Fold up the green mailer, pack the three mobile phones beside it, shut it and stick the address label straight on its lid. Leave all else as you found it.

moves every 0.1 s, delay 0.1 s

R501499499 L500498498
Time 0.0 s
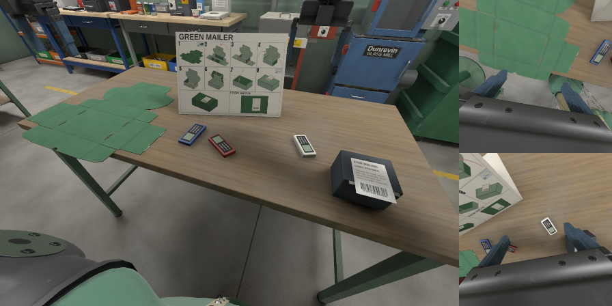C544 R557547388500600500595500469110e648508301 L385541380500600500595500470110e320508274 E518544

B500501500
B499505500
R500498498 B497509500
L499499499 B495514500
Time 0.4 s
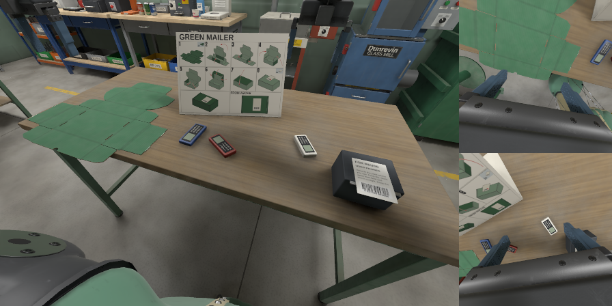C544 R557547388500600500595500469110e648508301 L384540380500600500595500470110e319508273 E518544

R499498498 B494519500
B493523500
B492527500
B491532499
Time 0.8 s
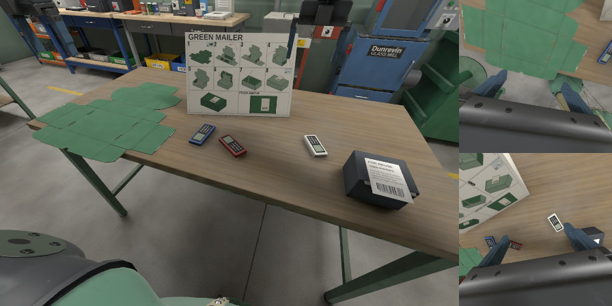C544 R557547388500600500595500470110e648508301 L384541380500600500595500470110e319509274 E518544

B490536499
B489539500
B488542500
B486545500
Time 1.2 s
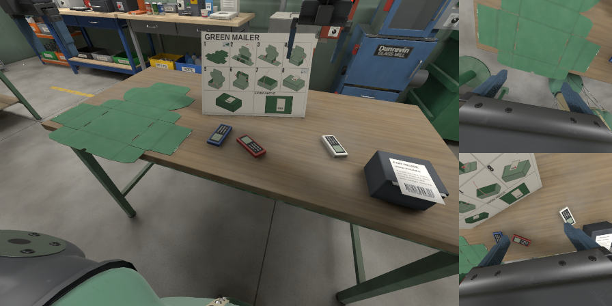C544 R557547388500600500595500469110e650508301 L384541380500600500595500470110e322509273 E518544

B485548500
B485551500
B485552500
B484554500
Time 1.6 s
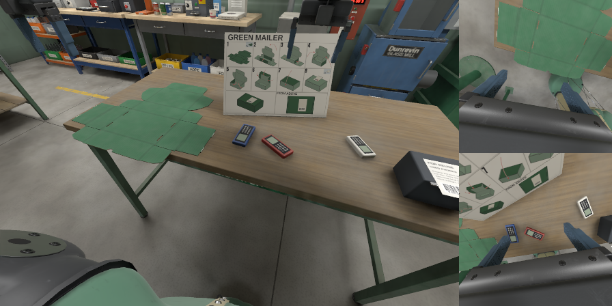C544 R557547388500600500595500470110e648508301 L384541380500600500595500470110e320508274 E518544

B483557499
B483557499
B483558500
B483557500
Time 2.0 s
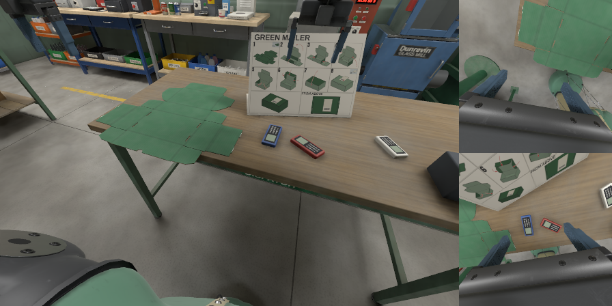C544 R557547388500600500595500469110e648508301 L384541380500600500595500470110e319508274 E518544

B484556500
B484557500
B484556499
B484553499
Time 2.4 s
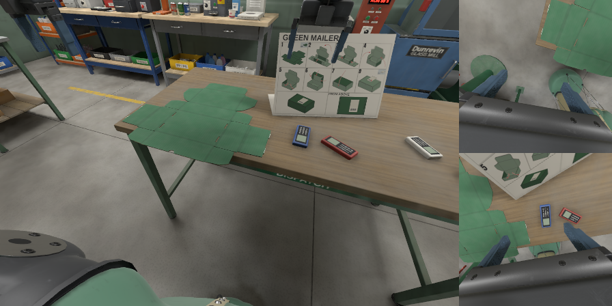C544 R557547388500600500595500469110e648509301 L385541380500600500595500470110e320508274 E518544

B484551500
B485550500
B486548499
B487545500
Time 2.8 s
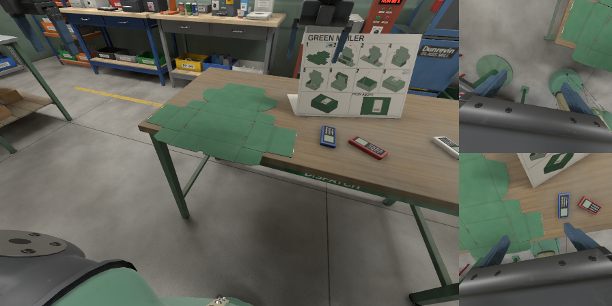C544 R558547388500600500595500469110e649509301 L385541380500600500595500470110e320508274 E518544

B488542500
B489537500
B490535500
B491530500
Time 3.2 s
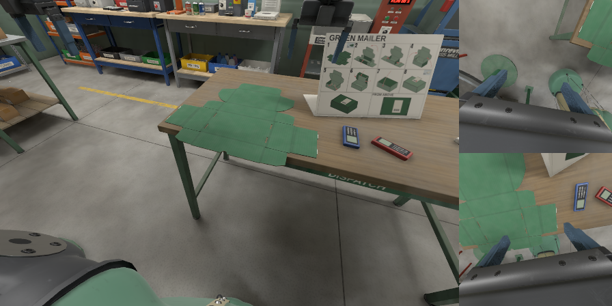C544 R558547388500600500595500469110e649509301 L385541380500600500595500470110e320508274 E518544

B492526500
B493522500
B495517499
B496513499
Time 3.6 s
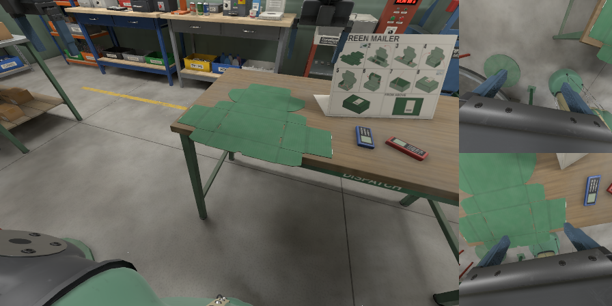C544 R558547388500600500595500469110e649509301 L385541380500600500595500470110e320508274 E518544

B498508500
hold
hold
hold
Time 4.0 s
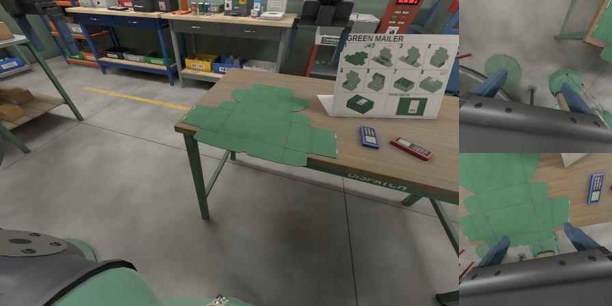C544 R558547388500600500595500469110e649509301 L385541380500600500595500470110e320508274 E518544

hold
L499499498
hold
hold
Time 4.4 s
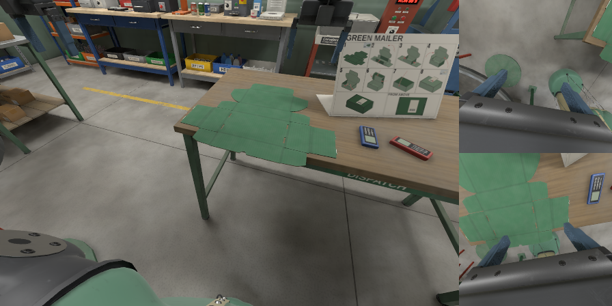C544 R557547388500600500595500469110e648508301 L385541380500600500595500470110e320508274 E518544

hold
hold
L500499498
L499500499
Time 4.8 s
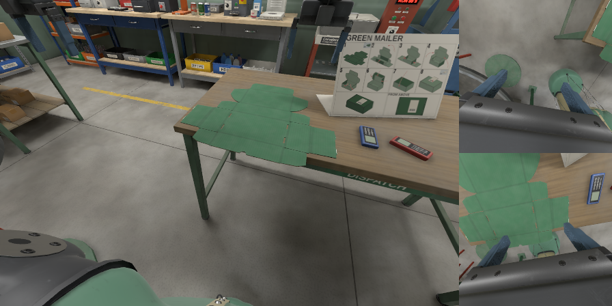C544 R557547388500600500595500469110e648508301 L385541380500600500595500470110e319508274 E518544

L499500499500500499500
L499501500
L498503500500501498500
L497505500500501498500
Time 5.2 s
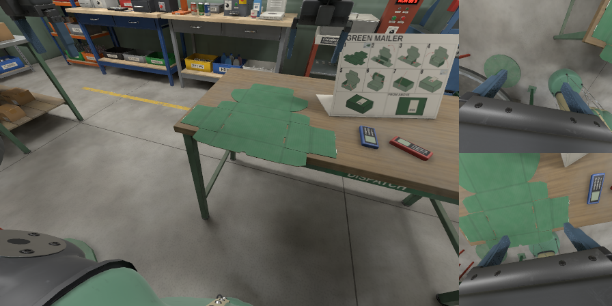C544 R557547388500600500595500469110e648509301 L384542381502600500595498469110e319510274 E518544

L496507501500501497500
L497507502500502497500e496516509
L497508502500502497500e496518510
L497510503500502497500e496518509
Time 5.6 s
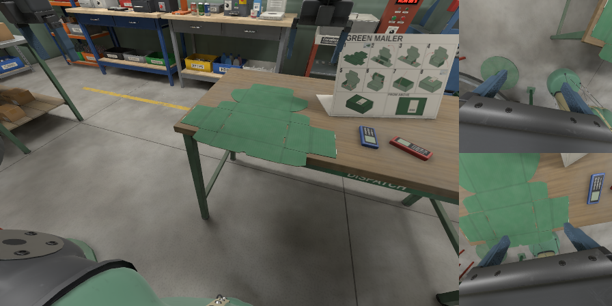C544 R557547388500600500595500469110e648509301 L382546382506600499594494467110e318514274 E518544

L497512503500502496500e496521510
L497513504500503496500e496523511
L498513505500503495500e497523513
L500514506500503495500e497525514
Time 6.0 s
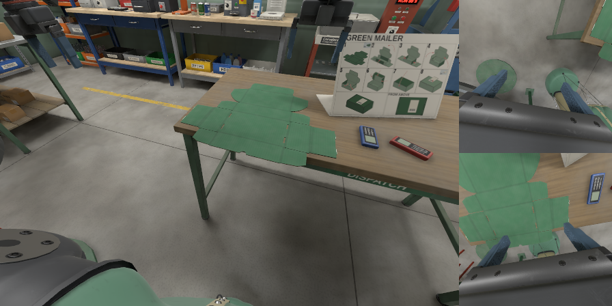C544 R557547388500600500595500469110e648508301 L381552384513599499592487463110e315523276 E518544

L501516507500504495500e497528516
L503518508500505495500e498529518
L505518509500505495500e499530520
L507518510500505495500e500531521
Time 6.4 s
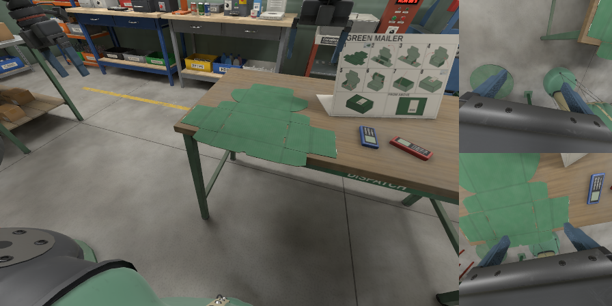C544 R558547388500600500595500469110e648509301 L382561389521598497588480457110e314533280 E518544

L509519511500506494500e501531522
L511519511500506495500e502532523
L514518512501507495500e504532526
L516518513501507495500e505531526
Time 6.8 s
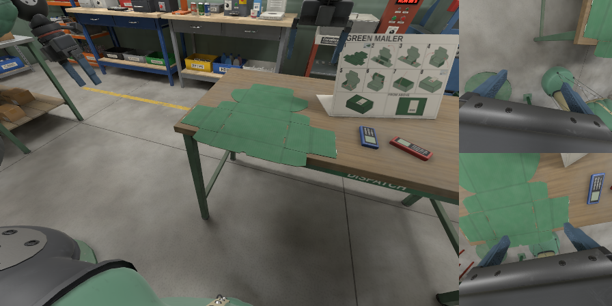C544 R558547388500600500595500469110e648509301 L386570394529596495581473449110e314545287 E518544

L520518515501508495500
L522517515501508495500
L525516516501509495500
Re496502505 L527514516501509496500e513524533
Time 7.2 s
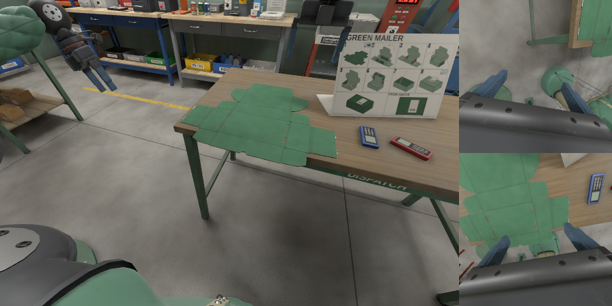C544 R558547388500600500595500469110e648508301 L396578402535593492572467439110e317555298 E518544

L529513516502509496500e514520532
L535512517503511496500e516518537
L537512517502511497500e518516537
L535508516502510498500e519511536
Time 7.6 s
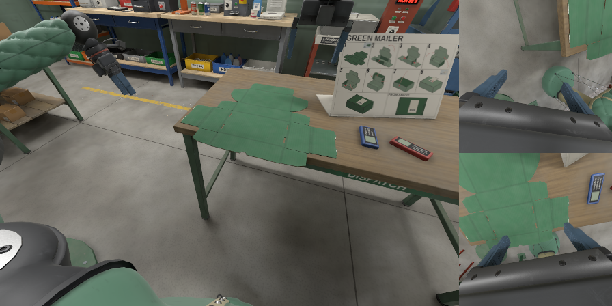C544 R557547387500600500595500469110e648508300 L409584409539591488560465428110e323561310 E518544

L537506515502510498500e520509535
L538505514503511498500e522507536
L499498499500500500500
hold
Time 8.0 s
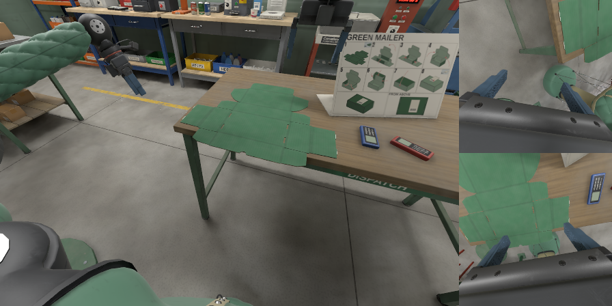C544 R557547387500600500595500469110e648508300 L414585411539591487556465425110e325562315 E518544

hold
hold
hold
E504499
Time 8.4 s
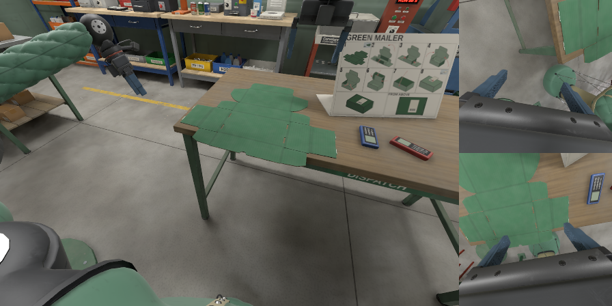C544 R557547387500600500595500469110e648508300 L414585411539591487556465425110e325562315 E518544

E521497
L501498499 E550492
E584487
E614481
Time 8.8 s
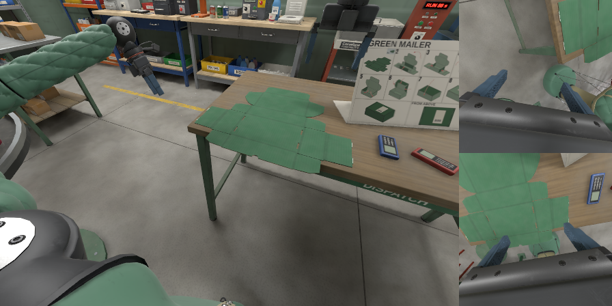C543 R584548375500600500588500453110e659509273 L448586423536591480542465416110e343563344 E528542

E633478
E640477
E632479
E612482
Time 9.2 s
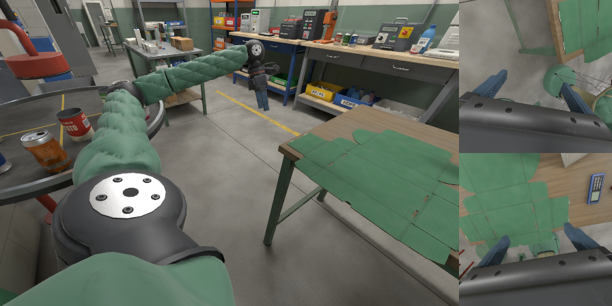C537 R651550304500600500549500413110e658511178 L563588419519591464489465407110e433565410 E561537

E580487
hold
hold
hold
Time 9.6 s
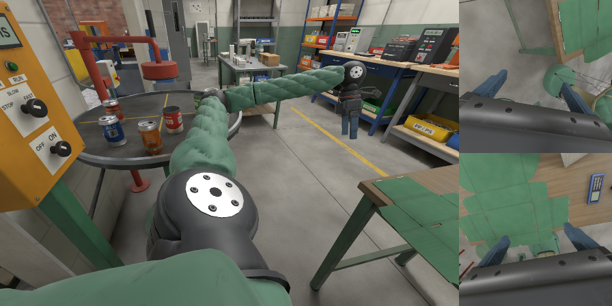C534 R666551260500600500523500403110e639512137 L613589395509591460464465413110e484566421 E577534

hold
hold
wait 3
Le504497501
hold
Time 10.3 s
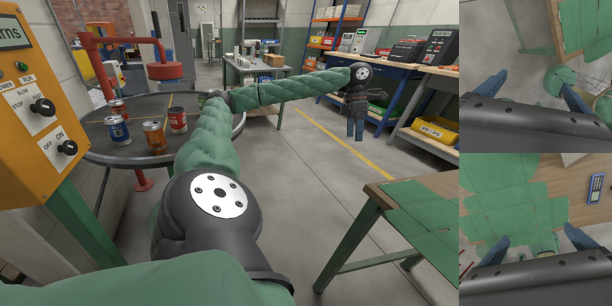C534 R666551259500600500523500403110e638512136 L614589394508591460464465413110e485565421 E577534

Le504495501
hold
Le504496501
hold
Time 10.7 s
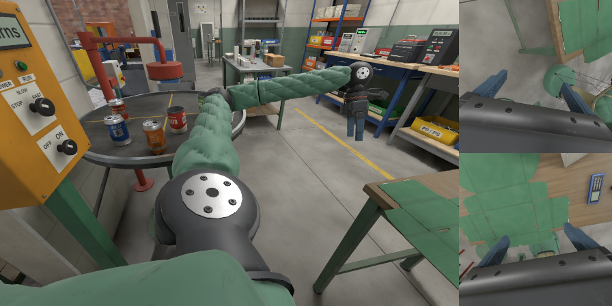C534 R666551259500600500523500403110e638512136 L614589394509591460464465413110e485563421 E577534

Re503503506 Le504495500
hold
Le503495500
Re503504506 Le504494500
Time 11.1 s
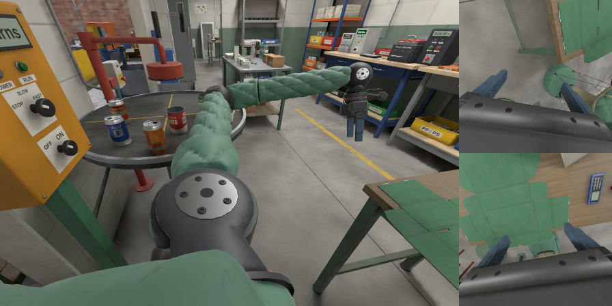C534 R666551259500600500523500403110e638512136 L614589394509591460464465413110e484561421 E577534

hold
Re503503507 Le504494500
hold
Le505494499
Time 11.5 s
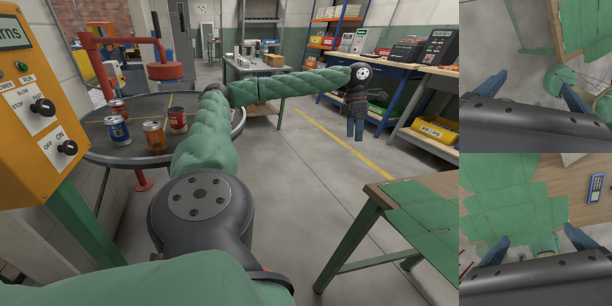C534 R666551259500600500523500403110e638513136 L614589394509591460464465413110e484559421 E577534

hold
Le505494499
hold
Le504495500
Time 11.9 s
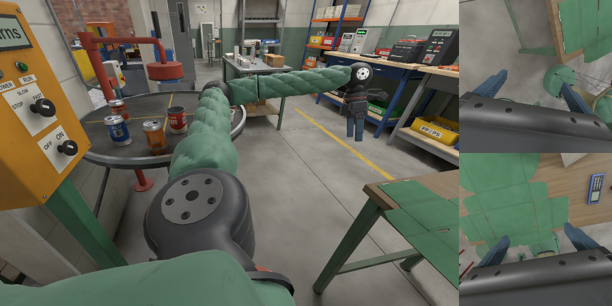C534 R666551259500600500523500403110e638512136 L614589394509591460464465413110e483556421 E577534

hold
Le505492499
hold
Le505490499
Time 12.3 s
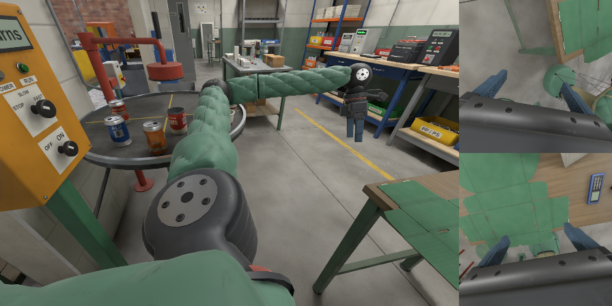C534 R666551259500600500523500403110e638513136 L614590394508591460464465413110e483555421 E577534

hold
hold
hold
hold
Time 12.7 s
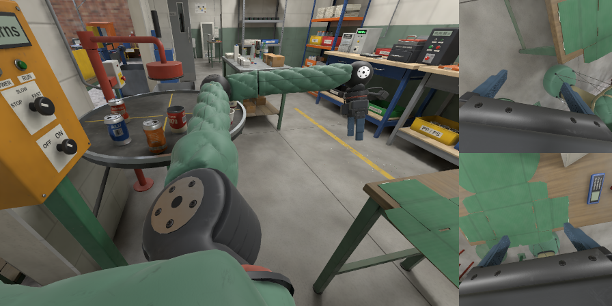C534 R666550259500600500523500403110e638512136 L614589394509591460464465413110e483552420 E577534

hold
R497499501501501501460 L501499497501501500460
R489500514509504507460e506510505 L512502487503506499460
R479500529517508514460 L524505475506512499460
R473495540523513520460 L536508464509518500460
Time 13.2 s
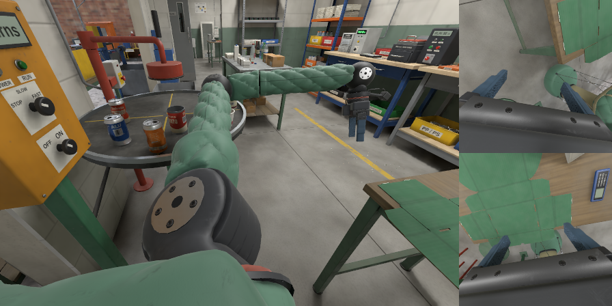C534 R663551263493599509518510402091e640517136 L618590390507592462458468415096e491549420 E577534

R472488545526517524460 L541510460510521499460e565477492
R473477547527521528460 L543510458510521498460e567476488
R476468547526523531473 L543509457510521497469
R485461543524524533500e509535504 L543510457510522497500
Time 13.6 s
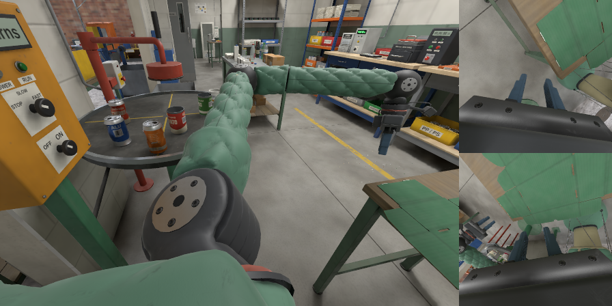C534 R651545284466581549481545413017e644531136 L635595373498597476433481428018e516539416 E577534

R496458538523525534500e507531503 L543510458510522497500
R507456532520526535500 L544510458510521496500
R516456526518526536500 L544509459510521495500e563491472
R525459521517527536500 L538508464509518496500e555493473
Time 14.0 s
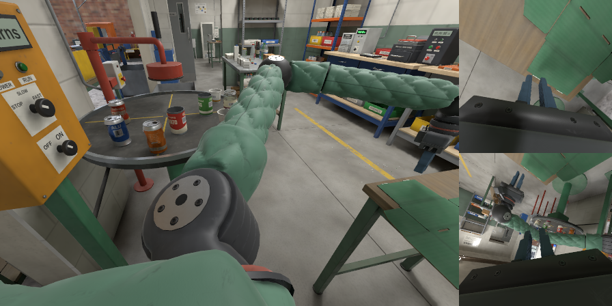C534 R651527300460540582429543445016e645540136 L655601356497600491412493452016e543534406 E577534

R533463514515526536500 L528505473506514497500e541496478
R540468509513526537500 L515502485503508498500e524500487
R545475505511526537500 L504499495
R550483499510527538500 L499498500500500499500
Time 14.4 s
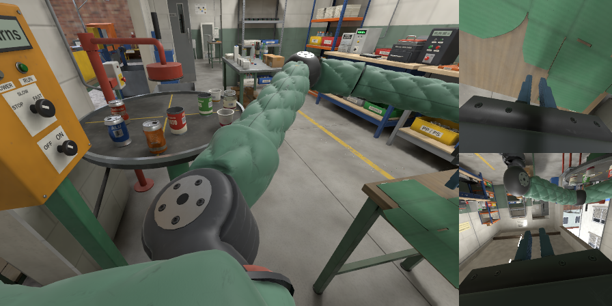C534 R667514306484507598401502484016e644539133 L665604346500600499405499468016e552532401 E577534

R554492492509527539500
R554503486508526538500 L499498499
R556512482507527538500
R552521478505527538500
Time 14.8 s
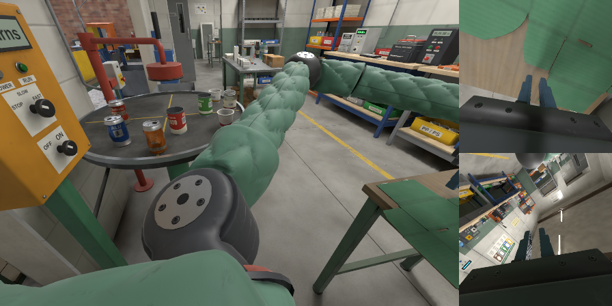C534 R687512304518496598413453514016e639524129 L666604346500600499405500468016e552532401 E577534

R548529474504527538500e478438516
R543538469502527538500e476440523
R537547465501527539500e472436534
R527550463500526538500
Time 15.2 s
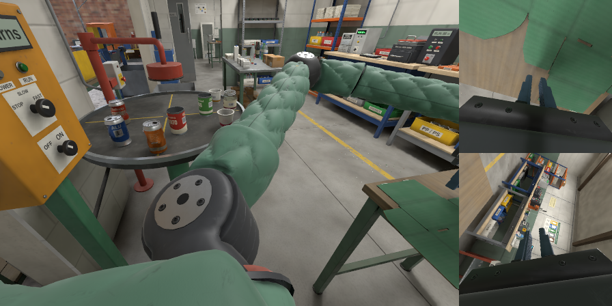C534 R711529293556515582471412537016e626490136 L666603346500600499405500468016e552532401 E577534

R518551463498525535500
R509539469497520527500
R502523478497513517500
R500516483498509512500e487480536
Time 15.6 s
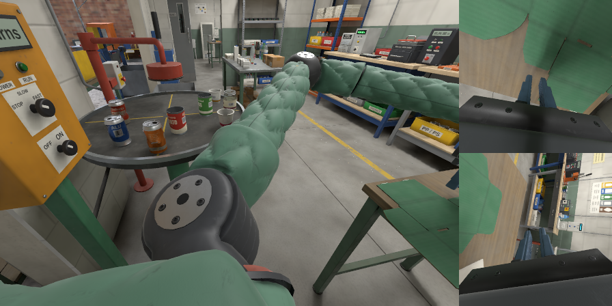C534 R717548280565544562524411539016e612467153 L666603346500600499405500468016e552532401 E577534

R499516485498508510500e498495522
R498516486498508510500e503501515
R497517487498508511500e504503513
R496515488499507510500e506505511
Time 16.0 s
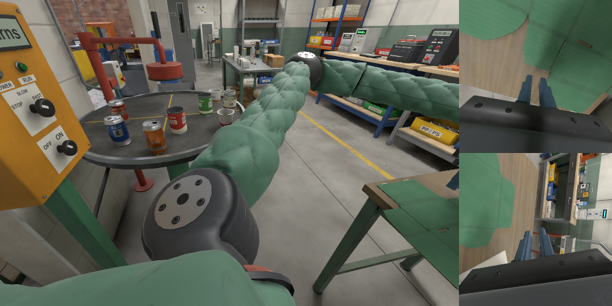C534 R717555274564555554540416538016e611466155 L666604346500600499405500468016e552532401 E577534

R492522484498509514500e515516496
R485534473495515522500e526530480
R477544463493519529500e528535477
R467546459491520533500e523531484
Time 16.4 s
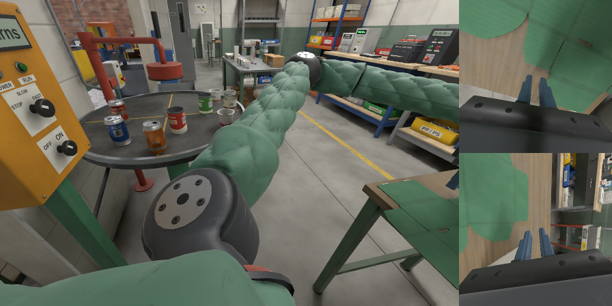C534 R713568264554575538569434531016e616473148 L666604346500600499405500468016e552532401 E577534

R457543458488521535500e528541479
R448535456485521536500e530547475
R444528454483520536500e528549476
R458525467487513526500e528552481
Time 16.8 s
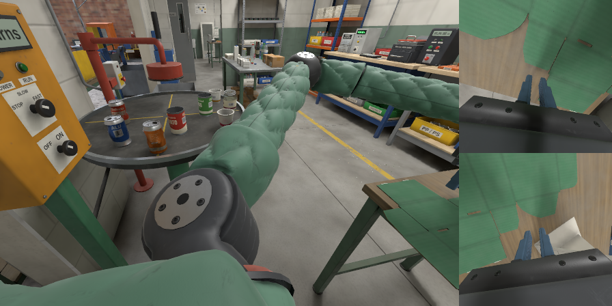C534 R694586246516598510598483513016e625488137 L666604346500600499405500468016e552532401 E577534

R481529484494506512500e528554486
R495533494e523545495
R499533498
R500523500
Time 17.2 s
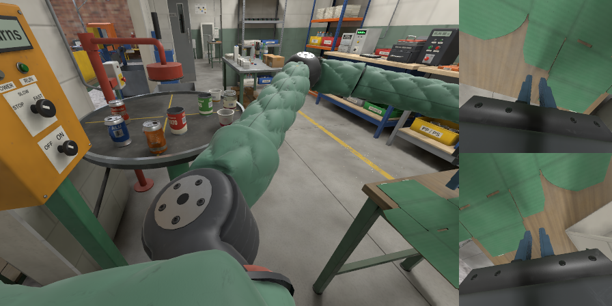C534 R686599240499600500600501505016e632504132 L666604346500600499405500468016e552532402 E577534

R499509500
R499500499
hold
hold
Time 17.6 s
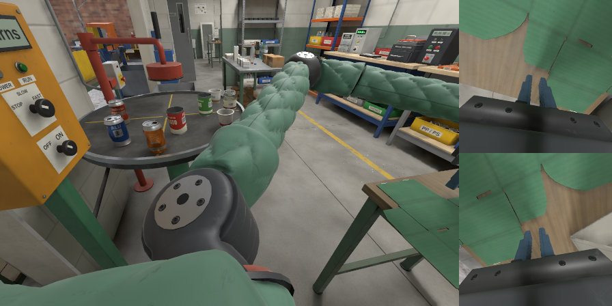C534 R686603240500600500600500505016e633505132 L666603346500600499405500468016e552532402 E577534

hold
hold
R499498499 L499497499
hold
hold
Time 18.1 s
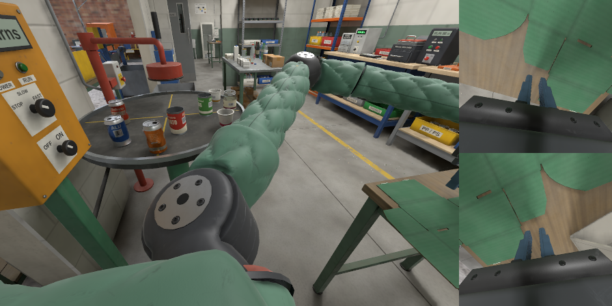C534 R686603240500600500600500505016e633505132 L666603346500600499405500468016e552532402 E577534

hold
E498500
E483500
R499498499 E456499
E422497
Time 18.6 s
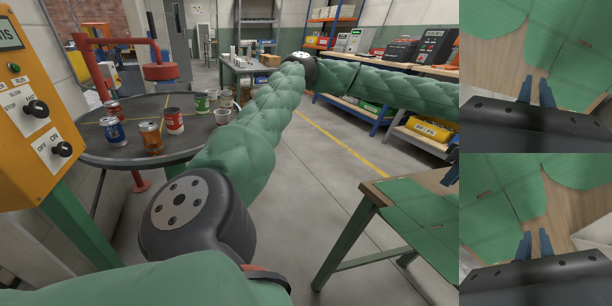C534 R685603252500600500599500511016e639505141 L658603357500600499407500462016e540532404 E574534

E390496
E366495
E354495
E353495
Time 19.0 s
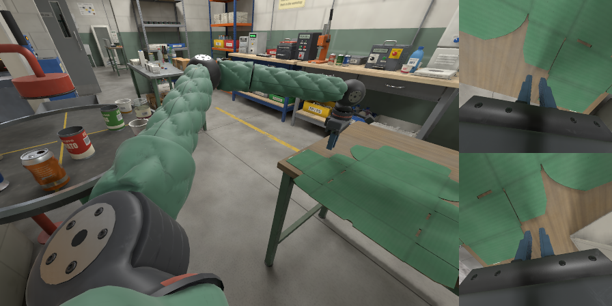C533 R646604342500600500580500560016e663506223 L571604419501600500439500421016e445532401 E543533

L500498498 E364495
E385496
E415497
E450499
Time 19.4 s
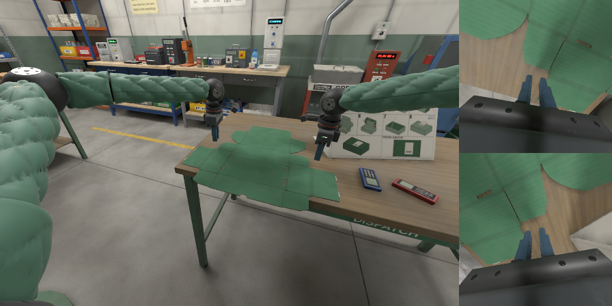C533 R575604398500600500543500590016e646506300 L472604429501600500484500401016e370533355 E515532

hold
hold
hold
hold
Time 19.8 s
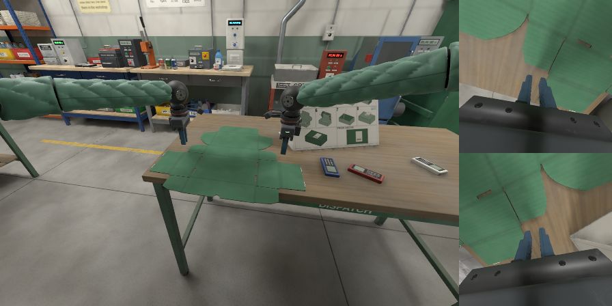C532 R553604406500600500531500595016e636506318 L447604425501600500496500400016e355533338 E508532

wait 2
R500505500 L501505499
R499512500 L502512500500500501500
R498515500e492510512 L502516501
R498514500 L503513501
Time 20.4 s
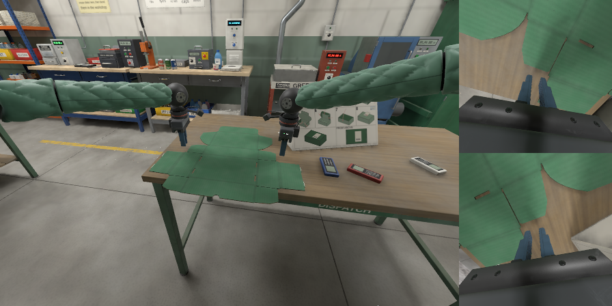C532 R553608406500600500531500595016e635508320 L448608425500600500496500400016e356535339 E508532

R497510500 L503509499
R497506499 L504505498
R496501500 L506501498
R495500500 L507500498
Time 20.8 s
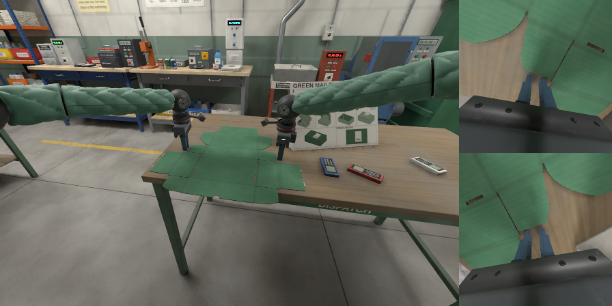C532 R552612406500600500531500595016e634509321 L449612425500600500496500400016e356536340 E508532

R496500500 L505500498
R496499500499499500500 L505500498498501500500
R496498500490495503500 L506498498489505501500
R496496501482491506500 L507496499482509501500e531502523
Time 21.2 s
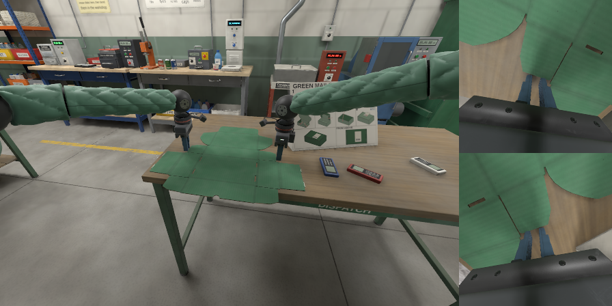C532 R551612407501600499531501595016e632510322 L449612425499600499496499400015e357536341 E508532

R497497502486487505500 L507497500486514500500
R497497501495484503500e491514512 L506497500494517499500
R496493500500486502500 L505493498499514499500
R494487500503489502500 L507487498502511498500
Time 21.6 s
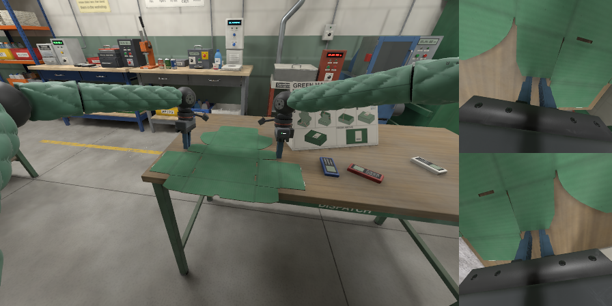C533 R551611407500598481510519598016e630515326 L450611425494598482475481405015e365535346 E508532

R491481500505493501500 L510481497504507497500
R488479500507497501500e493492501 L514479495506503496500
R482480501508499502500e492491501 L520480495507501496500
R476482502509499502500e490494503 L525482494508501495500
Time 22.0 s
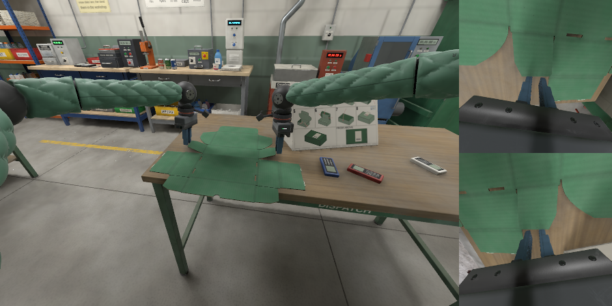C532 R548603408502599489503511599016e630510324 L452603425495599490468489406015e363532344 E508532

R467486504508499504500e487499508 L535485492506501493500e508498505
R460492505506499507500e484504512 L542491490503501492500e513501509
R459499507504500506500e480508517 L544498492501501493500e518504512
R461504506502500504500e475511520 L541504491500500496500e522505516
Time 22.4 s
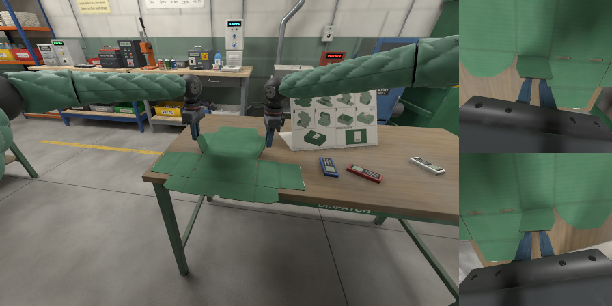C532 R534597411496600500502501600016e624508327 L466597423503600498467499406016e366530346 E508532

R466512504e474514522 L535512491500500498500e523507516
R474520503e477518521 L528520493e521511515
R482524502e482519518 L519524495e516514513
R489524501e487519515 L512524496e512515511
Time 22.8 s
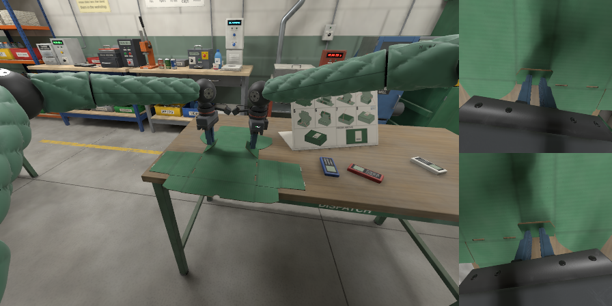C532 R520605413494600500502500600016e615512333 L480605420506600498467500406016e373533351 E508532

R496514499e492515510 L505514498e508511507
R499504499e495510506 L502504498
hold
hold
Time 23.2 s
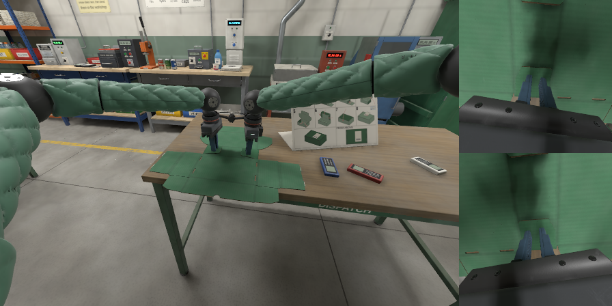C532 R518609414494600501503499600017e614513335 L482609420506600498467501406016e374534352 E508532

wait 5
R500499498 L501499499
R503482498499500501500 L499483499
R507463495e506491493 L494463498499500499500
R514452483500501501500e514481485 L483452489500498499500
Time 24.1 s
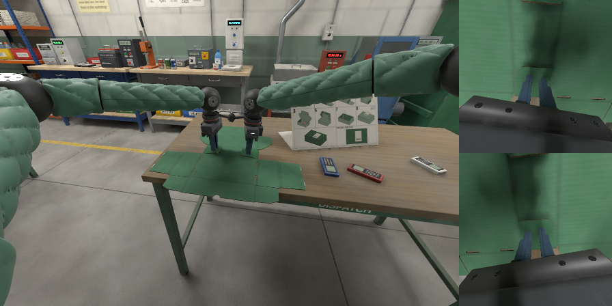C533 R519607413493600500503500600016e614513334 L482607420506600498467500406016e374533351 E508532

R519456469501503500500e521480479 L472456477500497500500
R524474456500505499500e527484476 L464474467500495502500
R527493447499506498500e529489475 L458493461500493503500
R527502446499507497500e528491475 L456502459500493503500
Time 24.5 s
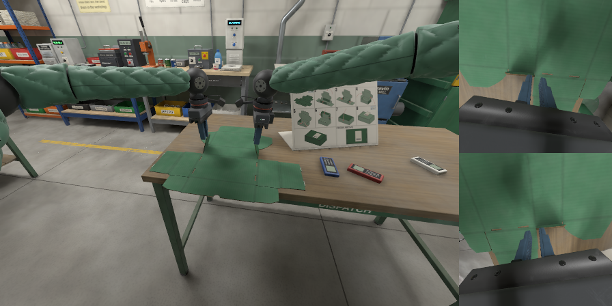C532 R528591399494600501508500600016e628500320 L468591409506600499473500404016e357528339 E508532

R527504444499507497500e527492474 L455504457500493503500
R526504443499507497500e526493474 L457504457500493503500
R526507442499508497500e525495475 L458507455500493503500
R520516443499508498500e520500481 L463515454500492503500
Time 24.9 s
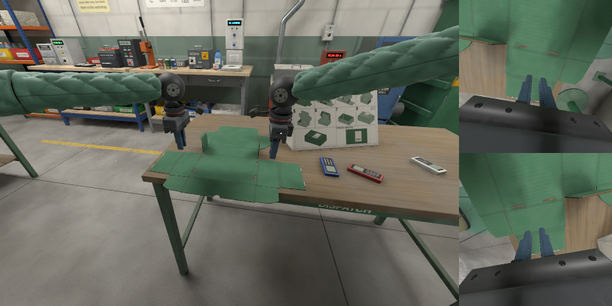C532 R539593374498600501519499598016e641495305 L449593391502600500483500401016e339532321 E508532

R512526448499508498500e512503490 L472525455500492502500
R505531458499507499500e505506499 L481530462500493501500
R500527469499506500500e505514506 L489527471499495501500
R500516482e504515508 L496516483499497500500
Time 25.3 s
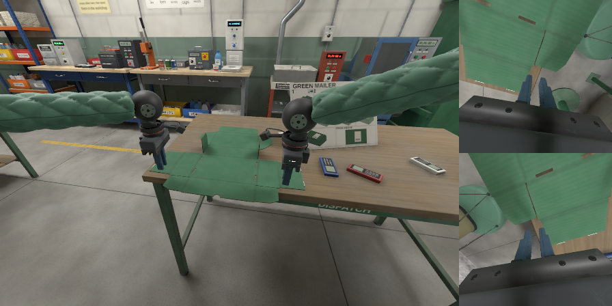C532 R543604355500600501530499595016e646497303 L438604374500600501494501400016e328539311 E508532

R501506493e501510506
L501499498
hold
L500498499
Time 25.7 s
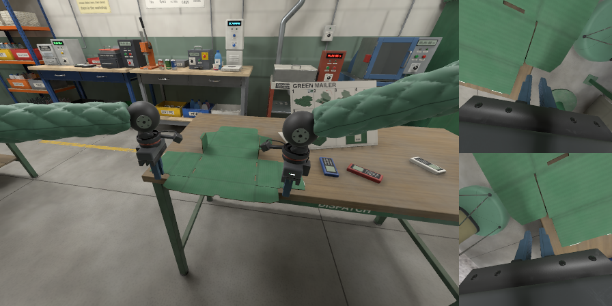C532 R543607351500600500531500595016e647498303 L437607371500600500496500400016e327540309 E508532

hold
R501503501 L502502500
R500511504 L504510501500500501500
R499514504 L505513501
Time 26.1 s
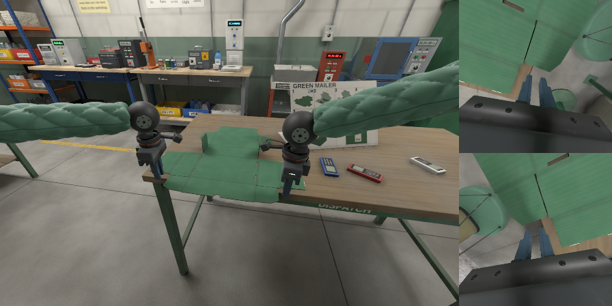C532 R543608352500600500531500595016e647499305 L438608371500600500496500400016e328540311 E508532

R497510502 L505509500
R496504500 L506504498
R495500500 L506500497
R495501500 L506500498
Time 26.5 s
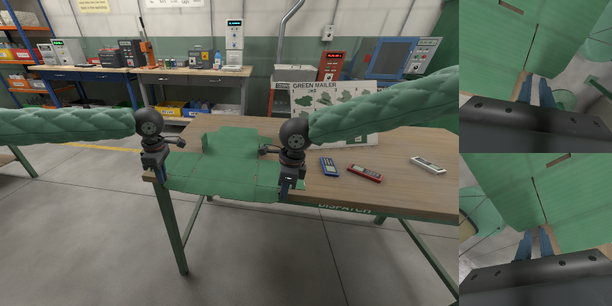C532 R542612353500600500531500595016e645501307 L439612371499600500496500400016e329541312 E508532

R497500500 L505500499
R496499501495497502500 L506499499494502500500e509496512
R496497501485492505500 L506497499484507500500e517493521
R496497502483488506500 L507496499483512500500
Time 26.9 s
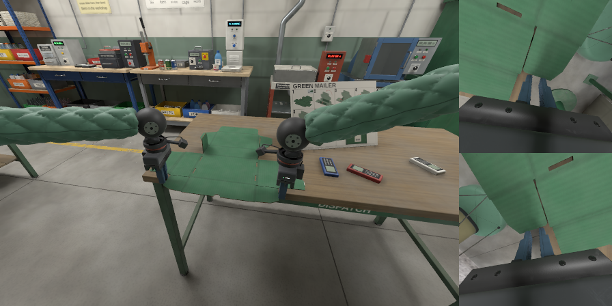C532 R541612354501600497530503596016e644501309 L440612372498600497495497400015e331540315 E508532

R497498502491485505500 L506497500490515500500
R496496501498485503500e497509508 L505495499497516499500
R495491500501487502500e495501505 L505491498501513498500
R493484500504492502500 L508484497503508497500
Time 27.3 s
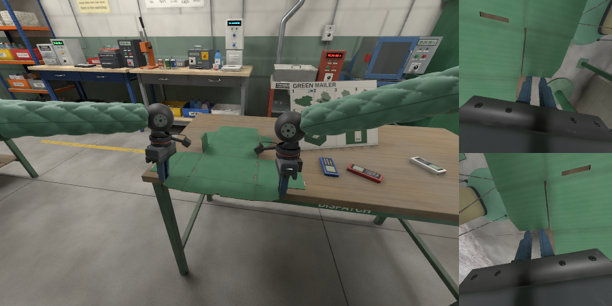C532 R541610354501598481508519598016e644506311 L440610372493598482473481406015e335538319 E508532

R490480501506496502500 L512480496505504496500
R485479502508498502500 L517479495506502496500
R480481502509499502500 L522481495507501495500e504492503
R472485504508499504500e485491507 L530485494507501493500e507492507
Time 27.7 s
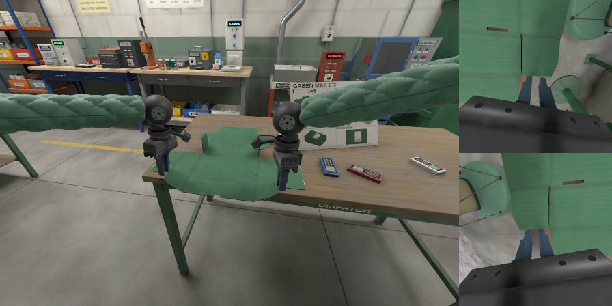C532 R538602355502600490503509600015e642500309 L443601372494599492469490406015e335534319 E508532

R462488506507499507500e482495512 L539489491505501491500e511495512
R458495507505499507500e479501518 L543496491502501492500e516496519
R459500507503500505500e475503523 L542499492500501494500e522495523
R464509505501500504500e473507526 L538508491e524497525
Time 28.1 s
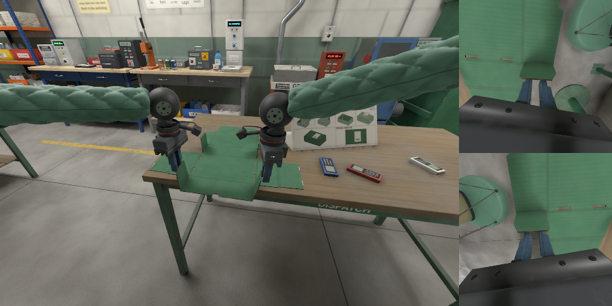C532 R522597358496600499502501600016e633497315 L459598369504600498468499405016e342531325 E508532

R469518503 L532517492
R477524502 L524523494
R486526501 L515525496
R493520500e488511514 L509520497
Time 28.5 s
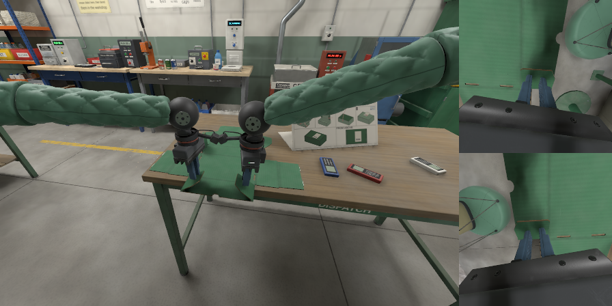C532 R511605359493600500502500600016e625500322 L470605366506600498467500406016e348532332 E508532

R498508499e493505507 L504508498
Re497506505
R500502499500500500500
hold
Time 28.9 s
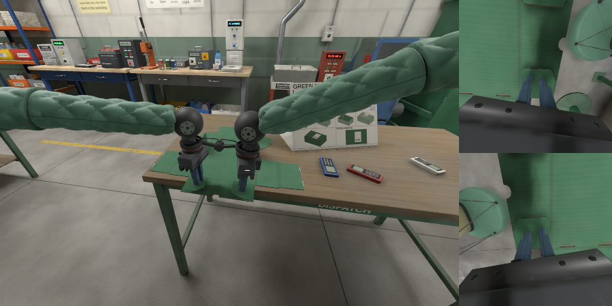C532 R509610360493600500502500600017e622501325 L472609366506600498467500405016e350534334 E508532

hold
hold
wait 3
R501492499500500500484 L501493497500500500485
R502473500 L500476494e498491496
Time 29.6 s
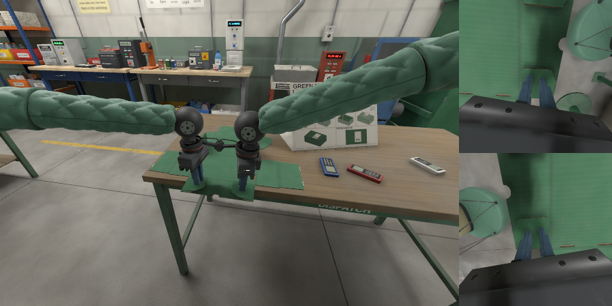C532 R509609360493600500502500600016e622501325 L473609366506600498467500405008e350533334 E508532

R500461509500501500500 L496461487500498500500e495484490
R493466523500505498500 L492456476500496502500e492483487
R485484537499508496500 L486473469501493503500e489490485
R478507546499509496500 L478502466501489505500e485500485
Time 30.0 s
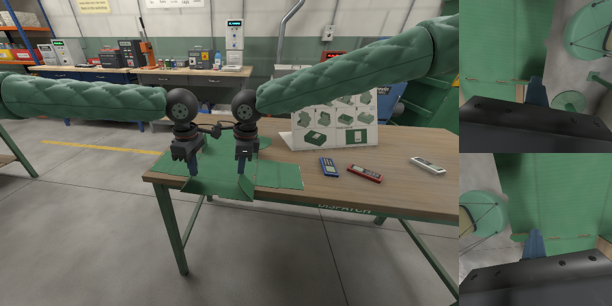C532 R505597370496600500509500600000e616496325 L469594357503600500473501404000e345526328 E508532

R481523542500508497500 L474521476500490504500
R489530531501505498500e471520524 L475526493500495502500
R496524517501503499500 L483519502
R500510506 L493507501
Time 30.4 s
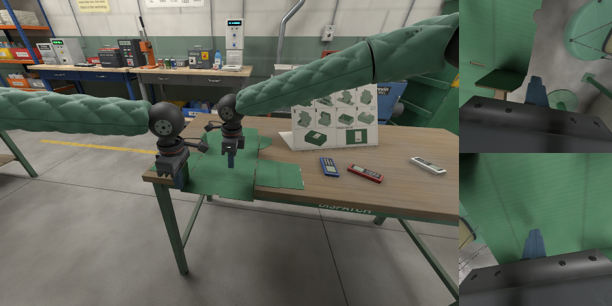C532 R500608384500600500517500598000e606502333 L459604352500600500483500402000e339532320 E508532

hold
hold
hold
hold
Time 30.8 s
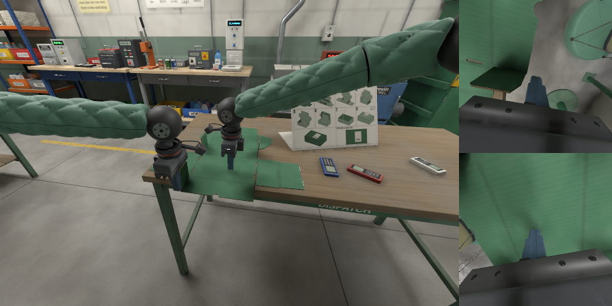C532 R500608384500600500518500598000e605502334 L458604352500600500483500402000e338532321 E508532

hold
L501499500
hold
hold
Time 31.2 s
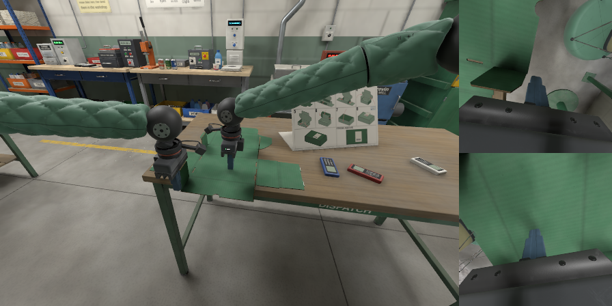C532 R500608384500600500518500598000e605502334 L458604352500600500483500402000e338532321 E508532

hold
R499504500 L500501501
R498509501 L500503504
R499510501 L500503505
R500508500 L500501505
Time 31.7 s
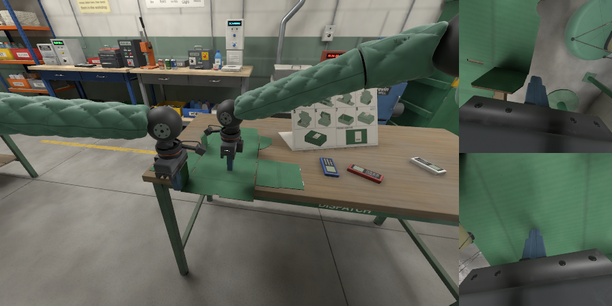C532 R499611385500600500518500598000e604504335 L458605354500600500482500402000e338533321 E508532

R501507498 L501493507
R501509498 L502484511
R501509498499500500500 L504478515
L505477519e509490506
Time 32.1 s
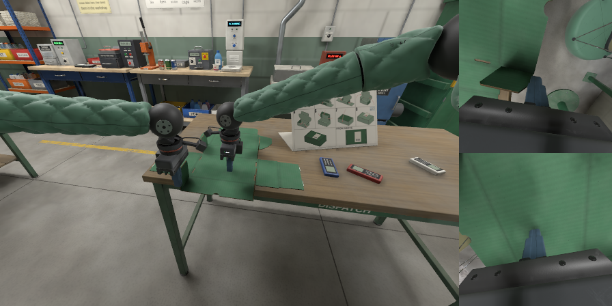C532 R499611386500600501518499598000e604505336 L458602358500600500482500402000e339531323 E508532

R501509498e495507505 L506478525e511489508
L506482528501501500500e512492510
L506488530
L506494531501500500500
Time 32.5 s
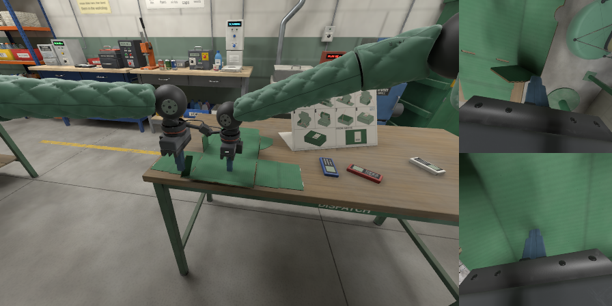C532 R499611386500600500518500598000e603505336 L460594367500600499482499402000e343527325 E508532

L506500531
L506505529
L506509525e513502514
R501506497500501500500 L505510521e512501512
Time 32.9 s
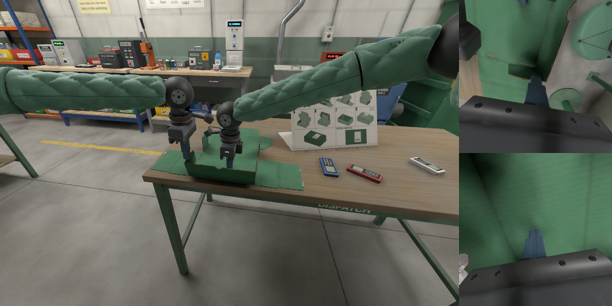C532 R499611386500600500518500598000e603505336 L462592380500600500482499402000e347527330 E508532

R500491496501505499500 L503509511
R499472494503509499500e496482492 L501507504
R498451494506512498500e495467484
R496445491507514498500e492462480
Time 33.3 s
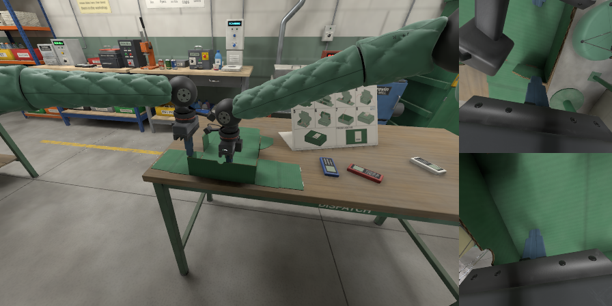C532 R498604384501600504527496596000e602495331 L463593385499600499482499402000e350526332 E508532

R484455484511516500500e482461480
R473472478514516501500e470462483
R472493478513512501500
R478510483510508501500
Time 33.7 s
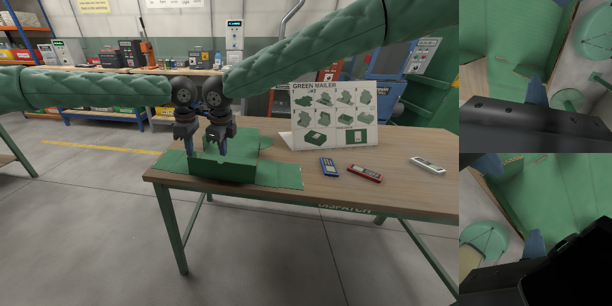C532 R490588377504598520548480585000e592478323 L463593385500600500482500402000e350526332 E508532

R489518490
R498516497502501500500
R501510499
hold
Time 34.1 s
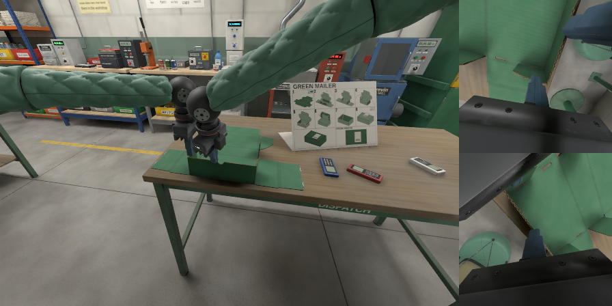C532 R486592374505596528553473581000e586477323 L463593386499600500482500402000e350526333 E508532

hold
L502494506501501500540
R501510499498500501500 L503483513501502500540
R501510499e498508507 L507482526500502500540
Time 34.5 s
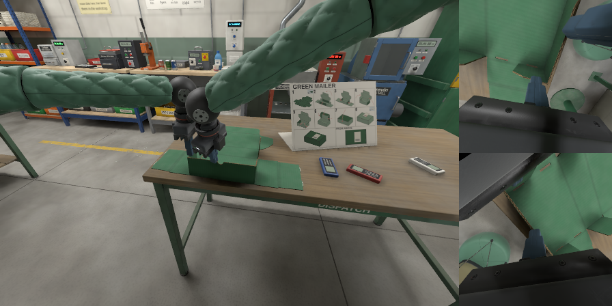C532 R486592374506596528553473581000e586476323 L464591388499600500481500402014e352525334 E508532

L509486538500501500540
L510493544501501500540e524499520
L510498544501500500536e526499520
L511498545e528500521
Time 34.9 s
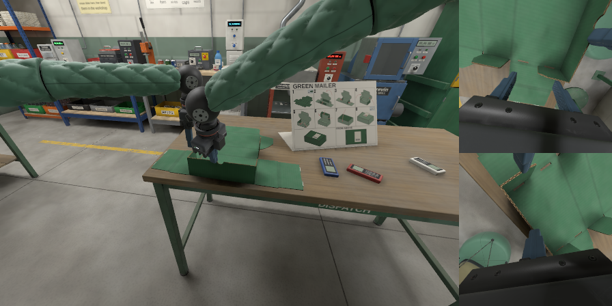C532 R486592374506596528553474581000e586476322 L466587402499600500479500402083e358524339 E508532

L511499545e529503522
L510505542e528506521
L508513536e525510519
L505526521e515516514
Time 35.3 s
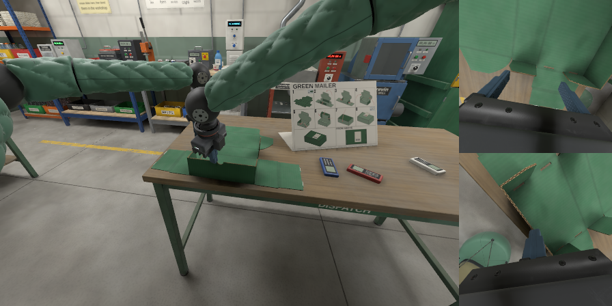C532 R486592374506596528553474581000e585475322 L471589423499600499479499402100e372525348 E508532

L502537506e507518510
L500537499
L500529497
L500515494
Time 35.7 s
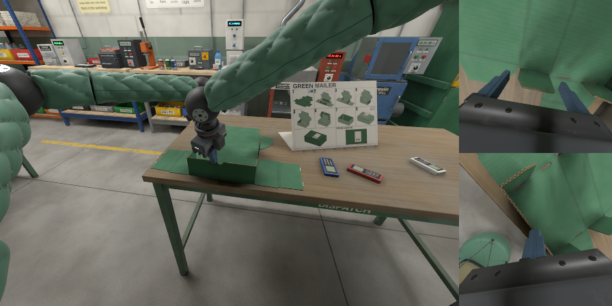C532 R486592374506596528553474581000e585475322 L472604427499600500479500402100e372532351 E508532

L499503492
L499493491
L499489491
L499486491
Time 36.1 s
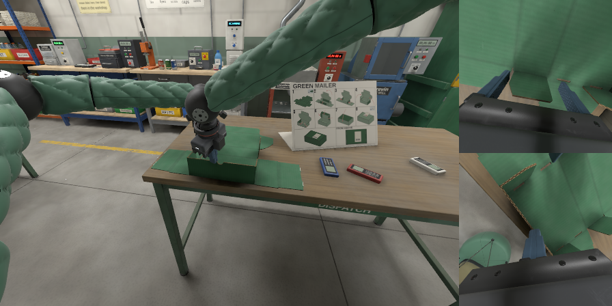C532 R486592374506596528553474581000e585475322 L471605423499600500479500402100e370531349 E508532

L499485491e498494497
L498483488
L498483485
L497485481
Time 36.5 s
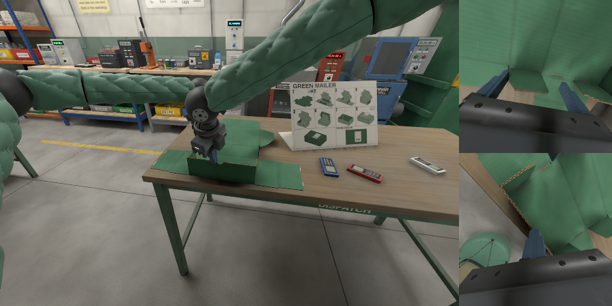C532 R486592374506596528553474581000e585475322 L470599420500600501479501402101e368529347 E508532

L496486477498500500493
L495489476
L496493476498501501483e493497494
L496497477
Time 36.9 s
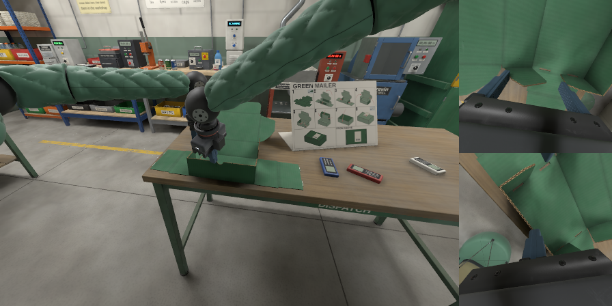C532 R486592374506596528553474581000e585476322 L468592412500600502479502402088e362526342 E508532

L496501478498500501489
L496505479
L496507480497500500496
L497508481
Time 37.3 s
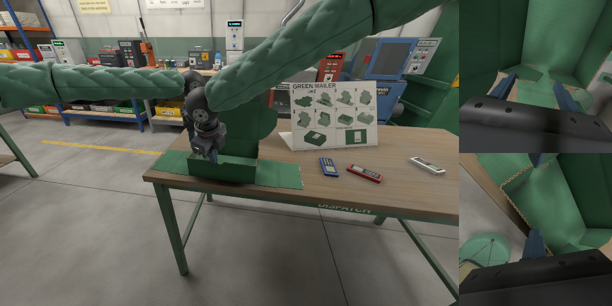C532 R486592374506596528553474581000e585476323 L467592404500600503479502402073e358526339 E508532

R501507501 L498507484
R504490502 L500509490
R511473504498500500500e516500495 L501511494e503503504
R533474502496496500500e538503491 L502510496
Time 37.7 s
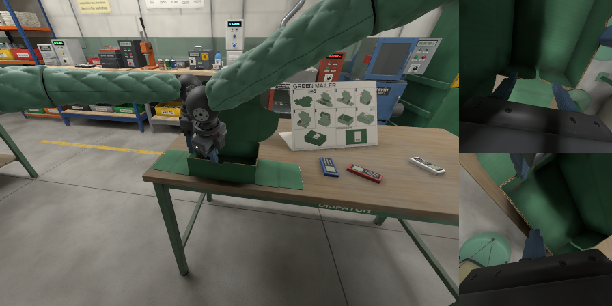C532 R487589374506596527553474581000e590475320 L466593399500600502479502402071e356526337 E508532

R555486499494490500500e558514491
R565496499493488500500e565522491
R566498499492487499500e563524488
R564499498492487499500e558525485
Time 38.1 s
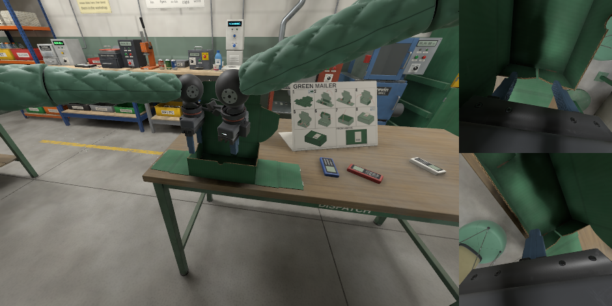C532 R506584375503598520543481588000e610479316 L466594398500600501479501402071e357526338 E508532

R564499498492488499516e556525482
R565501499493491499500e551525481
R565507499494494500500e547526481
R563514500495499500500e542526482
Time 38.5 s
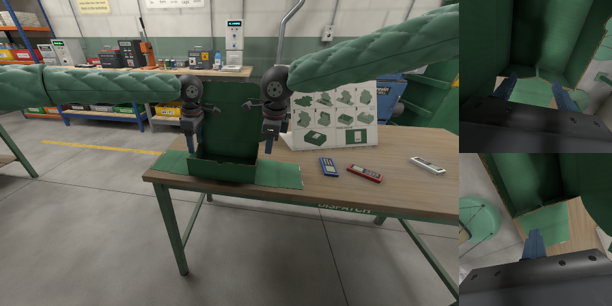C532 R538585375501600508526492596016e641491304 L466594398500600501479501402071e356526338 E508532

R560520500496504500500e536525483
R557526501496507500500e539539487
R552531501496507501500e536544490
R533537500498505500500e520534499
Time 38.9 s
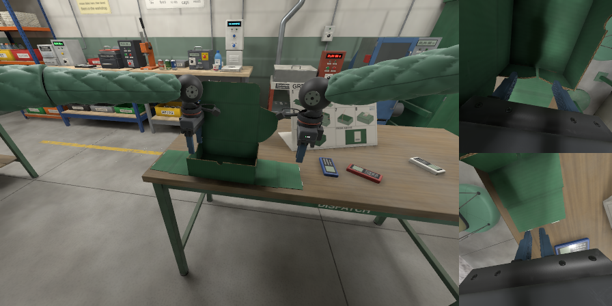C532 R563595375500600501531499595016e658506296 L466594398500600501479500402071e356526338 E508532

R513537499e506523508 L499510498
R502523499e499512510
R499506500500500500500
hold
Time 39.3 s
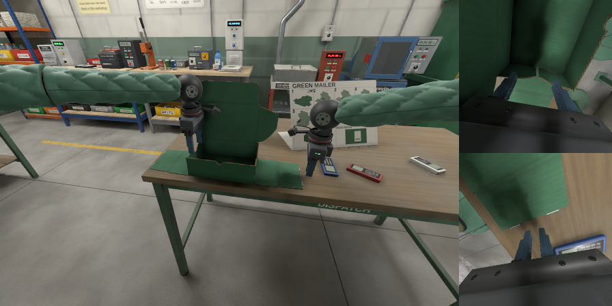C532 R570607375500600500534500594016e660511297 L466594398500600501479501402071e355526337 E508532

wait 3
R499499499
hold
R499499500
R499499500
hold
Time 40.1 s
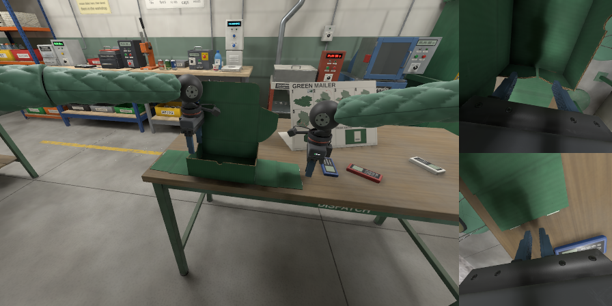C532 R569608376500600500534500594016e659511297 L466594398500600501479501402071e355526338 E508532

hold
R497506501
R495512502500499500500
R495511501
R495506501
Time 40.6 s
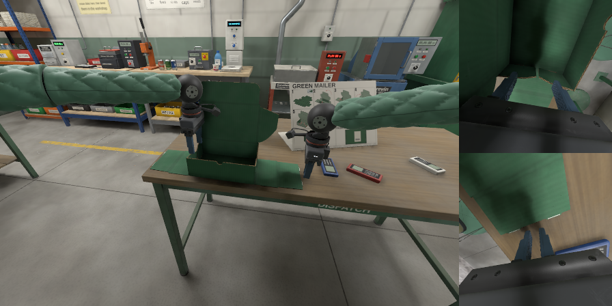C532 R568611376500600499533501594016e658513300 L466594398500600501479501402071e355526338 E508532

R494502500
R493501500
R495501500
R496500500499499501500
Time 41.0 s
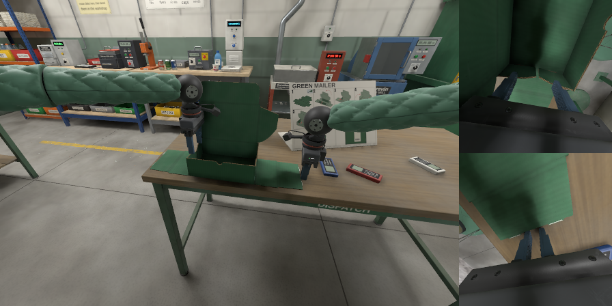C532 R566612377500600500533500594016e657513301 L466594398500600501479501402071e355526338 E508532

R495498501490495504500e493507513
R495497501482490506500
R496497502486486505500
R497498502495484502500
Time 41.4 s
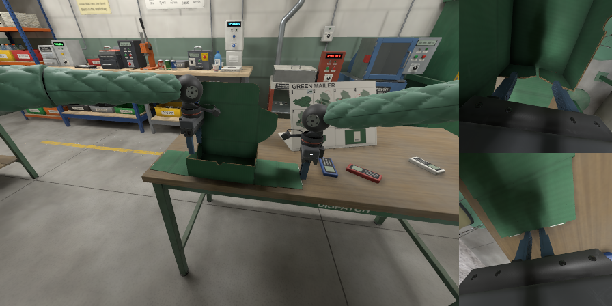C532 R566612377497599483523517596016e655516306 L466594398499600501479501402071e355526338 E508532

R497494501501487501500
R496488501503491501500
R494479501505495504500e503496494
R491473501507500509500e511498486
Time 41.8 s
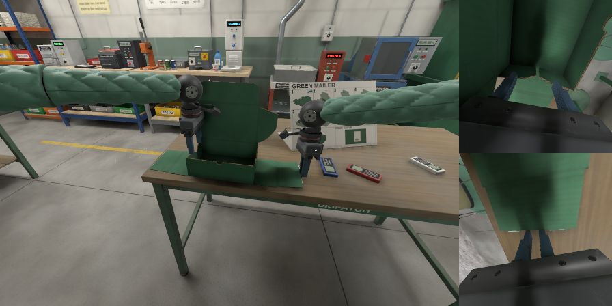C532 R566608378499599483507517598016e655515305 L466594398500600501479501402071e355526337 E508532

R487468501509503515500e520506479
R483470502511506520484e524514477
R474486503511509521500e518519486
R465504505509511518500e509519499
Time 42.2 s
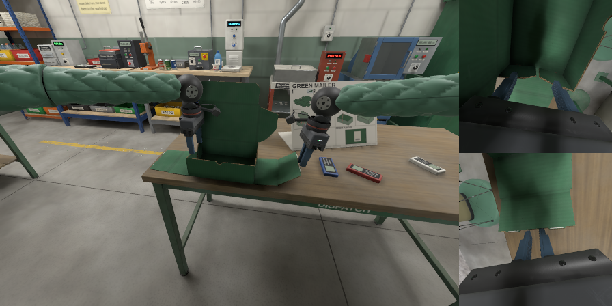C532 R561597378480598496510506599015e663517297 L466594398500600501479501402071e355526338 E508532

R462513506506508511500e494513515
R465511507502503503500e482502525
R470498505499500493500
R474482504497500486500
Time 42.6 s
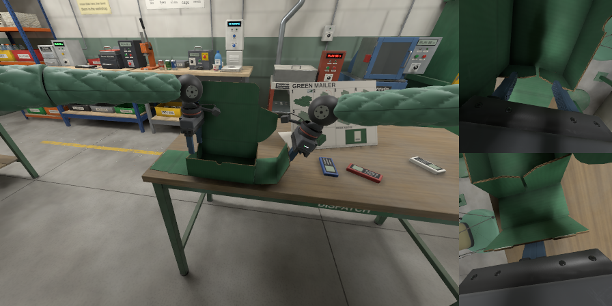C532 R546601381464593507520500598000e661520300 L466593398500600501479500402071e355526338 E508532

R471470505497500482500e447459533
R466467506496500480500e437456535
R462471507497500483500e437464533
R460479508498500487500e441475530
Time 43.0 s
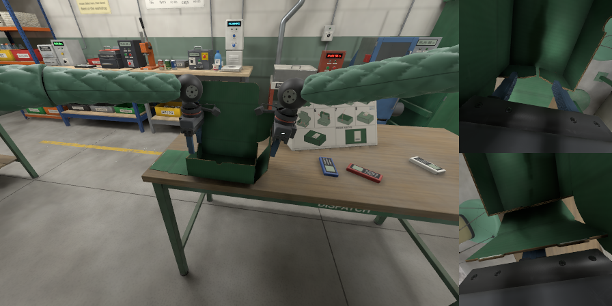C532 R532590384492600502520500598000e634499315 L466594398500600501479501402071e356526338 E508532

R461494507e452491527
R463505507499500498500e462503526
R464513507e466508525
R466517507e469511524
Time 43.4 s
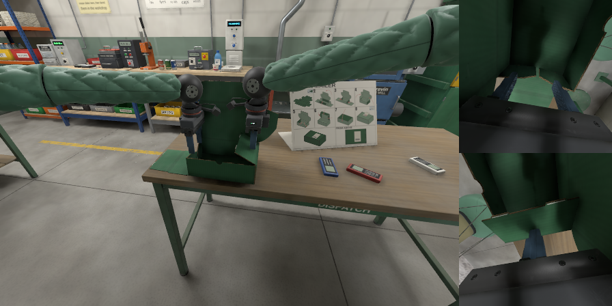C532 R517588387501600500520500598000e620496323 L466594398500600501479501402071e356526338 E508532

R480521503e481514518
R496523500e495515511
R511524497501500501500e507516505
R518524496e512516503
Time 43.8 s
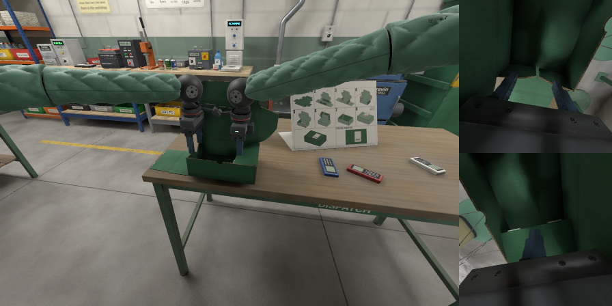C532 R509598389501600500520500598000e613500329 L466593398500600501479501402071e356526337 E508532

R515527497e508518506
R508530498e501519510
R503526499e498517510
R501516499e497511507
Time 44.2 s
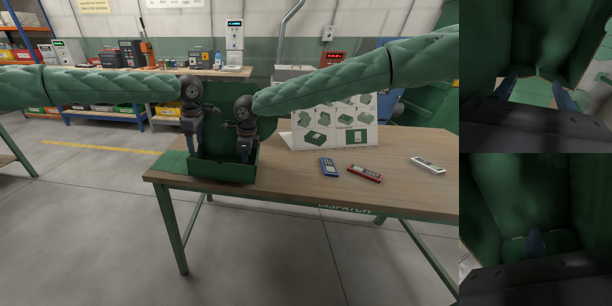C532 R513609388500600500520500598000e615505331 L466594398500600501479501402071e356526337 E508532

R501507499e498508505
hold
hold
L496493498499499501460
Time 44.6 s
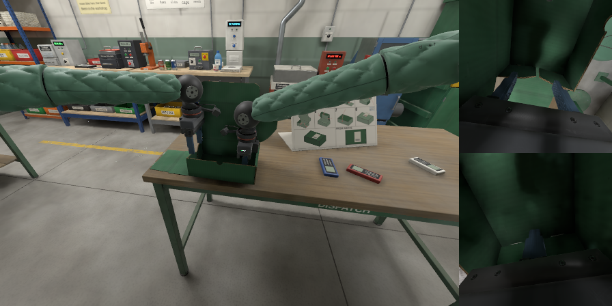C532 R513612388500600500520500598000e615506332 L466594399500600501479501402072e356526338 E508532

L490477498499499501460
L473475502500499500460
L455483505e474504478
L446497507500498500500e472509476
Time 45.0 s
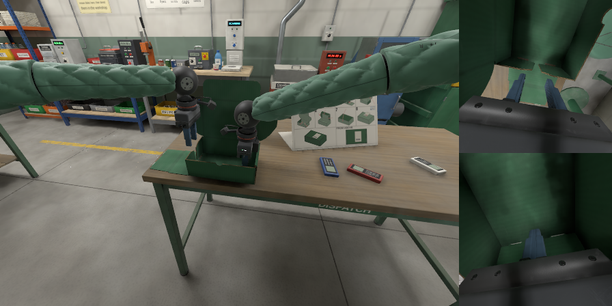C532 R513611388500600500520500598000e615506331 L457586399500600500480500402032e348526330 E508532

L446505509500496500500e474514478
L448513510500495501500e477517481
L450518511500494501500e480518483
L453525511500493500483e482518484
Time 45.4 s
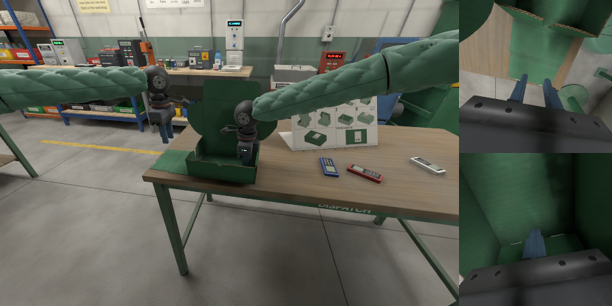C532 R514611388500600500520500598000e615506331 L434590403500600500486500401033e337533320 E508532

L460530509500493500500
L475534505
L492531501
L500518499
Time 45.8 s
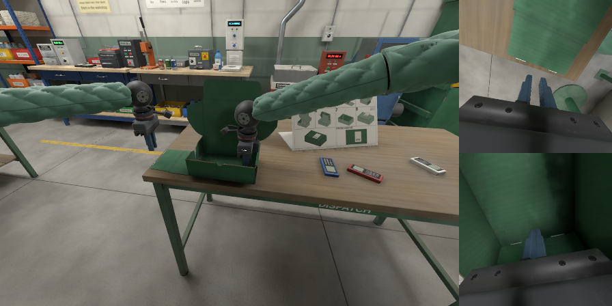C532 R514611388500600500520500598000e616506331 L420604407500600500493500400016e333540316 E508532

L501505499
hold
hold
hold
hold
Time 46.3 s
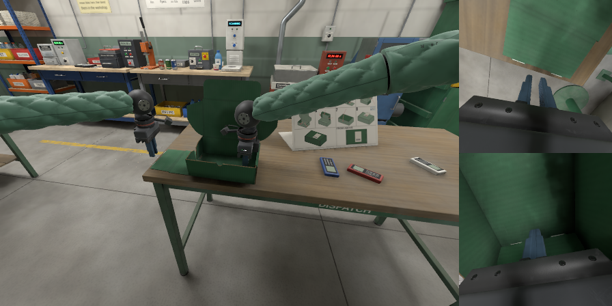C532 R514611388500600500520500598000e616506331 L419607406500600500493500400016e332540316 E508532

L502498499
hold
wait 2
L502505499500499500500
L504511498
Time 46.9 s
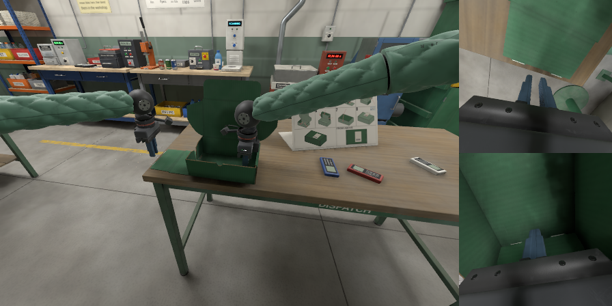C532 R514611388500600500520500598000e616506331 L420608406500600500494500400016e332540316 E508532

L505511498e505501507
L505506498
L506502498
L507500498
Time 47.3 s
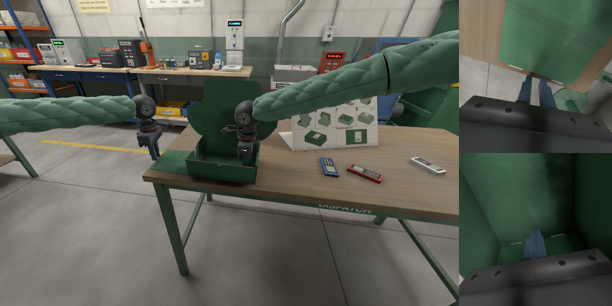C532 R514611388500600500520500598000e616506331 L421612406500600500494500400016e333541317 E508532

L506500498500500500500
L505499499499501500500
L505498499490505501500
L506496499481510502500
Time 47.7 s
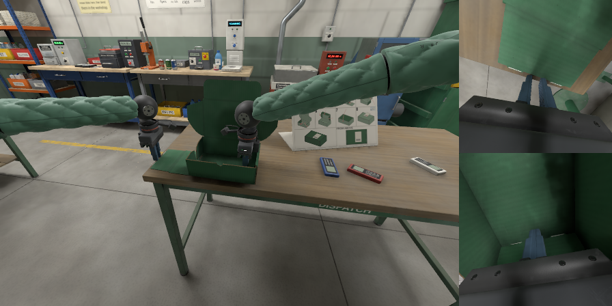C532 R514611388500600500520500598000e616506331 L422612406499600498493498400015e336540320 E508532

L506496500486514501500
L505497501495516500500e512497513
L503493500500513499500
L504487499501509498500
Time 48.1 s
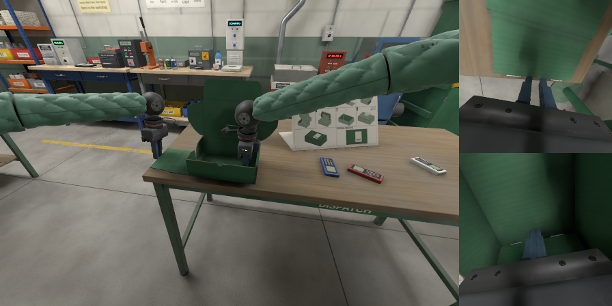C532 R514611388500600500520500598000e616506331 L423611406493598482474481405015e340538325 E508532

L506479498503504494500
L509473497503500489500
L513469496503497483500
L518470495502494478484
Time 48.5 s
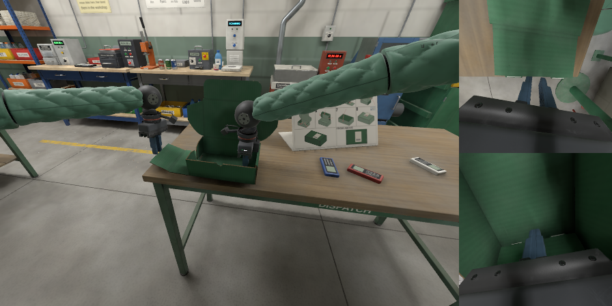C532 R514611388500600500520500598000e616506331 L425602406504599486469488406015e336539320 E508532

L526486493502491477500e488511487
L535503491502489479500e491512491
L537512491501492488500
L535511492500497496500
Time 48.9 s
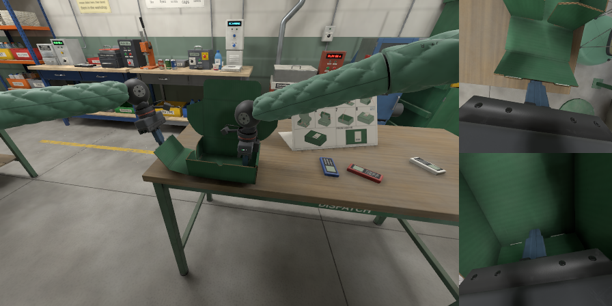C532 R514611388500600500520500598000e616506331 L437598404535594493480500402000e332542316 E508532

L530498493501500507500
L525482494503500514500
L529471493504500518500e532467528
L535467492504500520500e540461532
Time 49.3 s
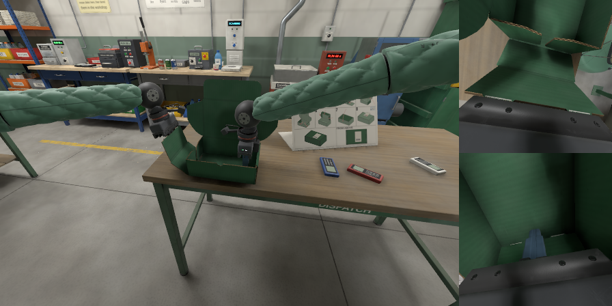C532 R514611388500600500520500598000e616506331 L449596401523597495481500402000e341534325 E508532

L538471491504500517500e543464531
L540479491503500513500
L539494491501500507500
L539505491
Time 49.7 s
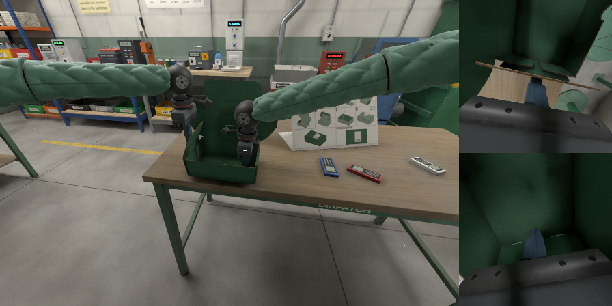C532 R514611388500600500520500598000e615506331 L463586398501600500481500402000e353523334 E508532

L537513491e528499521
L534516492e526500519
L522520495e517507515
L506523498e506513509
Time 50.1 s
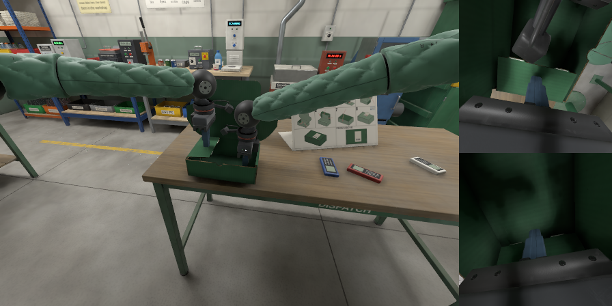C532 R514611388500600500520500598000e615506331 L479591395499600500481500402000e365520342 E508532

L491524501e494515502
L484525502e490516499
L488517502
L495504500
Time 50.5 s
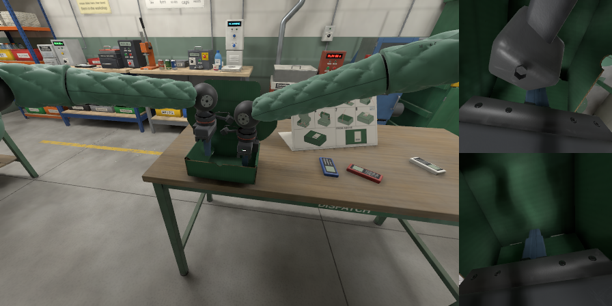C532 R513611388500600500520500598000e615506331 L476602395500600500481500402000e363526343 E508532

hold
hold
hold
R500494502510500498540 L502493503510500498540
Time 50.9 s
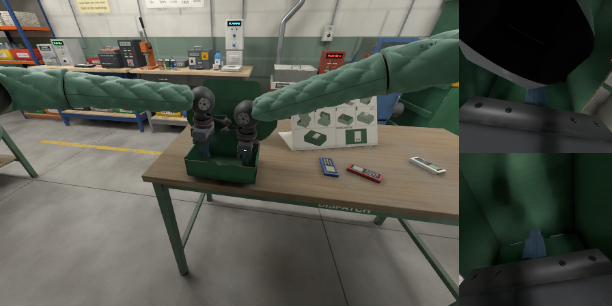C532 R513611388500600500520500598000e615506331 L476602395500600500481500402000e363526343 E508532

R500481506520500496540 L503487507521500496540
R500469507525500495540e486462485 L503482506525500495540
R500464506524500495540e484461484 L503482505524500495540
R501464507524500495540e482465484 L504482506524500495540
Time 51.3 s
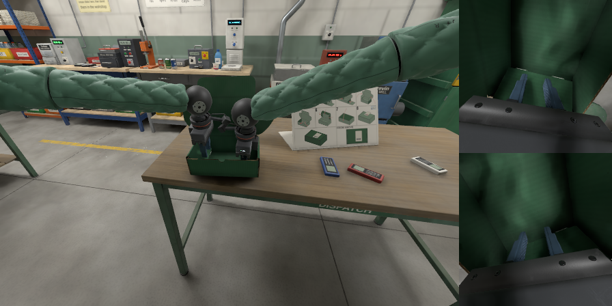C532 R513603390506596528519471594053e610489323 L477597397506596528482529406051e357524336 E508532

R502469507523500495533 L503485507523500496535
R509483503514500497500 L495492506514501498500
R516495498 L487499504505500499500e488505492
R519502496500503500500 L484503503501497500500
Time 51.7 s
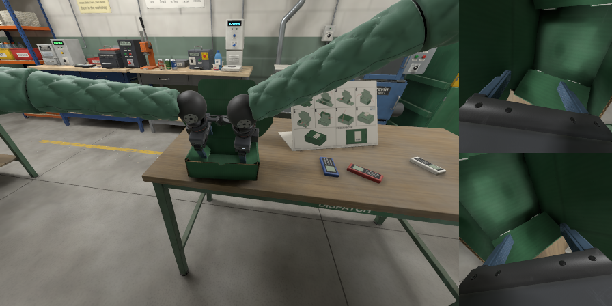C532 R515592393510585552517447583097e610481318 L476592401511585552484553417096e352525333 E508532

R516503496500506499500 L486502503500494501500
R514504496500508499500 L488503502500493501500
R513505497499508499500 L488504502500492501500
R512505498499507499500 L489504502500493502500
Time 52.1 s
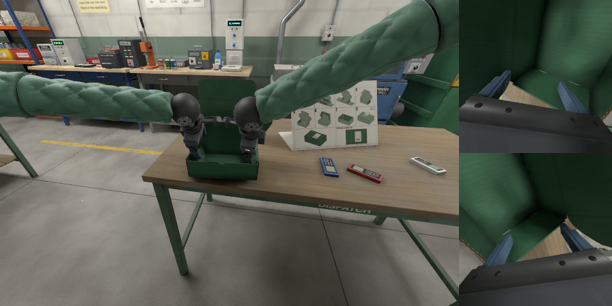C532 R520594391514585551526447581096e611481317 L470594402507584553493554416095e350526331 E508532

R513505498500505498500e496502504 L490504502500495503500
R513504498 L489503502500498503500
R512503498 L489502502
R513501497 L489501502
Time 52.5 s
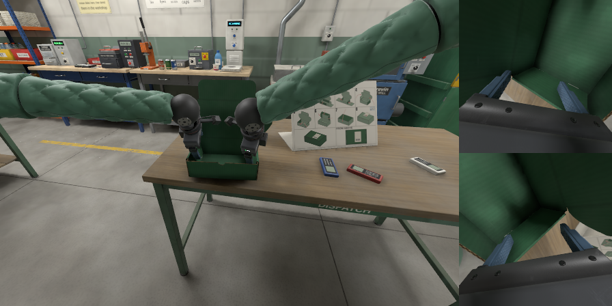C532 R522594391516585550533447578097e611481317 L468594402505585553500553415096e349527331 E508532

R513500497 L490499502
L491499501
R510500498 L492500501
R506503498498498494500 L495503500
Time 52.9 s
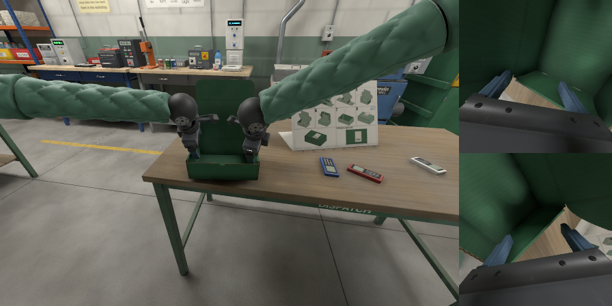C532 R523594391515585551534447578098e612481316 L467594402505585553502553415097e348527330 E508532

R503507499 L498506500
R503510499 L498511500
R504515500 L497515500
R505516500 L497515501e504504505
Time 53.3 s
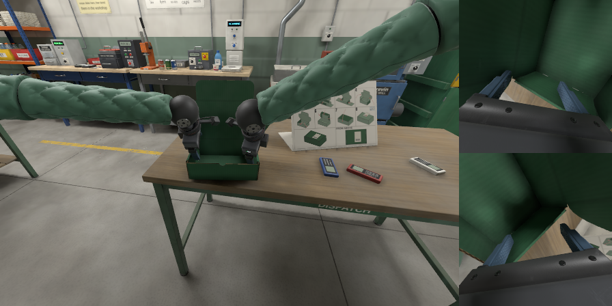C532 R523597391517585550532447579096e610483319 L468596403503585553500553415095e349528332 E508532

R505514500e502518513 L497515501
R504515499e506523514 L498515501
R504516499e505522513 L498514501
R504516499e502517511 L498511502
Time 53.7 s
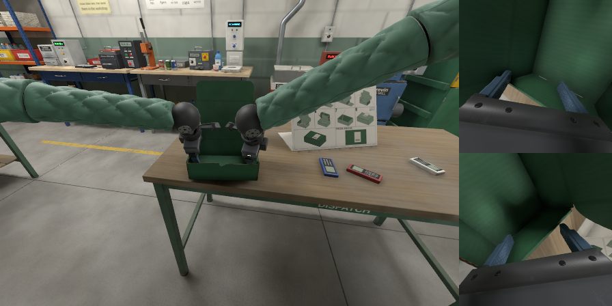C532 R523599392518585550531447579095e612486321 L468600403502584554499554416095e350528333 E508532

hold
hold
hold
R501506500 L502495501
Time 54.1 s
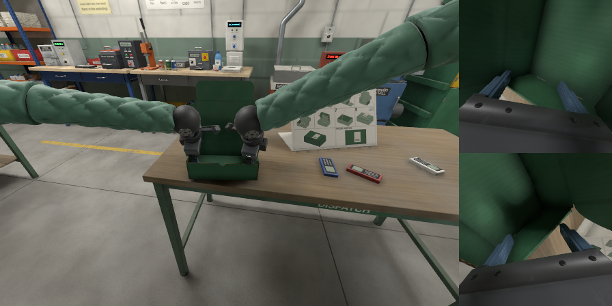C532 R523599392518584551531446579095e613488322 L467602403502584554498554416095e350529334 E508532

R498498500499498499500 L505486501499502501500
R494491501499494499500 L509480499500506500500
R492486499499490499500 L510480496500510500500
R493487496499491500500 L506486495
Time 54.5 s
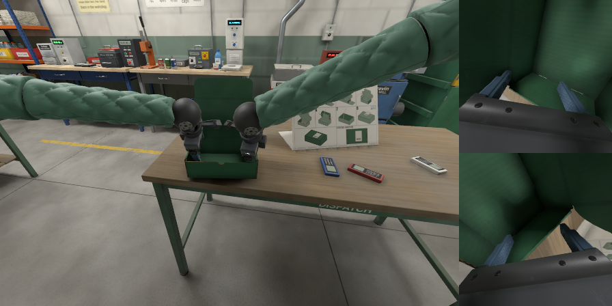C532 R521596392516585551527447580096e613487319 L470596402505585553492553416095e350526331 E508532

L503494497
hold
hold
hold
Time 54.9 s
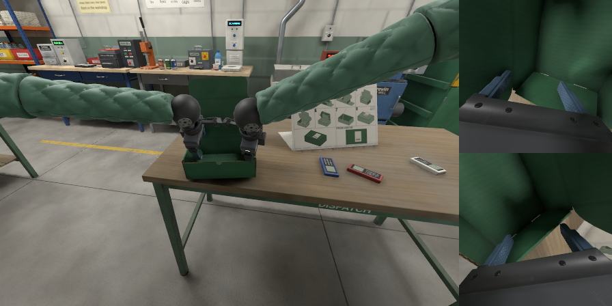C532 R520595392514585550525448581096e614487319 L471595401506585552491553416096e350526332 E508532

hold
R495499515501486498500e500509507 L485500493501485501500e501498501
R490500530501476498500e503515510 L471500487501472501500e501497500
R497502523501483498500 L475501490500477501500e500499500
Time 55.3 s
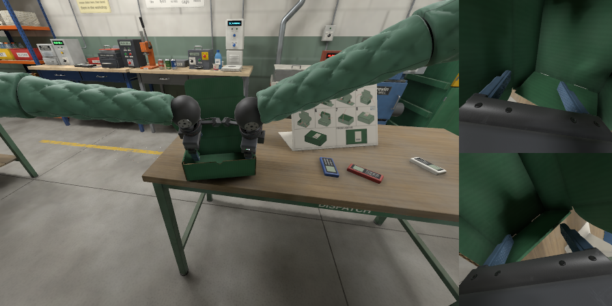C532 R518595397508585552514447584096e615488320 L466595400498585553503553416096e350526331 E508532

R506502508501496499500 L486502496499489501500
R510499500 L489500499
R512497499501500498500 L490498499
R513497500 L489497499
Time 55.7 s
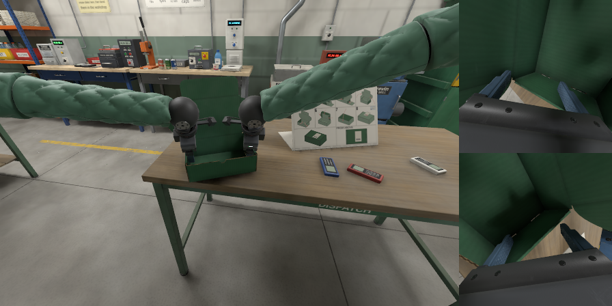C532 R518595400503585552509448585097e617490321 L461595398491585553517553417096e349525330 E508532

R514498501 L489497499
hold
L491500500
R509504501 L495503500499502504500
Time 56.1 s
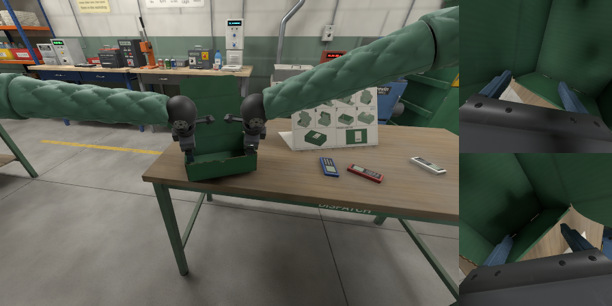C532 R518594400502585552512448585098e619491320 L461594398492585553520553418096e348526329 E508532

R504507500 L499505500
R503510500 L500508500
R503511500 L499512499
R504512501e491506509 L498516499
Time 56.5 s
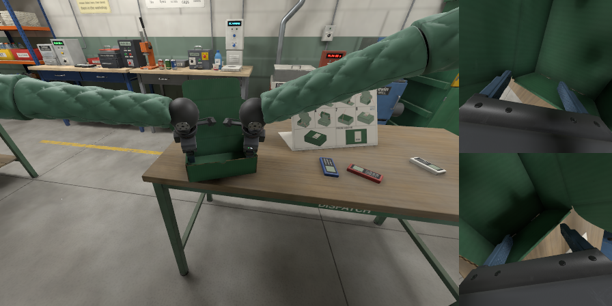C532 R518598400504585552509448585097e617493322 L461597398490585552519553417095e349526331 E508532

R504513501e492506508 L497517500
R504517501e493509510 L497518501
R504522501e494512511 L497520501
L497517502
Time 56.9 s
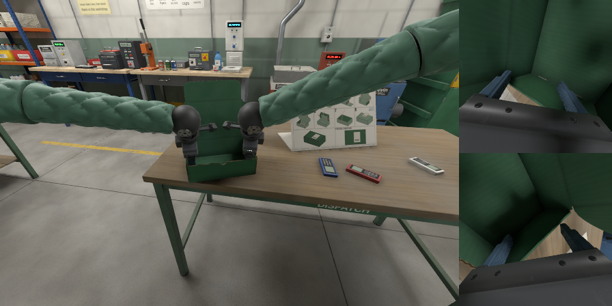C532 R518599402504584553510447584097e616493325 L461602399489584553518554418095e350529334 E508532

R504521500
hold
hold
R501509500 L500497503
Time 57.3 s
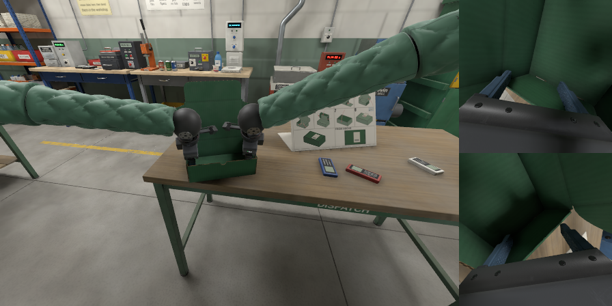C532 R518599402505584554510446583097e615493325 L461602399489585552518553417095e350529335 E508532

R497499500498497497500 L503486503e502492499
R493491499498492497500 L507479502501507500500
R492486495499488498500 L510478498501510501500
R494487493500489498500 L508484497501508501500
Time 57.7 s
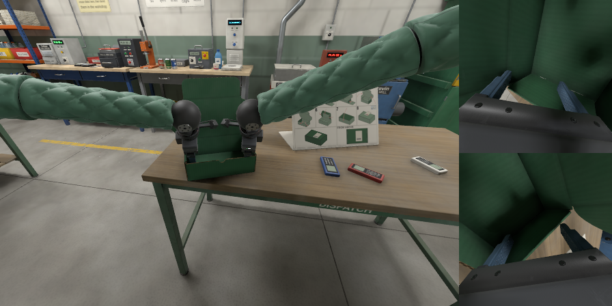C533 R516596401503584554507446584096e616491321 L463596398492585552512553416094e350525331 E508532

hold
hold
hold
R500500497499494498500
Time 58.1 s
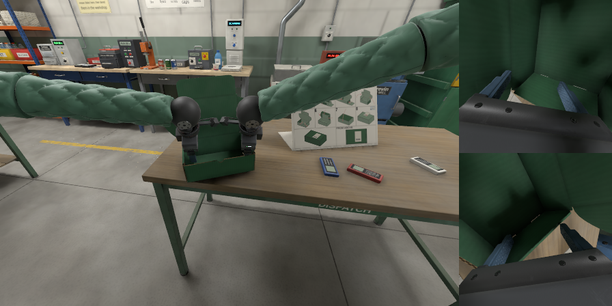C532 R515595401502584554505446584096e616491322 L464595398494585552510553416095e350525331 E508532

hold
hold
hold
hold
R492501513499482497500e498510508 L490498491501484500500
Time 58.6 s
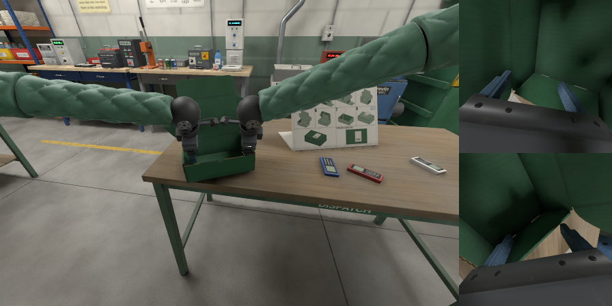C532 R515595401501584553504447584096e617491321 L464595398494585552510553416095e350525331 E508532

R486501526499472496500e500517512 L481498483501470500500
R495502521e501515510 L483499487500476500500
R507503508e500509506 L488501494500489501500
R512500503500498497500e502505502 L487500496500495501500
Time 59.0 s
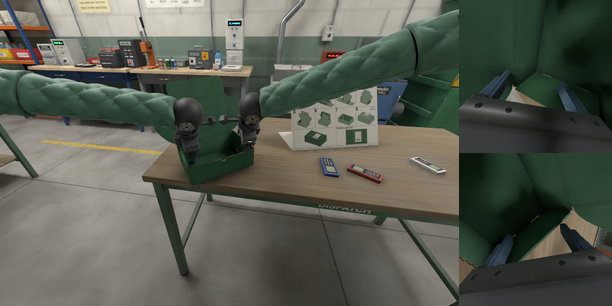C532 R511596409490585551485448584096e617495324 L459595393479585549534553423095e351523332 E508532

R515498502e505504500 L486499496
R517498503 L487498496
R518498504 L488497496498500502500
R518499505
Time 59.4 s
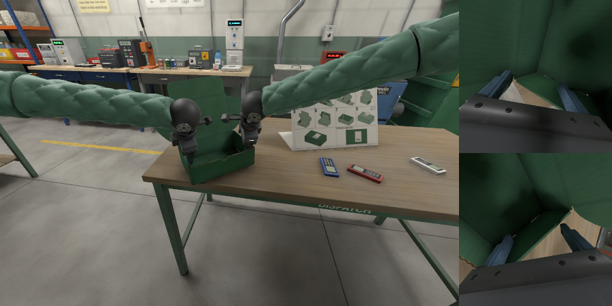C532 R512595408488586550488449585097e620496323 L457595392480584550539554425096e350524330 E508532

R516501505 L490500497
R509504503 L495503498
R503507501 L501506500
R502509500 L502509500
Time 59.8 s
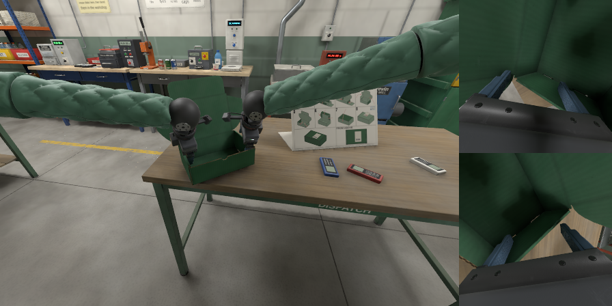C532 R513595408488586549488450586097e620497323 L457595393479584550541553426096e350524331 E508532

R502511500 L501513499
R502513500 L499517499
R502514499e492506507 L497519500
R502517499e492507508 L496522500e502508505
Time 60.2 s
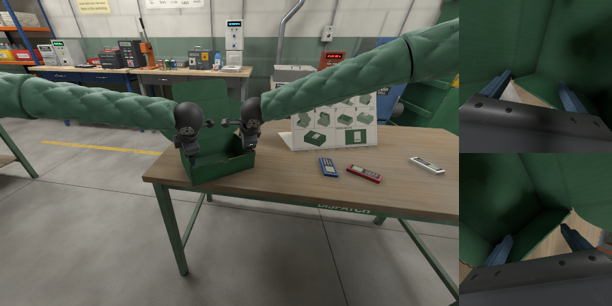C532 R512599410490585552488447584098e617498326 L458598393477583550538555426095e352526334 E508532

R502522499e494511509 L496524501
R502523499 L495521502
L495517503
hold
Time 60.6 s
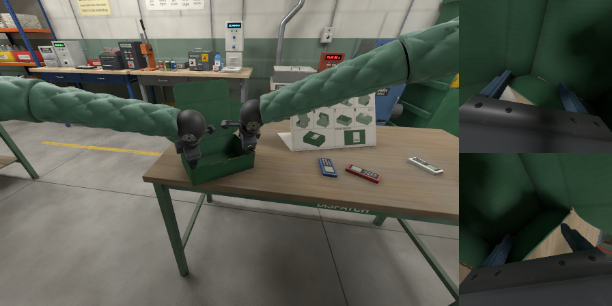C532 R512599411491584553488446583099e616498328 L458602394476583550537555426095e353526337 E508532

hold
R499510498 L498499504
R495499497 L502487505
R490492496 L507480506
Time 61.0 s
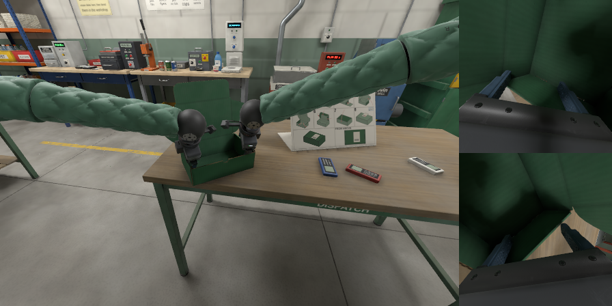C532 R512599410491584553489446583099e616497327 L458601394476585548537553424094e353526335 E508532

R488486491e488491502 L511478503
R492487490 L509484499
hold
hold
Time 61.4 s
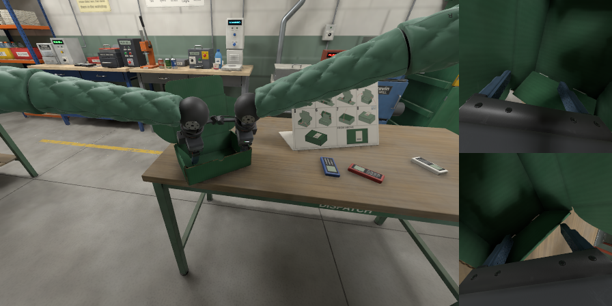C532 R508595407492585552485448584097e614494324 L462595394477585548537553424096e355522335 E508532

hold
R501500499500498499500
hold
hold
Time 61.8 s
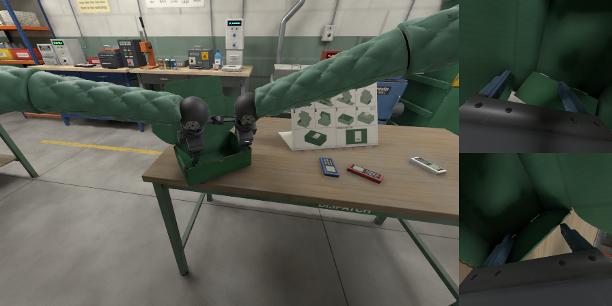C532 R508595408492585551485448584097e614494325 L462595394477585548536553424096e355522335 E508532

R502499497500500499500 L502500501500502500500
R505499494500503499500 L503500503500505500500
R509499491501506499500 L505500505500508500500e501502501
R512498487501509499500 L507500507500512500500
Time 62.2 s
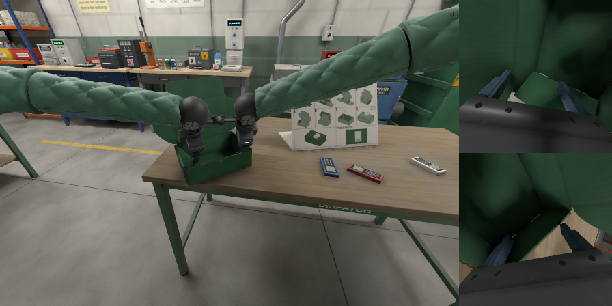C532 R510595406495585552490448585097e614493324 L463595395481585550532553422096e355522334 E508532

R514498485500512499500 L510500508500514501500
R514499483500514499500e494493499 L511500510500516500500
R514499482500514499500e492492499 L513500511500517500500
R513499480500515499500 L513500510500517501500
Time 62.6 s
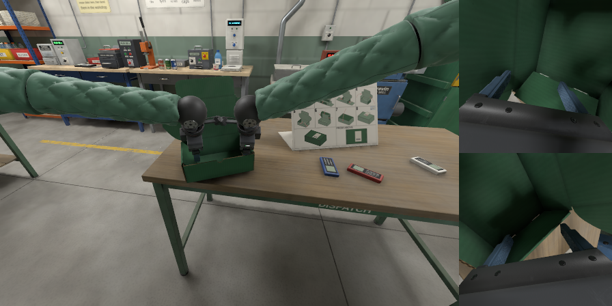C532 R516595399507585552510448585097e613489321 L467595400492584553512554416096e354524334 E508532

R512501481500514499500 L514500509500516501500
R512502481500514500500 L515500509500516501500
R510502483501512500500 L515500508501515501500
R508503485501510500500 L514500506501513501500e507502506
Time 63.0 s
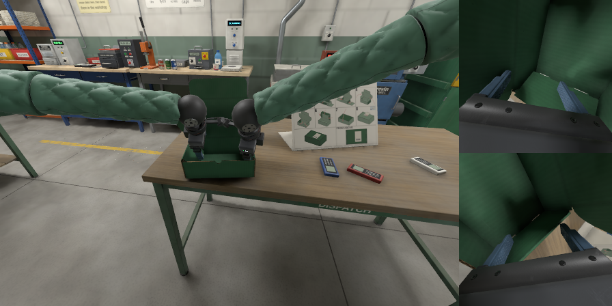C532 R521596392517585550530447580097e612486320 L473595404503584554492554416095e354525335 E508532

R506504487501508501500 L511500504501509502500
R504503491501504501500 L507500502502506502500
R502501494497505501500e495503505 L504500498
R498497496491509501500 L501499494499501499500
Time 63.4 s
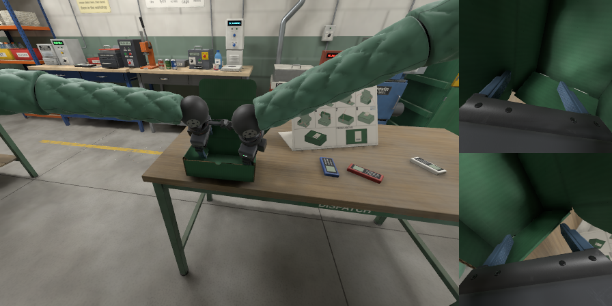C532 R522598388521586547541449575097e611486320 L476595404507583555482555419096e355524336 E508532

R496492498491508501500 L500498491498500498500
R498488500 L500498489498499498500
R501488506502495498500 L500496491498499498500
R500491515507487495500 L500494496
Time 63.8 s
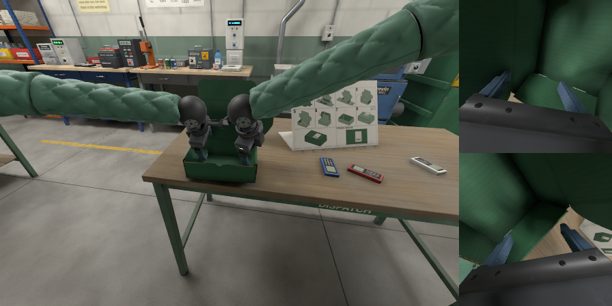C532 R521594389523588541544453577097e610485320 L476595401509585552485553417096e353525334 E508532

R499496514507483495500e498502503 L499495499
R498500506503484498500e505505502
R499501501501489500500
R501501499501495500500
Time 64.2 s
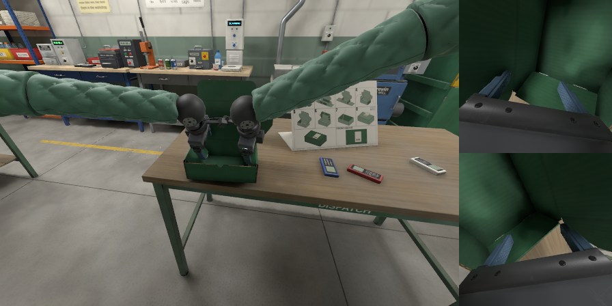C532 R520594393516585550525447581096e612486320 L476594401510585552485553416096e353525334 E508532

hold
hold
R501499499 L500499498501499501490
R501499499500499500500 L498499497503494500500
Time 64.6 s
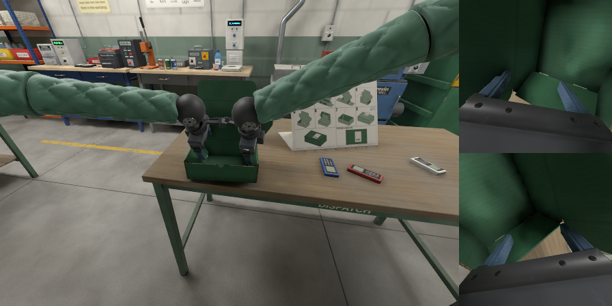C532 R520594393516585551524447581096e612486320 L476594401509585553486553417096e353525334 E508532

R501499499500498500500 L495498496506488500500
R501499499500497500500 L493498496508485500500
R501499499500496500500 L491499497507485500500e508498506
R502499499500497500500 L490501499505488501500
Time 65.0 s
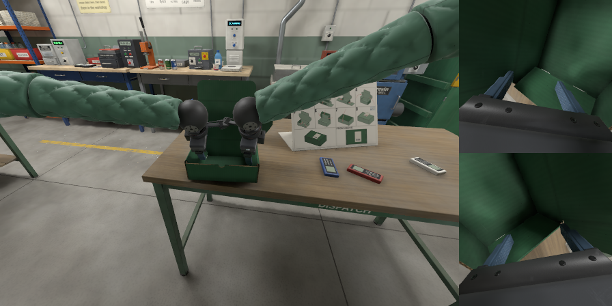C532 R520594393514585551522447582096e613486320 L473594400500580560500560420086e354525335 E508532

R503499499500498500500 L489501500504491501500
R504500499 L489501499503495501500
R504500498 L490501499
R504499498 L492501500
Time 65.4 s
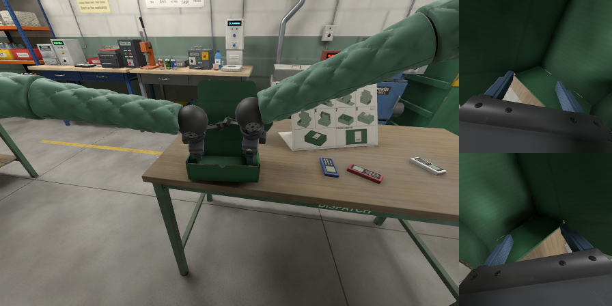C532 R521595393513585551520447583096e615487319 L468595400492576564509564424086e354525335 E508532

R505499499 L492500500
R507499499 L492499500
R508499499 L492499500
R509498499 L493498501
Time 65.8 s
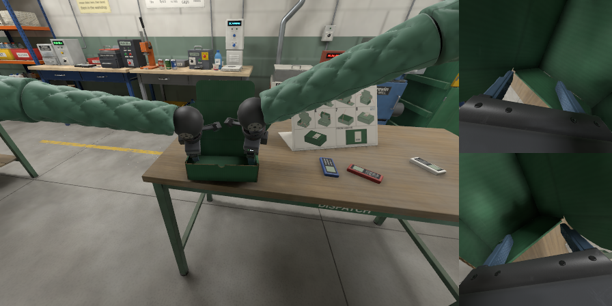C532 R522595393512585551521447582097e617487318 L465596400493577564510564424087e351526332 E508532

R510497498 L493497501
R510497498 L492497501
R511497498 L491497501
hold
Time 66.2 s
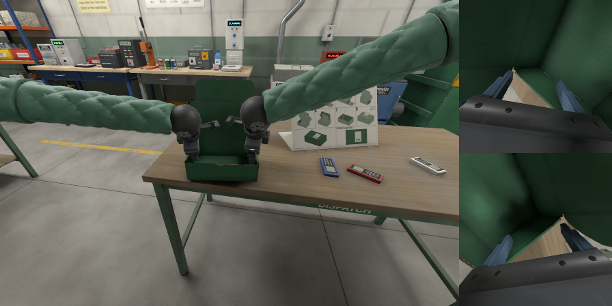C532 R522594393510585552523448582097e618488318 L465595400494577563512564424088e349527331 E508532

hold
R510499499
hold
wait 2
R508502499497496495500 L494502501498502505500
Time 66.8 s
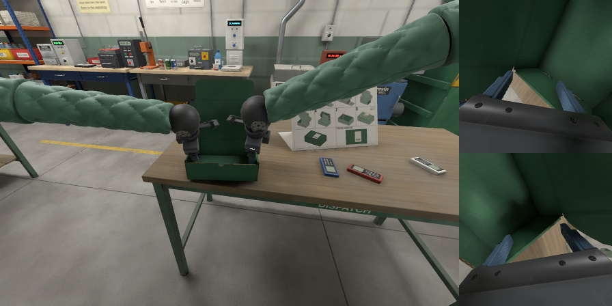C532 R522593393509585552524448582098e619488317 L465595400495577563513563424088e349527331 E508532

R507505500494495495500 L495505501495502505500
R506507501492494496500e496507507 L496506502493502505500
R505507501491494496500 L496507502493502505500
R504508501491494497500 L496506502493502504500e507497505
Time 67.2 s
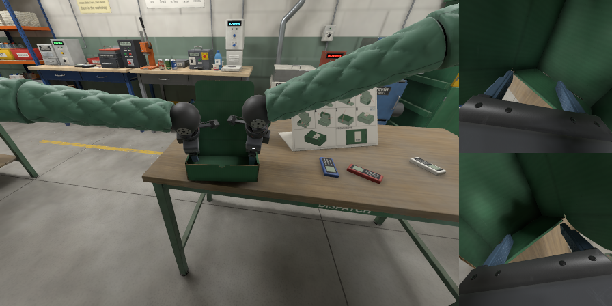C532 R522595394506589545521455587096e620490319 L465596400496582557512557419086e350527332 E508532

R504509501493495497500 L496508503494501504500
R505510500496496497500 L496510502496501504500
R505514500 L496513502
R505516500 L496515502
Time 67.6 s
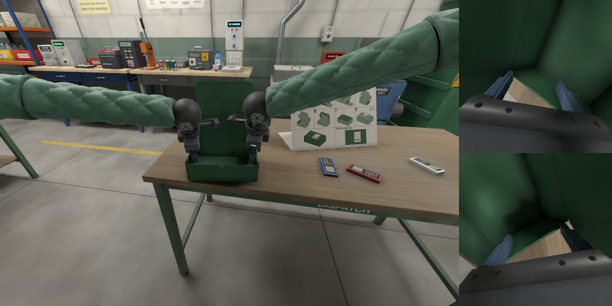C532 R521596395504592540519460590096e620492321 L465597401495585553512553416086e350527334 E508532

R505517500 L496517502
R505518500
R505517501495497497500
hold
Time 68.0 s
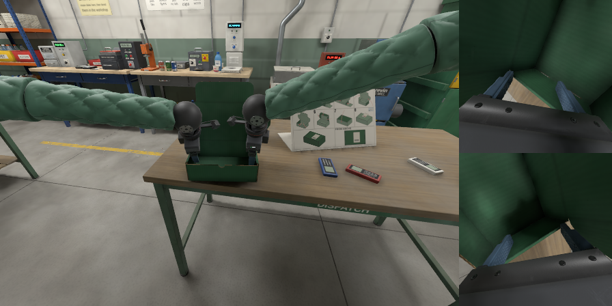C532 R521597396505591542518458589098e620493323 L465598402495584555512555417087e351527335 E508532

hold
hold
hold
hold
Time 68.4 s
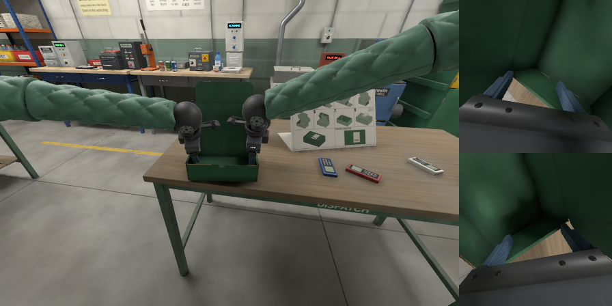C532 R521597396505591542518458589098e620493323 L465598402495584555512555417087e351527335 E508532

hold
hold
hold
hold
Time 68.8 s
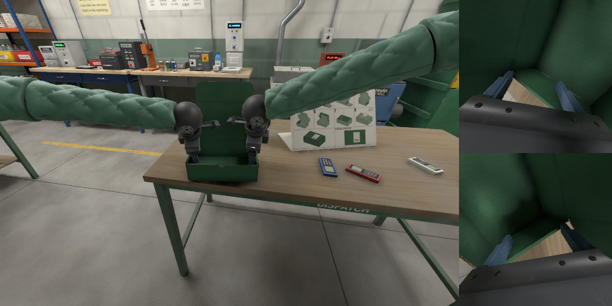C532 R521597396505591542518458589098e620493323 L465598402495584555512555417087e351527335 E508532

hold
hold
hold
hold
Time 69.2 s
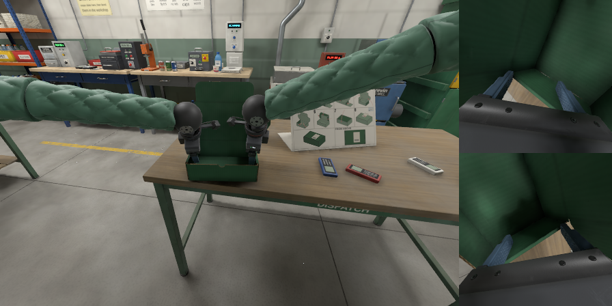C532 R521597396505591542518458589098e620493323 L465598402495583555511555417087e351527335 E508532

hold
hold
hold
hold
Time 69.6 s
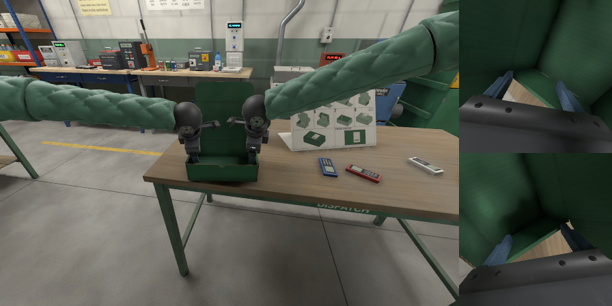C532 R521597396505591542518458589098e620493323 L465598402495584555511555417087e351527335 E508532

R507516501 L494515502
R508517501 L493516502
R508519501 L492518503
R509520501 L492520503
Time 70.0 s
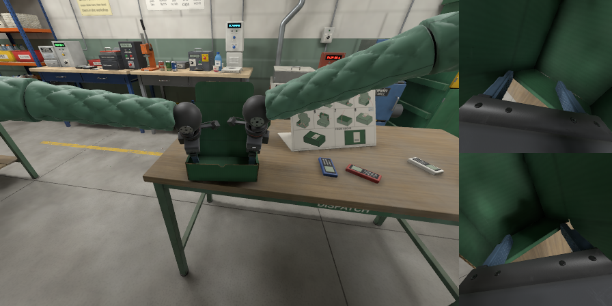C532 R521597396505591542518458589098e620493323 L465598402496584555511555417087e350528335 E508532

hold
hold
hold
R506519500494500496500 L495519501
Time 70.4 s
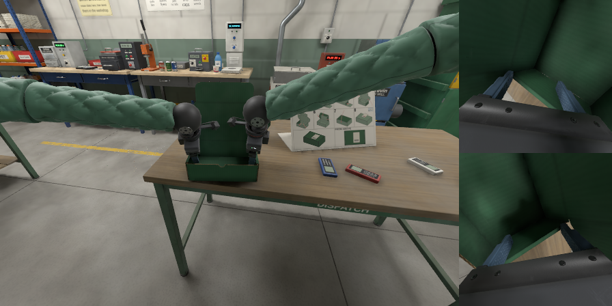C532 R522597396504591542518458589098e621494323 L465598403496583555511555417088e350528335 E508532

R504518500494501496500 L497518500494498503500
R502517500493503497500 L499517500494496503500
R500515500493504499500e490506510 L501515500493496502500
R500511500493504500500 L501510499492497501500
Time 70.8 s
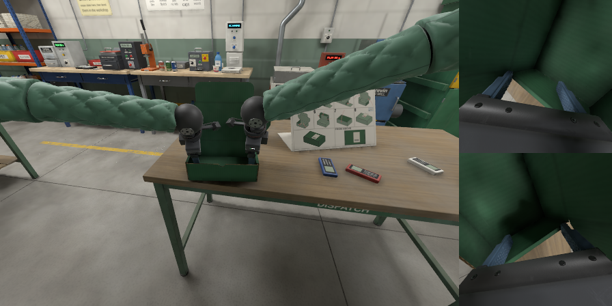C532 R521598396508590543520457588099e617492323 L465599402492582556513557419090e353527337 E508532

R501506499 L501506498492498500500
R501502498 L500501498493498500507
R501497497494502501500 L500497497
R500493497495502501500 L501493497496498500500
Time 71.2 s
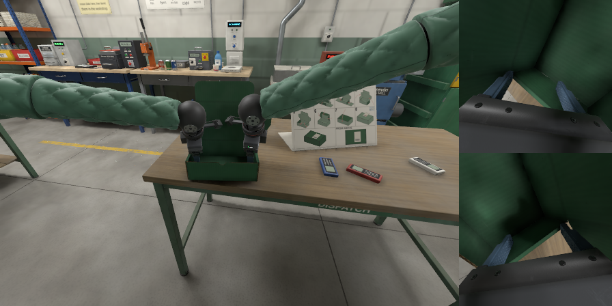C532 R521597395510591540522459588097e617490321 L466597401490585552515553416087e353526335 E508532

R500490496 L501490496498498500510
R500491495 L501491496e503495501
R501495496 L501495497501500500490
hold
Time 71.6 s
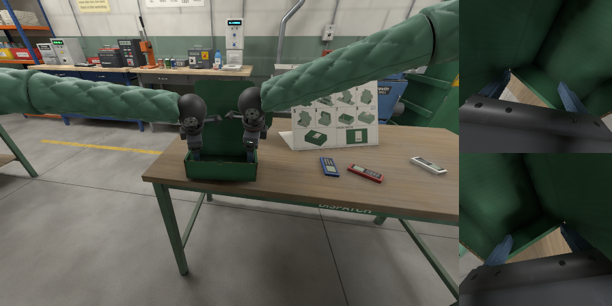C532 R521593393510593536524462589096e618489319 L466594399489586550517551416096e354523334 E508532

hold
hold
hold
hold
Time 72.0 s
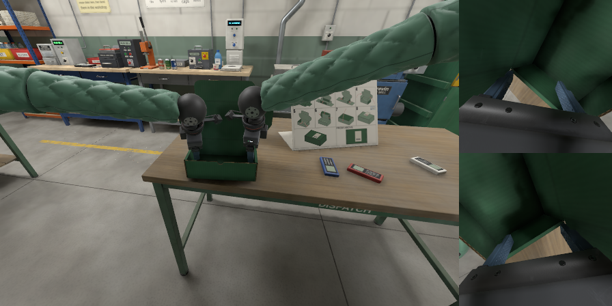C532 R521594393510593536524463590096e618490319 L466595400489586550517551416086e354523334 E508532

L501499498
hold
R501500499
R502501499e496502504 L501500499
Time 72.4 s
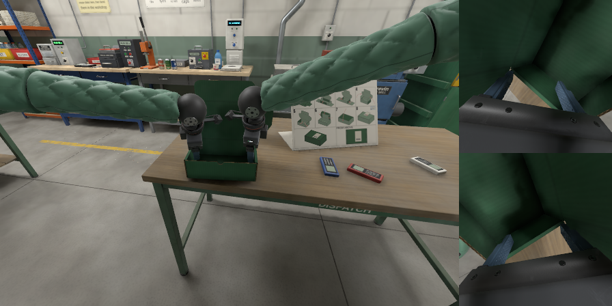C532 R521594393510593536524463590096e618490320 L466595399489586550517551416086e354523334 E508532

Re496502504
hold
hold
R499480500504498499500 L502480498500505500510
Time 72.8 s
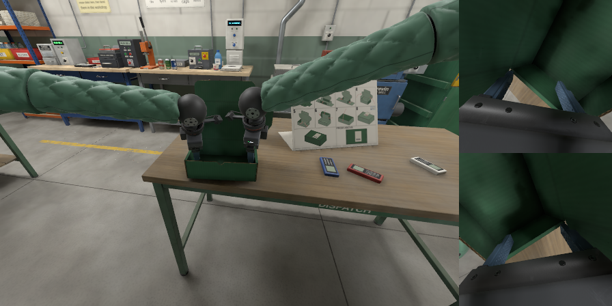C532 R521594393510593536524463590096e617489319 L466595399489586550517551416086e354523334 E508532

R498460502508496498475 L503459498500510500460
R504447501510498499500e504480482 L499444497499513500460e489487484
R516450501508504500500e508481479 L491440497496513499460e486487480
R537474498500518502500e514494485 L473451500488510499467e481496479
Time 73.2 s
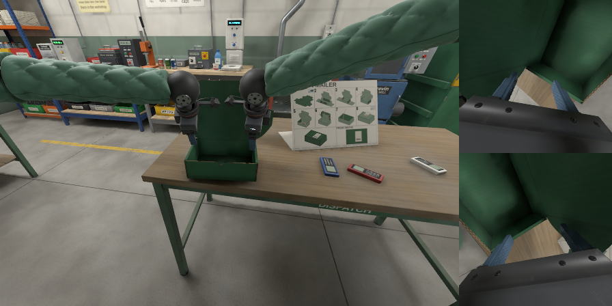C532 R524575394511587547523452584096e620480310 L464573399499587549502549413051e348518326 E508532

R554501496493530505500e519507493 L454466504479506500500e480505481
R562513497490536507500e524514495 L443473506474504501500e483508484
R561515495490536508500e526516494 L443476504475503501500e489505490
R559513493492535509500e537530495 L451479501478503501500e495503495
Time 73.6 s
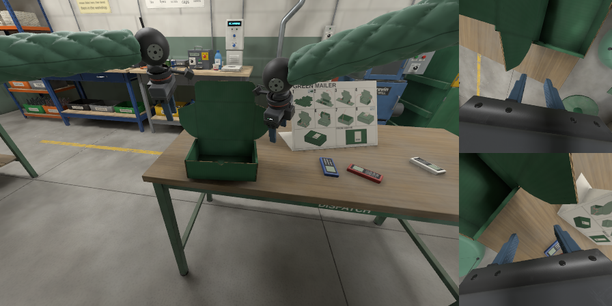C532 R545577393520593530560464571071e628482306 L445562401501598521495521402036e341519319 E508532

R560511492493536510500e542537494 L460481500482502502500
R560512493494536510500e539533490 L478488499490501502500
R558512494495536511500e542540488
R556512494496535511500e541541484 L499500499
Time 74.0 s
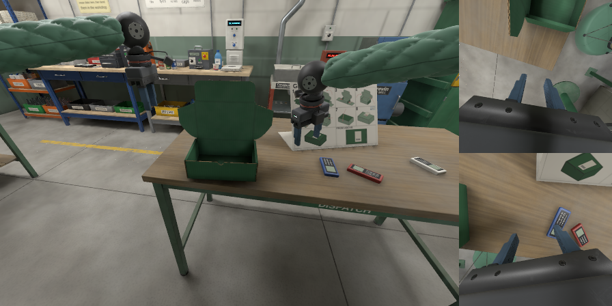C532 R571583391516598510593481531071e646494299 L431556401501600499492500400036e338519316 E508532

R556512496496535511500e535532480
R547509497497530510500e528528483
R536507497499523508500e525532487
R521504498500513504500e515525495
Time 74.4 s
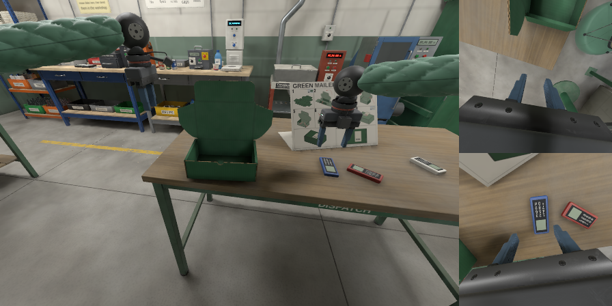C532 R592588390502600500599498484071e663508290 L430556401500600500492500400036e338519316 E508532

R506500499500504501500
hold
R499499499
hold
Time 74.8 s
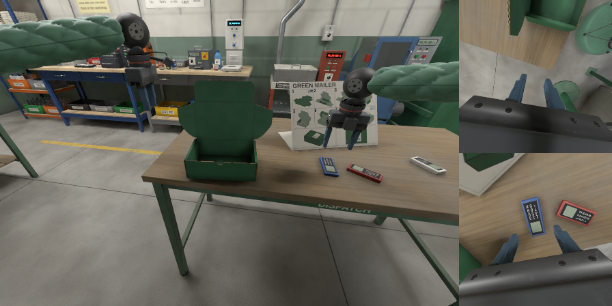C532 R596588389500600500597500476071e668514287 L430556401500600500492500400036e338519316 E508532

hold
hold
R500498499 L500498499
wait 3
R500512500
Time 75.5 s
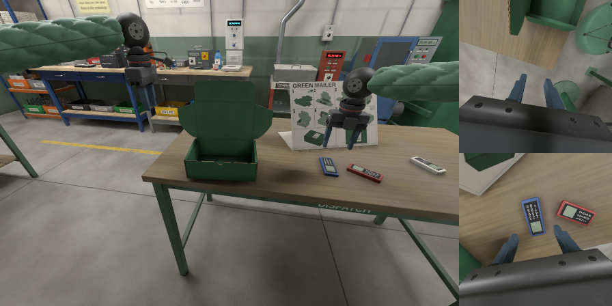C532 R596588390500600500597500477071e668514287 L430556401500600500492500400036e338519316 E508532

R499527501
R499536501e497514514
R499539500e497514514
R500533500e498515513
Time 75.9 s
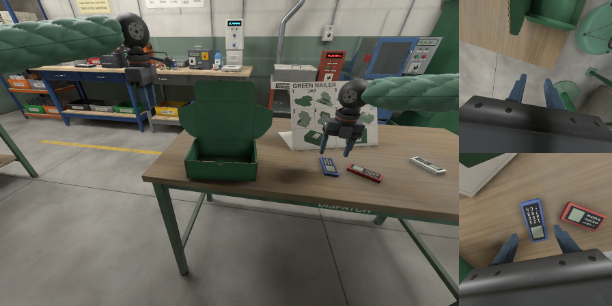C532 R595598390500600500597500477071e668517289 L430556401500600500492500400036e338519316 E508532

R500526499e498513511
R500516499e497508509
R500508499
hold
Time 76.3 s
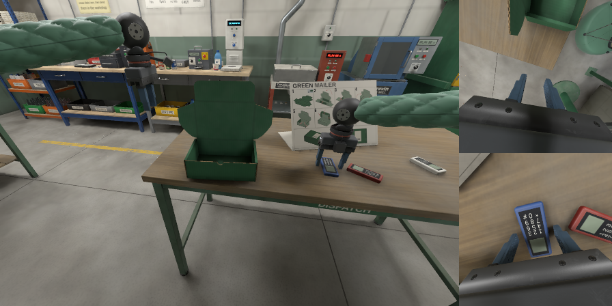C532 R595611390500600500597500477071e668522292 L430556401500600500492500400036e338519316 E508532

hold
R501499499500500500461
hold
hold
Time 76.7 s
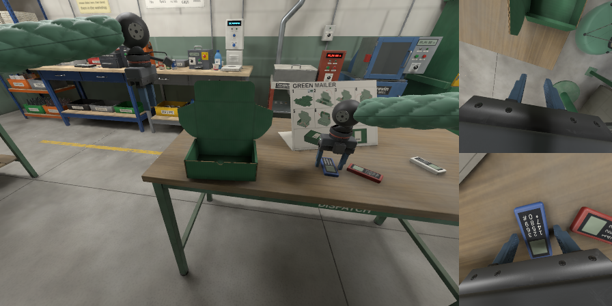C532 R595611390500600500597500477059e668522292 L430556401500600500492500400036e338519316 E508532

hold
hold
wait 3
R499479498
R496460498e496487499
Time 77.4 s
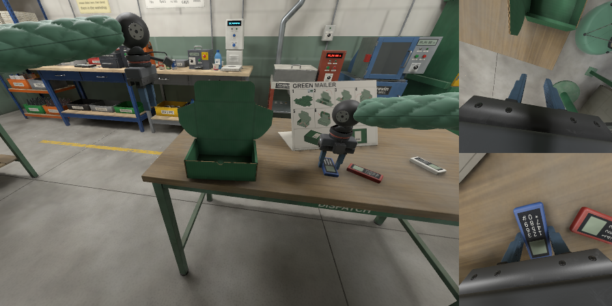C532 R595609390500600500597500477049e668521291 L430556401500600499492500400036e338519316 E508532

R480452497501499500500e488480506
R462457496500498500500e481480516
R446469496500498500500e473482526
R438482495500498500500e469485531
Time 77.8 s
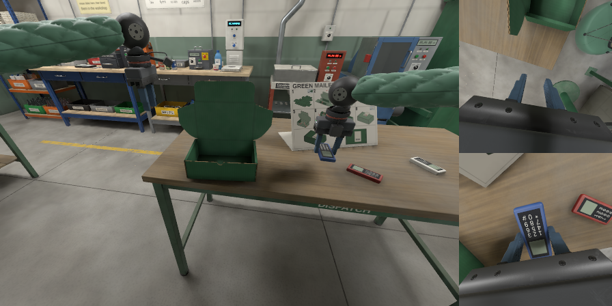C532 R580591389500600500598500479049e661512295 L430556401500600500493500400036e338520316 E508532

R435488494500497500500e465486534
R435487494500497501500e463486534
R437487494500497501500e462488533
R437487493e460489532
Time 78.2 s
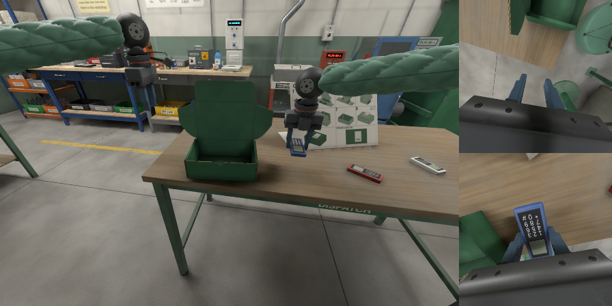C532 R555587387500600500598500482049e651506304 L430556401500600499492499400036e338519316 E508532

R437488494500498501500e457490532
R434489496500497501500e453491533
R435491498500497500500e450494533
R435492498500497500500e448496532
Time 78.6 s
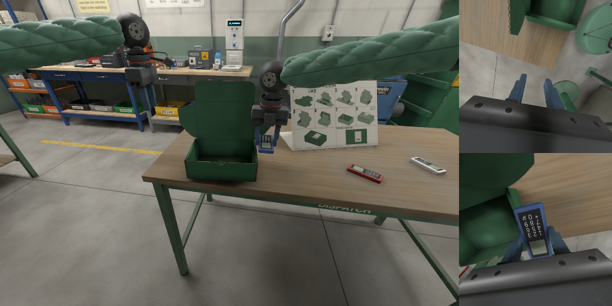C532 R523582385500600500599500486049e627498319 L430556401500600500492500400036e339519316 E508532

R435494500e446499531
R436497503501498501500e446502530
R437501506501497501500e443506530
R440504509500497501500e443510528
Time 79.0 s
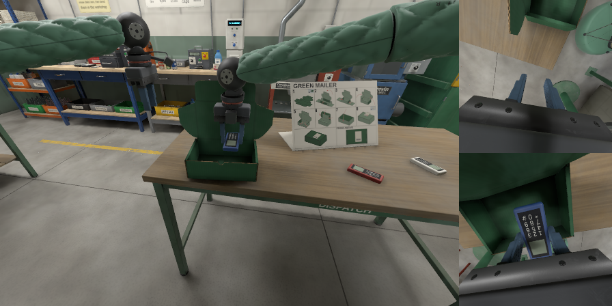C532 R494582387500600500600500490049e604496331 L431556401500600500492500400036e339519316 E508532

R448507511e448513524
R460508511501498500500
R480504506
R495500501
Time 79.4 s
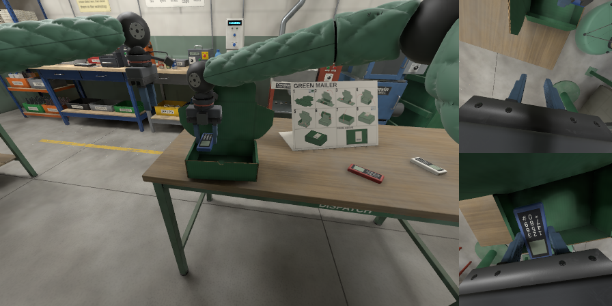C532 R477585390501600500600499493049e588499337 L431556401500600499492500400036e340519316 E508532

hold
hold
hold
hold
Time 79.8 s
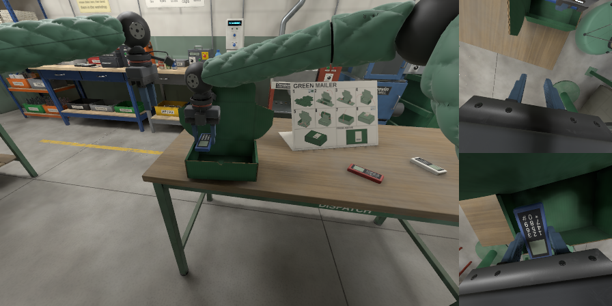C532 R477585391500600500600500493049e588499337 L431556401500600500492500400036e339519316 E508532

R501514499
R502530498
R502541498e494524513
R502542499e492524513
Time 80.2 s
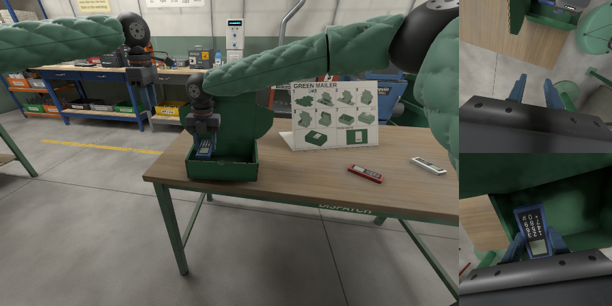C532 R477594391500600500600500493049e588503339 L431556401500600500492500400036e340519316 E508532

R501537499e493523512
R500528499e493520510
R500517498e494516508
R501507498500500500510e495511506
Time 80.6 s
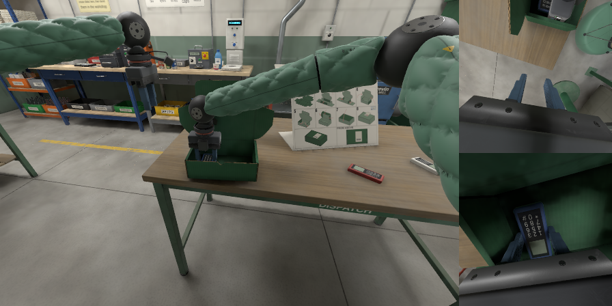C532 R477610390500600500600500493049e586510343 L431556401500600500492500400036e339519316 E508532

R501502499e496508504
Re496508504
hold
hold
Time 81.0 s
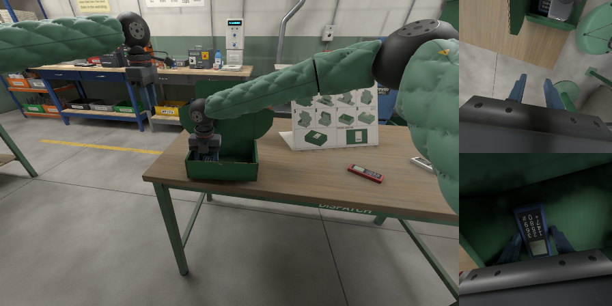C532 R477611391500600500600500493059e586511343 L431556401500600500492500400036e339519316 E508532

hold
R501480499
R501460499e500488495
R501444499e501480491
R505441497500499500510e504481490
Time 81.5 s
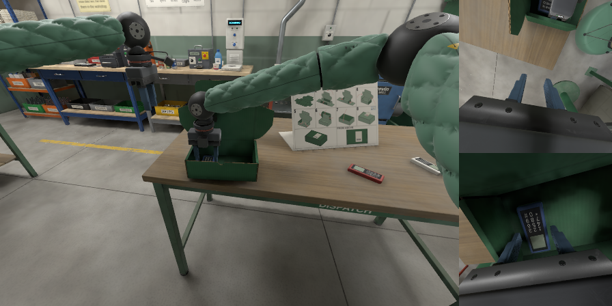C532 R477600390500600500600500493059e588504340 L431556401500600499492500400036e339519316 E508532

R524452497500496500500e520487488
R544469496500493500500e537496487
R559486495499491501500e548504486
R564497495499490500500e551509485
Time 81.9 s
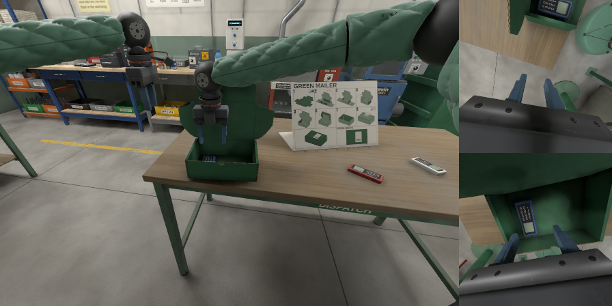C532 R490582390500600500600500501069e604499332 L431556401500600500492500400036e340519316 E508532

R564502494500490500500e550512484
R564502494500489500500e550514482
R565501494500489499500e549515480
R566501494500490499500e547516478
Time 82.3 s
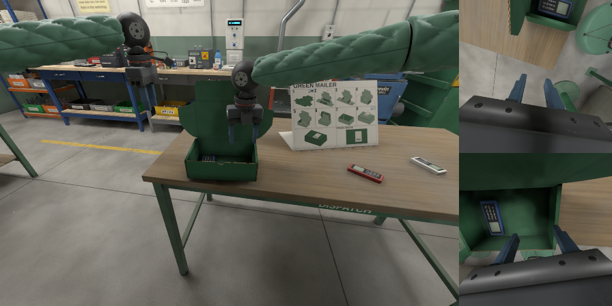C532 R518583388499600500599501517069e628503322 L431556401500600500493500400036e339519316 E508532

R565502494500490500500e545516476
R565502494500489500500e543517474
R565501494500489500500e540517473
R564502494500490499500e539518472
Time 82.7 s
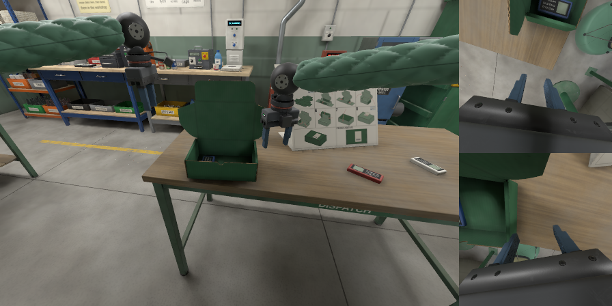C532 R546585386499600500594500533069e649509308 L430556401500600500492500400036e339519316 E508532

R563501494500490499500e535518472
R564502494499490500500e534519470
R565502494500490500500e532519469
R565502494500490499500e530520469
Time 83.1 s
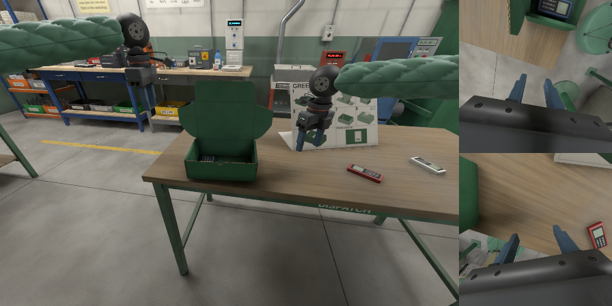C532 R574586384499600500588501547069e665516293 L430556401500600500493500400036e338519316 E508532

R565501494500490499500e526519470
R564502495500490500500e523518471
R564501495500489500500e521517471
R562502494500490500500e519517472
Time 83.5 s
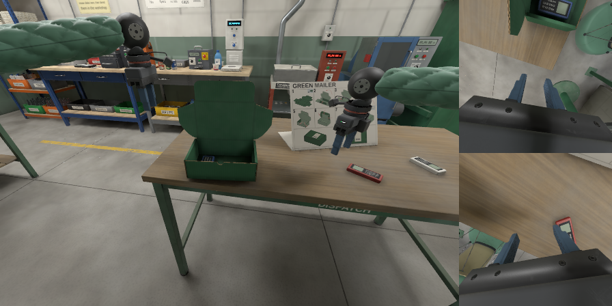C532 R599587382500600500581500559069e675522281 L430556401500600500493500400036e338519316 E508532

R554502494500491499500e514515479
R542501496500493499500e509511486
R523499498
hold
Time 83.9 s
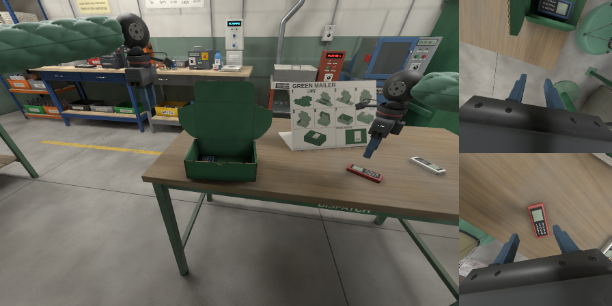C532 R623589380499600500572501570069e682529268 L430556401500600500493500400036e338520316 E508532

R499498499
hold
hold
hold
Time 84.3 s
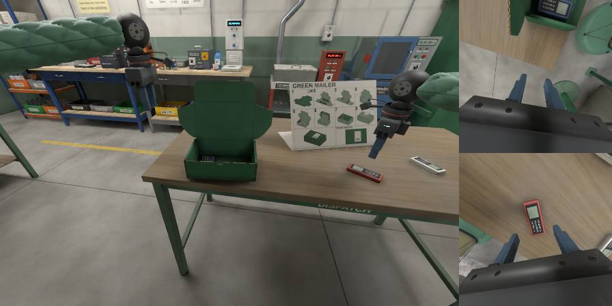C532 R624588380500600500572500570069e682529268 L430556401500600500492500400036e338519316 E508532

R499498499
hold
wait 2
R499512499500499500500
R498527500
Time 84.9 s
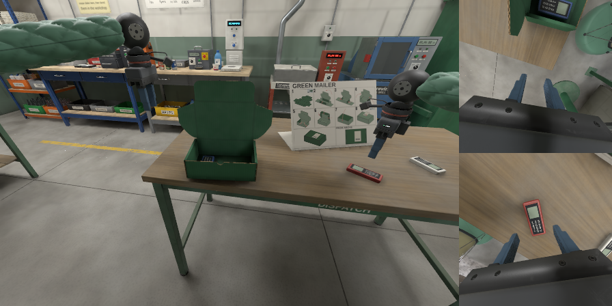C532 R624590380500600500571500570069e683530268 L430556401500600500493500400036e338519316 E508532

R499536500e499511510
R499538499501500500500e499510509
R499532499e499510508
R499526498e498509509
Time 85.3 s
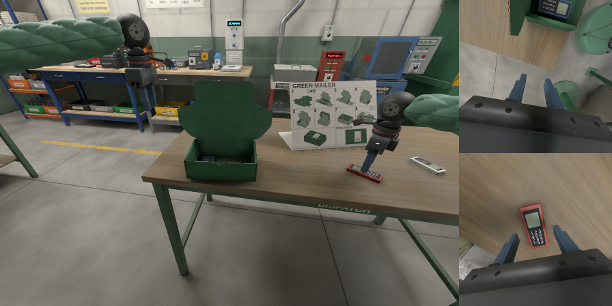C532 R623607380500600500571500570069e683535270 L430556401500600500492500400036e338519316 E508532

R500514499
R500506499
R500502499
hold
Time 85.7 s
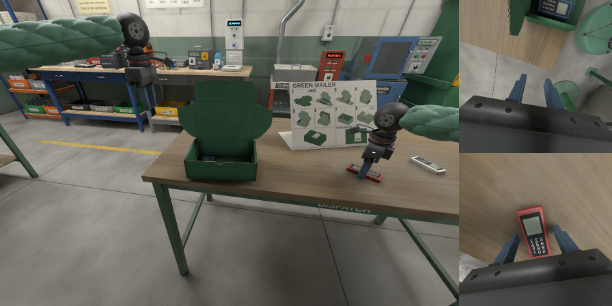C532 R623611380500600500571500570069e683536270 L430556401500600500492500400036e338519316 E508532

R500499499500500500460
hold
hold
hold
hold
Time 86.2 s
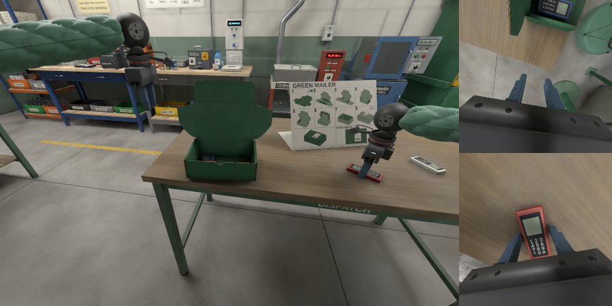C532 R623611380500600500571500570047e683536270 L430556401500600500492500400036e338519316 E508532

hold
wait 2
R499480499
R495462499
R480455501500503500500e491481512
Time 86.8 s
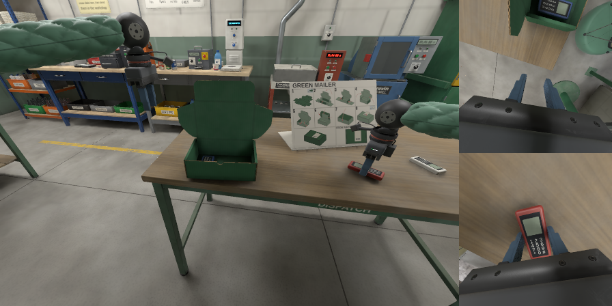C532 R622604380500600500571500570046e683534269 L430556401500600500492500400036e338519316 E508532

R462459502500507500500e485477523
R447472504500510500500e480478532
R439488504500511500500e476483539
R436494505500512500500e473484542
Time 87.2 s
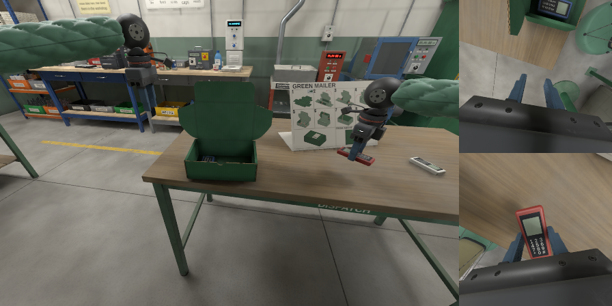C532 R602592382500600500580500560046e676525280 L430556401500600500493500400036e338520316 E508532

R437494504500512500500e471485542
R435494503500512501500e468486543
R436494503500511501500e465485542
R438494504500511500500e463485541
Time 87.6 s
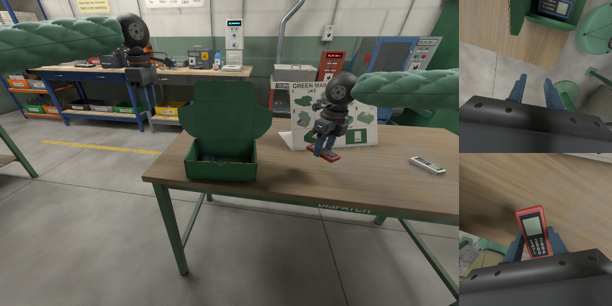C532 R577591384500600500589500546046e667519292 L430556401500600500493500400036e338519316 E508532

R438494504500512500500e461487541
R436494504500512501500e458488540
R438494504501511501500e456489538
R437494504501512500500e453490538
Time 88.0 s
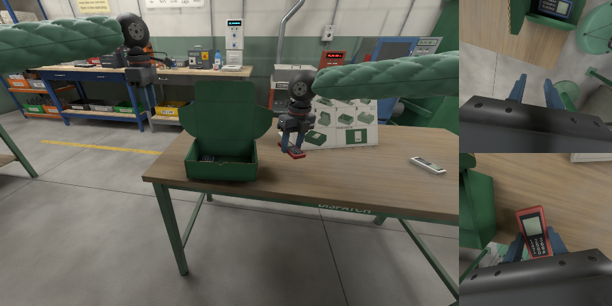C532 R546588386501600500596500528046e646510311 L430556401500600499493499400036e338519316 E508532

R437494504500512500500e451490536
R437494503500511501500e448491534
R438494504501511501500e448492531
R439494504501512500500e447494529
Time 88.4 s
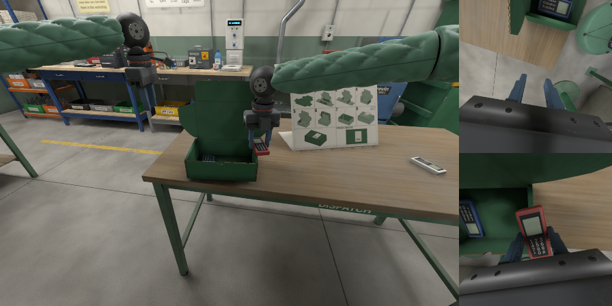C532 R518587388501600500599499510046e625504324 L430556401500600500492500400036e339519316 E508532

R440494503500512501500e445496527
R449494503500509501500e453499522
R461495502501507501500e462501517
R479497500
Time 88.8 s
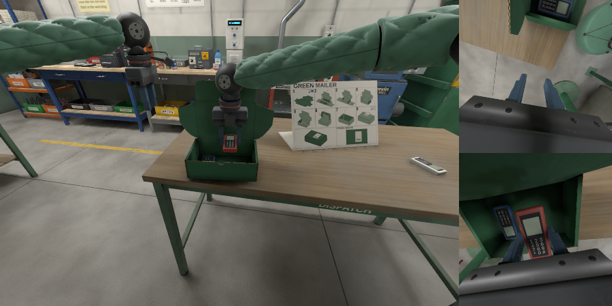C532 R495585389500600500600500495046e605500332 L431556401500600500492500400036e339519316 E508532

R494498499500501500500
hold
hold
hold
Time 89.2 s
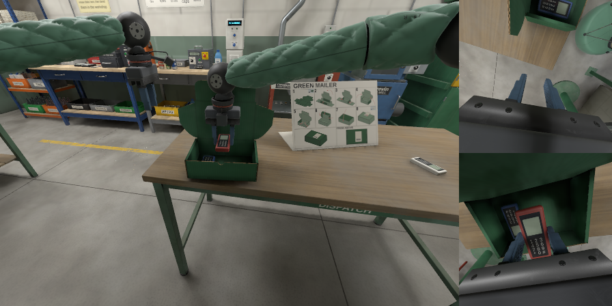C532 R493585389500600500600500494046e603500333 L431556401500600500492500400036e339519316 E508532

hold
R502498499
hold
hold
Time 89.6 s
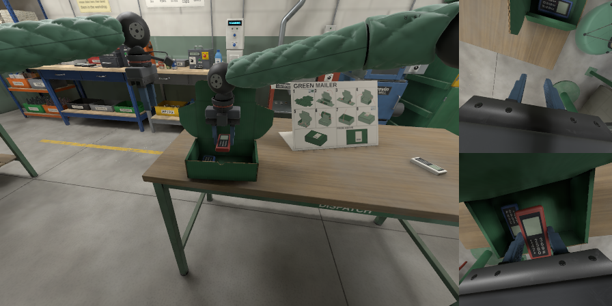C532 R494585390500600500600499494046e604500333 L431556401500600500493500400036e339519316 E508532

hold
hold
R502514498501501501500
R502530498
R502541499e495522513
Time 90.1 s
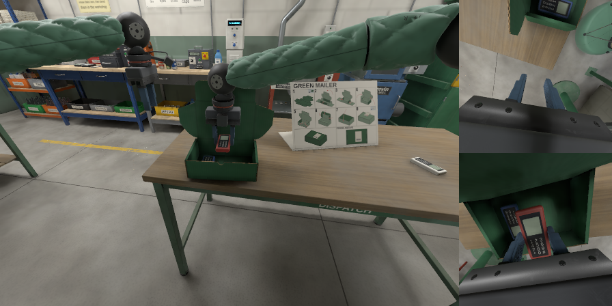C532 R494587389500600500600500494046e604501334 L431556401500600500492500400036e339519316 E508532

R501541500e491522514
R501537498e493522513
R500529498
R501518498
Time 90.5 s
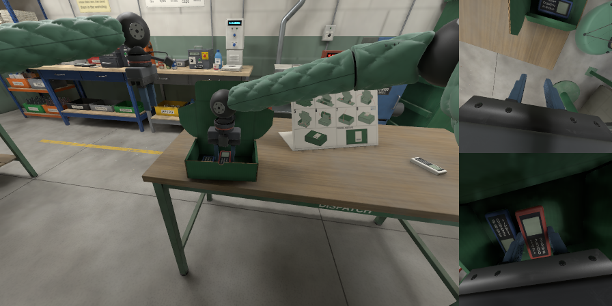C532 R494607389500600500600500493046e603510338 L431556401500600499492500400036e339519316 E508532

R501508499500500500510
R500501499
hold
hold
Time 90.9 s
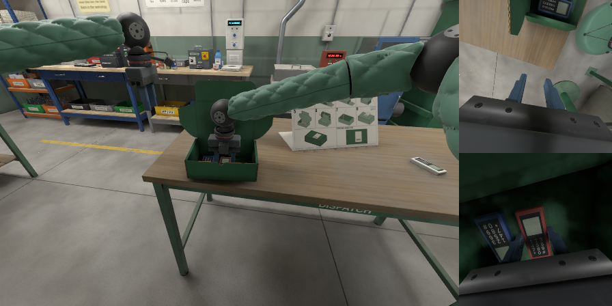C532 R494611389500600500600500493056e602512339 L431556401500600500492500400036e339519316 E508532

hold
hold
R501479499
R501458499e500486494
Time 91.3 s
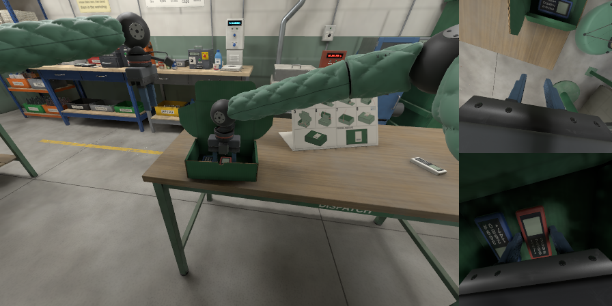C532 R494610389500600500600500493056e603512339 L431556401500600500492500400036e339519316 E508532

R502442499e499478490
R506439498500500500509e504479488
R526452499500499500500e520488485
R549472500500498500500e537499483
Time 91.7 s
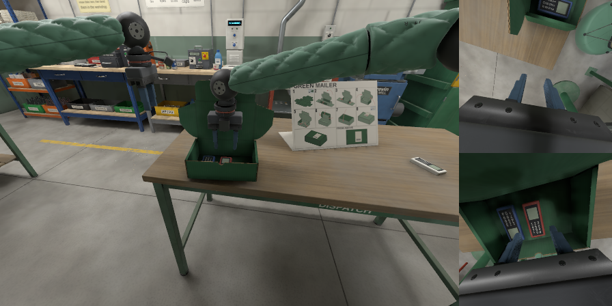C532 R499585389500600501600500494065e609500331 L431556401500600500493500400036e340519316 E508532

R563489500500497500500e546507481
R568498500500497500500e548510479
R566501499500497500500e545513479
R566500499500497500500e544514477
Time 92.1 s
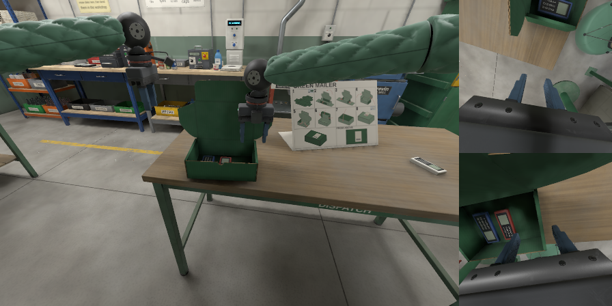C532 R523583390499600501600501498065e625502323 L431556401500600500492500400036e339519316 E508532

R565501498500497499500e541515476
R567501499500497499500e539516475
R568501500500497500500e538516474
R569502500500497500500e536517473
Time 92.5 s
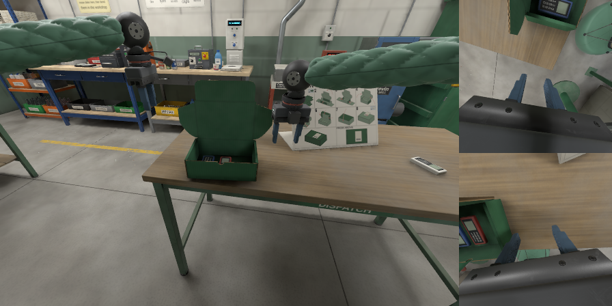C532 R556584390499600501600501503065e650508306 L430556401500600500493500400036e339519316 E508532

R568502499500497500500e533517473
R567501499500497499500e530517473
R567500499500497499500e527517474
R567501499500497500500e524516475
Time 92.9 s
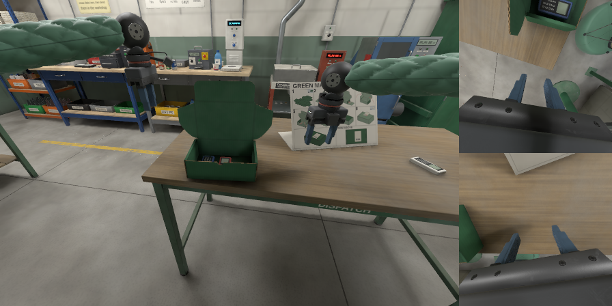C532 R581585390500600501600500507065e662513296 L430556401500600500493500400036e338519316 E508532

R567501500500497500500e522516476
R568501500500497499500e520517477
R567501499500497499500e518518479
R567500499500497500500e515515481
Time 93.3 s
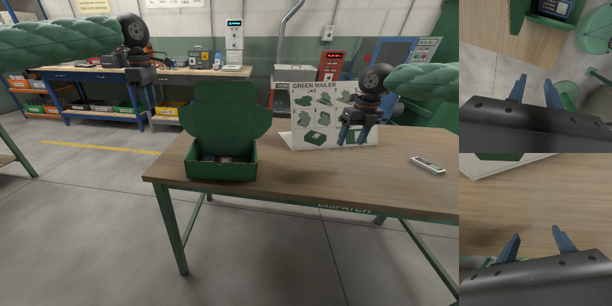C532 R614586391499600500599501513065e675522279 L430556401500600500493500400036e338519316 E508532

R567501500500497500500e513513482
R566501500500497499500e510513486
R566501499500497499500e508511489
R564501500500497499500e507511490
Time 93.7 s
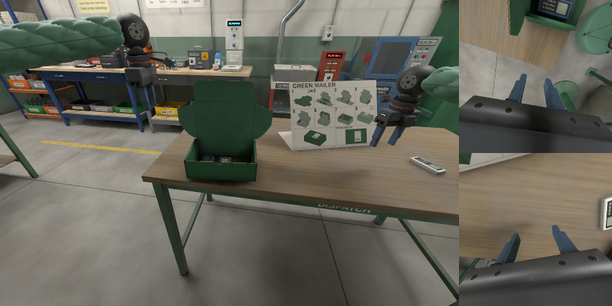C532 R644587391499600500598501518065e681527269 L430556401500600500492500400036e338519316 E508532

R566500500501497499500e505509494
R566500499500497500500e504510496
R567500499500497500500e502508501
R563501500500497499500e500506504
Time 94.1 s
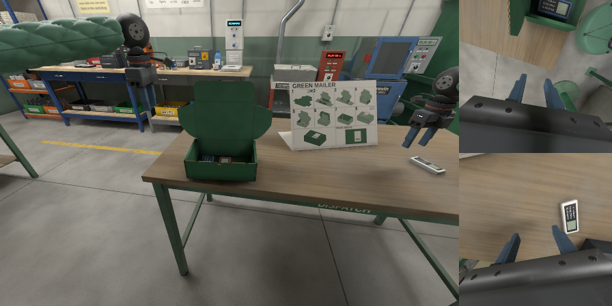C532 R673588391498600500597502522065e684532264 L430556401500600500493500400036e338519316 E508532

R554500500501497499500e499505507
R541499500
R523498500500499499500
R506498500
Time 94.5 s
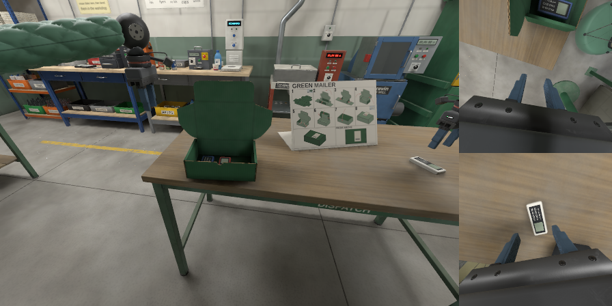C532 R692589392499600500597501525065e684533264 L430556401500600500492500400036e337519316 E508532

hold
hold
R499498499
hold
R498498499
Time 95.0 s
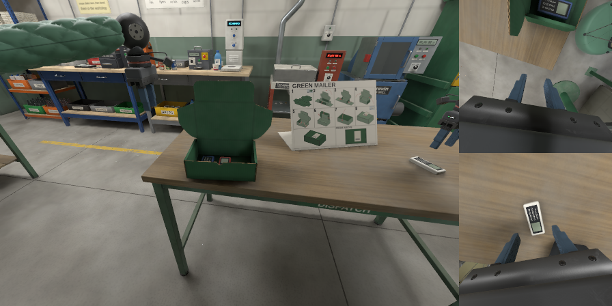C532 R692589392499600500597501526065e684533265 L430556401500600500492500400036e338519316 E508532

R497497499
hold
hold
hold
R498511500
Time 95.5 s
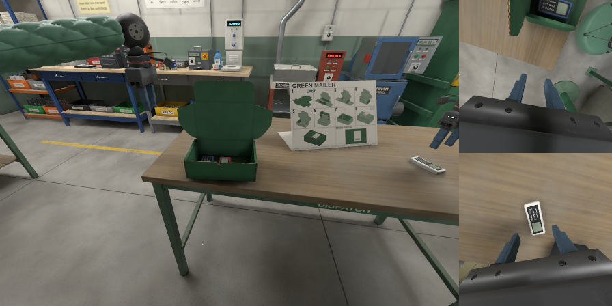C532 R692588392499600500597501526065e684533265 L430556401500600500492500400036e338519316 E508532

R498526500
R498536500500500499500e499511508
R498537500e498508509
R498532499
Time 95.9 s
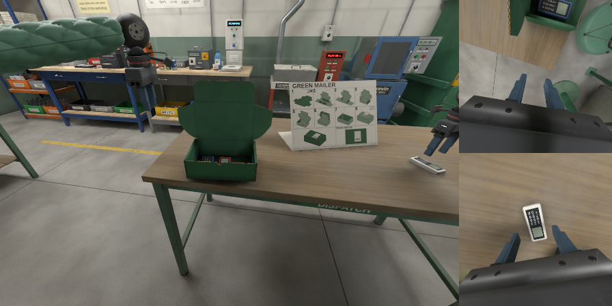C532 R691599392500600500597500526065e685537265 L430556401500600500492500400036e338519316 E508532

R498524499
R499515499
R499506499
hold
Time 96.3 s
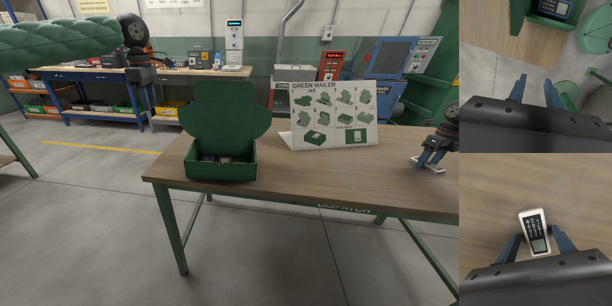C532 R691611392500600500597500526065e685540266 L430556401500600500492500400036e338519316 E508532

hold
R499498500500500500461
hold
R499498499
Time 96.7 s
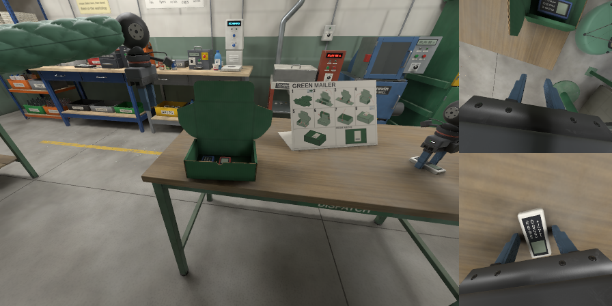C532 R691612392500600500597500526049e685540266 L430556401500600500492500400036e338519316 E508532

hold
hold
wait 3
R498478499
R494459499e496488504
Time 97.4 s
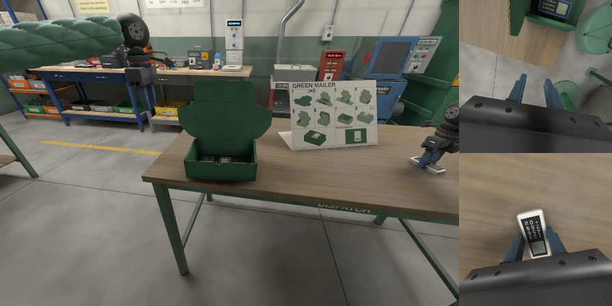C532 R691611392500600500597500525043e685539265 L430556401500600500492500400036e338519316 E508532

R477454499501501500500e495483505
R457461499500503500500e494485507
R443476499499503500500e494490510
R436489499500503500500e494492512
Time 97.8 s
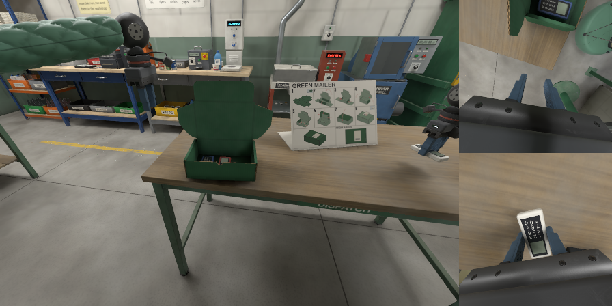C532 R681595392500600501597500523043e685534265 L430555401500600500493500400036e337520316 E508532

R434496498500503500500e493492514
R432495498500503500500e491491518
R432494499500504501500e489490522
R432495498500504501500e487489525
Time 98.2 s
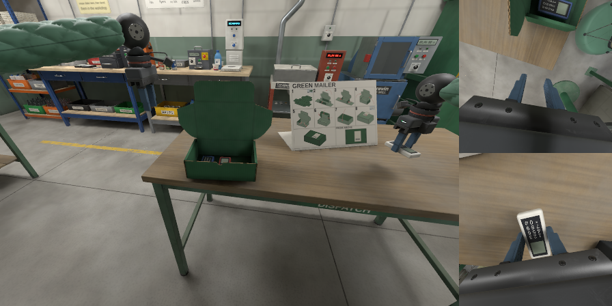C532 R649592391501600501598499518043e682529269 L430556401500600500492500400036e338519316 E508532

R432495498500503501500e485488527
R433495498500503500500e483488529
R432495499500503500500e481488532
R433495499500503501500e479488533
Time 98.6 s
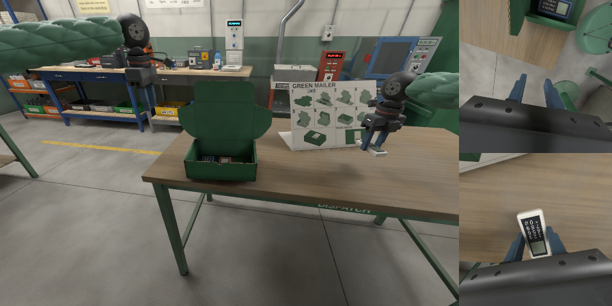C532 R620590391501600501599499513043e676523279 L430556401500600500492500400036e338519316 E508532

R431495498500504501500e476487535
R434495498500504501500e474487536
R434495498500503501500e471487537
R434496498500503500500e469488538
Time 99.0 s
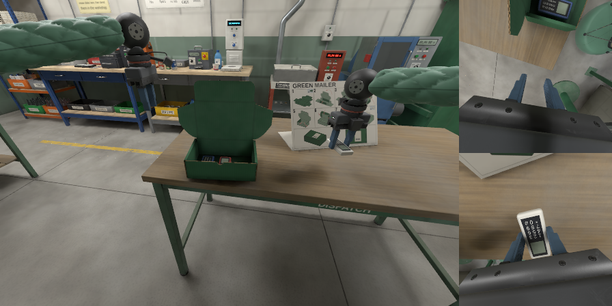C532 R590589390501600500600499507043e666516292 L430556401500600500492500400036e338520316 E508532

R434496499500503500500e466489539
R435495498500503501500e463488538
R435495498500504501500e462489536
R433494498500504501500e458490538
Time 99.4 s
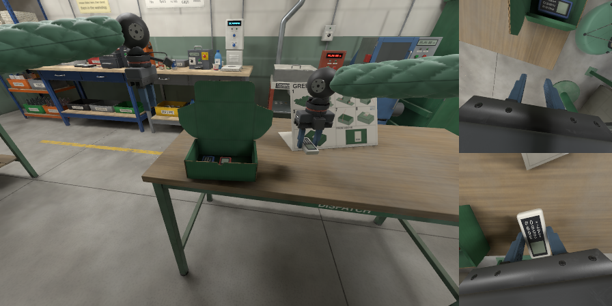C532 R561588390501600500600499502043e651509306 L430556401500600499492499400036e338519316 E508532

R434495498500503500500e456491537
R436495498501503500500e454492534
R436495498501503501500e452494533
R436495498500503501500e450495532
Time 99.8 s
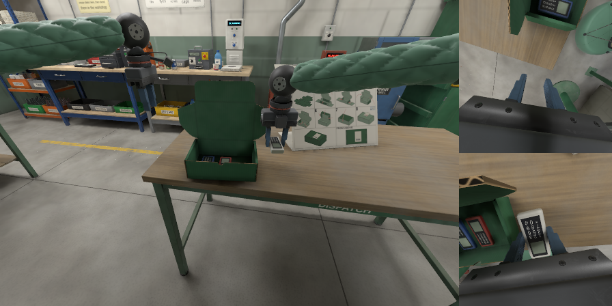C532 R532586389501600500600499497043e631504320 L430556401500600499492500400036e339519316 E508532

R446495498500503500500e456497527
R457496498e463499522
R477497499501501501500e479502513
hold
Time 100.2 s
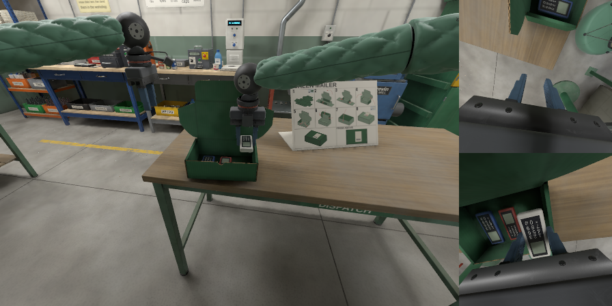C532 R510585389501600500600499494043e617501327 L431556401500600500492500400036e339519316 E508532

hold
hold
hold
hold
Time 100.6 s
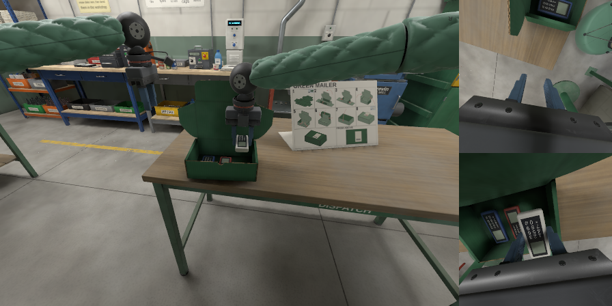C532 R510585389500600501600500493043e617501327 L431556401500600500492500400036e339519316 E508532

hold
hold
hold
R503514498499500500500
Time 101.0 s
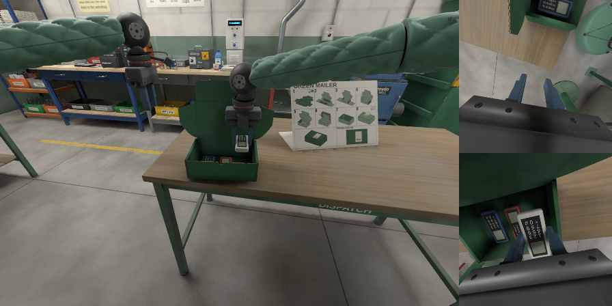C532 R510585389500600501600500493043e618501327 L431556401500600500493500400036e339519316 E508532

R503530497
R502541498e497524514
R501542499e495523514
R501537499e494520513
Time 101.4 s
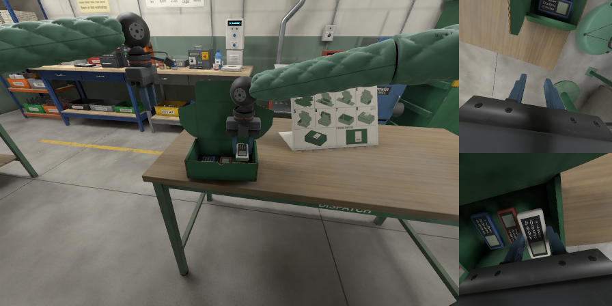C532 R510596388501600500600499493043e618507330 L431556401500600500492500400036e339519316 E508532

R501528498e495517510
R501518498e496514508
R500508499500500501510e497510506
R501501499e497506504
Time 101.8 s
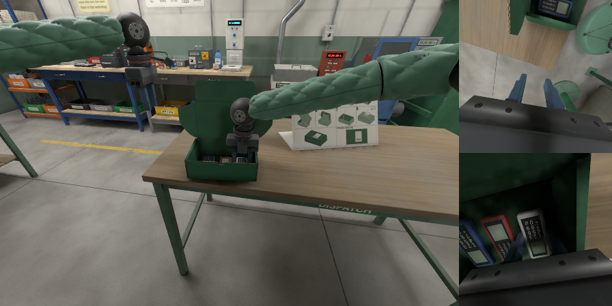C532 R510610388500600500600500493043e617513333 L431556401500600500492500400036e339519316 E508532

Re497506504
hold
hold
hold
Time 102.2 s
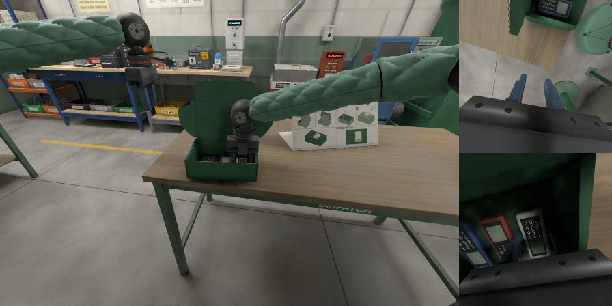C532 R510611388500600499600500493053e617513333 L431556401500600500492500400036e339519316 E508532

hold
R500480499 L513496505501500500500
R501459499 L526495512502500500500
R502443499e499480491 L537494516502500500500
R503439499500498500483e499478489 L540494518503500500500
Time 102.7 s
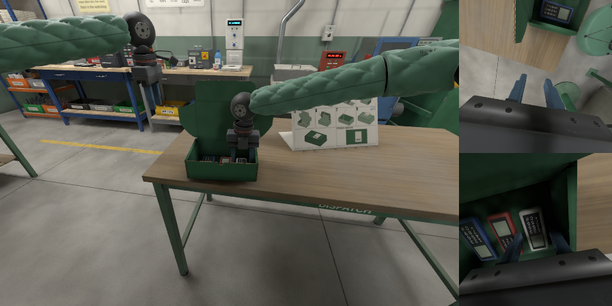C532 R511600388500600499600500493053e618507330 L438555405500600501493501400036e346516322 E508532

R510439500501487499500e505483488 L535495517503500500500
R521444501501475499500e514493488 L528495513
R528452502500467499500e519501489 L516496507502500500500
R530461503500464499500e519506492
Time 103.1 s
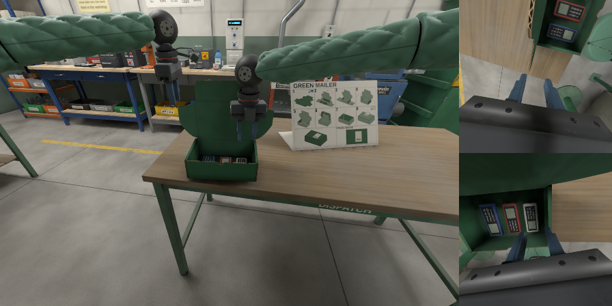C532 R517574389501600501598499519036e625500322 L451553412500600504493504400036e355512329 E508532

R531464504501462499500e519508492
R530467505501462499500e516508494 L500498498
R527470509501462498500e512510497
R523475513501462498500e507511502
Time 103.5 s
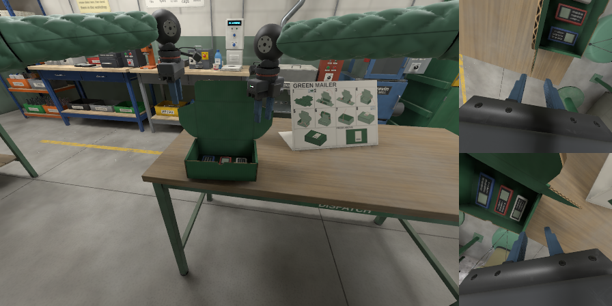C532 R528561391501600502577498564036e632502318 L451553412500600505493505400036e354512329 E508532

R519482519501462499500e501513507
R513487523501464499500e496514511
R508495526501468499500e492516515
R503500524501475499500e489515516
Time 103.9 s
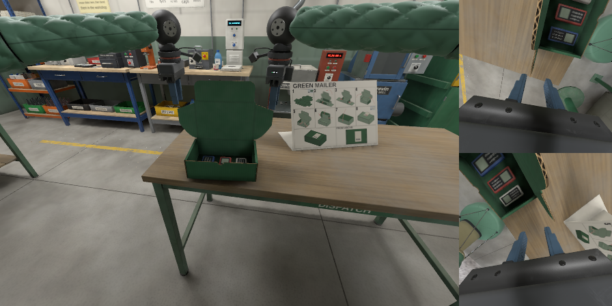C532 R536553401501600504525496597036e634507320 L451553412500600505493505400036e354512329 E508532

R501501514501486500500e492510511
hold
R501497498501499500500
hold
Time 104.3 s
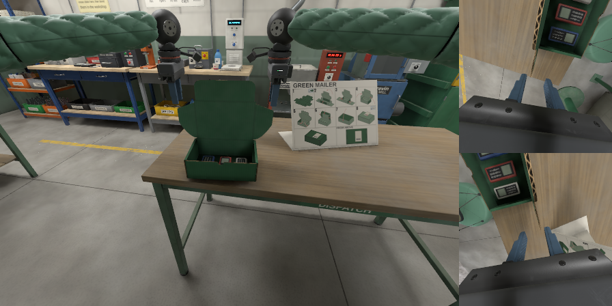C532 R536553406501600505507495600036e633508321 L451553412500600505493505400036e354512329 E508532

hold
hold
hold
R500515499 L502514499501499500500
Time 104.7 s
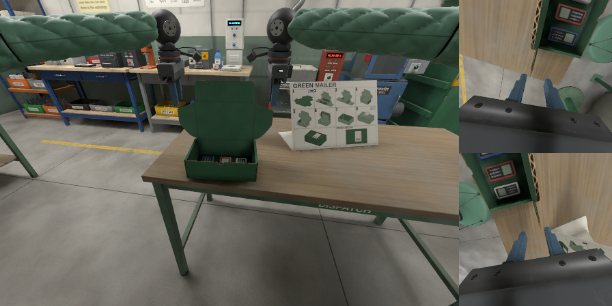C532 R536553406501600505507495600036e633508321 L451553412500600505493505400036e354512329 E508532

R499530499502500501484 L502529498502499499484e499513506
R500534500 L501533500e499514506
R500525500501500500464 L501525500501500500464
R501513500 L501513499
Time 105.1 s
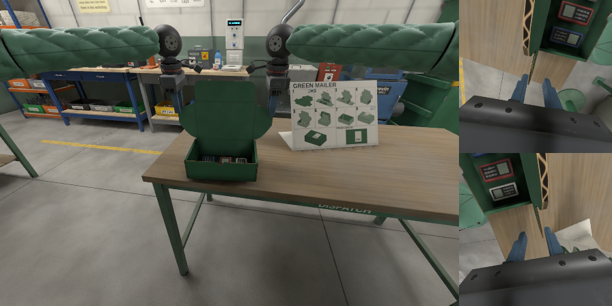C532 R536565406500600507507493600018e635514323 L452565412501600507494507400011e352517329 E508532

hold
hold
hold
hold
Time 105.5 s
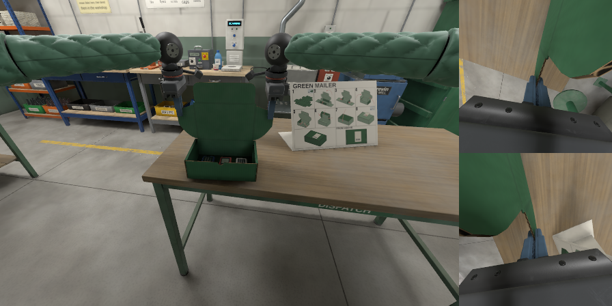C532 R536567407501600507507493599002e635515324 L452566412501600508494508400002e352517330 E508532

R501501498500502500500 L501503498500498500500
R499502492500515501500e498499501 L501504492500486499500
R498502486500528502500e499495498 L502504486499472498500
R495502484498536503500e496494500 L505504483497464498500
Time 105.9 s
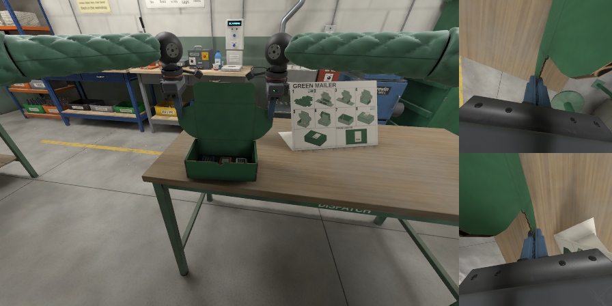C532 R536567406500600507516493598002e635514323 L452566411501600508502508400002e351517329 E508532

R492501486496538503500e493494502 L507503484495462498500
R490502485498539503500e493492501 L510504484498461498500
R487503483502540502500e494489499 L512505481501460498500
R484503482504540502500e493488499 L515505480503460497500
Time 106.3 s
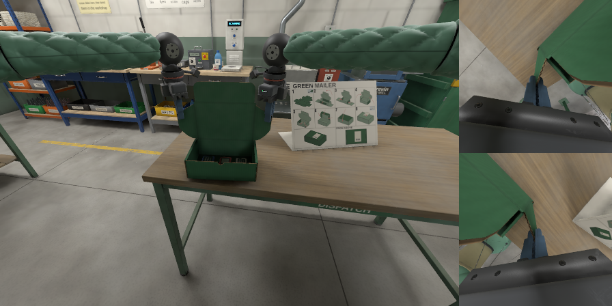C532 R533567400500600505565496576002e634509321 L454567405501600506555504416002e351514328 E508532

R483504485504539503500e490488501 L516506483503461496500
R483504489504538504500e487488502 L517506486503462496500
R483504491504536504500e486489503 L518506488503464495500
R484505492506532505500e488490502 L516507489505468495500
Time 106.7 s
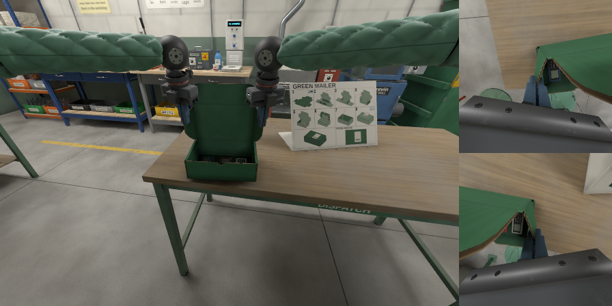C532 R525569394500599513597496526002e632502319 L460568398501599513592504462002e352510326 E508532

R487506491508525504500e491490500 L513508490508475495500
R492511488514515503500e497491496 L508513488513485495500
R496515485520507501500 L503518485519493496500
R499519483524502499500 L501522483524498497500
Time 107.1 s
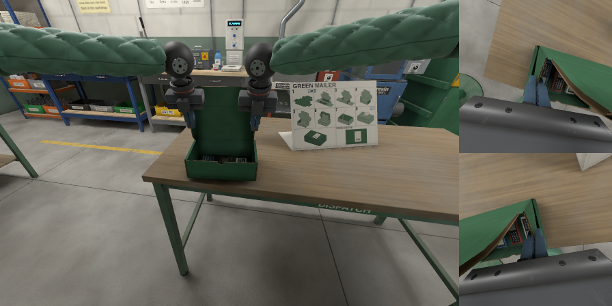C532 R520573389502595532599502488002e629494315 L465572393502595531600498499002e349509322 E508532

R500522484525501498500 L500524485526499498500e487513494
R500524486526500498500 L500525487527500498500e490515498
R500522489524500499500 L500523488524500498500e494519504
R499513492516500500500 L501515492515500498500e497514505
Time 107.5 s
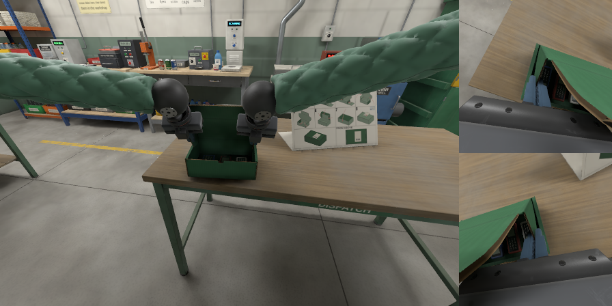C532 R519583383505575566599504488002e628493316 L465582387504575566600495498002e344515320 E508532

L501504497505500499500e501506504
hold
hold
hold
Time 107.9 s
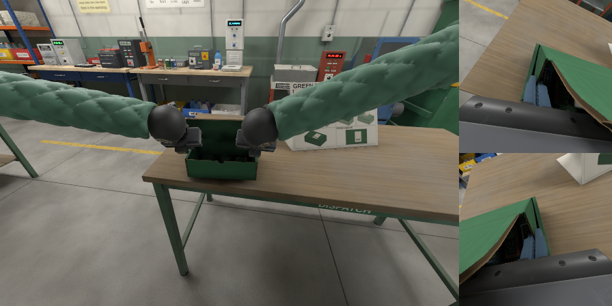C532 R519585382505569572599505488002e627493316 L465585386505569572600494498002e343516320 E508532

hold
L501499499
R501498498
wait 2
L501499499500500500520
hold
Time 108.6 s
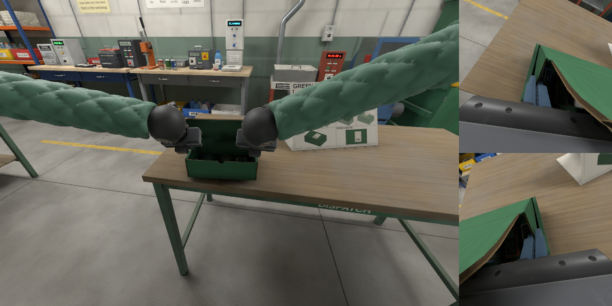C532 R519585382505569572599505488002e628493316 L465585386505569572600494498002e343516320 E508532

hold
hold
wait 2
L501496497
L500486489
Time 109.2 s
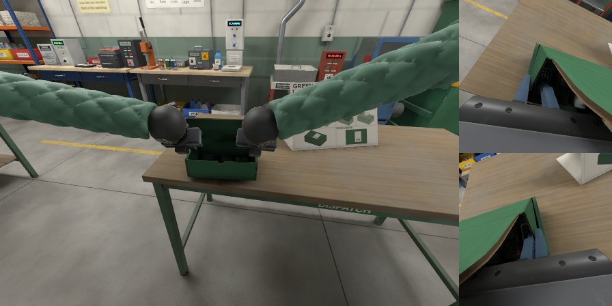C532 R519585382505570572599505488002e628493316 L465585386505569572600494498022e343516320 E508532

L497475481499503502540
L488471483495513507540
L479474490490522512540e473502465
R500498499 L475478497488526514540e476505468
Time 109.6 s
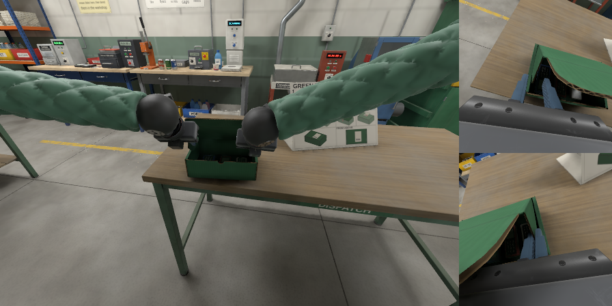C532 R519585382505570572599505488002e627493316 L461576380509573567599501485052e335515309 E508532

L476482501488527514529e482508477
L480486507487528512500e488508487
L483487512486530509500e495507496
L488490517485531505500e501506506
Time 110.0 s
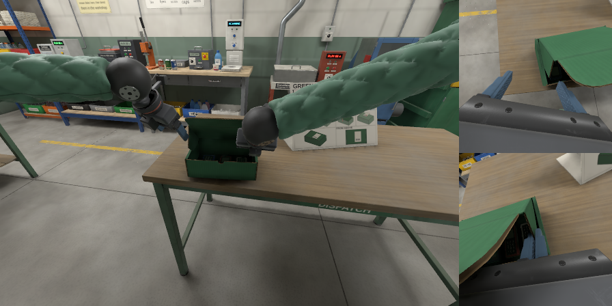C532 R519585382505570571599505488002e628493316 L452569382518587545582511445090e329518301 E508532

L494492524483531501500e510503519
L500494530480532497500e519502532
L505496535479531493500e528501542
L509498537478529490500
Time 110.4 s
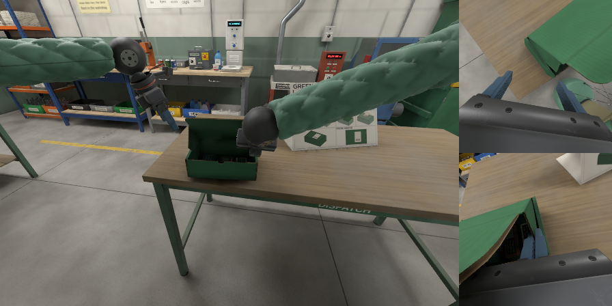C532 R520585382505570571599505488002e628493316 L449566394533594507547490412090e336519312 E508532

L512498537477528489500
L519500535477525489500
L532505532475521490500e566513566
L546511525476514492500e570516562
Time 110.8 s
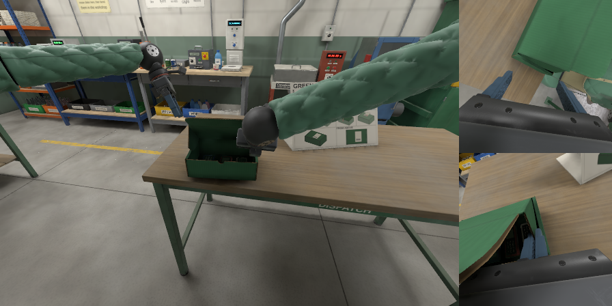C532 R519585382505570571599505488002e628493315 L456566410542581459506453412090e358523337 E508532

L556516515478505495500e564521552
L558520505481499497500e554524541
L556524495485498498500e542533532
L546525486489498499500e526541523
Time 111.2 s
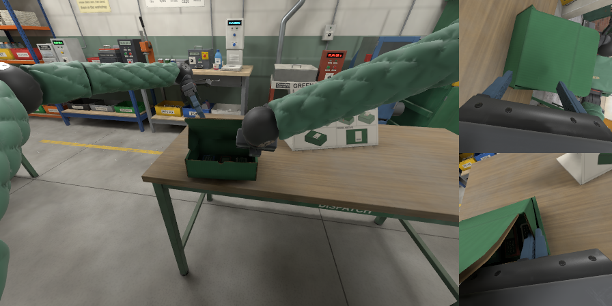C532 R519585381505570571599505488002e627493315 L478575416543560433495428431090e378532353 E508532

L531524480e510543514
R500498499501500500520 L517518479e499537506
L509512483e498528503
L504505491501500499500e501519503
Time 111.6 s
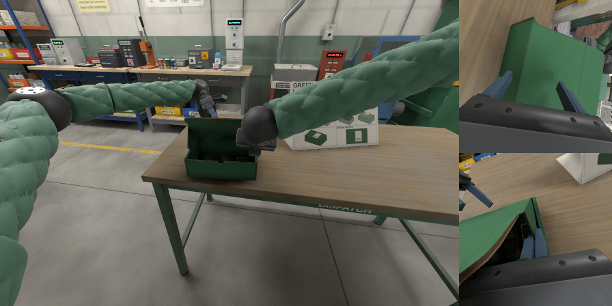C532 R519585381505570572599505488010e627492315 L491584409545555430496423437090e378546356 E508532

L502502496
R501495495 L502501498501500500500
R500484485
R497471474496500500478e504485486
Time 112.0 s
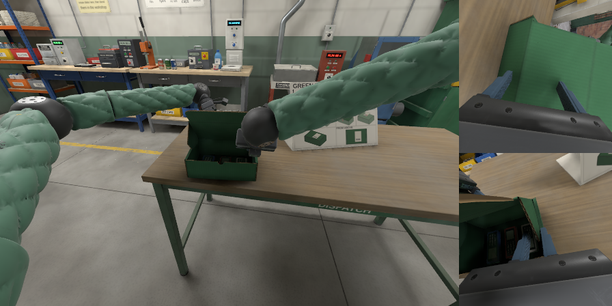C532 R519583380505569572599505488022e628491313 L491586408545555430495423436091e377548356 E508532

R494460463486499500500e505477478
R490457460477498501500e511490483 L500499498
R486459463470497504500e515513499
R483466472466497508500
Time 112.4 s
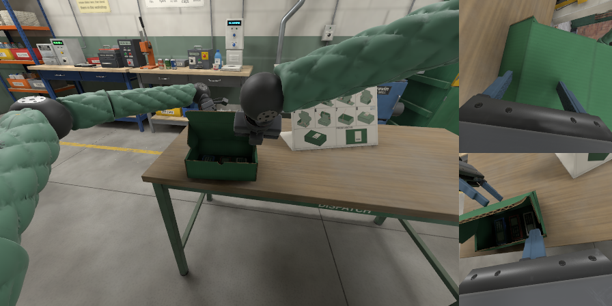C532 R516569367504581558599503489000e630484306 L491585408545555430495423436090e377548356 E508532

R479470482464499513500 L501500500
R475476490464500516500
R473480496465501518500
R473482501467503519500e495543532
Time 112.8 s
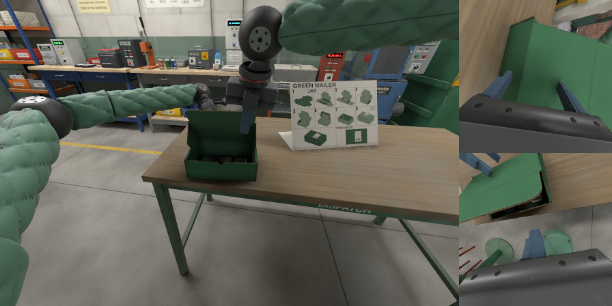C532 R506556358485599504598516486000e633498315 L491586408545555430495423436091e377548356 E508532

R473482504466504520500e493547533
R473483505467504520500e491550533
R474485508467503520500e488554534
R479489511468503518500e487557532
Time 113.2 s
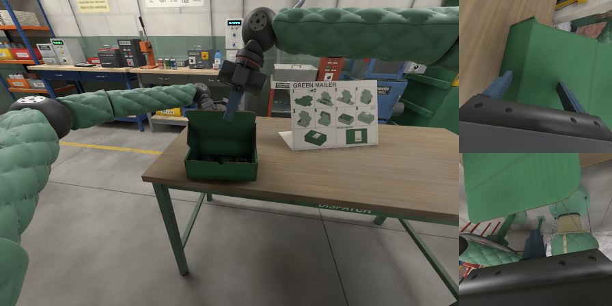C532 R494548360458581460590532469000e629516327 L491586407545555430495423436090e377548356 E508532

R487499515474503512500e487561529
R494507515482502507500e488554523
R498506509490501504500e492535514
Re496515506
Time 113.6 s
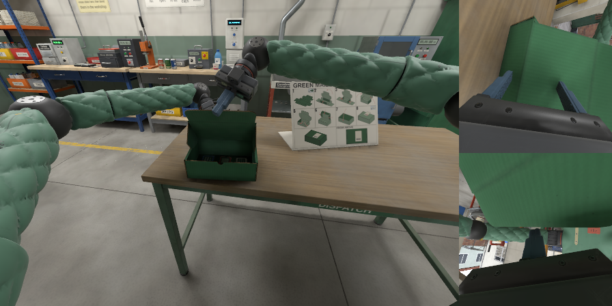C533 R489548365446558439584532456000e626532334 L491586407545555430495423436091e377548355 E508532

hold
hold
hold
hold
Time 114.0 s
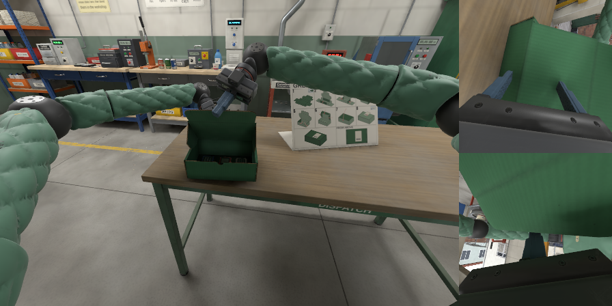C532 R489549366445556438583532455000e626535335 L491585407545556430495424436090e377548356 E508532

R501500500 L501499500
hold
L501499499
hold
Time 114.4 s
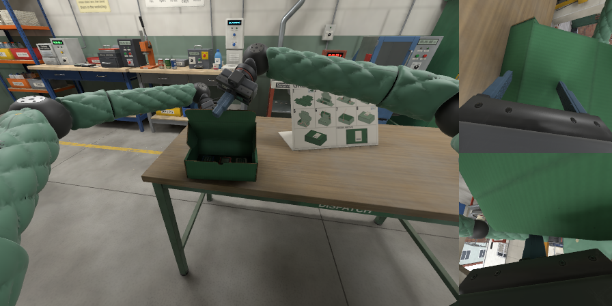C533 R489549366445556438583532455000e626535335 L491586407545556430495423436090e377548356 E508532

hold
R501492502494499500500e491519509 L500498497496499501500
R501486505489498501500e484530515 L500497495492499501500
R501494507492498501500e486530513 L500498497494500501500
R502505503e491527509 L500498498498500500500
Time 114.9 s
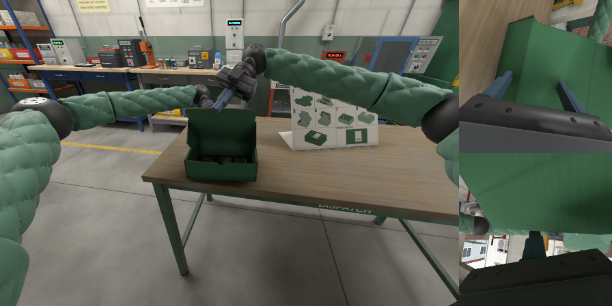C533 R489547369446549432584528453000e623543338 L491586407545551426496419442090e378549356 E508532

R501517490502500500500e499539505
R499527479507500499500e504544502
R499531480514500499500e509525497
R500528487519500499500
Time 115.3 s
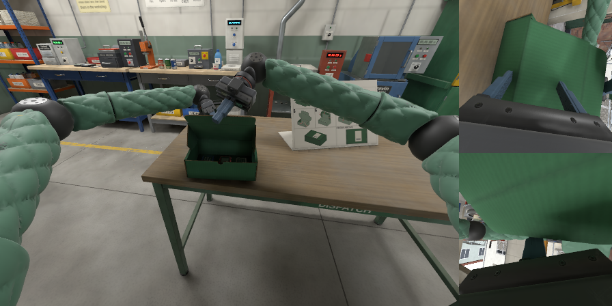C532 R488556363446556437584532457000e625555338 L491585406545550426496419442091e377549356 E508532

R501525494519500498500 L501500499
R501524500517500498500
R501526506516500499500
R502529510516500499500
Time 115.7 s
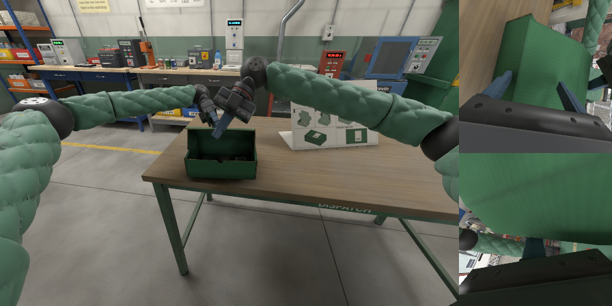C532 R488566362447572454585541466000e629553337 L491585408546551427496419441091e377549357 E508532

R502530513522500499500e506498496 L501499496500500500500
R503528515528501498500 L501499496501500500500
R503522516530501498500 L501498495503500500500
R504518517528500498500 L501500495505501500500
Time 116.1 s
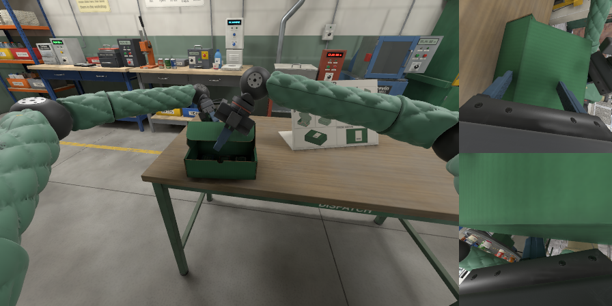C532 R489579368449584484586549483000e634550333 L491585407546552428496421439090e376548355 E508532

R507516515526500498500 L501501495507501500500
R509513511524500498500 L501503494509500500500
R508509505517500498500 L501504493513500499500e493497496
R503505500510500499500 L500505493516501499500e492494495
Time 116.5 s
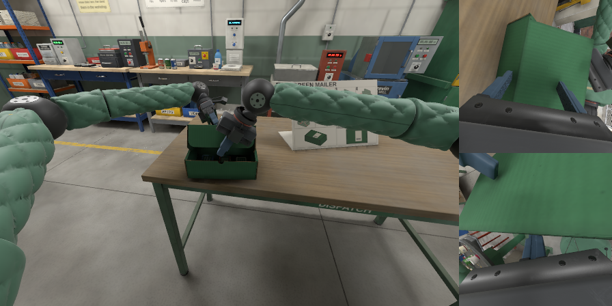C532 R491585372451586510587550498000e637549331 L491585406546559434496427432091e374547354 E508532

R501502499507500499500 L500506493517501499500e491495494
R502500500506500499500 L501507493517500499500e489498493
R502497501505501500500 L500506494516500499500e491497494
R501497498505501500500 L500504495516501499500
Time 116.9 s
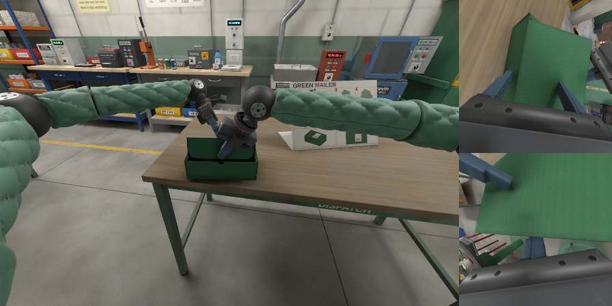C532 R491587372452586518587548503000e639548330 L491588404547572449495444417090e369545351 E508532

R500496489e501498499 L501503496513500499500
R500494482e502495498 L501502496509500500500
R500495485
hold
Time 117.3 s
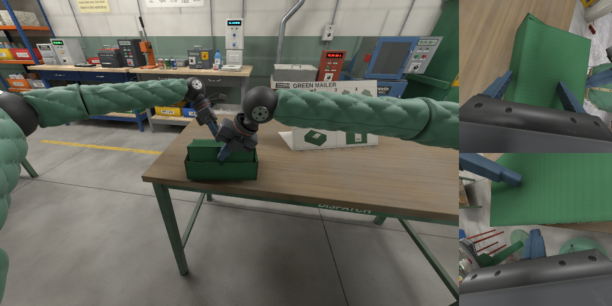C532 R491586367452585522587548504000e640545328 L491589403547579460494458410090e364542347 E508532

R500499498
L500500499
hold
hold
R501498498
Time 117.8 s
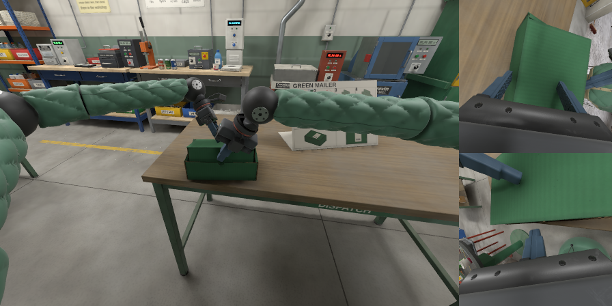C532 R491586367452585521587548504000e640545329 L491589403548578460494458410091e364542347 E508532

hold
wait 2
R499487491498500501500 L500501498504500500500
R499475483495499501500 L500502498507500499500
R499468481494499501500 L500502497510501499500
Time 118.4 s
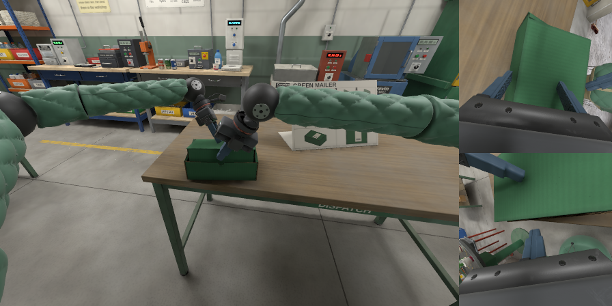C532 R490580363451585518587549503000e640543328 L491590402548580464494462408091e362542346 E508532

R499468483494500501500 L500504497513501500500
R499474487495500501500e497492500 L501504497514500500500
R500480491496500500500e498493500 L501505497514500499500
R501488495 L500505497513500499500
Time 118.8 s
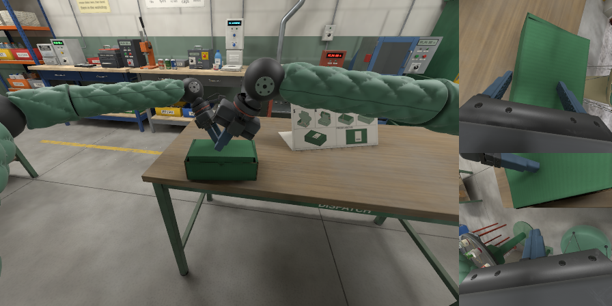C532 R490569358451586512587550499000e639537327 L491591402549585479494479402090e358541343 E508532

L500504497512500499500
L501502498508500500500
hold
hold
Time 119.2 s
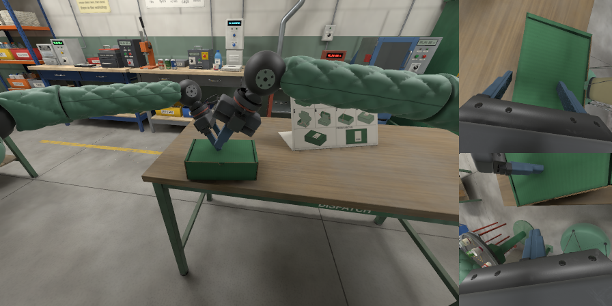C532 R490568358451586511587550499000e639537328 L490592401550586489494491401090e356541341 E508532

hold
hold
R520500496501496497540 L499484500e504494502
R542501492501493494500 L494466501501500502460e504485500
R558501489502491492500 L478457499502500506460e496480492
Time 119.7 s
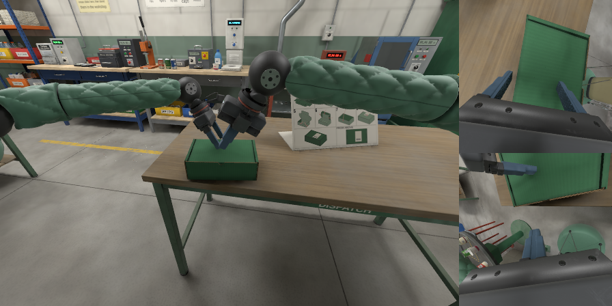C533 R496569357453588510588547503000e642537325 L490588401549586488494490401090e356540340 E508532

R565502488503489491500 L459461497503500511460e488481485
R567502488503488490500 L445468496503500513473e484483481
R568502490503489489500 L441473496503499515500e483485480
R569503491503489489500 L439474496503499516500e484487480
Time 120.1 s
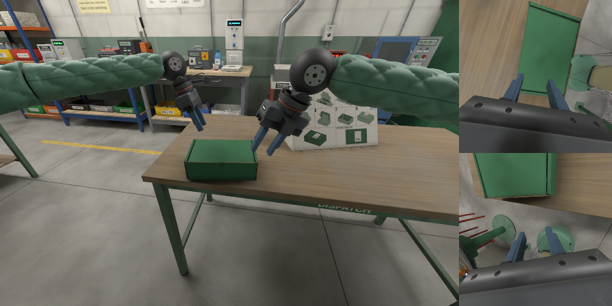C532 R528571352466594507592532521040e663540306 L467572401532594493496494400036e347529331 E508532

R569503490503489489500 L439474496503500516500e485488480
R571502490503488489500 L438473495503500516500e485490480
R570502489504488489500 L441473495503499515500e487490481
R569502490505489490500 L449477495503499513500
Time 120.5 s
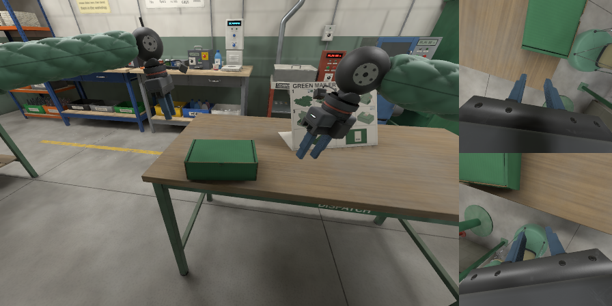C532 R557572348479597508591516538040e677543285 L441561399511599498498498400036e339525320 E508532

R571502491505489490500 L459482496502500511500
R569502491505489490500e521510451 L479490498501500507500
R568503491505489490500e519508449 L493497500
R569502491505489490500
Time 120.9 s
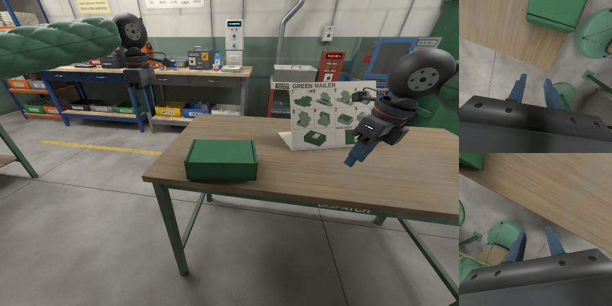C532 R588574345491599513584500554040e689548261 L430556399500600500498500400036e336524316 E508532

R568502491505489490500 L500499499
R569501491506489490500
R566501492507489491500
R568501492507489491500
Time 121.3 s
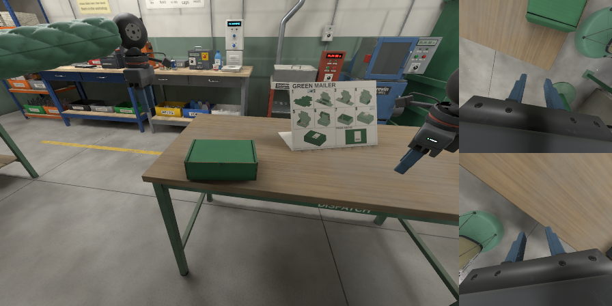C532 R614575342500598520574486565040e693552243 L430556399500600500498500400036e336524316 E508532

R568501492506489491500
R566501492507490491500
R566501492507490492500
R566500492508489492500
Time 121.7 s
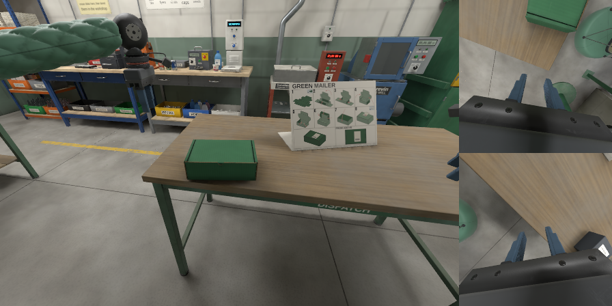C532 R647576339509594532558469575040e695559212 L430556399500600500498500400036e336524317 E508532

R565500492508489492500
R566500492508489492500e494510460 Le503500504
R566500492508488492500e493511464
R565500493509488492500e492510468
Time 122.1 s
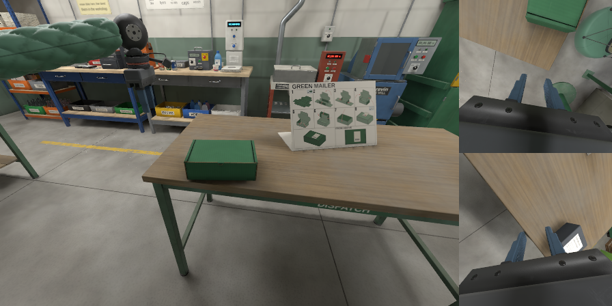C532 R676577336512589545540454580040e692563192 L430556399500600500498500400036e336524317 E508532

R565500493509489493500
R564499493509489493500
R563499492509489493500
R554499493508491494500e496504489
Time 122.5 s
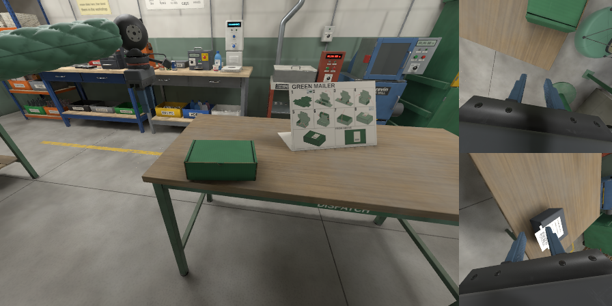C532 R705578333512581558521441578040e688566179 L430556399500600500498500400036e336524317 E508532

R543499495506493495500e498504494
R522498498503496497500e500502500
R506498499
R499497500501500500500
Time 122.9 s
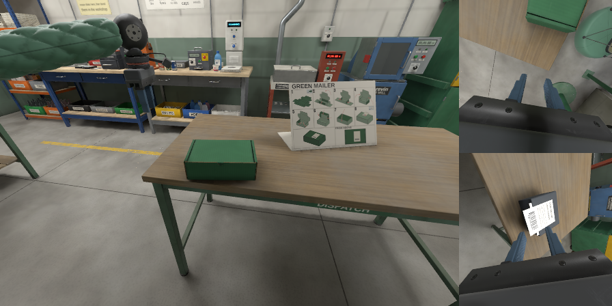C532 R717578332511577563513436576040e687567177 L429556399500600500498500400036e336524317 E508532

R498498499
hold
hold
hold
R498498500 L498499499
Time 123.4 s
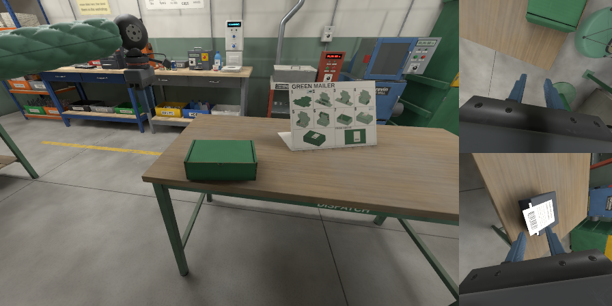C532 R717578332511577563513436575040e687567177 L430556399500600500498500400036e336524317 E508532

R497497501 L497499499
R497497501
hold
hold
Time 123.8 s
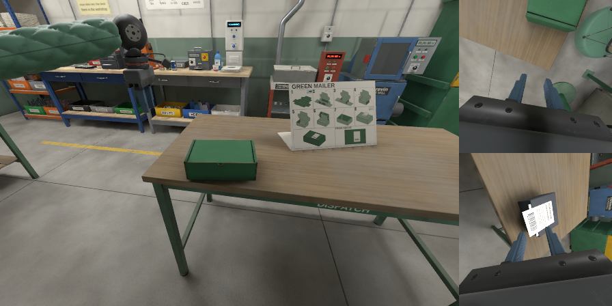C532 R716578332511577563513436576040e687567177 L429556399500600500498500400036e336524317 E508532

R500514505
R501530511
R502535517500499500500
R503528519
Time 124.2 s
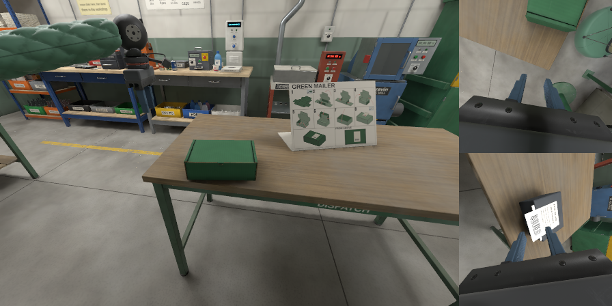C532 R717589337511577563513436576040e688566180 L429556399500600500498500400036e336524317 E508532

R502515517
R501502513
R500492508
R500487505500500500460
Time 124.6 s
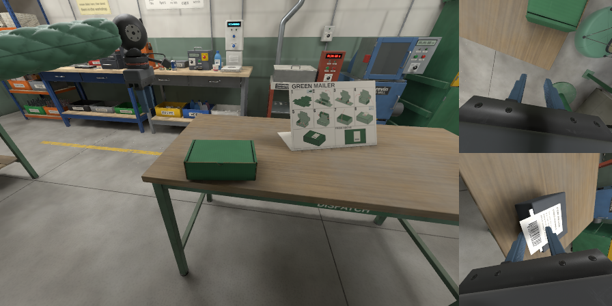C532 R718592343511577563513436576041e690565185 L429556399500600500498500400036e336524317 E508532

R500488500e502502508
R499491497e501502504
Re501501504
R499496498
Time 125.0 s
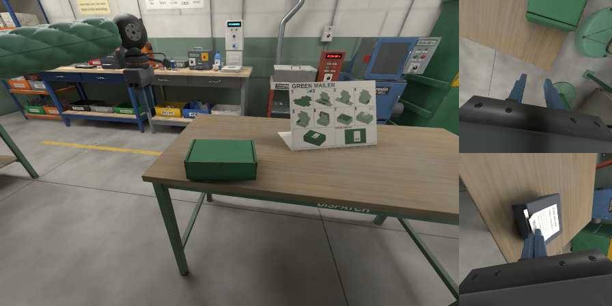C532 R718589343510577563513436576000e690565185 L429556399500600500498500400036e336524317 E508532

hold
hold
hold
hold
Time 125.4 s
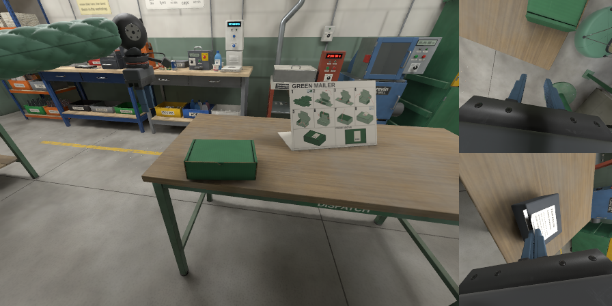C532 R718589343510577563513436576000e690565185 L429556399500600500498500400036e336524317 E508532

R500479505
R501459511
R499446517
R495443520
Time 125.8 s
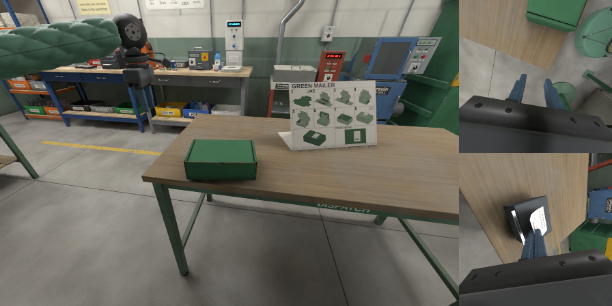C532 R719574347510577563513436576000e691563192 L429556399500600500498500400036e336524317 E508532

R474456519500500499500
R451475516500499499500
R439489513
R433495513500499500500
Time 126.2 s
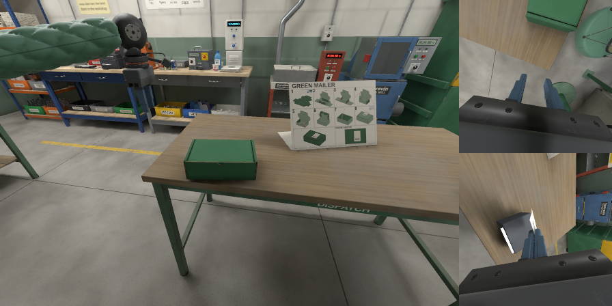C532 R701562355510577563512436576000e693561201 L429556399500600500498500400036e336524317 E508532

R433499512500499500500
R432500512500498500500
R435499511
R433499512500498501500
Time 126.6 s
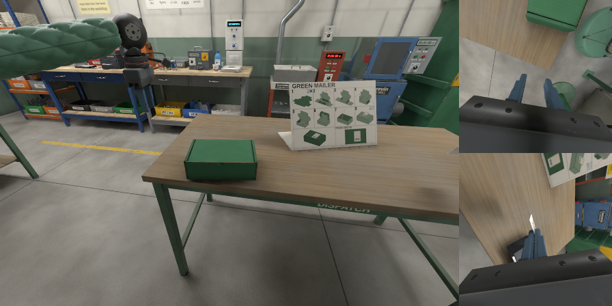C532 R673562360510577563510436576000e694559209 L429556399500600500498500400036e336524317 E508532

R432498512e501493535
R434498511500499500500e500491537
R433498512500498500500e500489542
R433499512
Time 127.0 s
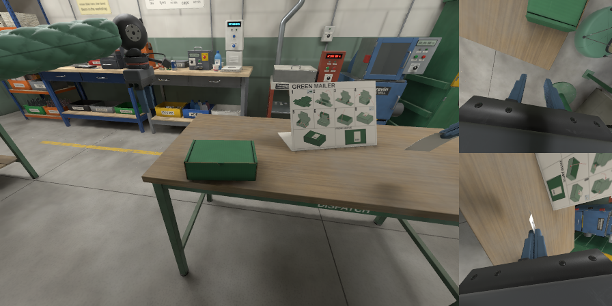C532 R647562365508577564509436576000e695557219 L429556399500600500498500400036e336524317 E508532

R432499512500498500500
R433499512
R435499511e491486556
R435498511500499500500e489485557
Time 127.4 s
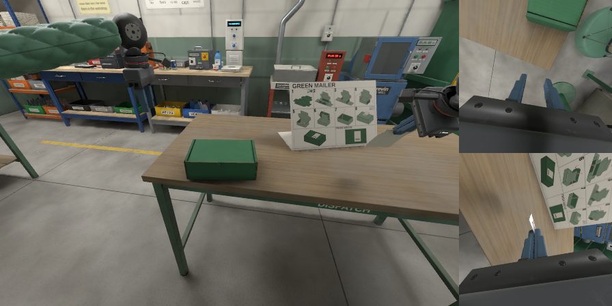C532 R618563370507577564508436576000e694552239 L429556399500600500498500400036e336524316 E508532

R433498511500498500500e484486562
R433499512500498501500e480485563
R435499512500498501500
R435498511
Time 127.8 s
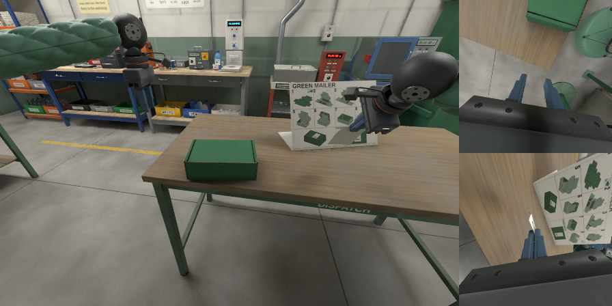C532 R586563376505577564506436577000e685544271 L429556399500600500498500400036e336524316 E508532

R434499511500498500500e466486565
R435499511e463486562
R435499511e459487561
R435499511501499500500e457489558
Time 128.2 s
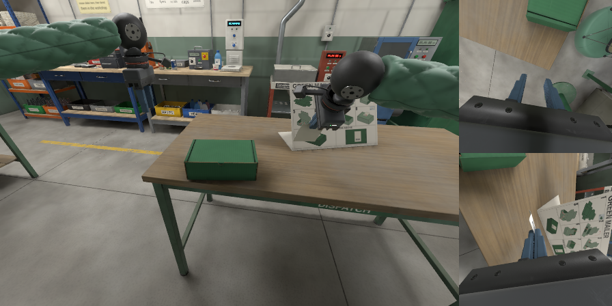C532 R557563381504577564505436577000e669537297 L429556398500600500498500400036e336524316 E508532

R436498511501498500500e453490555
R435499511500498500500e450491553
R436499511e447493550
R437499511500498501500e446493544
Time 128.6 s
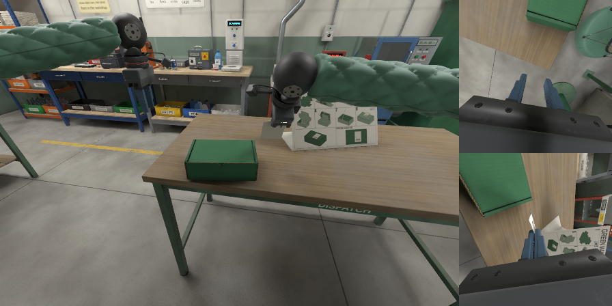C532 R528563386504577564503436577000e647531320 L429556398500600500498500400036e336524315 E508532

R435498511
R438498510
R447498509501499500500
R457498507
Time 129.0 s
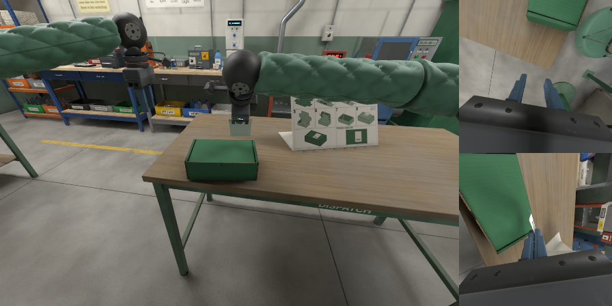C532 R503563391502577564502436577000e629529332 L430556398500600500498500400036e337524315 E508532

R478498503
R494499500500499501500
hold
hold
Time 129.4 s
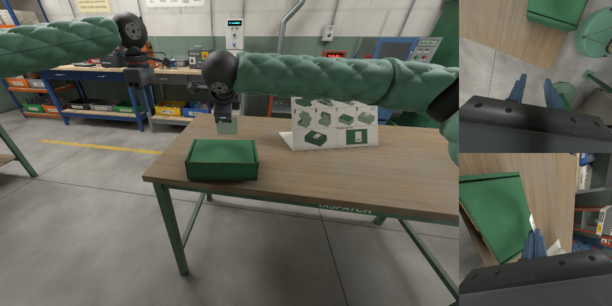C532 R495563393501577564501436577000e619528338 L430556398500600500498500400036e337523316 E508532

hold
hold
R501499498
R503499497
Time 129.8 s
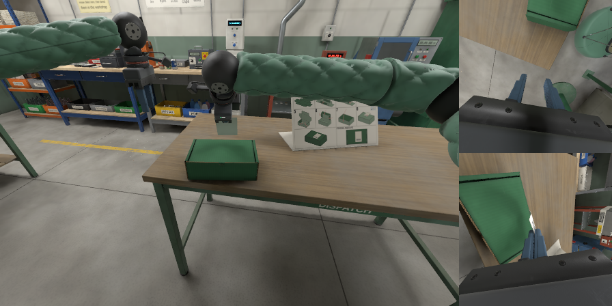C532 R495563392501577564501436577000e619528338 L430556398500600500498500400036e337524315 E508532

hold
hold
hold
hold
R500508500501501500500e497505503
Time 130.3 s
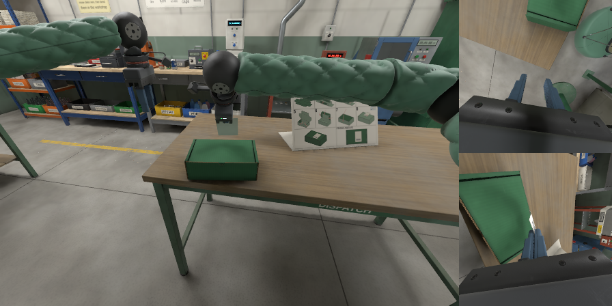C532 R495563392501577564501436577000e619528338 L430556398500600500498500400036e337524315 E508532

R501518500
R501519500
R501514499
R501509495
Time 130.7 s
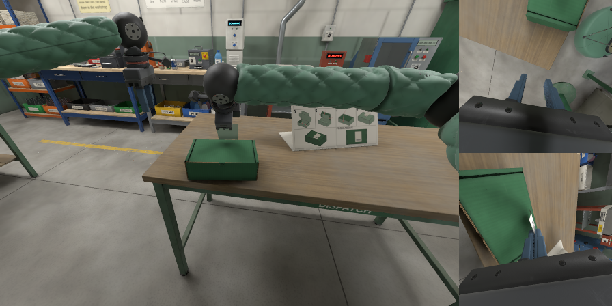C532 R495571393502577564502436576000e619532339 L430556398500600500498500400036e337524315 E508532

R501507491
R501509487
R500514485
R500522485
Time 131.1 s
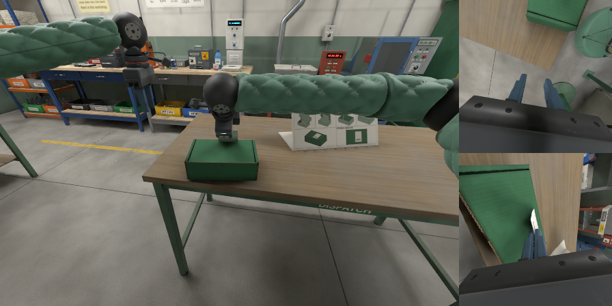C532 R495575389502576565502435576000e620534339 L430556398500600500498500400036e337524315 E508532

R500527486e498515504
R501524489
R501518493
R501511496
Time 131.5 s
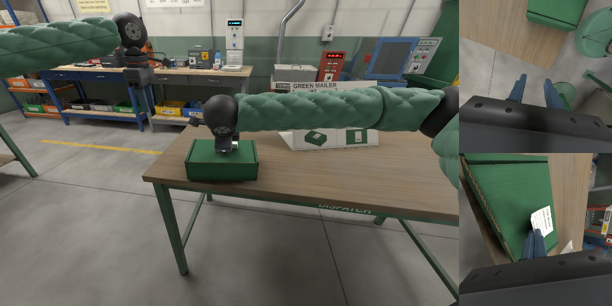C532 R495586384502576565502435576000e620539340 L430556398500600500498500400036e337524315 E508532

R501506498
R500502499
R500502499
hold
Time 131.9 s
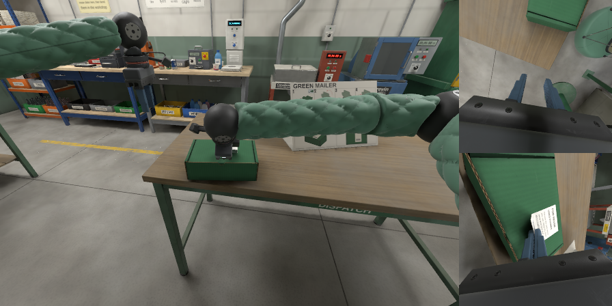C532 R495588384501576565503435576000e620540340 L430556398500600500498500400036e337524316 E508532

hold
R500500499499499499516
R500499499
R500498499
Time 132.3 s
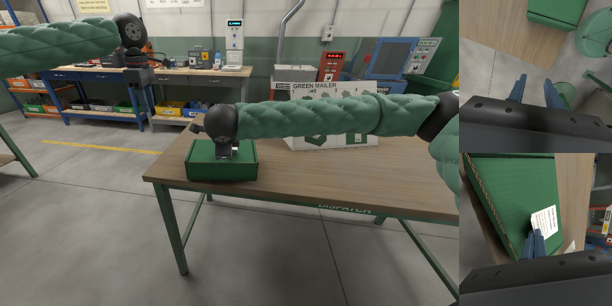C532 R495588384502576565502435576001e620540340 L430556398500600500498500400036e337524316 E508532

hold
hold
R501497497
R501492491
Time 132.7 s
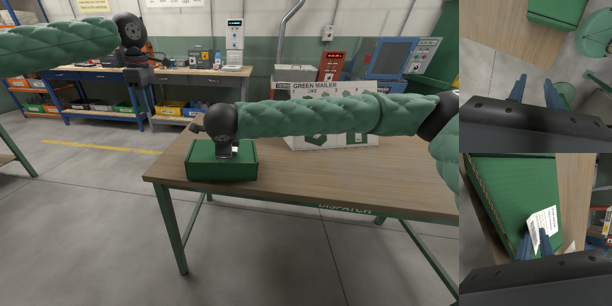C532 R495588383502576565502435576016e620540340 L430556398500600500498500400036e337524315 E508532

R501486484
R500485479
R500487479498501500500
R501490495488501500500
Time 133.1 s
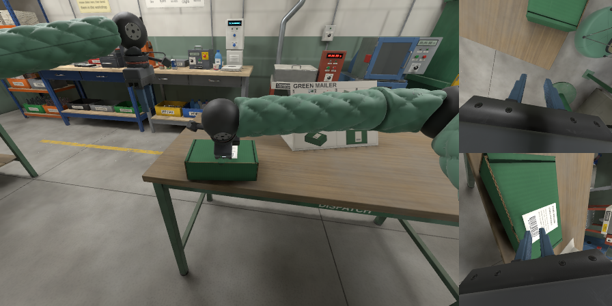C532 R495583376502577564502436577016e620537340 L430556398500600500498500400036e337524316 E508532

R502491514478500500500e497503502
R502493528473500501500e493508505
R502494536473500502500e486513509
R502502544482500501500e485515510
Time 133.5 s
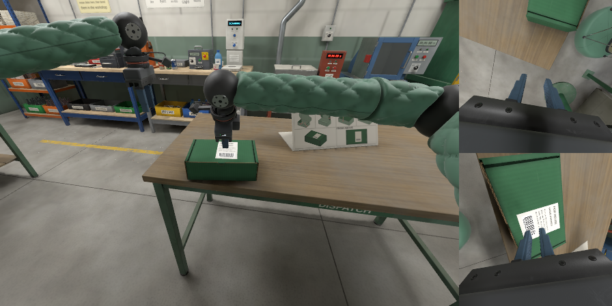C532 R495580386501595532502468595016e617539341 L430556398500600500498500400036e337524316 E508532

R503510547e486514509
R502519537500500500500
R501524525
R501522513
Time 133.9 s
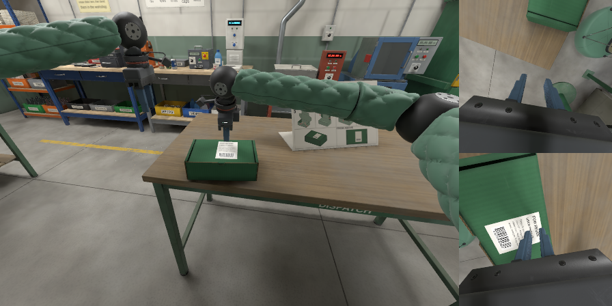C532 R496588403501597525502475597016e613544344 L430556398500600500498500400036e337523315 E508532

R502515503501500500500
R501507499
R501504499
R501498498
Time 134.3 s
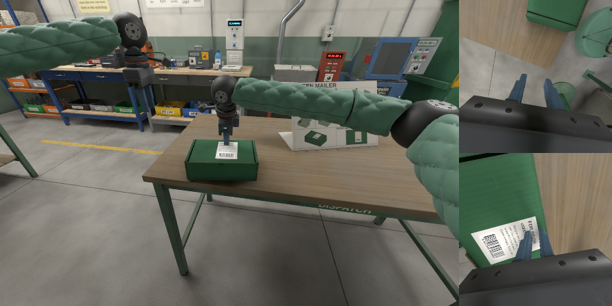C532 R496591404501597526502474597015e613547345 L430556398500600500498500400036e337524316 E508532

R501492494
R501492481
R500496470e504498498
R500504477
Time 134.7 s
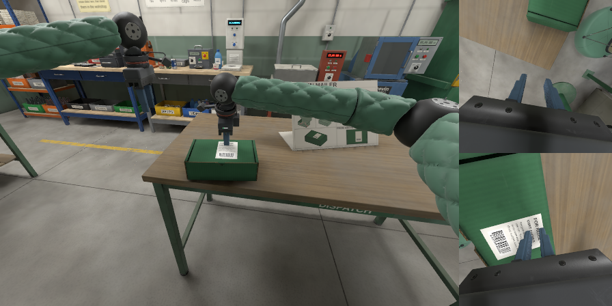C532 R496589397501596526502474596016e615545343 L430556398500600500498500400036e337523315 E508532

R500510491
R501509499
R501503500
R501497499
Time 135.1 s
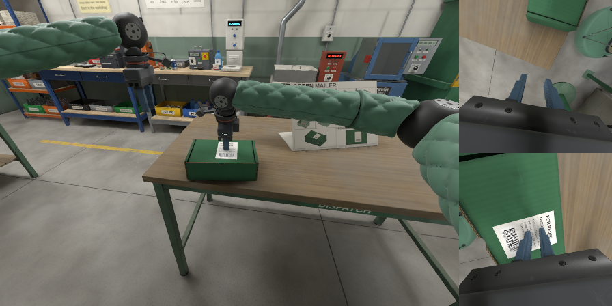C532 R496591395501597526502474597016e616546343 L430556398500600500498500400036e337524316 E508532

R501491495
R500491480
R500496468
R500504476
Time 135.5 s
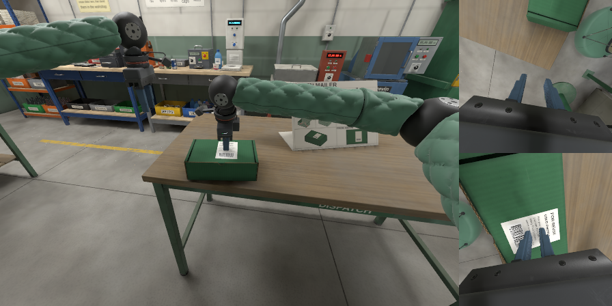C532 R496589387501596526502474596016e617545342 L430556398500600500498500400036e337523315 E508532

R500510491
R500508499
R500502500
R500496498e497498501
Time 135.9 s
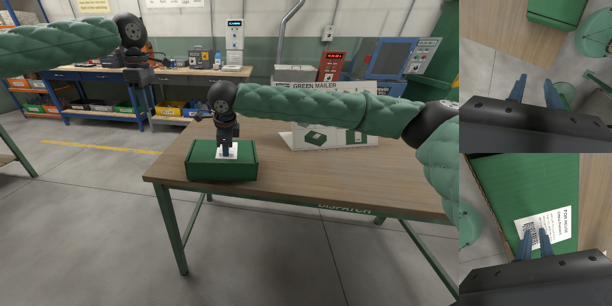C532 R496592386501597526502474597016e617546343 L430556398500600500498500400036e337524316 E508532

R501490497
R501489497
hold
hold
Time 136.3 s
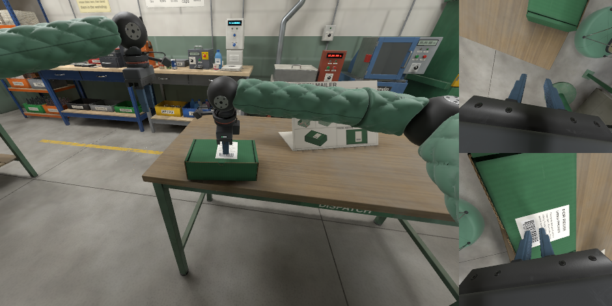C532 R496589385501597526502474597016e618544342 L430556398500600500498500400036e337523315 E508532

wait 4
R501498499
hold
hold
R502482498
R505466498499500500540
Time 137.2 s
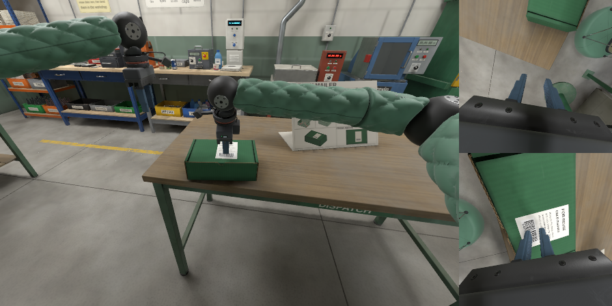C532 R496586385501597526502474596016e618542341 L430556398500600500498500400036e337523315 E508532

R519460499497500500540
R534462502494500500540
R547466506491500501531e527493484
R552472507490500501500
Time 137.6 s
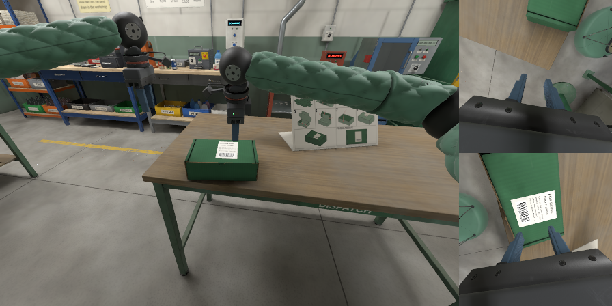C532 R506572386501598520502480598059e623538338 L430556398500600500498500400036e337523315 E508532

R553475507490500500500
R552476507490500500500e522497485
R543479505492500500500e517484484
R534483504494500500500e512481486
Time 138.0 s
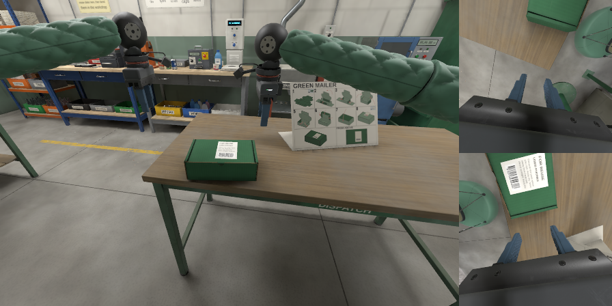C532 R530560390500600503502497600060e638532327 L430556398500600500498500400036e336524315 E508532

R519489501
R507496500
hold
hold
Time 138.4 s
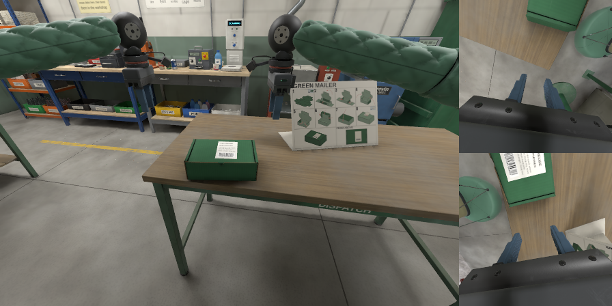C532 R535558390500600501502499600060e640530325 L430556398500600500498500400036e336524315 E508532

hold
hold
hold
R501498499499500500500
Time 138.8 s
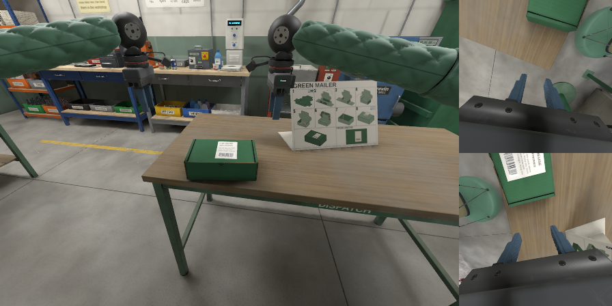C532 R535558390500600501502499600060e640530325 L430556398500600500498500400036e337524315 E508532

hold
R500499499
hold
hold
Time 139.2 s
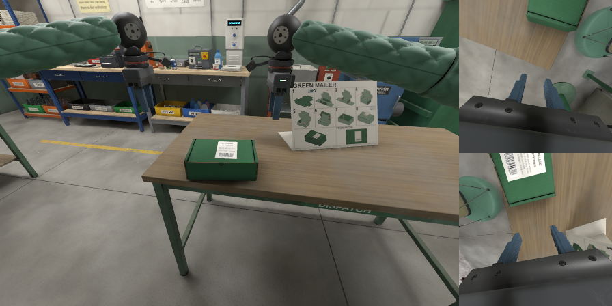C532 R535558390500600500502500600060e640530325 L430556398500600500498500400036e337524315 E508532

hold
hold
hold
hold
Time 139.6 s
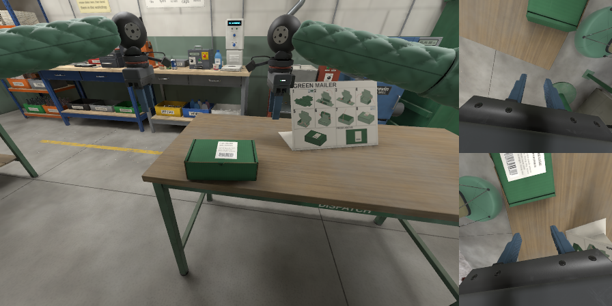C532 R535558390500600500502500600060e640530325 L430556398500600500498500400036e337524315 E508532

done
